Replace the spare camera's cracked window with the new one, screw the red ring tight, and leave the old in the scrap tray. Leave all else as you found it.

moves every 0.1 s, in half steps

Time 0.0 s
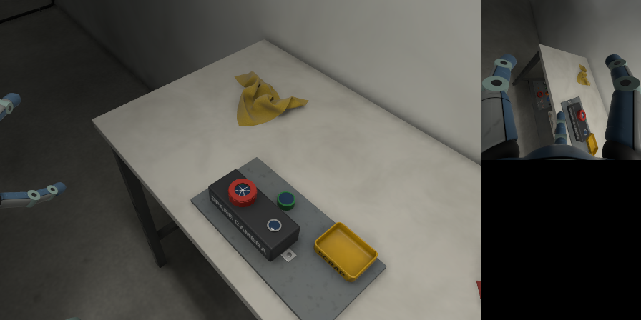C549 R412603344504541591597476506142t500418647i571541647m429541647e341532316

hold
B505499500
B517495500
B532490500
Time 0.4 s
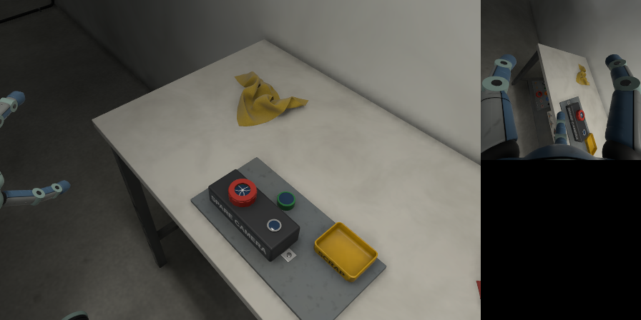C549 R416603345504540591597475506142t500418647i571541647m429541647e344532317

B544486500
B549485499
B548485499
B540488500
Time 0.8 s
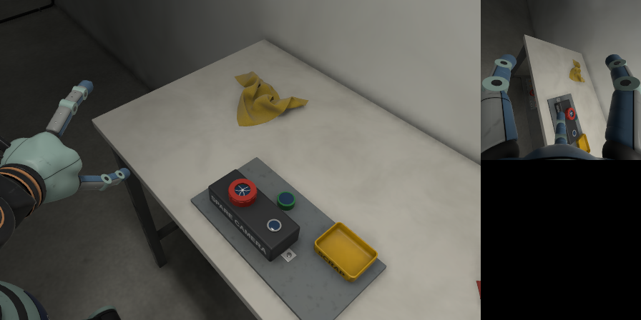C549 R438603352504541591597476506142t500418647i571541647m429541647e364532323

B527492500
hold
hold
hold
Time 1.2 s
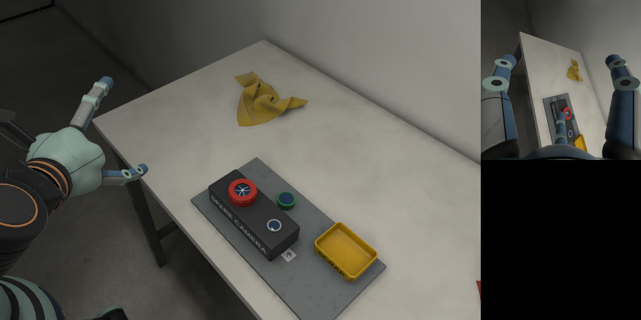C549 R442603353504541591597476506142t500418647i571541647m429541647e371532325

hold
hold
hold
hold
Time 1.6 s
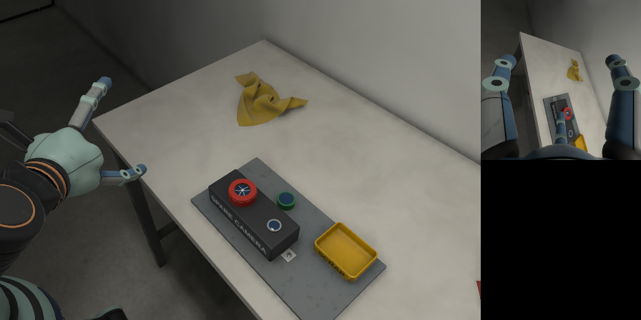C549 R442603353504541591597476506142t500418647i571541647m429541647e371532325

R498502500496502510500t500505500i495497500m505497500
R500504500489504524500t500512500i490494500m510494500
R502506500477510545500t500511500i490494500m510494500
R506510498466520563500t500509499i491495499m509495499
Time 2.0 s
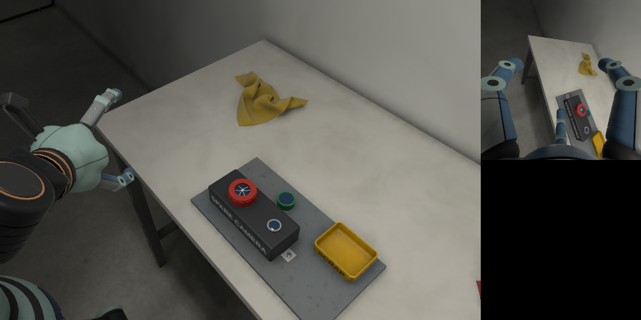C549 R442604353497552585600502502124t500430647i560535647m440535647e370532324

R512510494462528565500t500506500i491495500m509495500
R520510490460534563500t500505500i490495500m510495500
R528510491461540557500t500506500i490494500m510494500
R534512491459544553500t500507500i491495500m509495500
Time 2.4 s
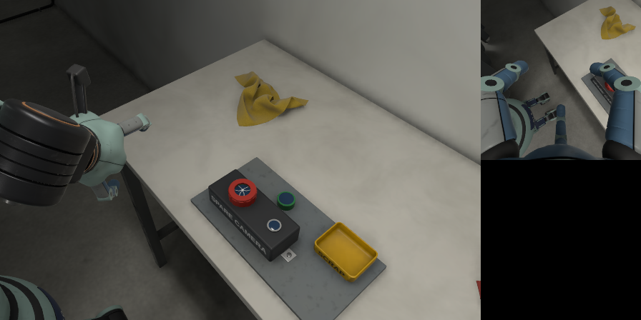C549 R447607351489572568586541470101t500437647i549528647m451528647e372531319

R542512491459550549500t500508500i496498500m504498500
R550514493459556543500t500508500i497498500m503498500
R554516497459558537500t500499500i497498500m503498500
R558518499461562533500t500508500i483490498m517490498
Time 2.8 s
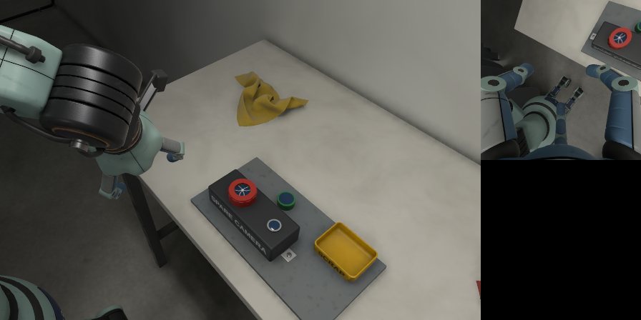C549 R458611349487587548549548427090t500443647i544525647m456526647e381530315

R566524504463564527500t500503500i499500500m500500499
R570528510463566523500t500503500i501500500m499500500
R574534516466568519500t500500499i508505501m492505501
R576540522468568513500t500501500
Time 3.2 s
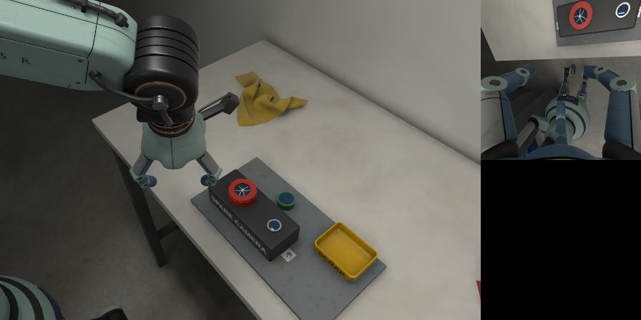C549 R473618351490595528500528404085t500448646i543525647m457525647e396530315

R577550530470570509500t500501500i503502500
R577558538470570505500
R575568546472570501500
R571576552476568499500
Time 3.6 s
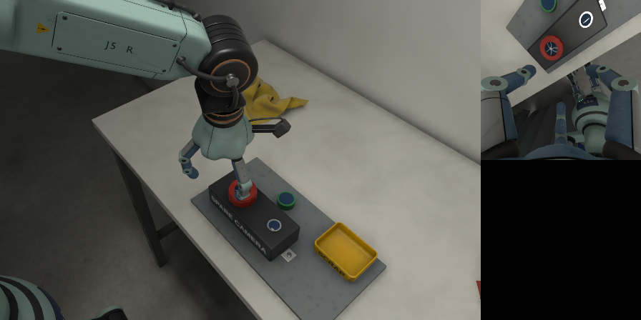C549 R490632360496599510450506414087t500448647i545526647m455526647e415536322

R555572547482554496500
R541562541486542496500
R523542527492528496500
R512526516496516496500
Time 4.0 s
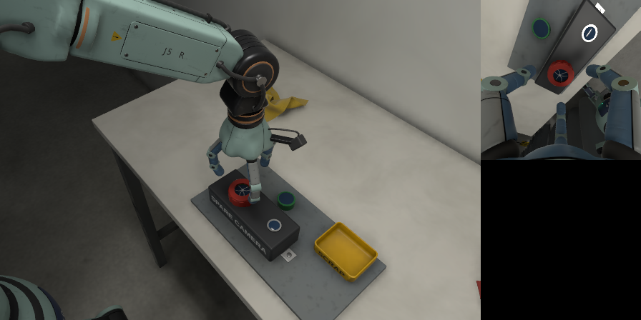C549 R498644367499600501428500430087t500448647i545526647m455526647e428543330

R504512506498508498500
hold
hold
hold
R500500500
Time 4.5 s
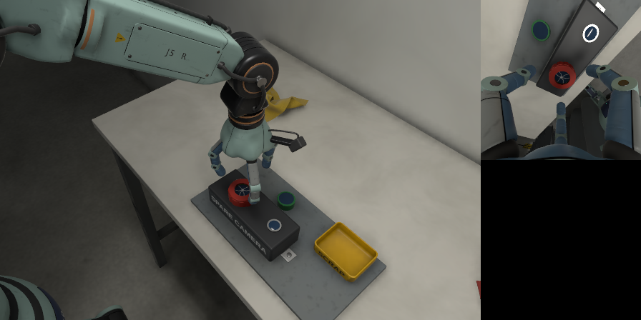C549 R498645368500600500427500432087t500448647i545526647m455526647e429543331

R496512500t500505500i496497500m504497500
R488532500
R486544500t500505500
R492546500t500505500i496498500m504498500
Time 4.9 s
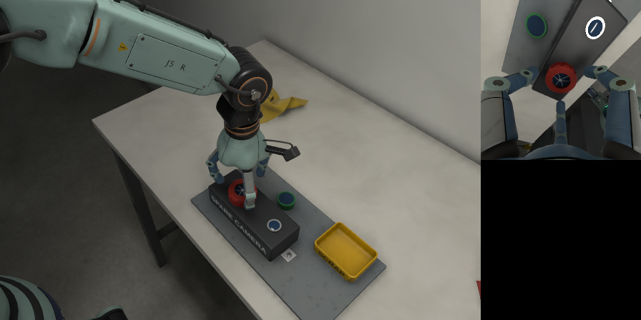C549 R496652368500600500427500432078t500453647i542524647m459524647e429544332

R498538500t500505500i496498500m504498500
R500526500t500505500i496498500m504498500
R500512500t500505500i495497500m505497500
Rt500505500i495497500m505497500
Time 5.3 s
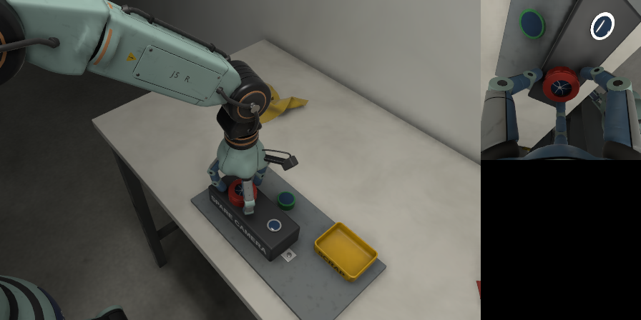C549 R496656367500600500427500432067t500460647i537521647m464521647e431546333

Rt500505500i495497500m505497500
Rt500505500i495497500m505497500
Rt500505500i495497500m505497500
R500500500500496500500t500502500i495497500m505497500
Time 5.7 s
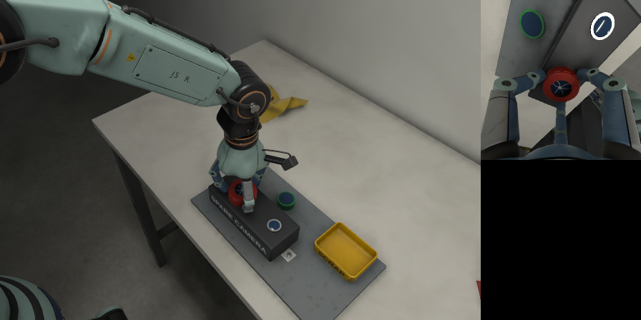C549 R496656368500600500427500432056t500464647i532518647m469518647e431546333

R500500500500486500500i498499499m502499499
R500500500500474500500t500512496i485491494m515492494
R500500500500450500500t500523491i473484487m528485487
R500500500500420500500t500529487i466479480m535481480
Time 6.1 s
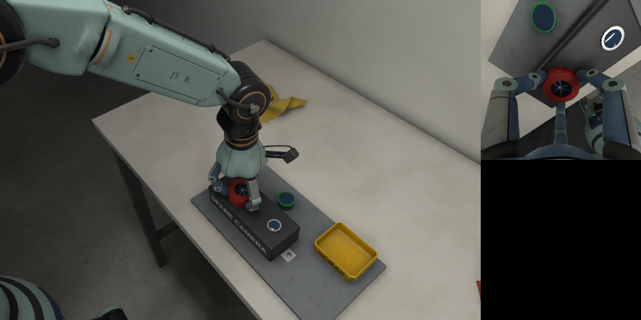C549 R496657367500600500450500413051t500467646i529518646m471516646e431546333

R500498500500400500500t500528488i467479481m534481481
R500498500500396500500i467479482
R500498500500396500500
R500498500500394500500
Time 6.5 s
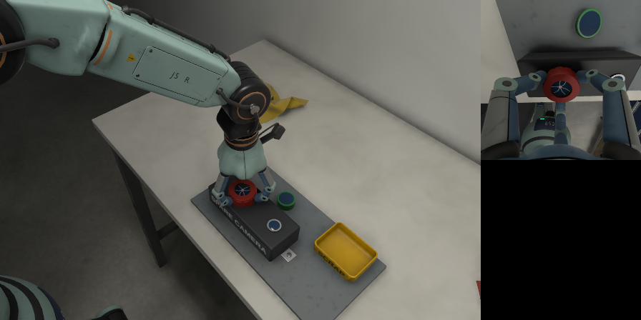C549 R496657367500600500526500404051t500467646i529518646m471516646e432546333

R500498500500392500500
R500498500500394500500
R500498500498394500500
R500498500498394500500
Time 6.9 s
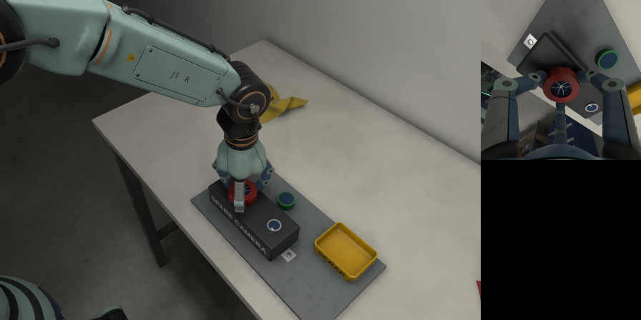C549 R496657367500600500588500452051t500467646i529518646m470516646e431546333

R500498500500394500500
R500498500500394500500i469478482m535482481
R500498500500394500500
R500498502500394500500
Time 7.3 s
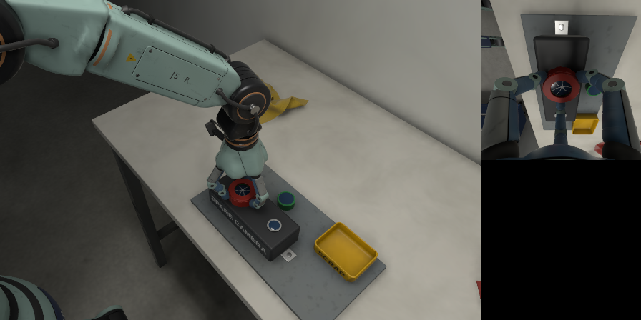C549 R496657367500600500595500530051t500467646i529517646m471516646e431546333

R500498502498394500500
R500498502498394500500
R500498502500394500500
R500500502500394500500
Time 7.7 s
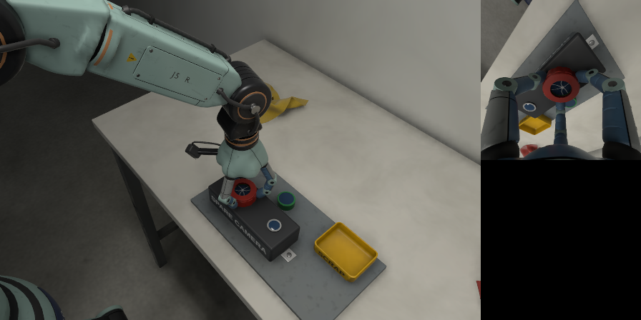C549 R496656367500600500545500589051t500467646i529517646m471516646e432546333

R500500502500392500500
R500498502500394500500
R500500502500396500500
R498500500500394498500
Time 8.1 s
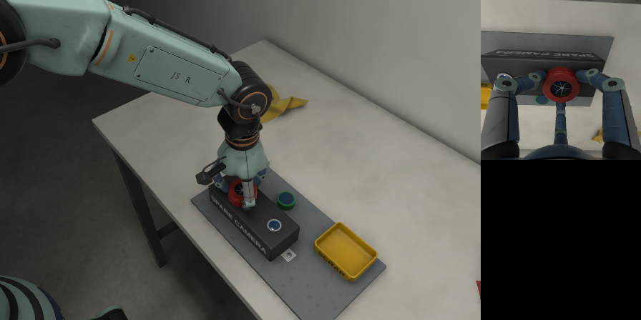C549 R496656367500600500467500594051t500467646i529517646m471516646e432546333

R498500500500392498500
R498500500498394500500
R498500500498394500500
R500500500500394500500
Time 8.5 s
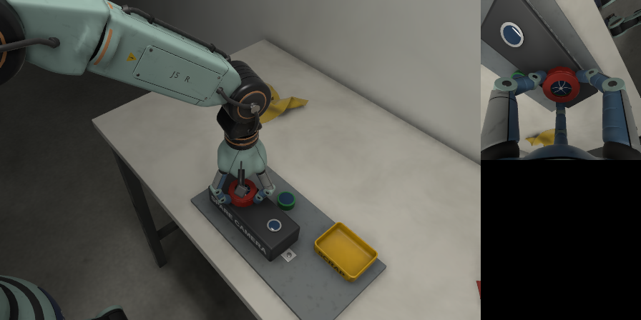C549 R496656367500600500409500542051t500467646i529517646m471516646e431546333

R500500500500396500500
R500500500500394500500
R500500500500418500500
R500500500500460500500
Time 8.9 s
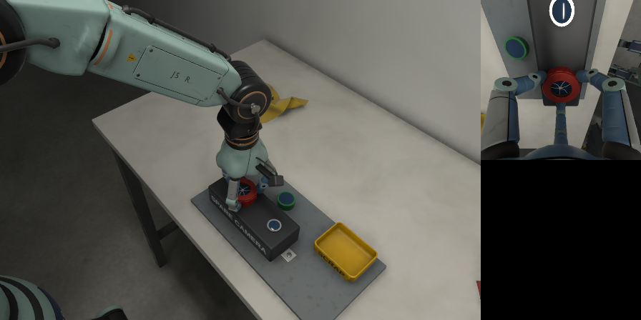C549 R496656368500600500403500477051t500467646i529517646m471517646e432546333

hold
hold
R500500500500504500500t500521492i475483488m526486488
R500498500500508500500t500507498i491494497m510495497
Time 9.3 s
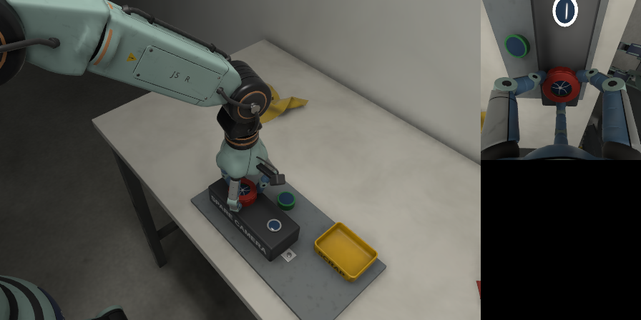C549 R496656368500600500403500477051t500467646i530517646m471517646e432546333

R500498500500520500500t500499500i501501500m499500500
R498498498500536498500t500497500i502502500m497501500
R498498498500568498500t500497500i502502500m497501500
R500500500500596500500i501501500
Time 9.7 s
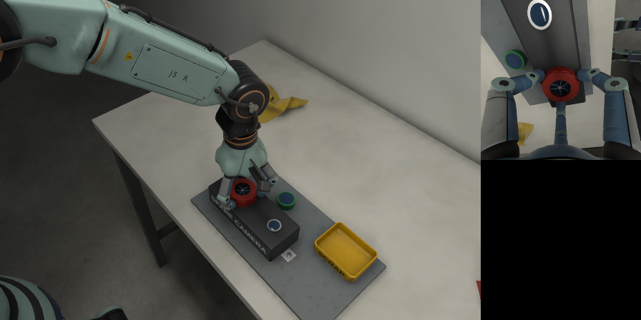C549 R496656367501600500400500507058t500463646i532519646m468518646e431545333

R500500500502608500500
R500500500502610500500m499501500
R500500500500612500500t500499500i501500500
R500500500500610500500m499501500
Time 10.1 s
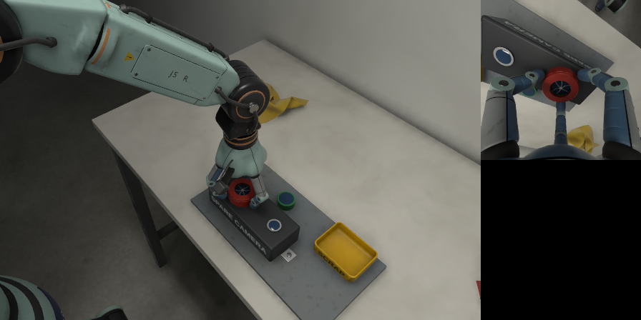C549 R496656367500600500446500584060t500462646i533519646m467519646e431545333

R500500500500610500500
R500500500502610500500
R500500500502612500500m499500500
R500500500502610500500t500499501i501501501
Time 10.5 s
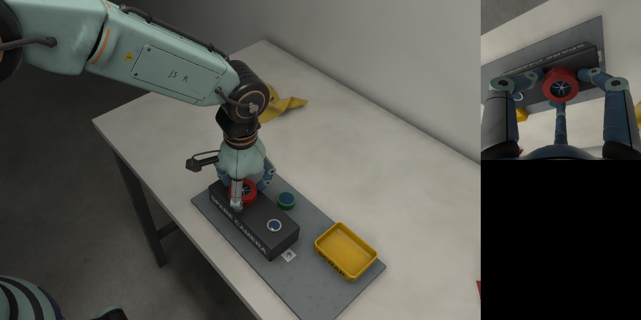C549 R496656367500600500527500596061t500462646i533519646m467519646e431545333

R500500500500610500500
R500500500500610500500
R500500500502610500500
R500500500502610500500
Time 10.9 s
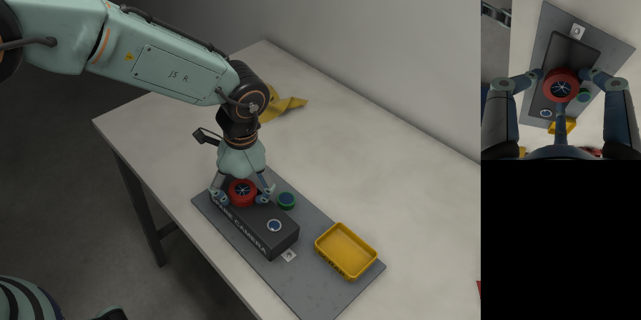C549 R496656367500600500589500545062t500461647i534520647m466519646e431545333

R500500500500608500500
R500500500500610500500
R500500500502610500500
R500500500502610500500
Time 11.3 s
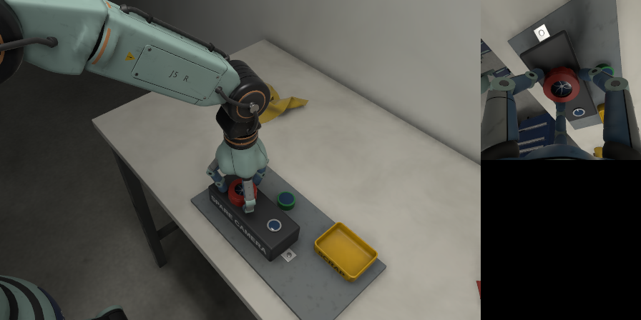C549 R496656367500600500593500464062t500461647i534520647m466519646e431545333

R500500500500612500500
R500500500500604500500
R500500500500564500500
hold
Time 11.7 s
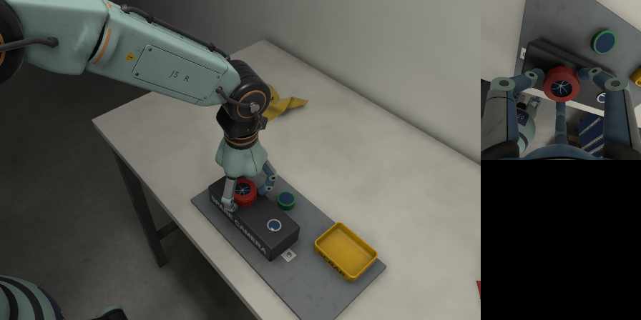C549 R496656367500600500557500418062t500461647i534520647m466519646e431546333

hold
hold
Rt500506500i495497500m504498501
R500500500500498500500
R500500500500496500500t500506499m504498500
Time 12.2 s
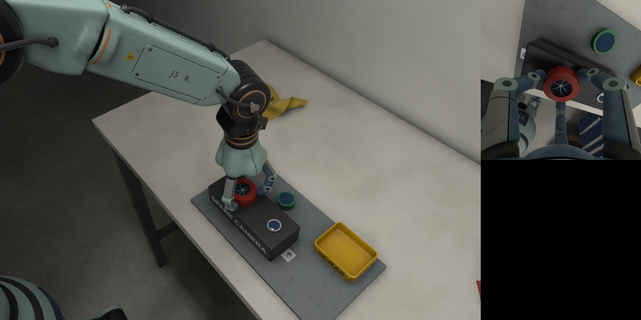C549 R496656367500600500558500418055t500465647i532518647m469518647e431546333

R500500500500492500500t500501500i499500500m505497500
R500500500500482500500t500504499i495497499m505498499
R502500500500464500500t500509497i489493496m511494496
R502500500500434500500t500514496i483489494m517491494
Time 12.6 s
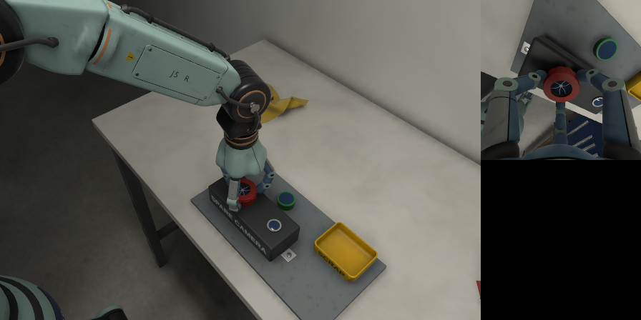C549 R496656367500600500574500433052t500466647i530518647m470516647e431546333

R500498500500406500500t500515495i483488493m518491493
R500498500500392500500
R500498500500390500500
R500498500500390500500
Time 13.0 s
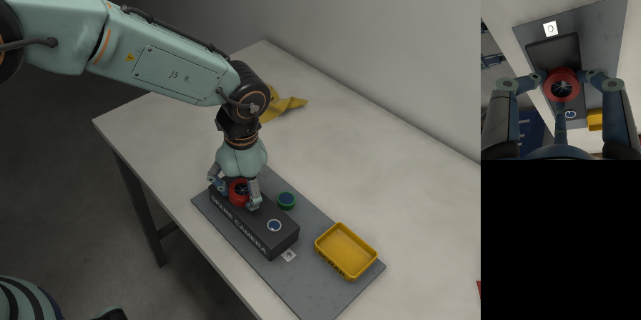C549 R496656367500600500600500506051t500467646i530518646m470516647e431545333

R500498500500390500500
R500498500500388500500
R500498500498388500500
R500498502498390500500
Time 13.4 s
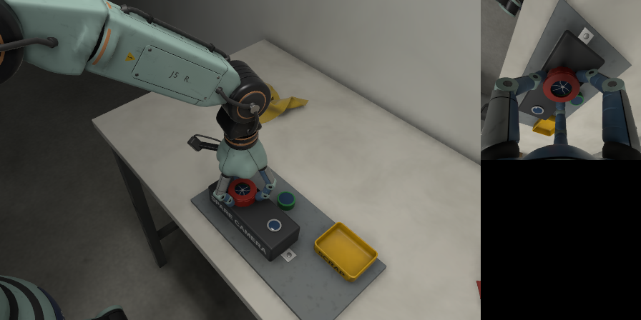C549 R496656367500600500562500578051t500467646i529518646m470516647e431545333

R500500502500388500500
R500500500500390500500
R500498500500390500500
R500498500498390500500
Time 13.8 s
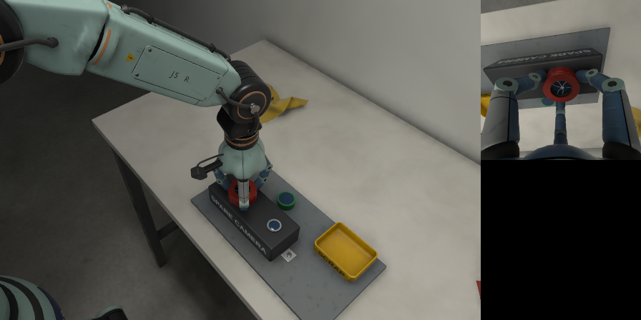C549 R496656367500600500483500599051t500467646i529518646m470516646e431545333

R498500500498390500500
R498500500500390500500
R498500500500388500500
R498500500500388500500
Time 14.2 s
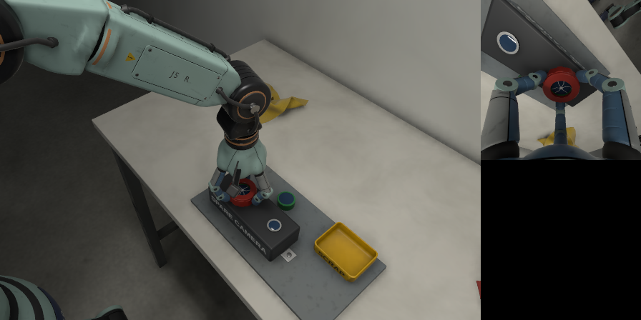C549 R496656367500600500415500553051t500467646i529517646m470516646e431545333

R498500500498390500500i485488494m518493494
R498500500498390500500
R498500500500396500500
R500500498500436500500
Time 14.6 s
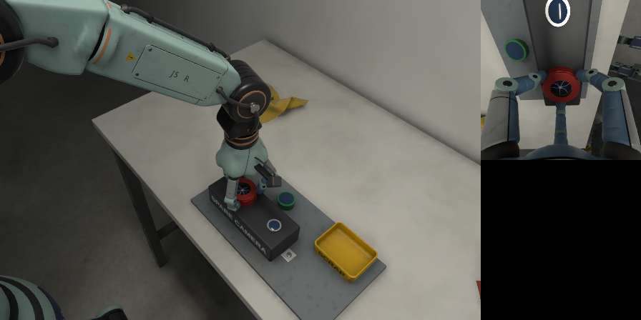C549 R496656368500600500402500480051t500467646i530517646m471517646e431545333

hold
hold
R498500498500500500500
hold
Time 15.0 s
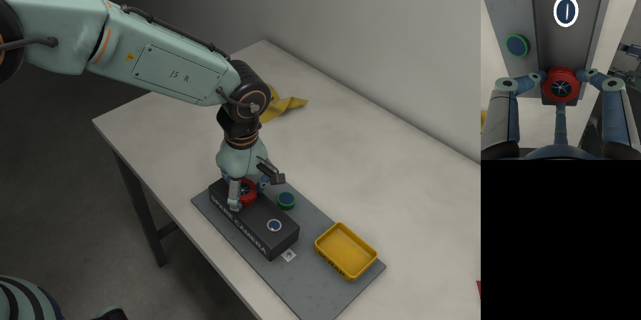C549 R496656368500600500403500475051t500467646i530517646m471517646e431545333

hold
R500500498500504500500t500511497i488491496m513494496
R500498498500508500500t500504499i496497499m505498499
R500498498500520500500t500499500i501501500m499500500
R500498498500538500500t500497500i502502500m497501500
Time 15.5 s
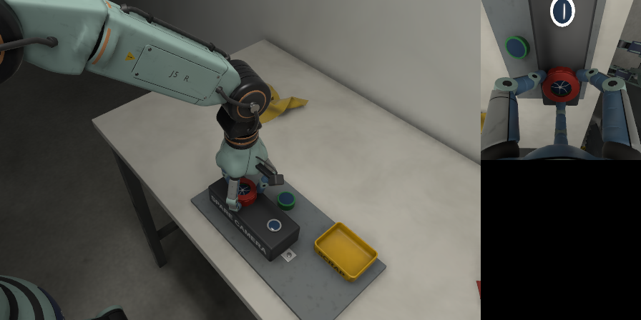C549 R496656367500600500402500482054t500465647i531517647m470517647e431545333

R500498498500570500500t500496500i503502500m497502500
R500500500500596500500
R500500500500608500500
R500500500500610500500m499501500
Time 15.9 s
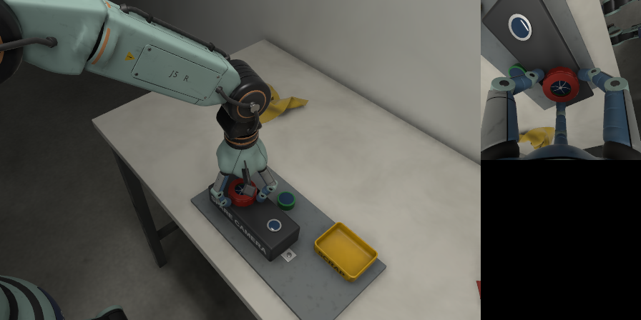C549 R496656367500600500411500546060t500462647i534519647m467519647e431545333

R500500500500610500500
R500500500500610500500
R500500500502610500500
R500500500502612500500t500499500
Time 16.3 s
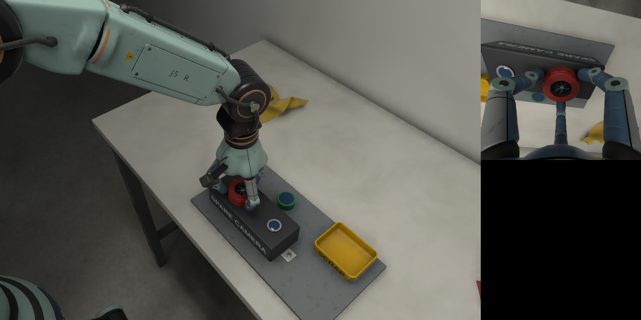C549 R496656367500600500475500597061t500461647i534519647m466520647e431545332

R500500500500610500500
R500500502500610500500
R500500502500610500500
R500500500502610500500
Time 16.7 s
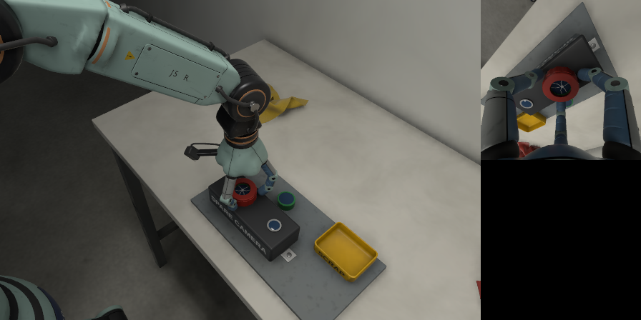C549 R496656367500600500555500584062t500461647i534519647m466520647e431545333

R500500498502610500500
R500500498500610500500
R500500500500610500500
R500500502500610500500
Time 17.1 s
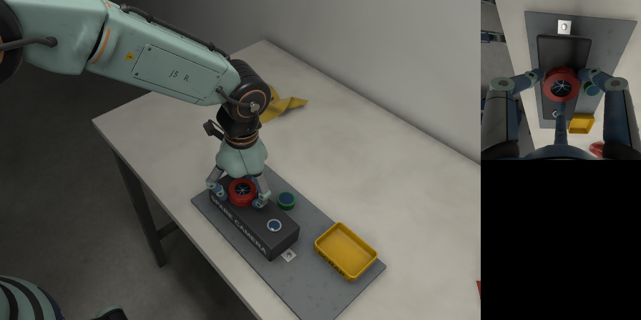C549 R496656367500600500599500516062t500461647i534519647m466520647e431545333

R500500500502610500500
R500500500502612500500
R500500500500612500500
R500500500500610500500
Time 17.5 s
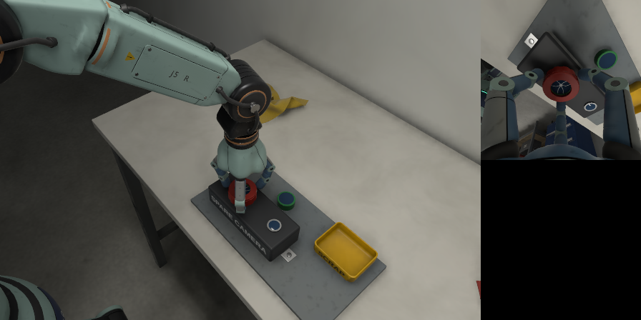C549 R496656367500600500578500437062t500461647i534519647m466520647e431545333

R500500500500610500500
R500500500500610500500
R500500500500608498500
R500500500500604498500
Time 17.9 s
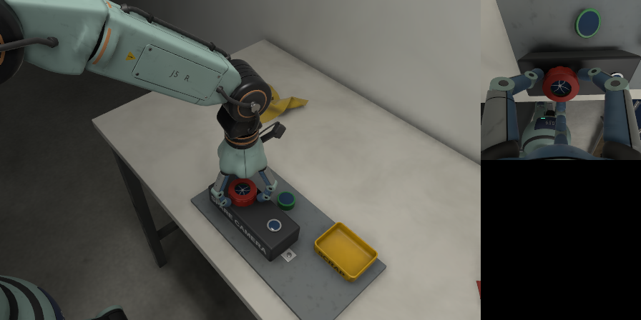C549 R496656367500600500506500400062t500461647i534519647m466520647e431545333

R500500500500566500500
R500500500
hold
hold
Rt500505500i496498500m504497500
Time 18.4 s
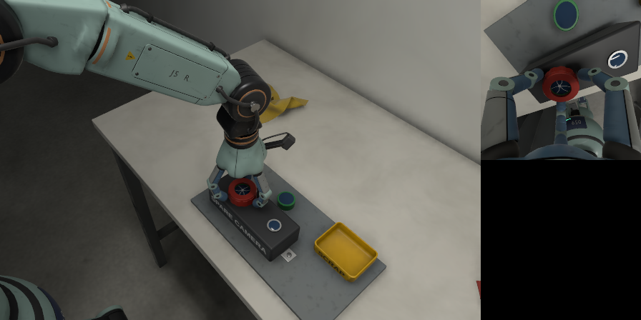C549 R496656367500600500477500403062t500461647i534519647m466520647e431545333

R500500500500498500500
R500500500500496500500t500505500i496498500m504497500
R500500500500492500500t500501500i496498500m505497500
R500500500500482500500t500504499i496497499m505498499
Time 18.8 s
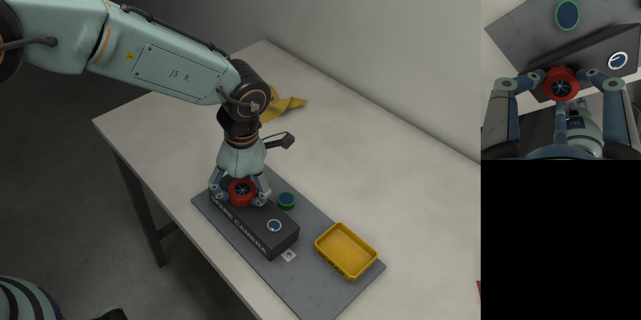C549 R496656367500600500480500402055t500464647i531518647m469517647e431545333

R500500500500464500500t500509497i490493496m511494496
R500500500500434500500t500514496i484490494m517491494
R500500500500404500500t500514496i483490494m517491494
R500500500500392500500m517491494
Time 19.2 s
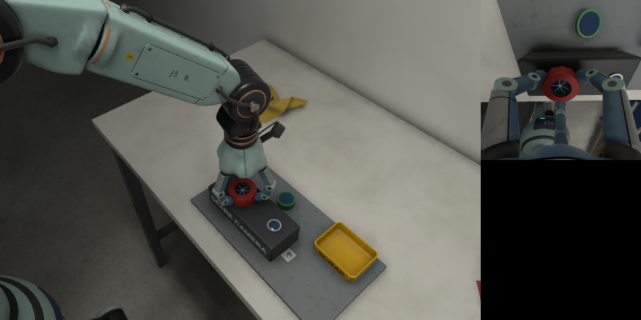C549 R496656367500600500527500404052t500466646i530517646m471517647e431545333

R500500500500390500500
R500500500500390500500
R500500500500390500500
R500500500498390500500
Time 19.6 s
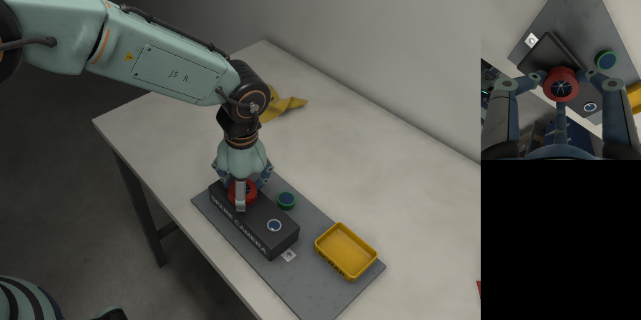C549 R496656367500600500590500456052t500466646i529517646m471517647e431545332

R500500500498390500500
R500500500500388500500
R500500500500390500500
R500500500498390500500
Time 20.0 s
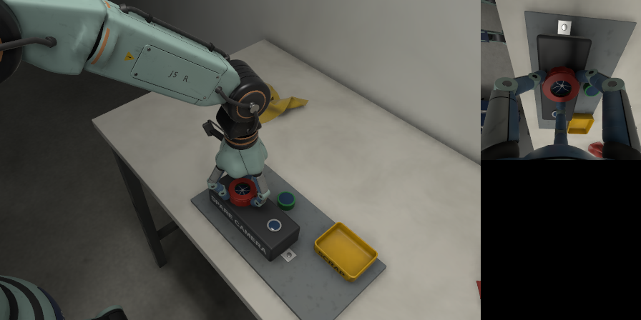C549 R496656367500600500593500536052t500466646i529517646m471517647e431545332

R500500500498388500500
R500500500500388500500
R500500500500388500500
R500500500498390500500
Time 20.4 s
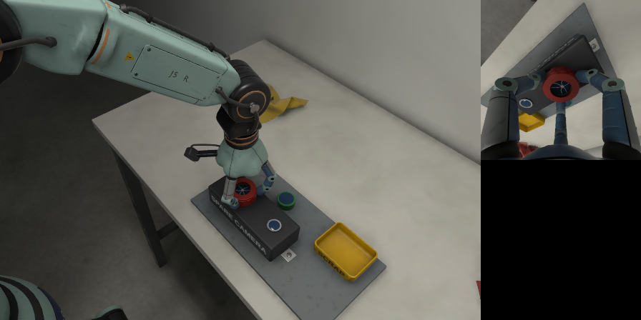C549 R496656367500600501534499594052t500466646i529517646m471517647e431545332

R500500500498390500500
R500500500500390500500
R500500500500390500500
R500500500498390500500
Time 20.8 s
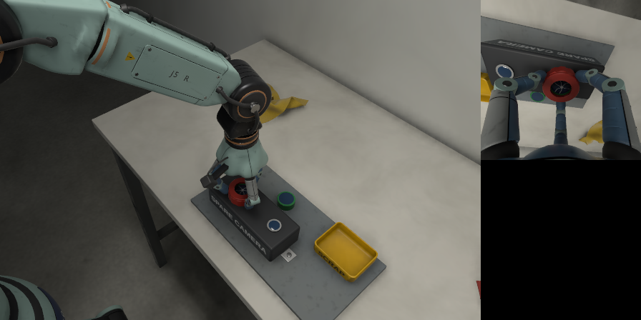C549 R496656367500600500453499588052t500466646i529517646m471517647e431545332

R500500500498390500500
R500500500500390500500
R500502500500392500500
R498502500500390500500
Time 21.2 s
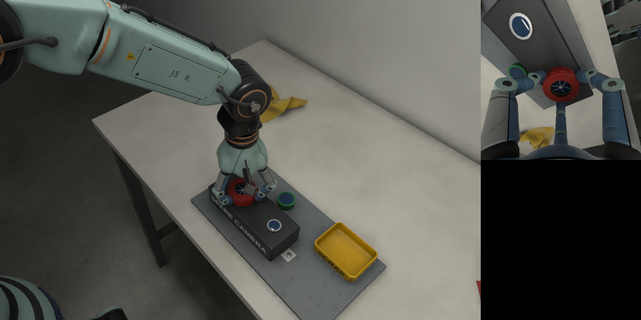C549 R496656367500600500403500526052t500466646i529517646m471517647e431546333

R498500500500396500500
R500502500500434500500
hold
hold
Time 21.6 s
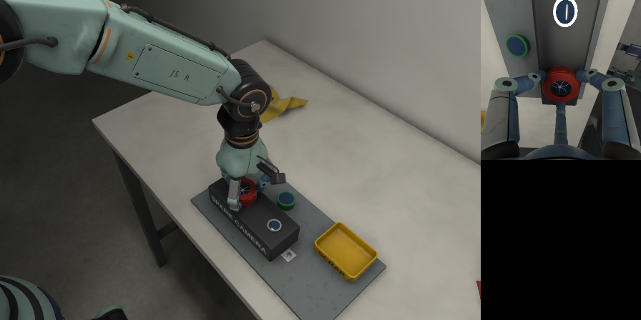C549 R496656367500600500403500476051t500466646i529517646m471517646e431545333

hold
R500500500500502500500t500506498i492495497m509495497
R500500500500508500500t500499500i499500500m501500500
R500500500500520500500t500498500i502501500m498501500
R500500500500538498500t500496500i503502500m496502500
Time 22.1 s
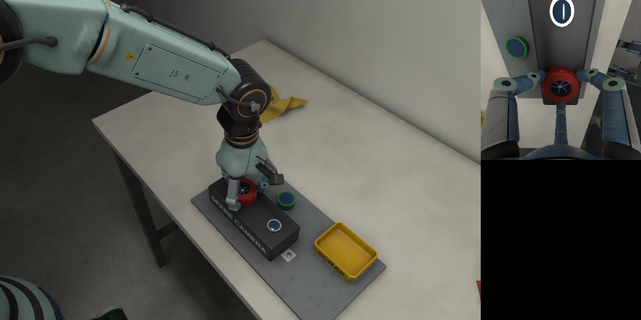C549 R496656367500600500402500482055t500464646i531517646m470518647e431545333

R500500500500568498500
R500498500500594500500
R500498500502604500500i501501500
R500500500502608500500
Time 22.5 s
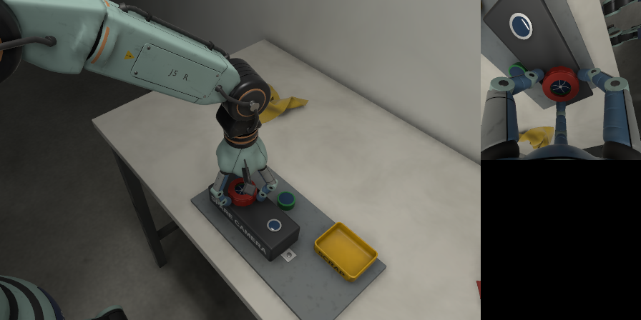C549 R496655367500600500410500545061t500461646i533519646m467519647e431545332

R500500500500608500500
R500500500500608500500
R500500500500608500500
R500500500502610500500
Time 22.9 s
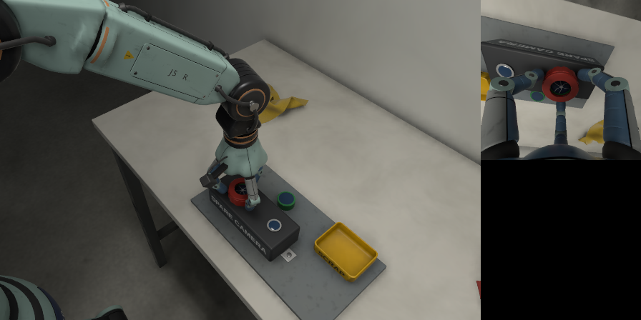C549 R496655367500600500472500596061t500461646i533519646m467519647e431545333

R500500500502608500500
R500500500500608500500
R500500500500608500500
R500500500502608500500
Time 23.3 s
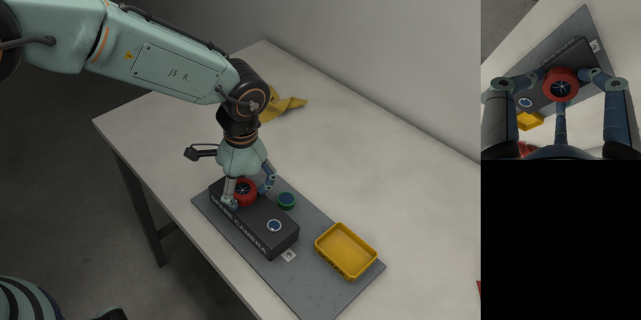C549 R496655367500600500551500586061t500461646i533519646m467519647e431545333

R500500500502608500500
R500500500500608500500
R500500500500606500500
R500500500502608500500
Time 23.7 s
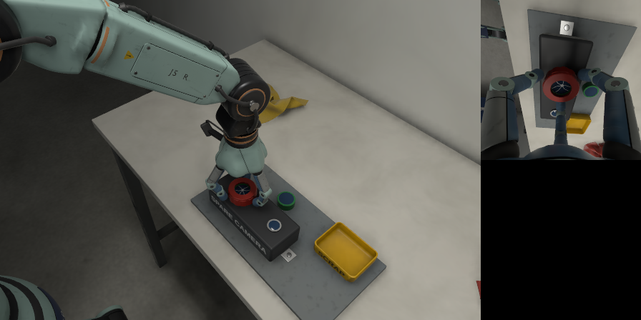C549 R496655367500600500598500522061t500461646i533519646m467519647e431545333

R500500500502610500500
R500500500500608500500
R500500500500608500500
R500500500500608500500
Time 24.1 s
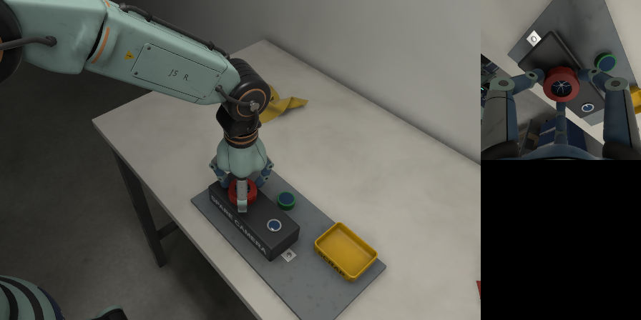C549 R496655367500600500582500443061t500461646i533519646m467519647e431545333

R500500498500608500500
R500500500502610500500
R500500500502608498500
R500500500500598500500
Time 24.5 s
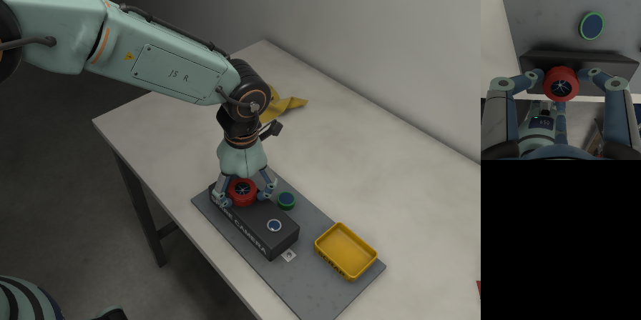C549 R496655367500600500514500401061t500461646i533519646m467519647e431545332

R500500500500562500500
hold
hold
R500500500500500500500
hold
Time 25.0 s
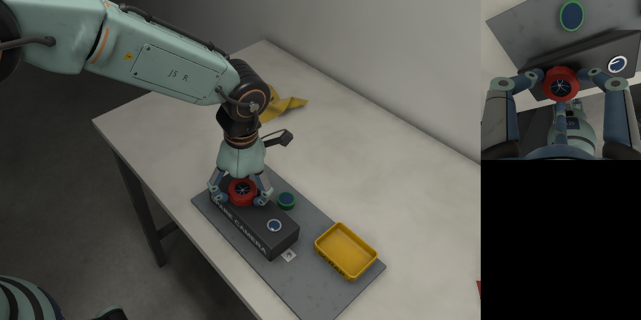C549 R496655367500600500486500401061t500461646i533519646m467519647e431545332

Rt500505500i496498500m504497500
hold
R500500500500498500500i496498500m504497500
R500500500500496500500m503499499
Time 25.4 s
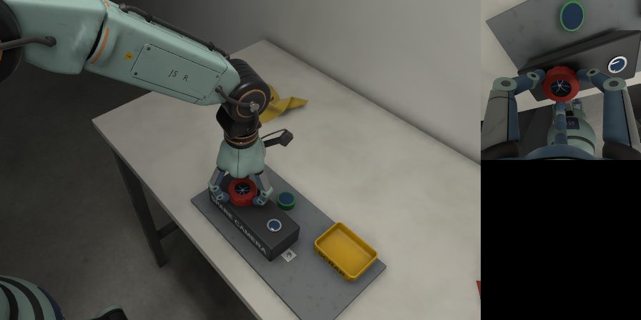C549 R496655367500600500487500401056t500464647i531518647m469518647e431545332

R500500500500492500500t500507498i492495498m509495497
R500500500500480500500t500512496i485491495m516492494
R500500500500466500500t500514496i484489494m517491494
R500500500500436500500
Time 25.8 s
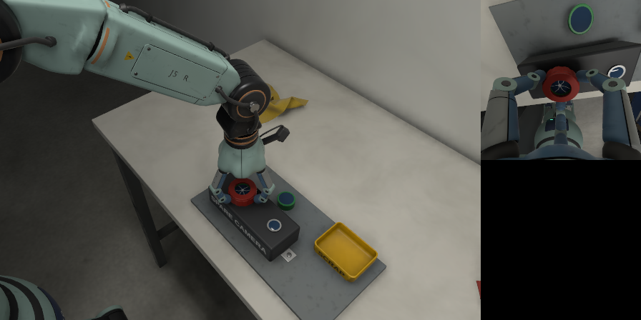C549 R496656367500600500509500400053t500465646i530518646m470517646e431545332

R500500500498406500500
R500500500498394500500
R500500500500392500500
R500500500500392500500
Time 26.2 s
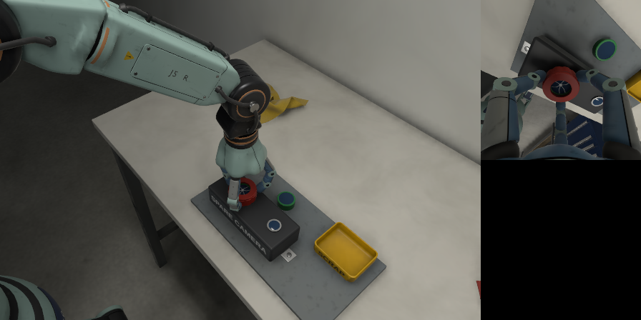C549 R496656367500600500577500436053t500465646i530518646m470517646e431545332

R500500500498392500500
R500500500498392500500
R500500500500392500500
R500500500500392500500
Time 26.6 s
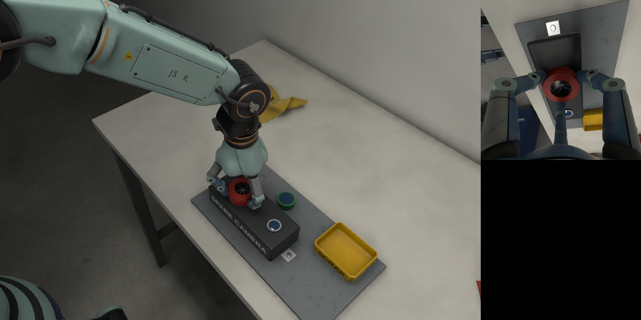C549 R496655367500600501599500513053t500466646i530518646m470517646e431545332

R500500500498392500500
R500500500498392500500
R500500500498392500500
R500500500500392500500
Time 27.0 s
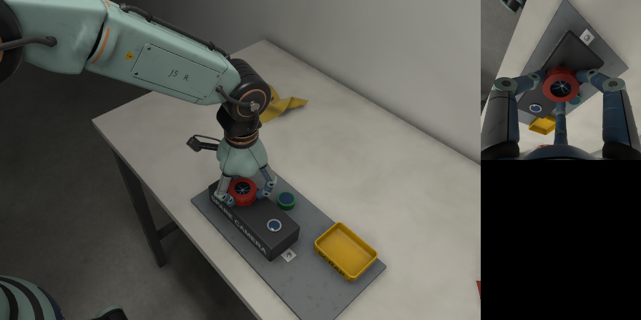C549 R496655367500600500558500581053t500465646i530518646m470517646e431545333

R500500500500392500500
R500500500498390500500
R500500500498392500500
R500500500500392500500
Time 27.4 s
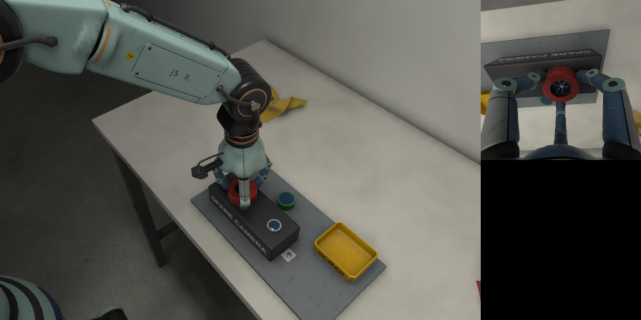C549 R496655367500600500480500598053t500465646i530518646m470517646e431545333

R500500500500392500500
R500500500500392500500
R500500500500392500500
R500500500500390498500
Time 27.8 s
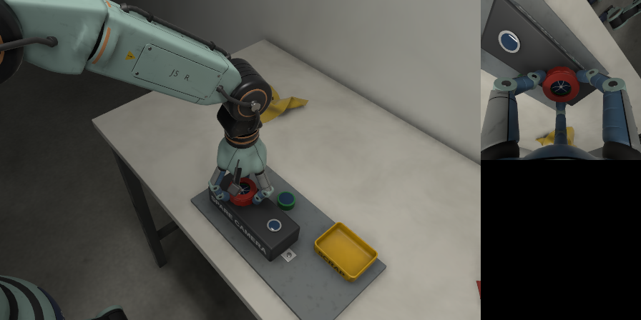C549 R496655367500600500415500552053t500465646i530518646m470517646e431545333

R500500500500392498500
R500500500500392500500
R500500500498400500500
R500492500500438500500
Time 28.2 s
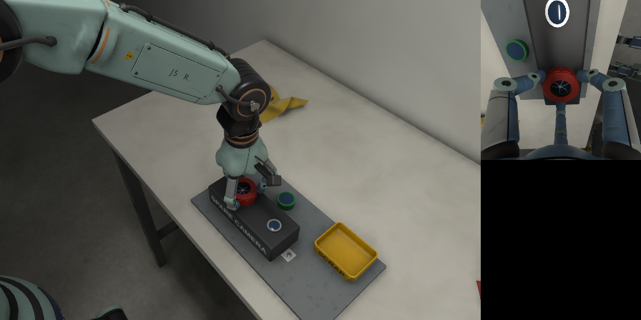C549 R496655367500600500402500480053t500465646i530518646m470517646e431545333

R498482500500478500500
R500474498
R500470500
R500480500
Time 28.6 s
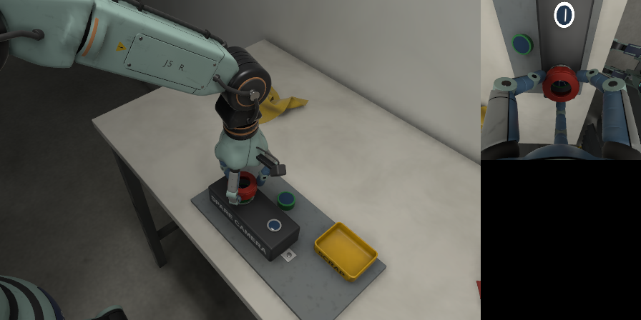C549 R496650367500600500403500476053t500465646i530518646m470517646e429544331

hold
hold
hold
R508490516500540500500i485488494
R515480534500582500500
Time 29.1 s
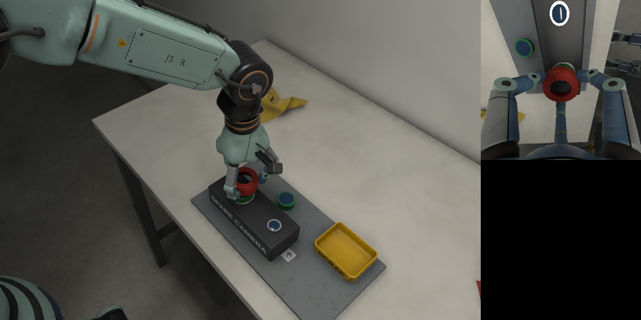C549 R497648370500600500400500497053t500465646i530517646m470517646e429544332

R523482555500596500500
R530492571502598500500
R532516573502598500500
R528542565500598500500
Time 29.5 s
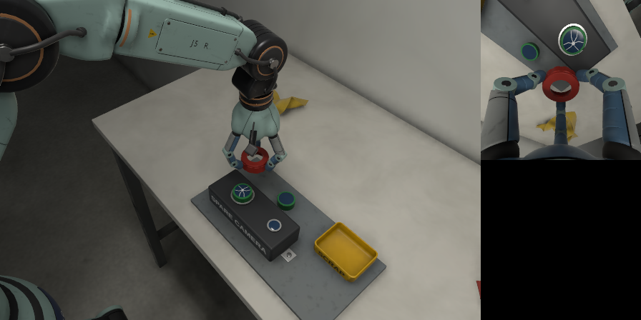C549 R503649384500600500424500565053t500465646i530517646m470517646e435550339

R519564542500598500500
R511576522502590498500
R504572508502556498500
R500562504
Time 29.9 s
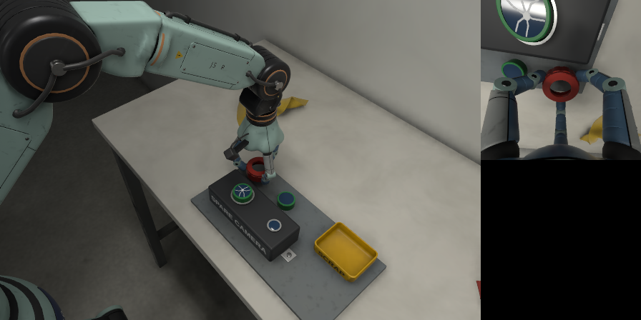C549 R505664389500600500467500594053t500465646i530517646m470517646e442559345

R500544502
R500530500
R500514498
hold
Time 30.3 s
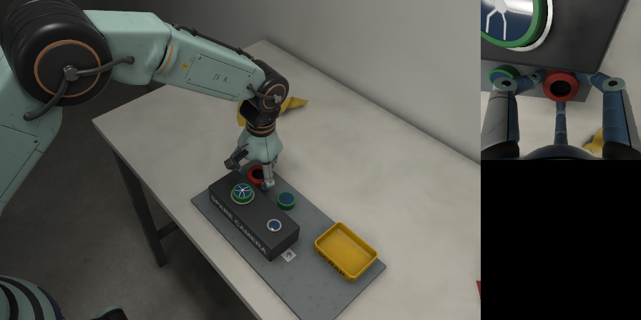C549 R505670389500600500467500594053t500465646i530517646m470517646e444561346

hold
Ri484490494m515491495
Rt500510497i488492496m512493496
Rt500503499i496497499m504498499
R500498500t500499500i501500500m499501500
R500494500t500497500i503501500m497502500
R500488500
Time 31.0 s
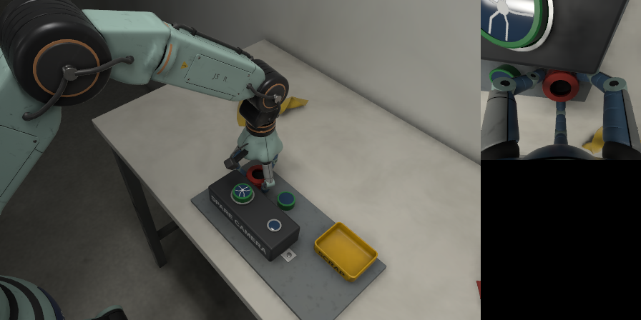C549 R505669389500600500467500594057t500463646i532518646m469518646e444561346

R500462500500502500500
R498436496i501501500
R489424476t500499500m499501500
R477426451500502500500
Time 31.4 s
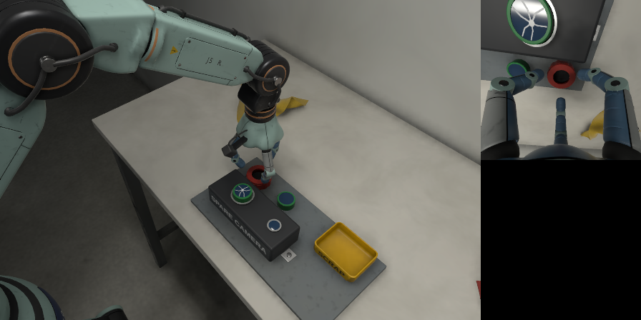C549 R504658387500600500468500595060t500462646i533519646m467519646e440555342

R468442427
R464468417
R470490429
R477504449
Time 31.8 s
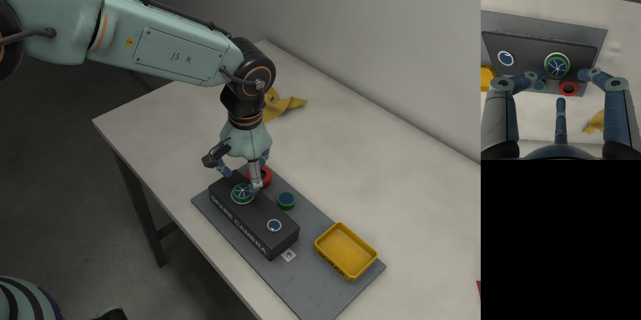C549 R497649371501600501469499595061t500461646i534519646m466520646e430545333

R489508472
R496504492
hold
hold
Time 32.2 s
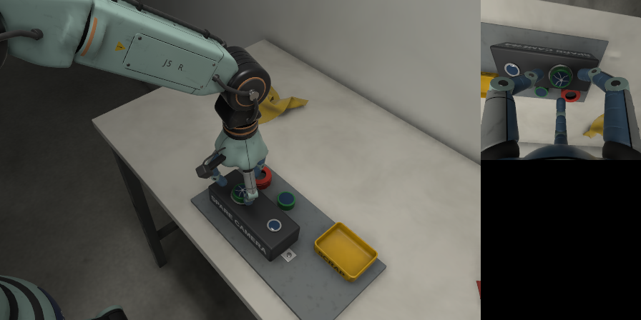C549 R496650367500600500469500595061t500461646i534519646m466520646e429544331

R502516500t500504500i496498500m504498500
R502530500
R500528500t500504500m504498500
R500516502t500504500i496498500m503498500
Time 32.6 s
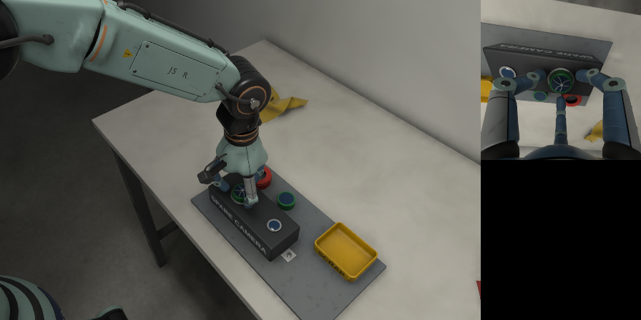C549 R496655367500600500469500595054t500465646i530517646m470518646e431545332

R500506500t500504500m503498500
R500502500t500504500i496498500m503498500
Rt500504500i496498500m503498500
Rt500504500m503498500
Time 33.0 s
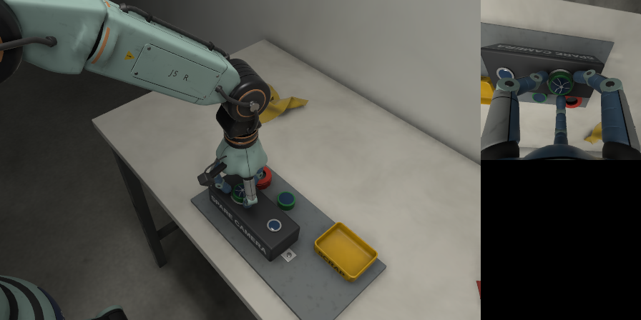C549 R496656367500600500469500595045t500470646i526515646m473516646e431545333

Rt500504500i497498500m503498500
Rt500504500i497498500m500500501
Rt500504500i497498500m498501500
R500496500t500502500i496498500m498501500
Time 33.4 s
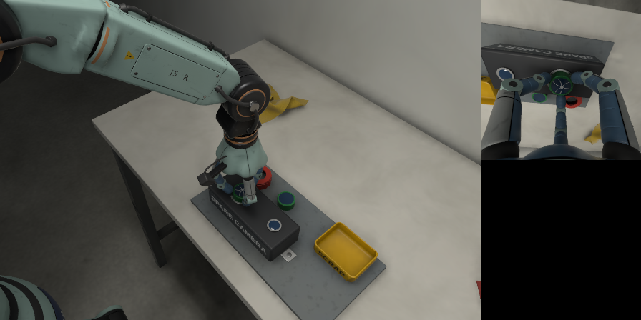C549 R496656367500600500469500595039t500474647i523513646m475515647e431545333

R502482500t500502499i498499499m503498499
R508466496500504500500t500505498i494496497m509495498
R526450487500514500500t500507498i492495497m511494497
R549446475500526500500t500504499i495497498m507496498
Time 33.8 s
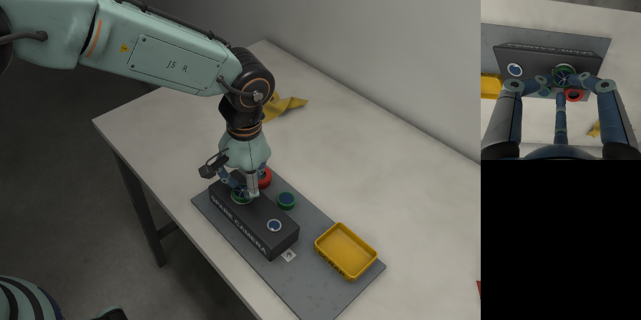C549 R499649366500600500473500596027t500478645i518510644m481511645e430544331

R569472466500542500500t500505499i495497499m506497498
R583504460500556500500t500501502i501500503m499500503
R585522460500560500500m499500503
R555518473500538500500t500501502i500500503m500500503
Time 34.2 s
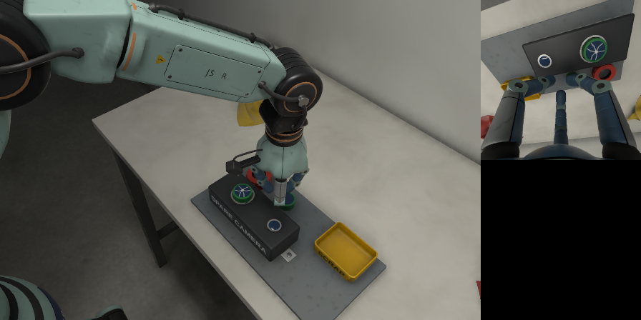C549 R515647358500600500511500599022t500481646i516509646m483510646e440550330

R518508490t500504500i497498500m503498500
R500500500500502498500t500505500i495497500m505497500
Rt500505500i495497500m505497500
Rt500505500i495498500m504498500
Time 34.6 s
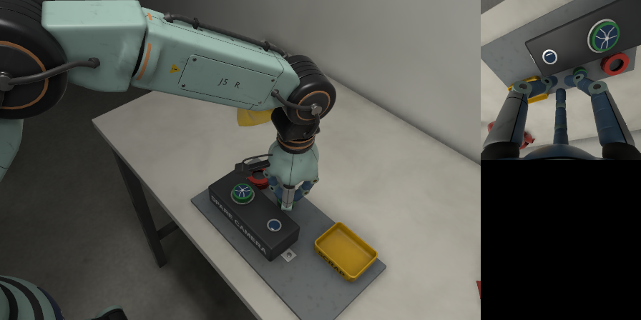C549 R518648357500600500517500599013t500486647i513507647m487507647e442552330

R500500500500500500500t500505500i495497500m505497500
R500500500t500505500i495497500m505497500
Rt500505500i495497500m505497500
R496498502t500492500i507504500m494503500
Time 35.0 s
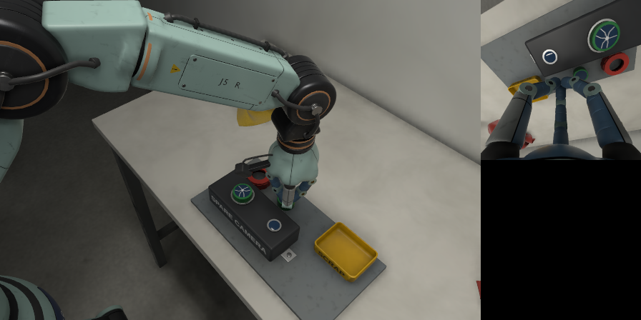C549 R518648357500600500517500599001t500492647i507504647m492505647e442552330

R480494510t500482499i518510499m483510499
R457490521t500478499i522513499m478513499
R433496532t500481500m483510500
R421508538
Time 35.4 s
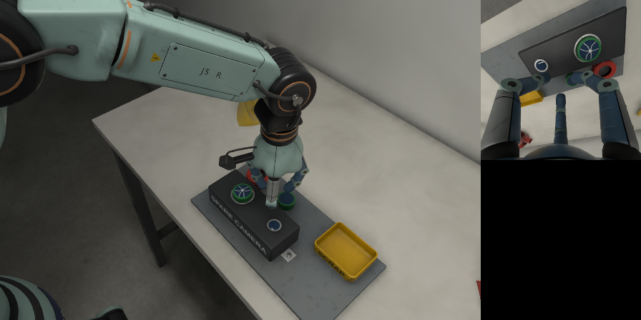C549 R509647361500600500517500599044t500470646i526515646m473515646e436547330

R427526536
R443538527
R468538515
R486532508
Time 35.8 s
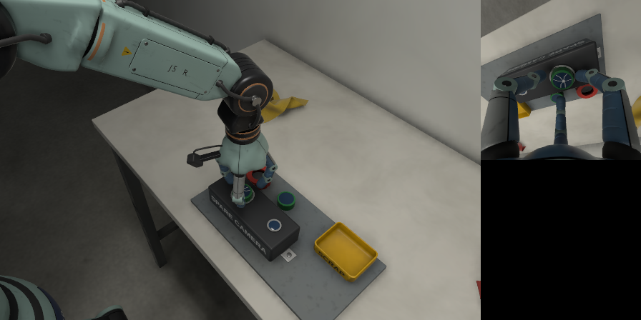C549 R496654367500600500517500599053t500465647i530517646m470517647e430545332

hold
R500504500
hold
hold
R500502500t500505500i496498500m504498500
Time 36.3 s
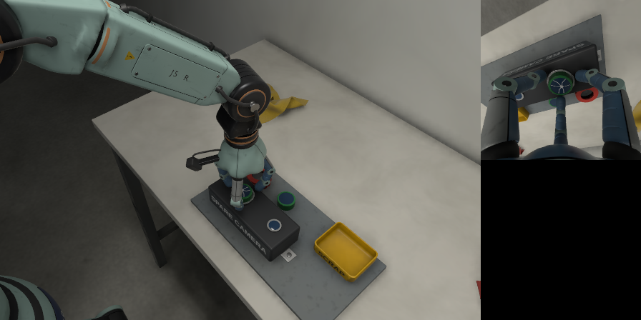C549 R496656367500600500517500599053t500465647i530517646m470517647e431545333

hold
Rt500505500i496498500m504497500
Rt500505500i496497500m504497500
Rt500505500i496497500m504497500
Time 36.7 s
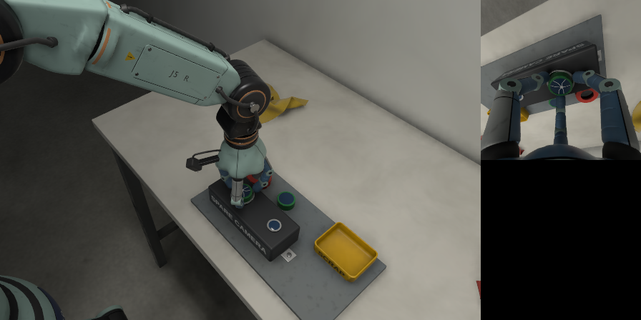C549 R496656367500600500517500599041t500472647i525514646m475514647e431545333

Rt500505500i496497500m505498500
Rt500505500i496498500m505498500
Rt500502499i499499499m502499499
Rt500506498i493496497m508495497
Rt500511495i486492493m514492493
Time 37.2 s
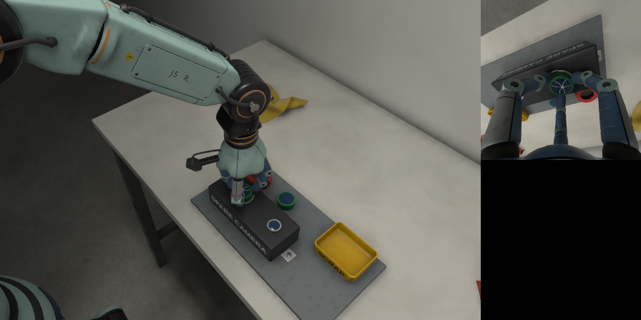C549 R496656367500600500517500599036t500475647i523513646m477513647e431545333

Rt500514494i483491492m517490491
R500498500i484491493m516490492
R500490498t500512495
R504476496500506500500
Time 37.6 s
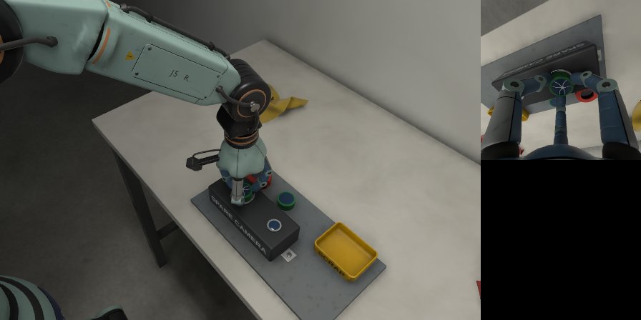C549 R496655367500600500517500599034t500476646i522513646m478513646e431545332

R510464494500514500500
R534460483500522500500
R559462471500528500500
R577482464500530500500
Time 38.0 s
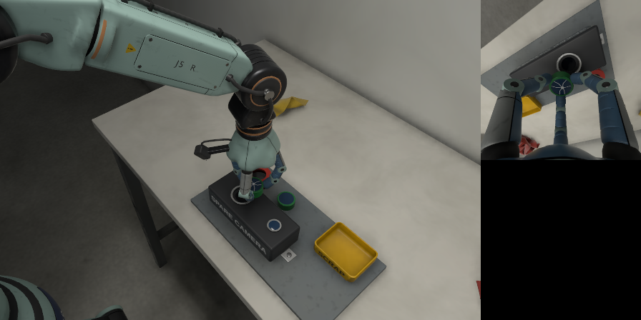C549 R501648365500600500529500596034t500476646i522513646m478513646e432545331

R587502460500530500500
R589514458500530500500
R589516458500530500500
R589516456500530498500
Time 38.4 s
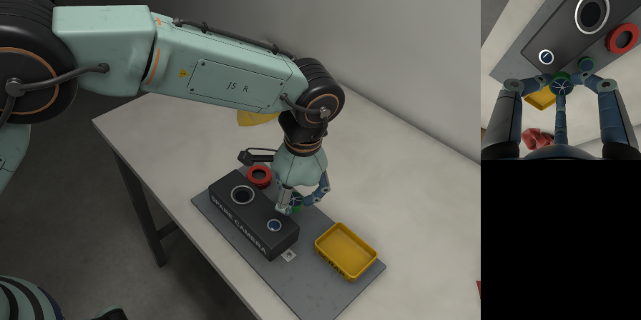C549 R523649355499600500553500585034t500476646i522513646m478513646e446555330

R589518458500530498500
R585524460500530498500
R579528464500530498500
R559532473500524498500
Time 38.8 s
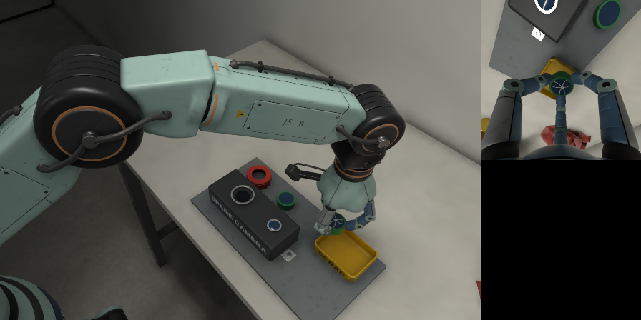C549 R541654346499600500571500571034t500476646i522513646m478513646e459569327

R536534483500516498500
R516522492500510498500
hold
hold
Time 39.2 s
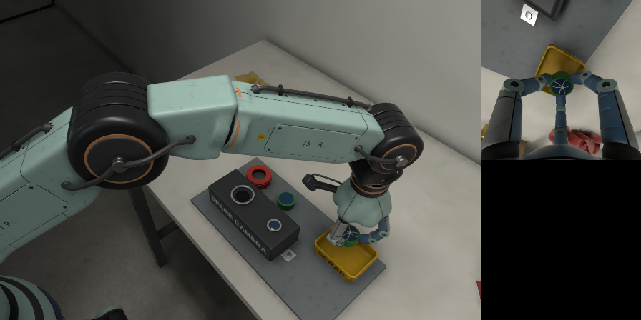C549 R546659344500600500577500564034t500476646i522513646m478513646e464575326

hold
R506518496
R510536494
R508540496
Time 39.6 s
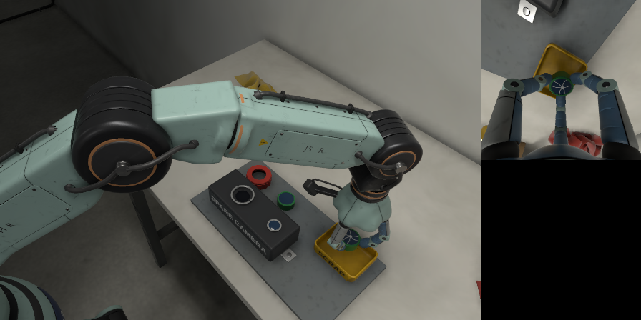C549 R547662344500600500576500565034t500476646i522513646m478513646e465577326

R502534498
R500526500
R500516500
hold
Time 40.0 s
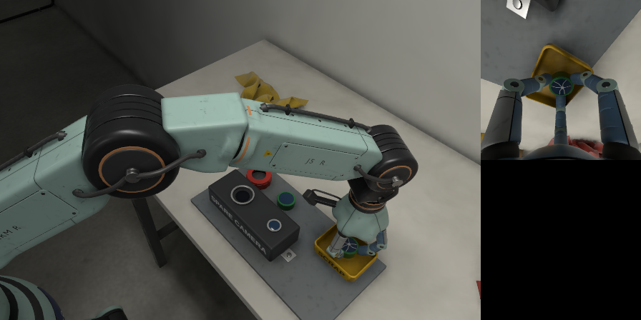C549 R548668343500600500576500565034t500476646i522513646m478513646e466579326

hold
hold
Rt500506498i492496497m508495497
R500498500t500501500i499500500m501500500
R500494500t500498500i502501500m498501500
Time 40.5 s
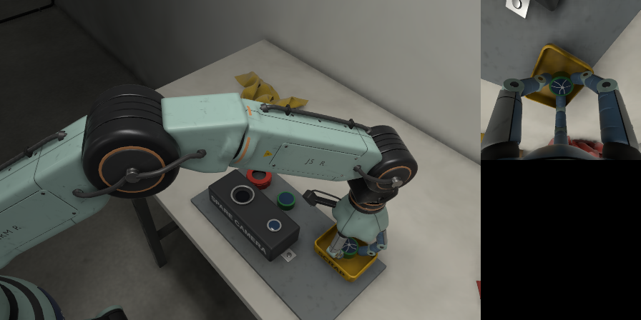C549 R548668343500600500576500565036t500475647i523513646m477513647e466579326

R500488502t500496500i503502500m497502500
R498464504t500489500i509505500m491505500
R490442510500498500500t500488500i510506500m490506500
R465452533500484500500i507504500m493504500
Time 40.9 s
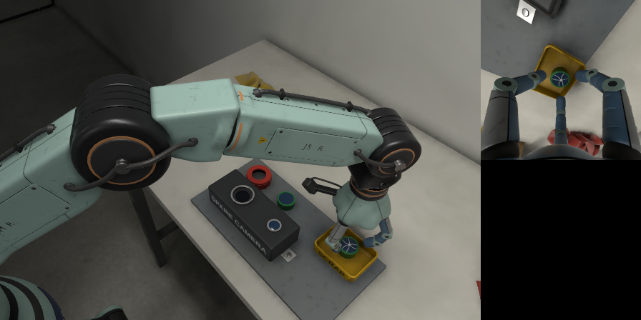C549 R546659345501600501575499566057t500463647i531518646m468518647e464576326

R441476561500464500500
R428496578498440502500t500499500
R426508578498424502500
R428514576500418502500
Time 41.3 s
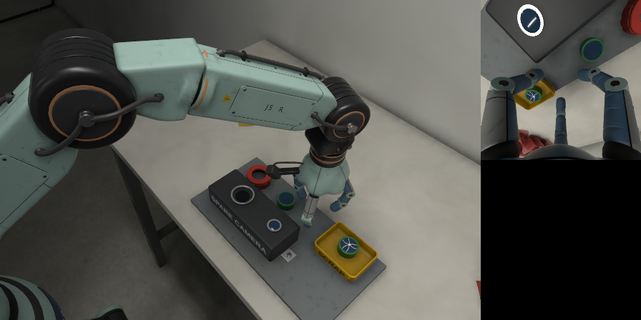C549 R530659361500600500536500593060t500461647i533519646m467519647e455565333

R430516572500420500500
R445520559500434500500
R463522541500452502500
R484516520500474502500
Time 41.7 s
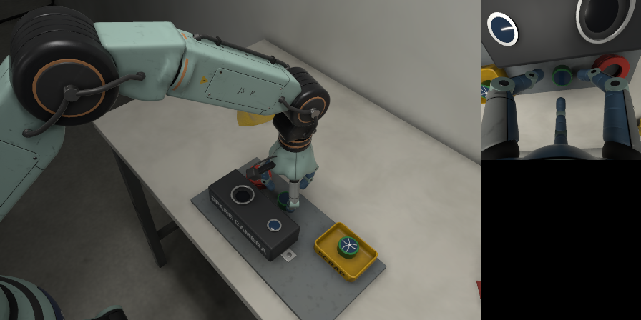C549 R520663372500600500493500600060t500461647i533519646m467519647e449562338

R496506504
hold
R500500500
R500502500t500505500i496498500m505497500
R500516500
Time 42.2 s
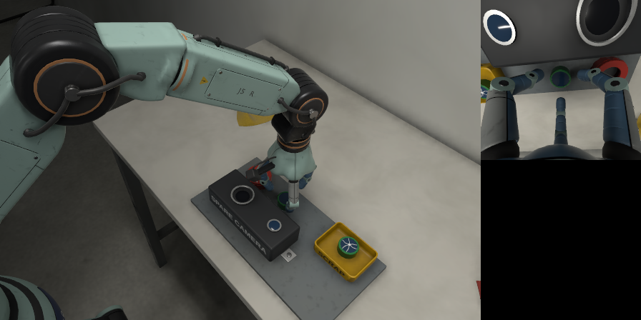C549 R519664372500600500491500600059t500462647i532519646m468519647e449562339

R500528500t500505500i496498500
R500526500t500505500i496498500m505497500
R500518500t500505500i497498500m504497500
Rt500505500i497498500m505497500
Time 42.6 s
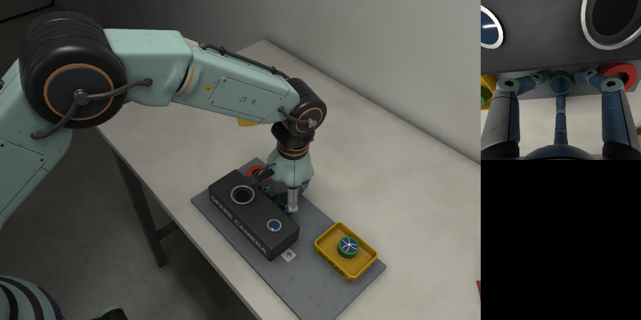C549 R519669372500600500492500600045t500469646i527516646m474515647e450564339

Rt500505500i497498500m505497500
R500500500t500505500i497498500m505498500
Rt500505500i497498500m505498500
Rt500499500i497498501m500500499
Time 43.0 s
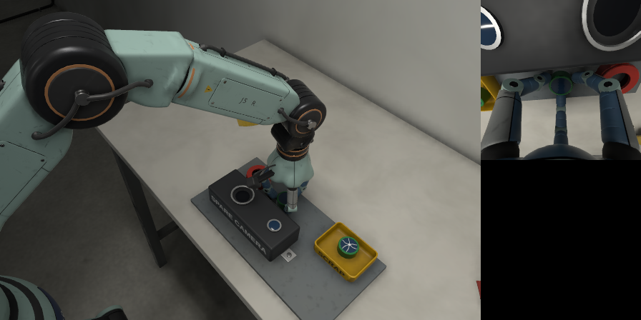C549 R519669372500600500492500600037t500474647i524514646m478514647e450564339

Ri496498500
Rt500505499i497498499m506496498
R500498500t500511497i491495496m512493496
R500484500t500512496i489494495m514492495
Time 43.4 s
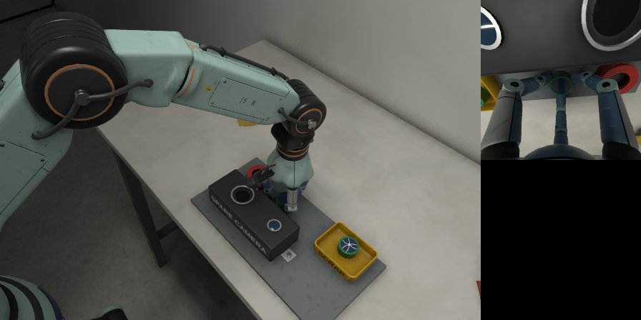C549 R519669372500600500492500600035t500475647i523513646m479513647e450564339

R498466500
R492440498
R482420496
R456426491
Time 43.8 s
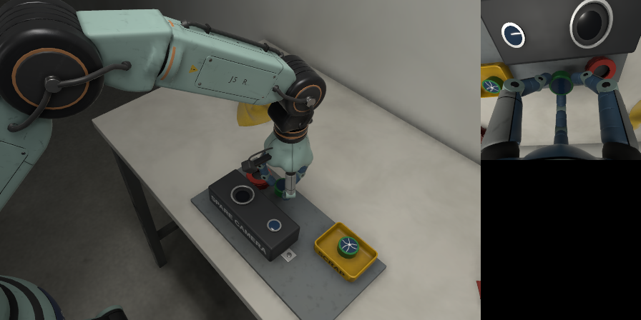C549 R516655372500600500492500600034t500475647i522513646m479513647e446558337

R434442486i488493495m513491494
R422468484
R420492484t500511496i487492494m515490493
R436510488t500513495i485491493m517490492
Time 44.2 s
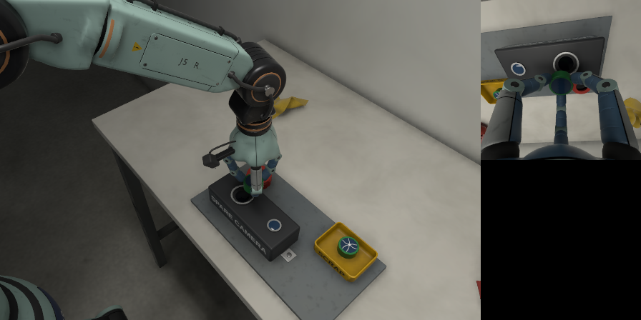C549 R500649368501600500492500600034t500475647i522513646m479513647e432546333

R458514493i484491492m518489491
R480510496t500512495i487493494m515491493
R494504498t500510496i488494495m513492494
Ri489494495m512492494
hold
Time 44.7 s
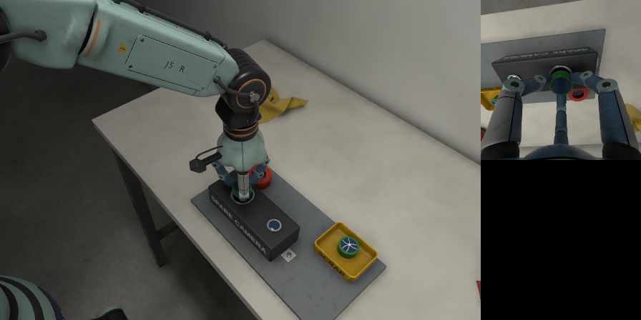C549 R496651367500600500492500600034t500475647i523513646m479513647e429544332

R500502500
R500508500
R502516500
R502518500
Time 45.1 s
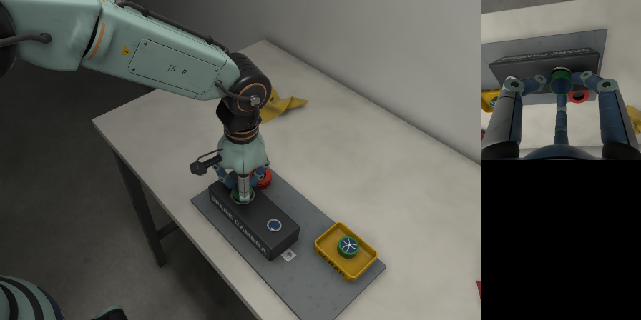C549 R496654367500600500492500600034t500475647i523513646m479513646e430545332

R500516500
R500512500
R500508500
R500504500
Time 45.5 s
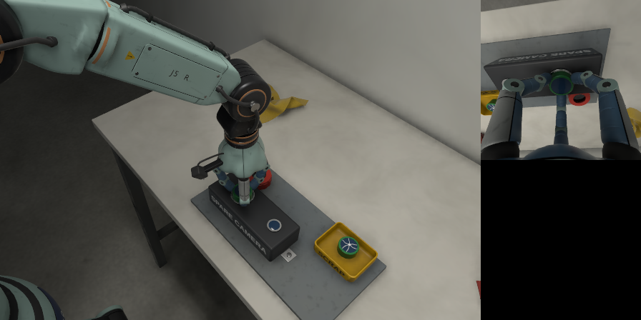C549 R496656367500600500492500600034t500475647i523513646m479513646e431545333

R500504498t500511496i487494495m514491494
Rt500512495i485493494m516490493
Rt500514494i484492493m517489492
Rt500510496i488494495m513492494
R500502500t500503499i496498499m505497499
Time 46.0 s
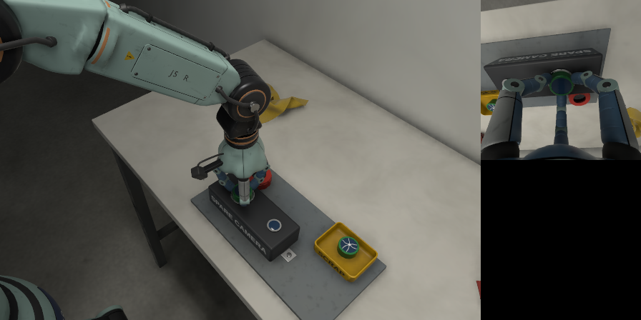C549 R496656367500600500492500600034t500476646i523514646m479513646e431545333

R500500500t500498500i501500500m499500500
R500496500t500497500i503502500m497501500
R502492502t500495500i504503500m495503500
R508480518500498500500t500482500i514509500m484508500
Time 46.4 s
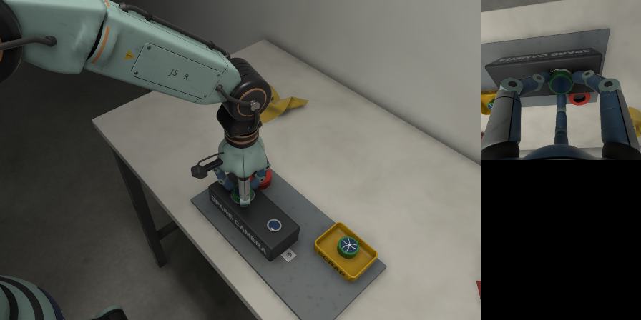C549 R496655367500600500492500600041t500472647i525515646m477515646e431545332

R515470536500494500500t500479500i517509500m481510500
R527480561500490500500t500484500i513507500m485508500
R534500579500488500500m492504500
R532528577500488500500
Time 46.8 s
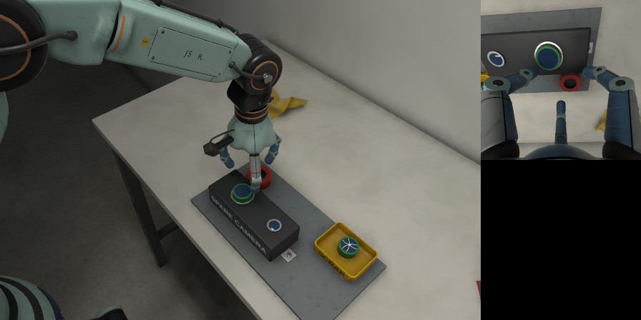C549 R501651380500600500485500599079t500452647i541523647m459524646e435550338

R527548561502492500500
R515552536502496500500
R508546516
R502528504
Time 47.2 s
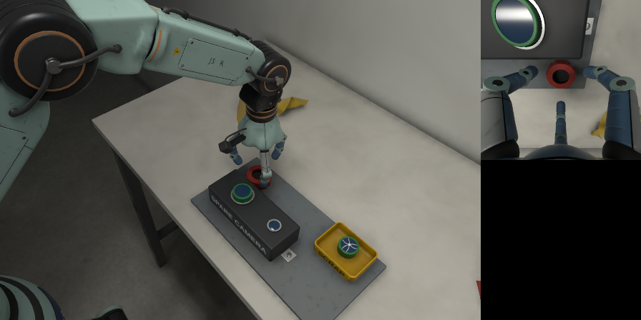C549 R505661389499600500481500598080t500451647i541524647m458524647e442558344

hold
hold
hold
R500520500t500505500i496498500m504497500
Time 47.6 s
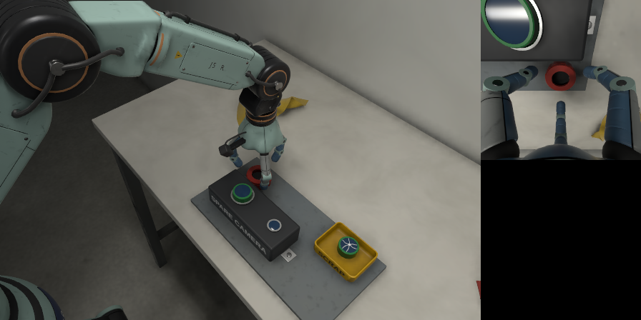C549 R505663389500600500481500598080t500451647i541524647m458524647e442558345

R500540500
R500538500t500505500i496497500m504498500
R500524500t500505500i496497500m505498500
R500510500t500505500i496497500m505498500
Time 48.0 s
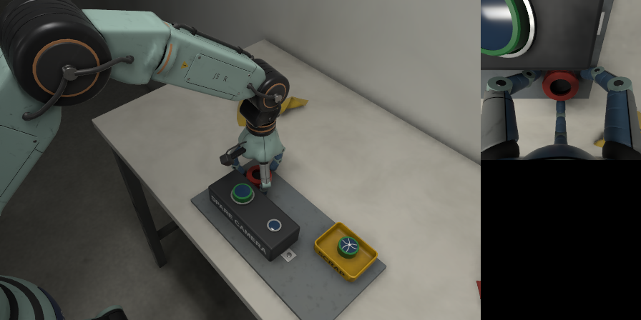C549 R505670389500600500481500598069t500457647i537521647m463522647e444561346

Rt500505500i496498500m504497500
Rt500506500i495498500m504497500
Rt500506500i495498500m504497500
Rt500506500i496498500m505498500
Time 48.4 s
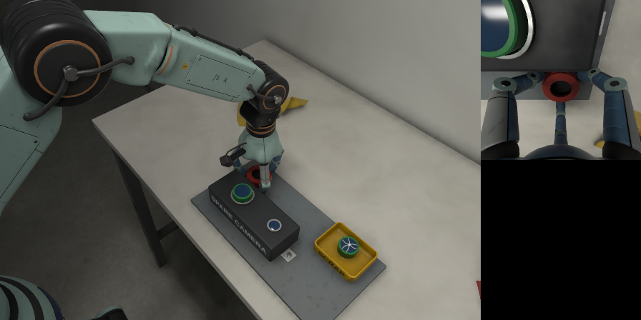C549 R505670389500600500481500598057t500464647i532519647m468518647e444561346

R500498500t500501500i496497500m505498500
R500482500t500503499i497498499m503498499
R500460500500492500500t500508497i490494497m509494497
R498432496500456500500t500514495i484491494m515491494
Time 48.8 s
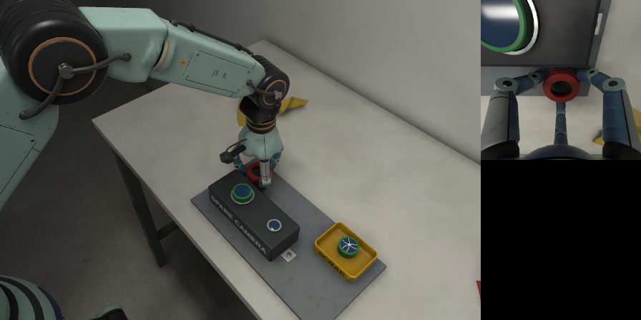C549 R505666389500600500479500598054t500466647i531518647m470517647e443560345

R494412490500416500500t500515495i482490493m517490493
R485412468498398500500m516490494
R475430445498396500500i483490494
R470464427500394500500
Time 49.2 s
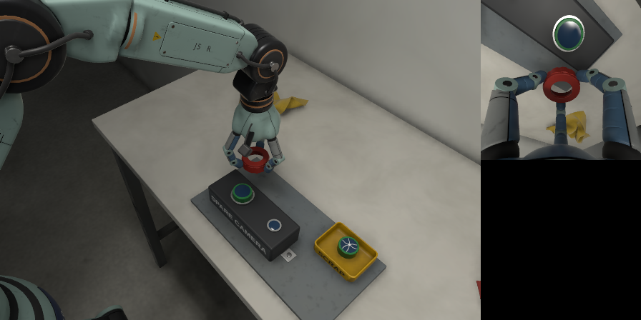C549 R502648382500600500421500561052t500467646i530518646m470517646e435550338

R466496421500394500500
R472516435498394500500
R481520456496400500500
R490514480498438502500
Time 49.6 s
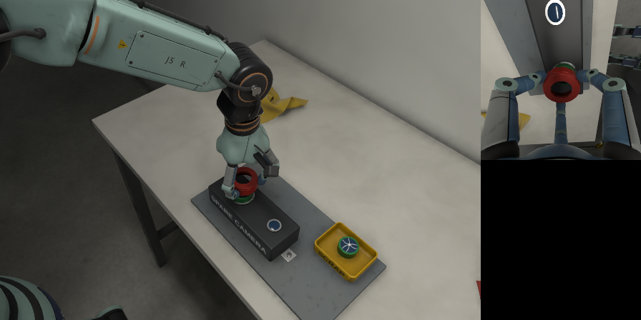C549 R496650368500600501401501487052t500467646i530518646m470517646e429544332

R498504494
hold
hold
R500512500
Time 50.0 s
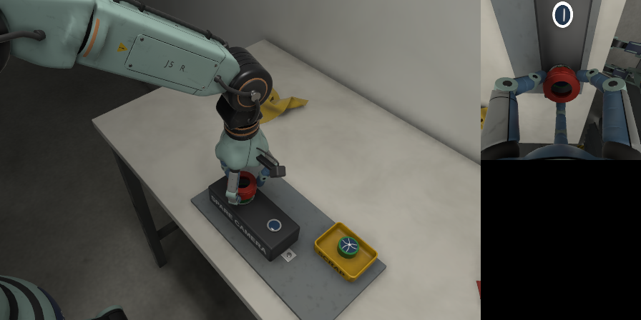C549 R496650367500600501402500478052t500467646i530518646m470517646e429544331

R502522500
R502524500
R500520500
R500512500
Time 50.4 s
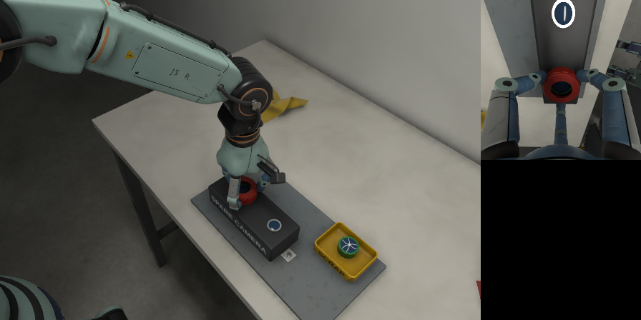C549 R496655367499600500402500479052t500467646i530518646m470517646e431545332

R500506500500502498500
R500504500500514498500
R500502500500534500500
R500502500500566500500
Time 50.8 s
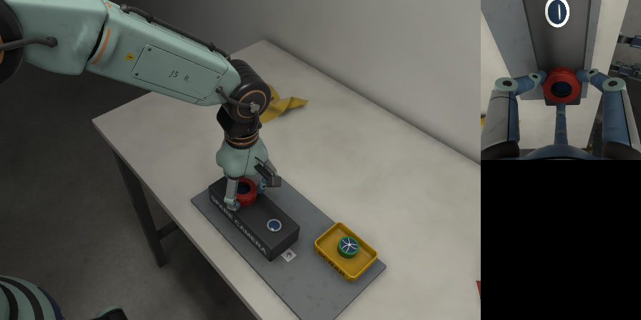C549 R496656367500600500400500491052t500467646i530517646m470517646e431545333

R500502500500592500500
R498502500500604500500
R500502500500606500500
R500502500500606500500
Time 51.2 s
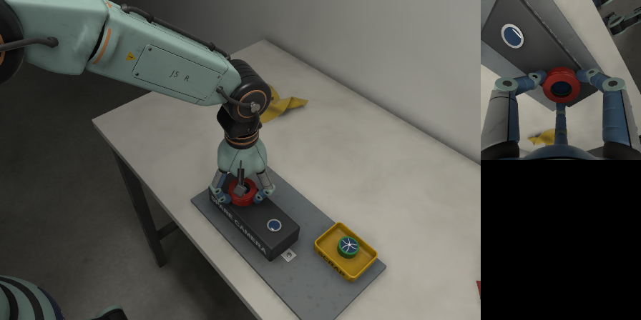C549 R496656367500600500420500560052t500467646i530517646m471517646e431546333

R500502500500608500500
R500502500502606500500
R500502500502606500500
R500502502500606500500
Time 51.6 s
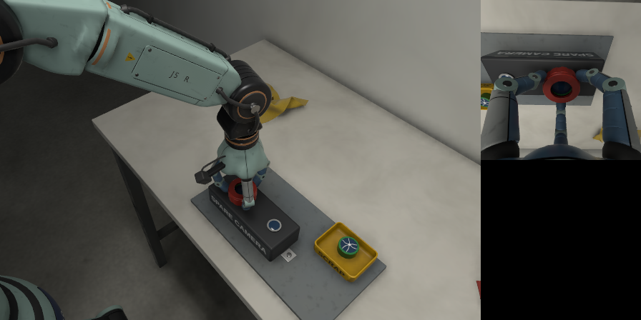C549 R496656367500600501489499599052t500467646i530517646m471517646e431545332

R500502502500606500500
R500502502500606500500
R500502502500606500500
R500502502500606500500
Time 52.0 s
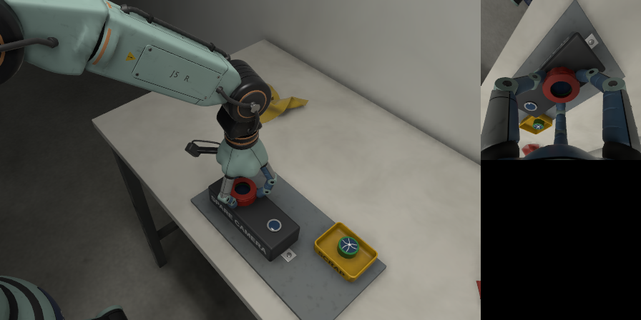C549 R496656367500600500555500583052t500466646i530517646m471517646e431546333

R500502502502608500500t500514496i482492494m515490494
R502502502502606500500
R502500500500606500500
R502500500500608500500
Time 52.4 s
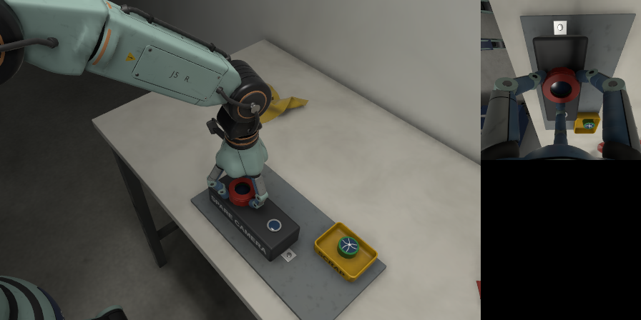C549 R496656367499600500600500507052t500466646i530518646m470516646e431546333

R502502500500606498500
R500500500500606498500
R500500500500606500500
R502500500502606500500
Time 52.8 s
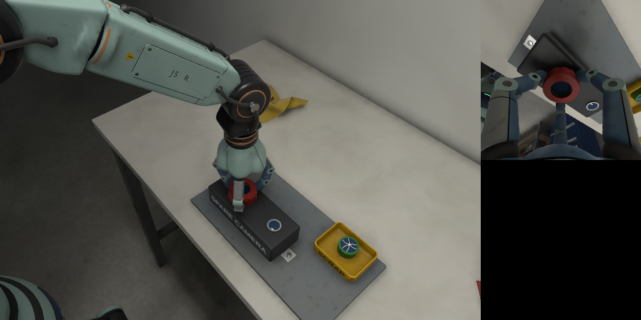C549 R496656367500600500575500433052t500466646i530518646m470517646e431546333

R502500500502608500500
R500500500500606500500
R500500500500606500500
R500500500500608500500i484491494m516491494
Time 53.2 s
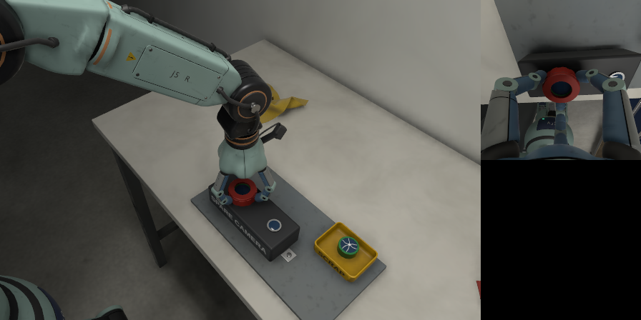C549 R496656368500600500503501400052t500467646i529518646m470517646e431546333

R500500500500606500500
R500500500500606500500
R500500500500598498500
R500500500500560500500
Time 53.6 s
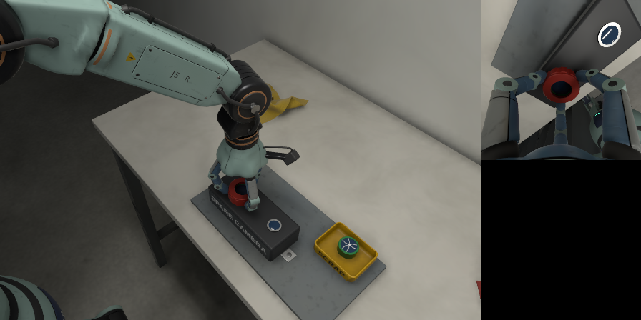C549 R496656367500600501438500422052t500467646i530517646m470517646e431545333

R500500500500520500500
hold
R500500500500500500500
Rt500510497i487493496m512492496
R500500500500498500500t500504499i496498499m504497499
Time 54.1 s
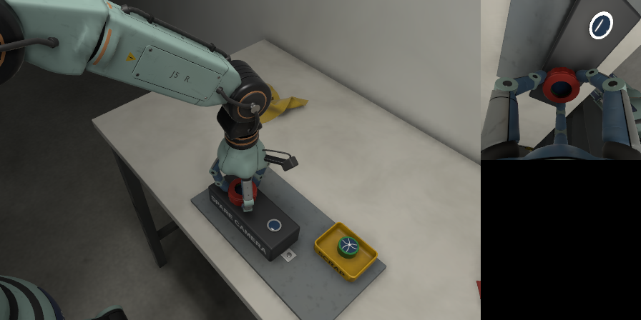C549 R496656368500600500425500434052t500467646i530517646m470517646e431546333

R500498500500494500500t500499500i501501500m499501500
R500498500500480500500t500497500i503501500m497502500
R500498500500462500500t500497500i503501500
R500498500500432500500
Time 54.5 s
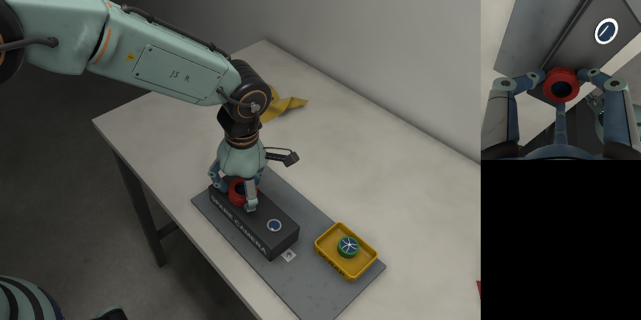C549 R496656368500600500436500423058t500463647i533519646m467518646e431545333

R500500500500404500500
R500500500500392500500t500498500
R500500500498390500500
R500500500500390500500m499501500
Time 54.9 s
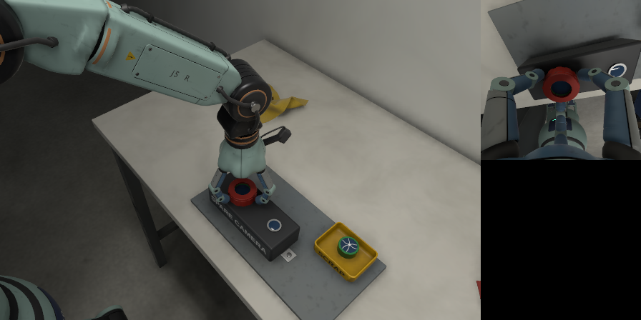C549 R496656368500600500508500400061t500461647i534519646m467519646e431546333

R500500500500390500500
R500500498500390500500
R500500500500388500500
R500500500500390500500
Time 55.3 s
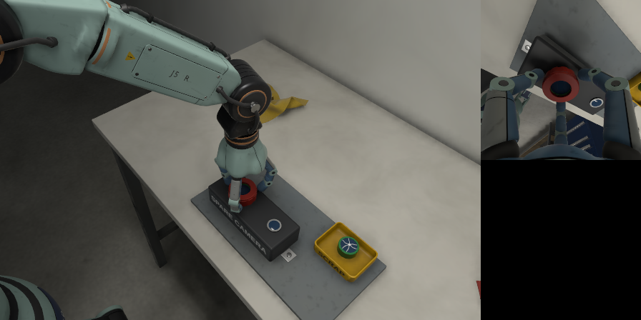C549 R496656367500600500580500439062t500461647i534519646m466520646e431545333

R500500500500390500500
R500500500500390500500
R500500500498388500500
R500500500498390500500
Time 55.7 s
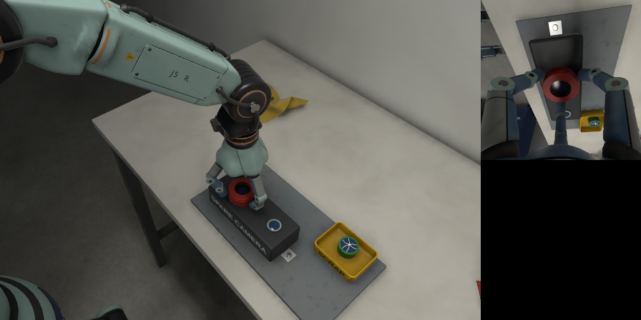C549 R496656367500600500598500518062t500461647i534519646m466520646e431545333

R500500500500390500500
R500500500500390500500
R500500500500390500500
R500500500500390500500
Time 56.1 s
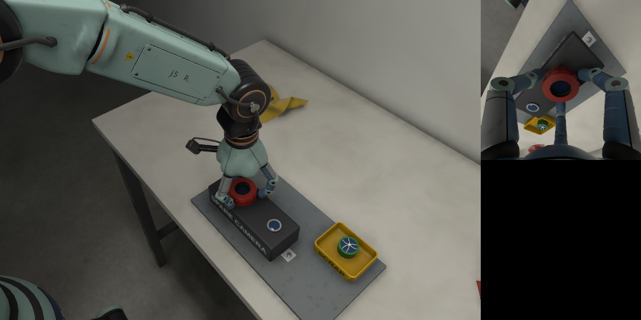C549 R496656367500600501552500585062t500461647i534519646m466520646e431545333

R500500500498390500500
R500500500498390500500
R500500500500390500500
R500500500500390500500
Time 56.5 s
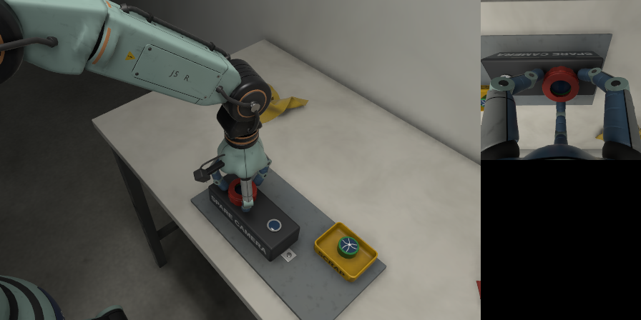C549 R496656367500600500472500596062t500461647i534519646m466520646e431545333

R500500500500396500500
R500500500500436500500
R500500500500478500500
hold
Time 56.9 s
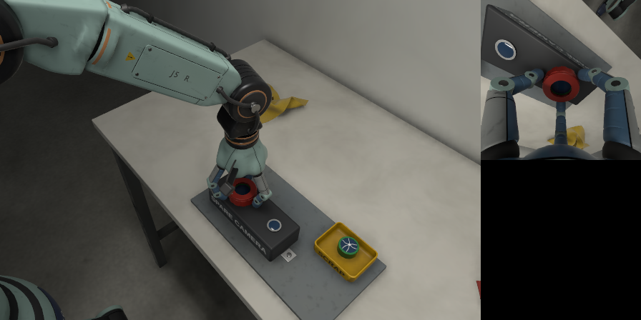C549 R496656367500600501429499571062t500461647i534519646m466520646e431545333

hold
Rt500505500i496498500m504498500
R500502500500502500500
R500502500500504500500t500505500
R500500500500508500500t500499500i501500500m503498500
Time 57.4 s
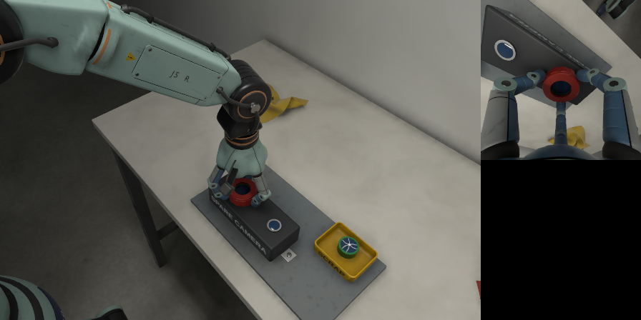C549 R496656367500600501430499572055t500464647i531518646m469518646e431546333

R500500500500520500500t500503499i497498499
R500502500500536500500t500508498i490495498m509494498
R500502500500566500500t500514496i484491495m515491495
R500500500500594500500t500514496i483491494m516490494
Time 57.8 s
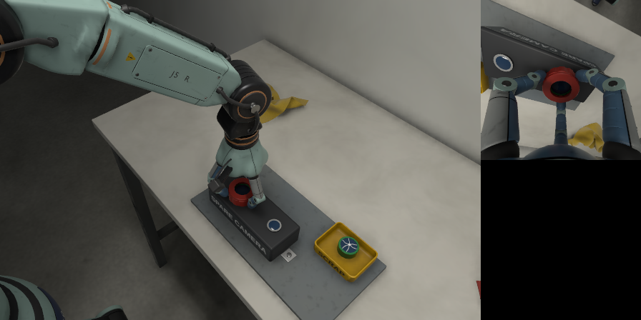C549 R496656367500600500455500589052t500466646i530517646m471517646e431546333

R500500500500608500500
R500500500500612500500
R500500500500610500500
R500500500500610500500
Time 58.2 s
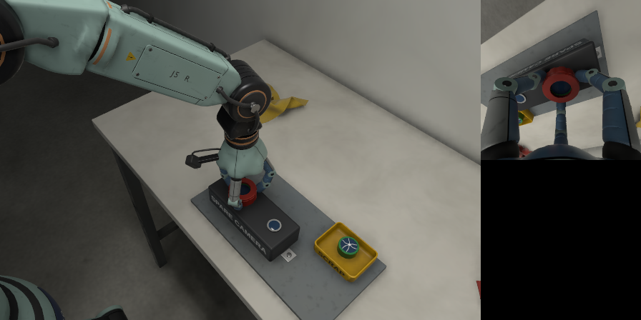C549 R496656367500600500535500594051t500466646i530517646m471517646e431546333

R500500500502610500500
R500500500502610500500
R500500500500610500500
R500500500500610500500
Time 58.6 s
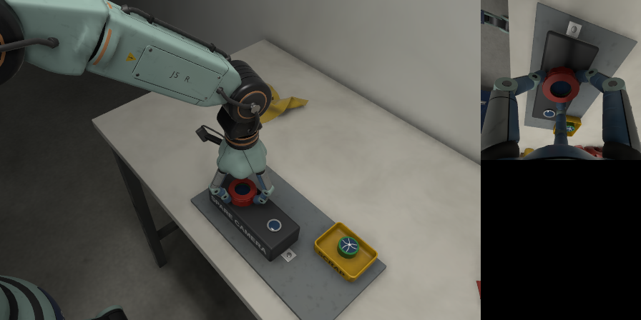C549 R496656367500600500593500537051t500466646i530517646m471517646e431546333

R500500500500610500500
R500498500500610500500
R500498500500612498500
R500500500502610498500
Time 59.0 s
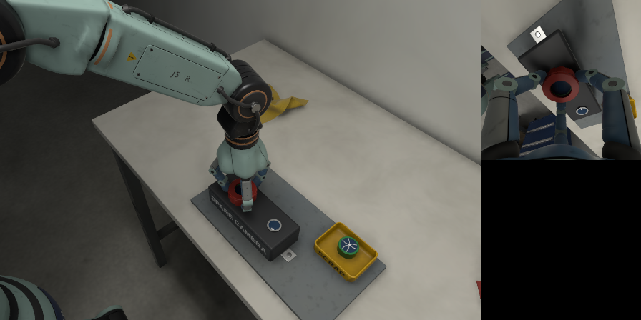C549 R496656367500600500590500456051t500466646i530517646m471517646e431546333

R500498500502610500500
R500498500500610500500
R500500500500612500500
R500498500500610498500
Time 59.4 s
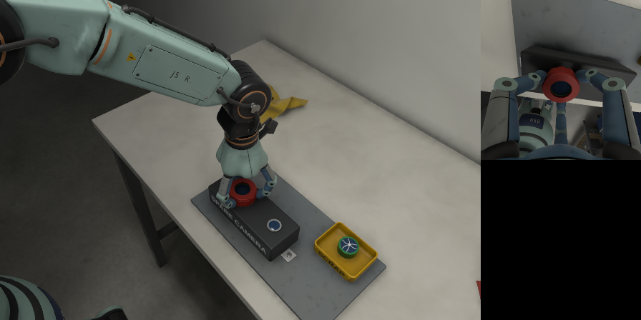C549 R496656367500600500527500404051t500466646i530517646m471517646e431546333

R500498500500610500500
R500498500500610500500
R500498500500610500500
R500498500500604498500
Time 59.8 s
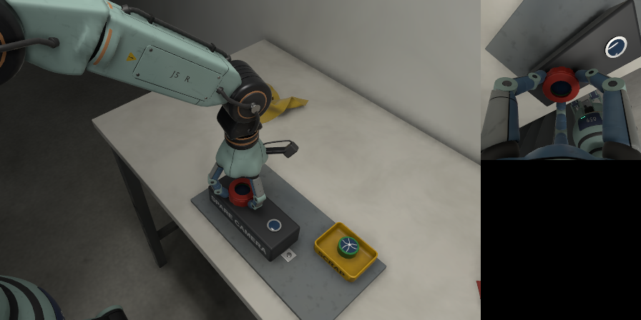C549 R496656367499600500447500415051t500466646i530517646m471517646e431546333

R500498500500564498500
R500498500500522500500
hold
R500498500500500500500
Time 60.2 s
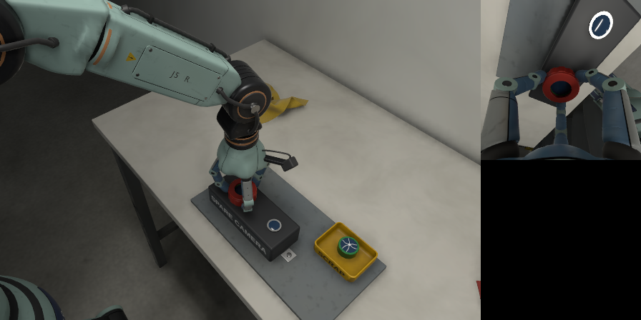C549 R496656367500600500425500434051t500466646i530517646m471517646e431546333

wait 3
R500496500
hold
hold
R500496500500498500500t500506499i492496498m508495498
R500496500500494500500t500499500i500499500m501500500
R500496500500480500500t500498500i502501500m498501500
R500498500500462500500t500496500i503501500m497502500
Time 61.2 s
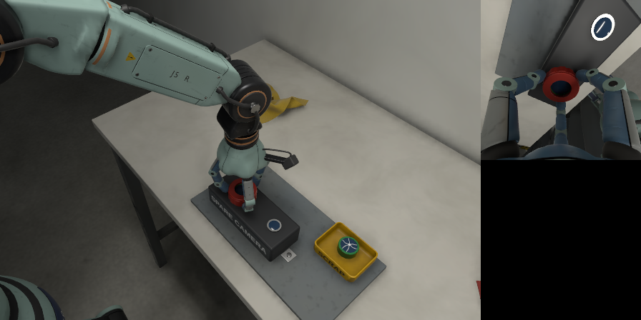C549 R496656367500600500430500428055t500464647i531518646m469518647e431545333

R500500500500432500500
R500500500500406500500
R500500500500394500500
R500500500500390500500i501501500m499500500
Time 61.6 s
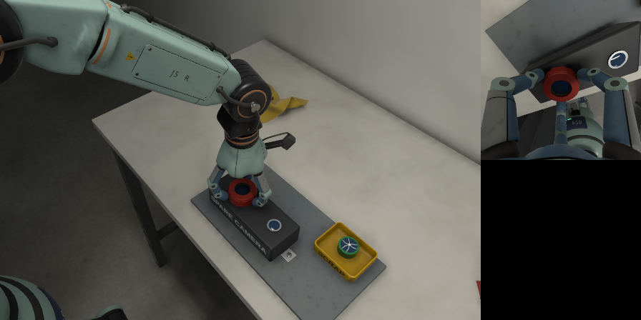C549 R496656368500600500487500401060t500462647i533519646m467519646e431545333

R500500500500388500500
R500500500500390500500t500499500
R500500500500390500500
R500500500500388500500
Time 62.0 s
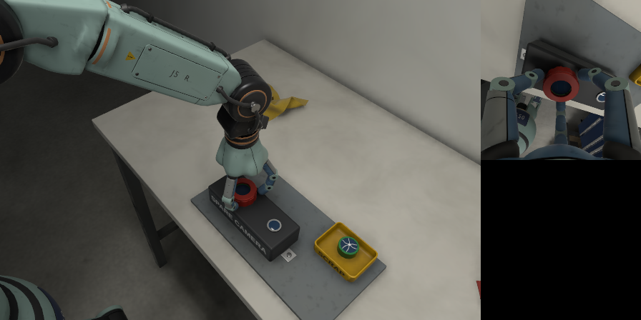C549 R496656368500600501565501424061t500461647i534519646m467519646e431545333

R500500500500390500500
R500500500498390500500
R500500500498390500500
R500500500500390500500
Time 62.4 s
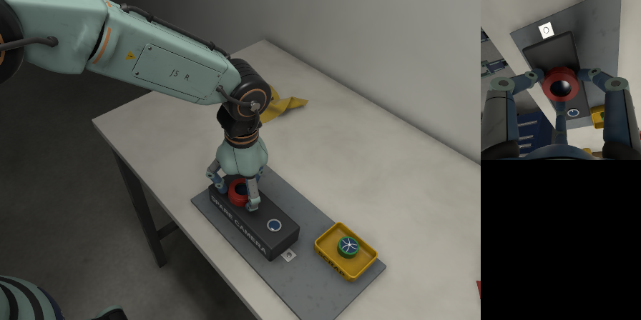C549 R496656368500600500600500497061t500461647i534519646m467519646e431546333

R500500498500388500500
R500500498500388500500
R500500500500390500500
R500500502500390500500
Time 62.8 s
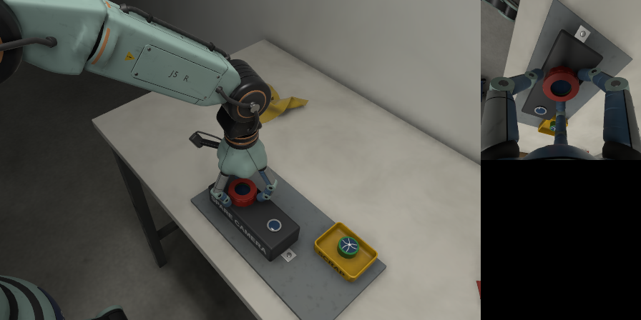C549 R496656367500600500568500573061t500461647i534519646m467519646e431545332

R500500500498392500500
R500500500498390500500
R500500500500390500500
R500500500500390500500
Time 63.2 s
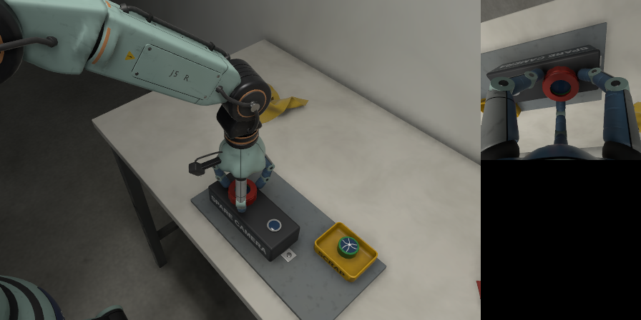C549 R496656367500600500492500600061t500461647i534519646m467519646e431545333

R500500500500390500500
R500500500500398500500
R500500500500436500500
hold
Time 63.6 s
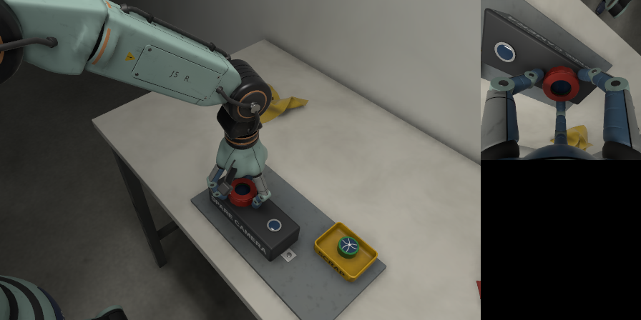C549 R496656367500600501430499572061t500461647i534519646m467519646e431545332

hold
R500500500500500500500
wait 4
R500502500
hold
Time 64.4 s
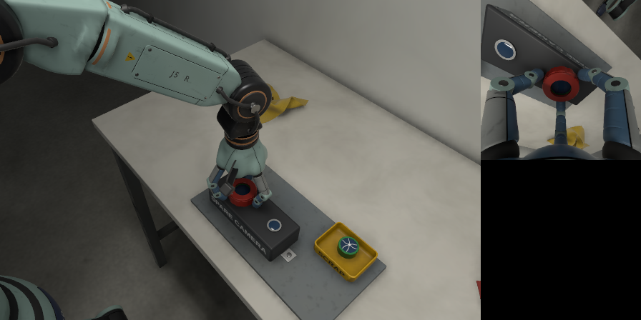C549 R496656367500600501430499571061t500461647i534519646m467519646e431545333

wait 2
Rt500505500i496498500m504498500
R500502500500502500500
R500502500500504500500t500505500i496498500m504498500
R500500500500508500500t500501500i496498500m501500500
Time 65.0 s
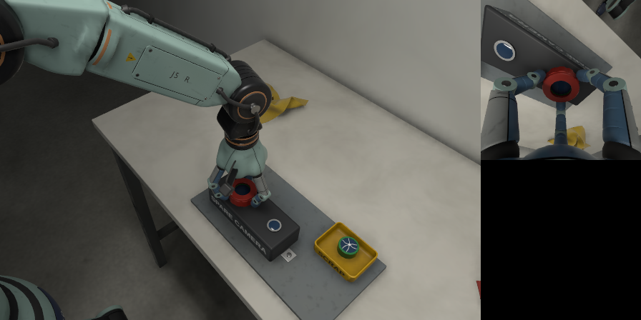C549 R496656367500600501431499572055t500465647i531518646m469518647e431546333

R500500500500518500500t500505499i495497499m506497499
R500502500500534500500t500510497i488493496m512492496
R500502500500566500500t500514496i483491494m517489494
R500500500500596500500
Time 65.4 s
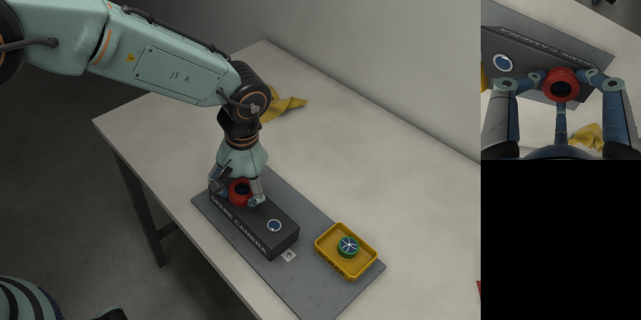C549 R496656367500600501455499589052t500466646i530517646m471517646e431546333

R500500500500608500500t500513496
R500500500500612500500
R500500500500612500500
R500500500500610500500
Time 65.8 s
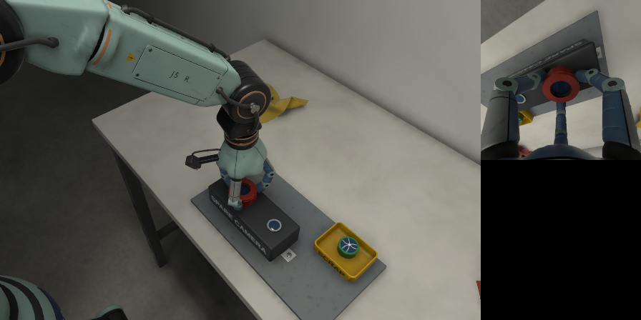C549 R496656367500600500535500594051t500466646i530517646m471517646e431546333

R500500500500610500500
R500500500502610500500
R500500500502610500500
R500500500500612500500
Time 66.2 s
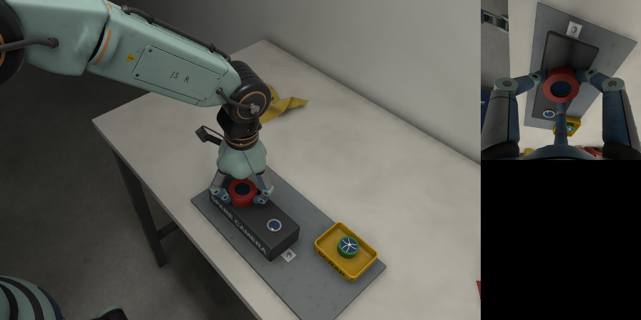C549 R496656367500600500593500538051t500466646i529517646m471517646e431546333

R500500500500612500500
R500500500500610500500
R500500500502610500500
R500498500502610498500
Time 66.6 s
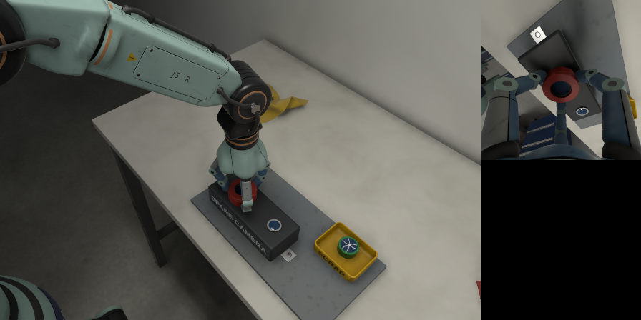C549 R496656367500600500590501456051t500466646i529517646m471517646e432546333

R500498500500610500500i484492494m515489494
R500500500500612500500
R500498500500610500500
R500498500500610500500
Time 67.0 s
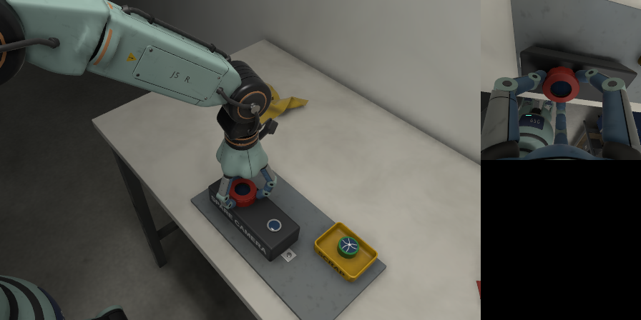C549 R496656367500600500527500404051t500466646i529517646m471517646e432546333

R500498500500610500500
R500498500500610498500
R500498500500610498500
R500498500500604500500
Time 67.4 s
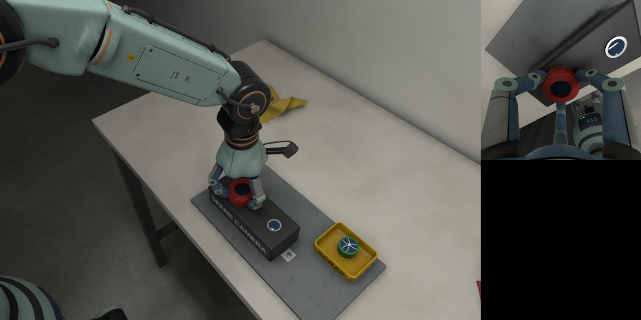C549 R496656367500600500456500410051t500466646i529517646m471517646e431546333

R500498500500564500500
hold
hold
R500498500500500500500
Rt500510497i488494496m512492496
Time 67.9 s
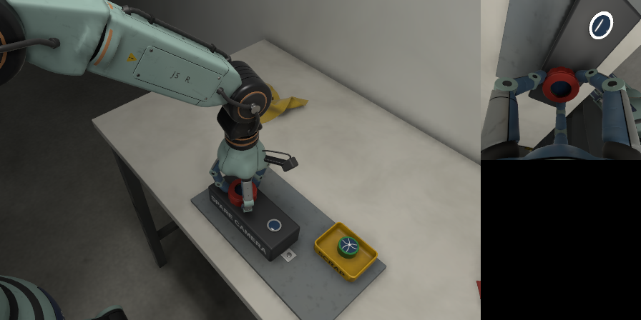C549 R496656367500600500425500434051t500466646i529517646m471517646e432546333

R500498500500498500500t500503499i496498499m504497499
R500498500500494500500t500499500i501501500m499500500
R500498500500480498500t500497500i503501500m497502500
R500500500500462498500t500496500i503501500m497502500
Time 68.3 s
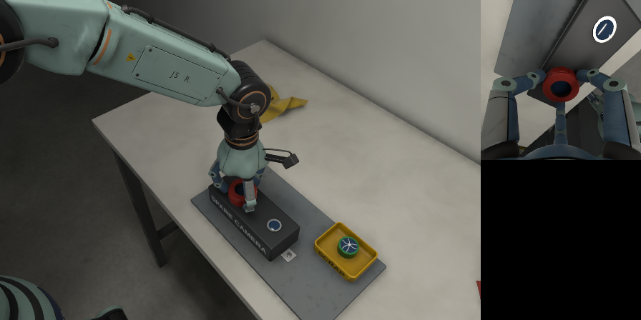C549 R496656367500600500433500426057t500464646i531519646m468518647e431546333

R500500500500432500500t500497500
R500500500500406500500
R500500500498394500500
R500500500498390500500i501501500
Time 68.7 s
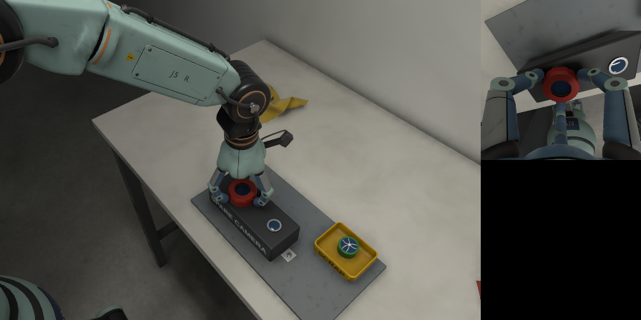C549 R496656367500600500497500400060t500462646i533519646m467519647e431546333

R500500500500390500500
R500500500500390500500t500499500
R500500500500390500500
R500500500500390500500
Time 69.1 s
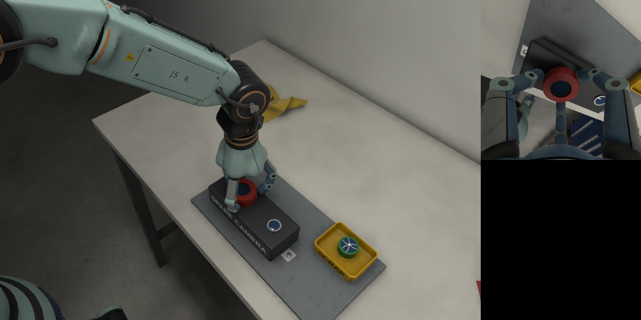C549 R496656367500600501572500431061t500461646i533520646m467519647e431545333

R500500500498392500500
R500500500498392500500
R500500500500390502500
R500500500500390502500
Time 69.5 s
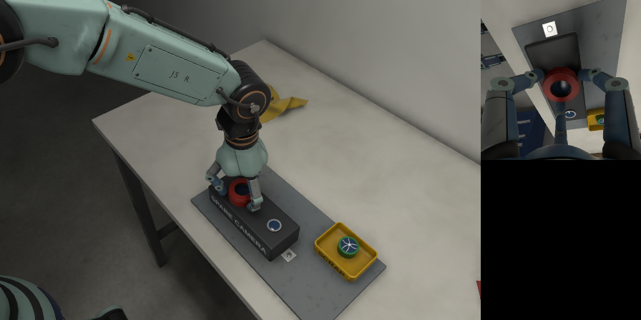C549 R496656367500600500600500507061t500461646i533520646m467519647e431546333

R500500500500390500500
R500500500500392500500
R500500500500392500500
R500500500498390500500
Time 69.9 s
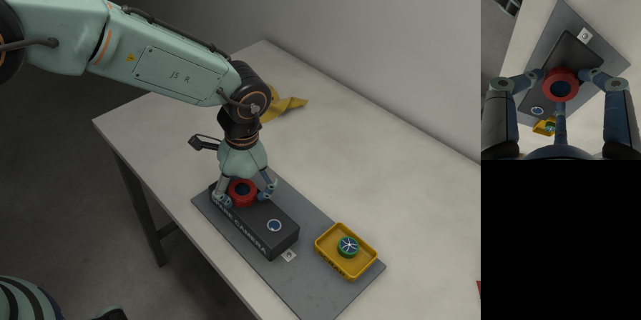C549 R496656367500600501563500578061t500461646i533520646m467519647e431546333

R500500500498390500500
R500500500500390500500
R500500500500390500500
R500500500500392500500
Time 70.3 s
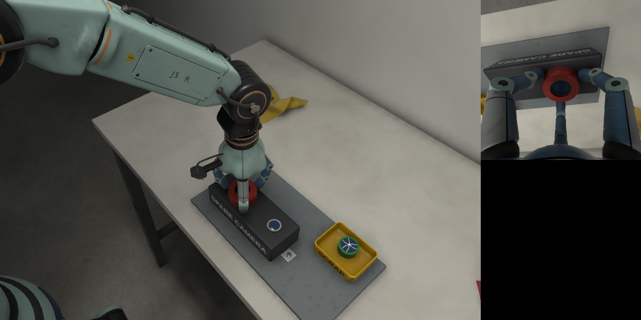C549 R496656367500600500485500599061t500461646i533520646m467519647e431546333

R500500500500390500500
R500500500500390500500
R500500500500392500500
R500500500500398498500
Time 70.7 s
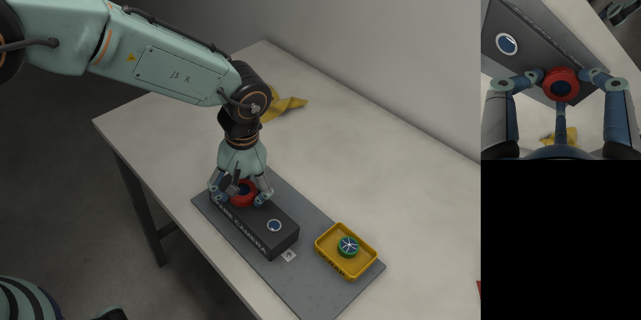C549 R496656367500600501417499556061t500461646i533520646m467519647e432546333

R500500500500436498500
hold
hold
hold
Rt500505500i496497500m504498500
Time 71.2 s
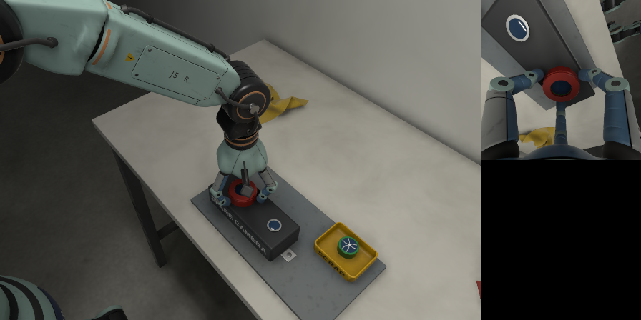C549 R496656367500600501408500540061t500461646i533520646m467519647e431545333

R500502500500502500500
R500502500500504500500t500505500m504498500
R500500500500508500500t500501500i501500500m504498500
R500500500500518500500t500510497i487493496m512493496
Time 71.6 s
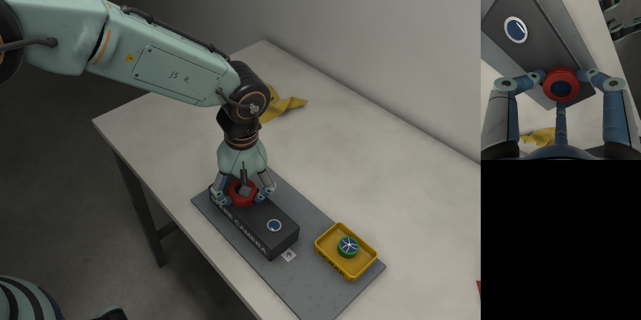C549 R496656367500600501410500544055t500465647i532518646m470518647e431545333

R500502500500534500500t500520493i474486489m525485489
R500502500500564500500t500529488i465481481m534480481
R500500500500592500500m533480481
R500500500500606502500
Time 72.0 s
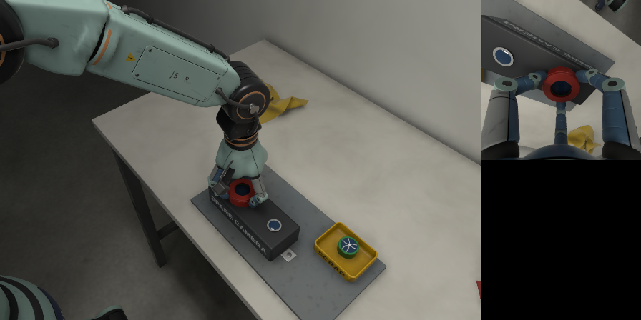C549 R496657367500600500446500584050t500467646i529517646m472517646e431546333

R500500500500606502500t500527489i467481482
R500500500500608500500
R500500500500608500500
R500500500502606500500
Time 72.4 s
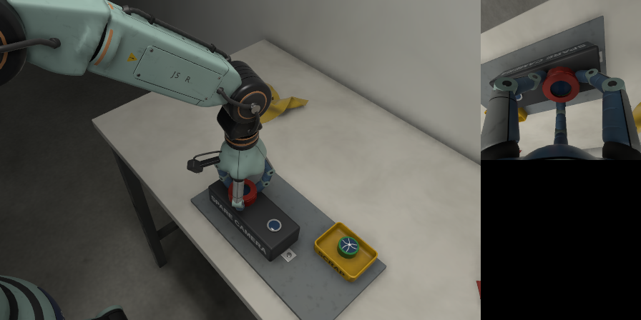C549 R496657367500600500524500597050t500467646i529517646m472517646e432546333

R500500500502606500500
R500500500500606500500
R500500500500606500500
R500500500502604500500
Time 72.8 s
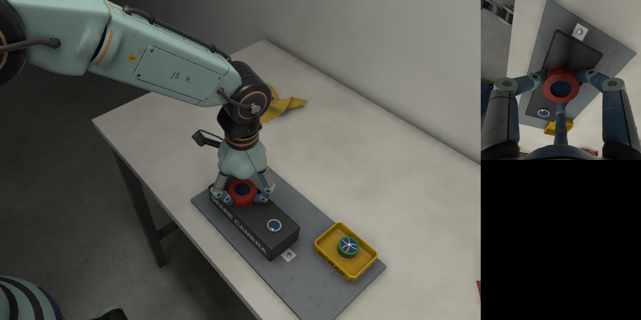C549 R496657367500600500587500550050t500467646i529517646m471517646e432546333

R500500500502606498500
R500500502500606498500
R500498502500606500500
R500498500502606500500
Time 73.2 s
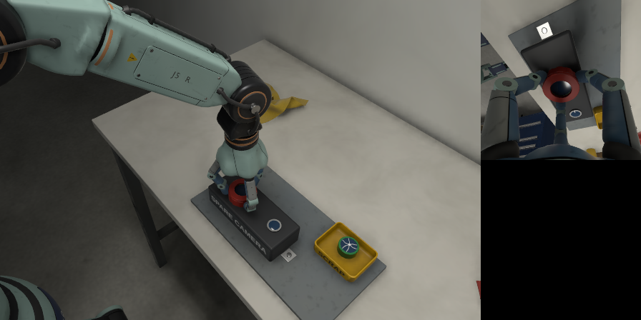C549 R496657367499600500596501473050t500467646i529517646m471516646e432546333

R500500500502608498500
R500498500500608498500
R500498500500606500500
R502498500500606500500
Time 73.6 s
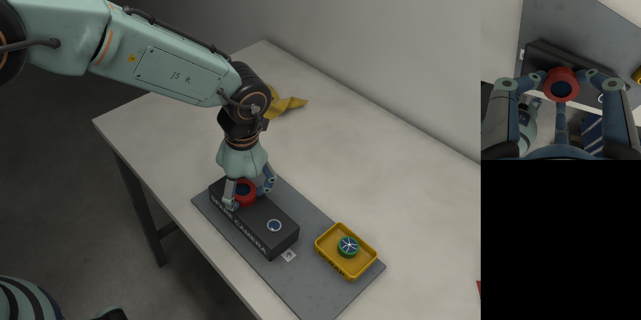C549 R496657367499600500547500412050t500467646i529517646m471516646e432546333

R502498500500608498500
R500498500500608498500
R500498500500602498500
R502498500500590500500
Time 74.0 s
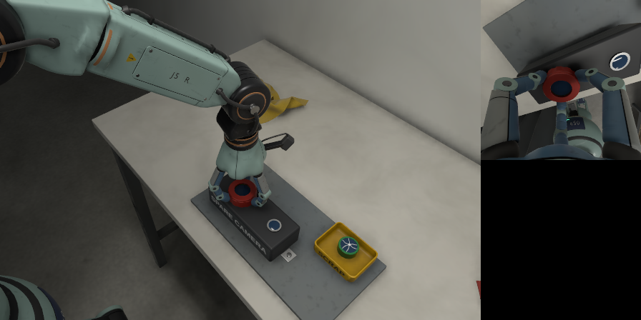C549 R496657367500600500472500404050t500467646i530515646m473518646e432546333

R502498500500576500500
R502498500500560500500i464484482m530478482
R504498498500544498500i462486481m528476482
R504498498500524498500i460488482m525474483
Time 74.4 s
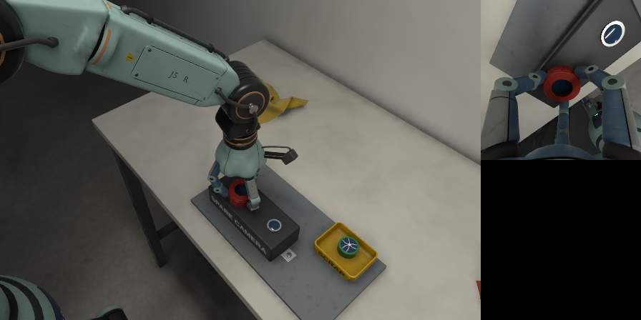C549 R495657368500600500438500421051t500467646i534512646m477521646e431546333

R504498496500510500500i460490481m524473483
hold
R504498496500506500500i459491481m524471483
hold
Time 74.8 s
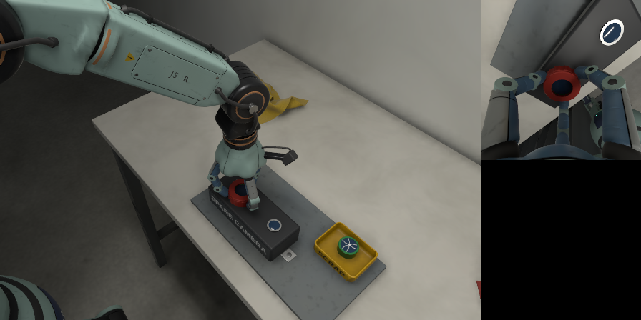C549 R495657368500600500438500422051t500467646i534513646m476521646e431546333

Rt500521492i467489486m521479487
R504498496500502500500t500507498i488497497m507492497
R504498496500500500500t500499500i501500500m499501500
R504496496t500497500i503501500m498502500
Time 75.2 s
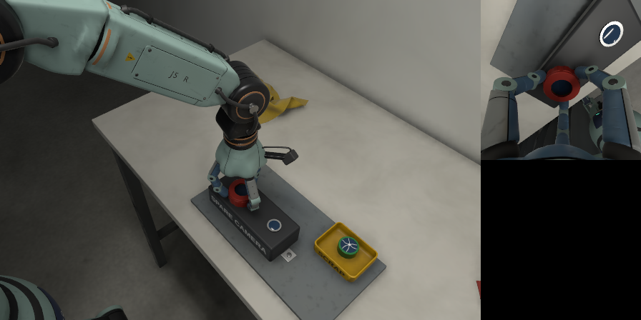C549 R496656368500600500439500421055t500465646i534513646m474522646e431546333

R502492498500502500500t500496500i505502500m497502500
R500478498t500483500i513511500m483506500
R500460498502500498500t500471500i520517500m469513499
R496440498508500484500t500478500i516515500m474509500
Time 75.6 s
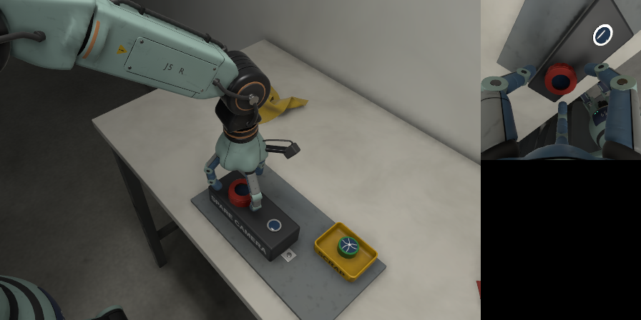C549 R496650367502600502438503421097t500443647i549525647m453531647e429544331

R492426496517500468500m486504500
R486422494521500460500m497499500
R484426494521500458500
R486436494519500458500i500501500
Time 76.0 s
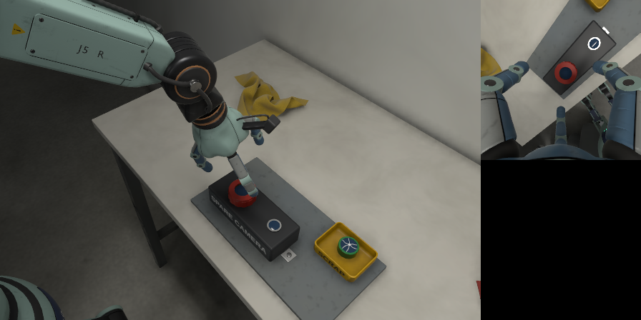C549 R494633367532593517444533424110t500437646i555531647m445532647e409534321

R486448494519500460500
R488462494521500460500
R490476494519500462500
R494488496513500476500
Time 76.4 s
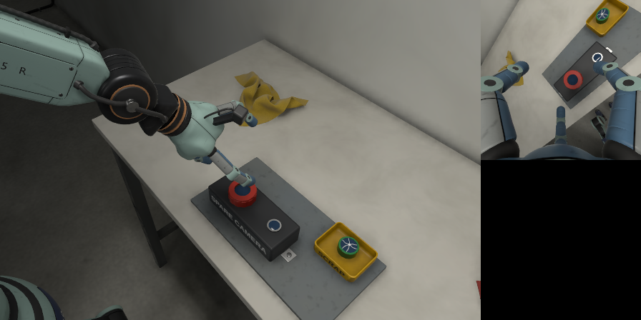C549 R493625365556578529456558431110t500437646i554531647m445532647e393530313

R498496500
hold
hold
hold
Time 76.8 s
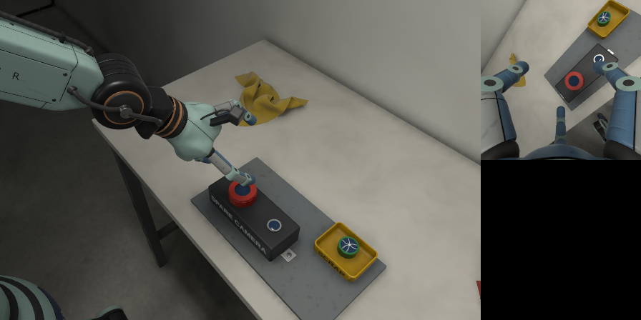C549 R493625365557577530457559432110t500437646i554531647m445532647e392530312

hold
hold
hold
hold
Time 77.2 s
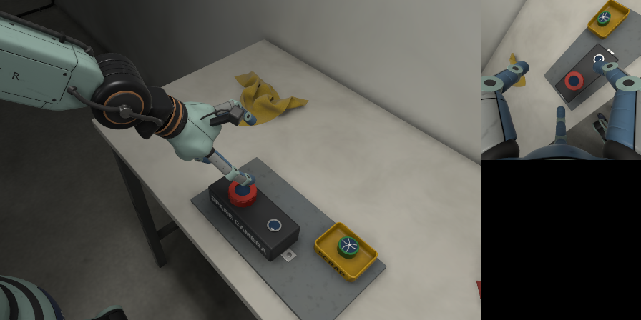C549 R493625365557577530457559432110t500437646i554531647m445532647e392530312

hold
hold
hold
hold
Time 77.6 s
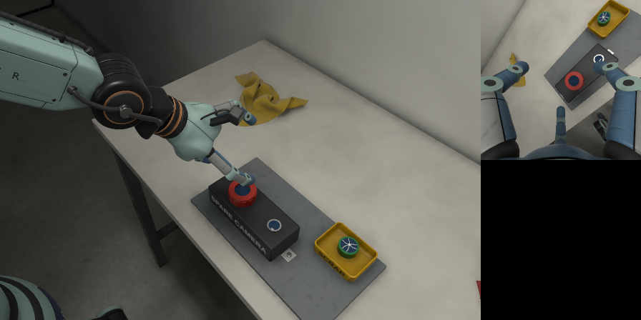C549 R493625365557577530457559432110t500437646i554531647m445532647e392530312

done
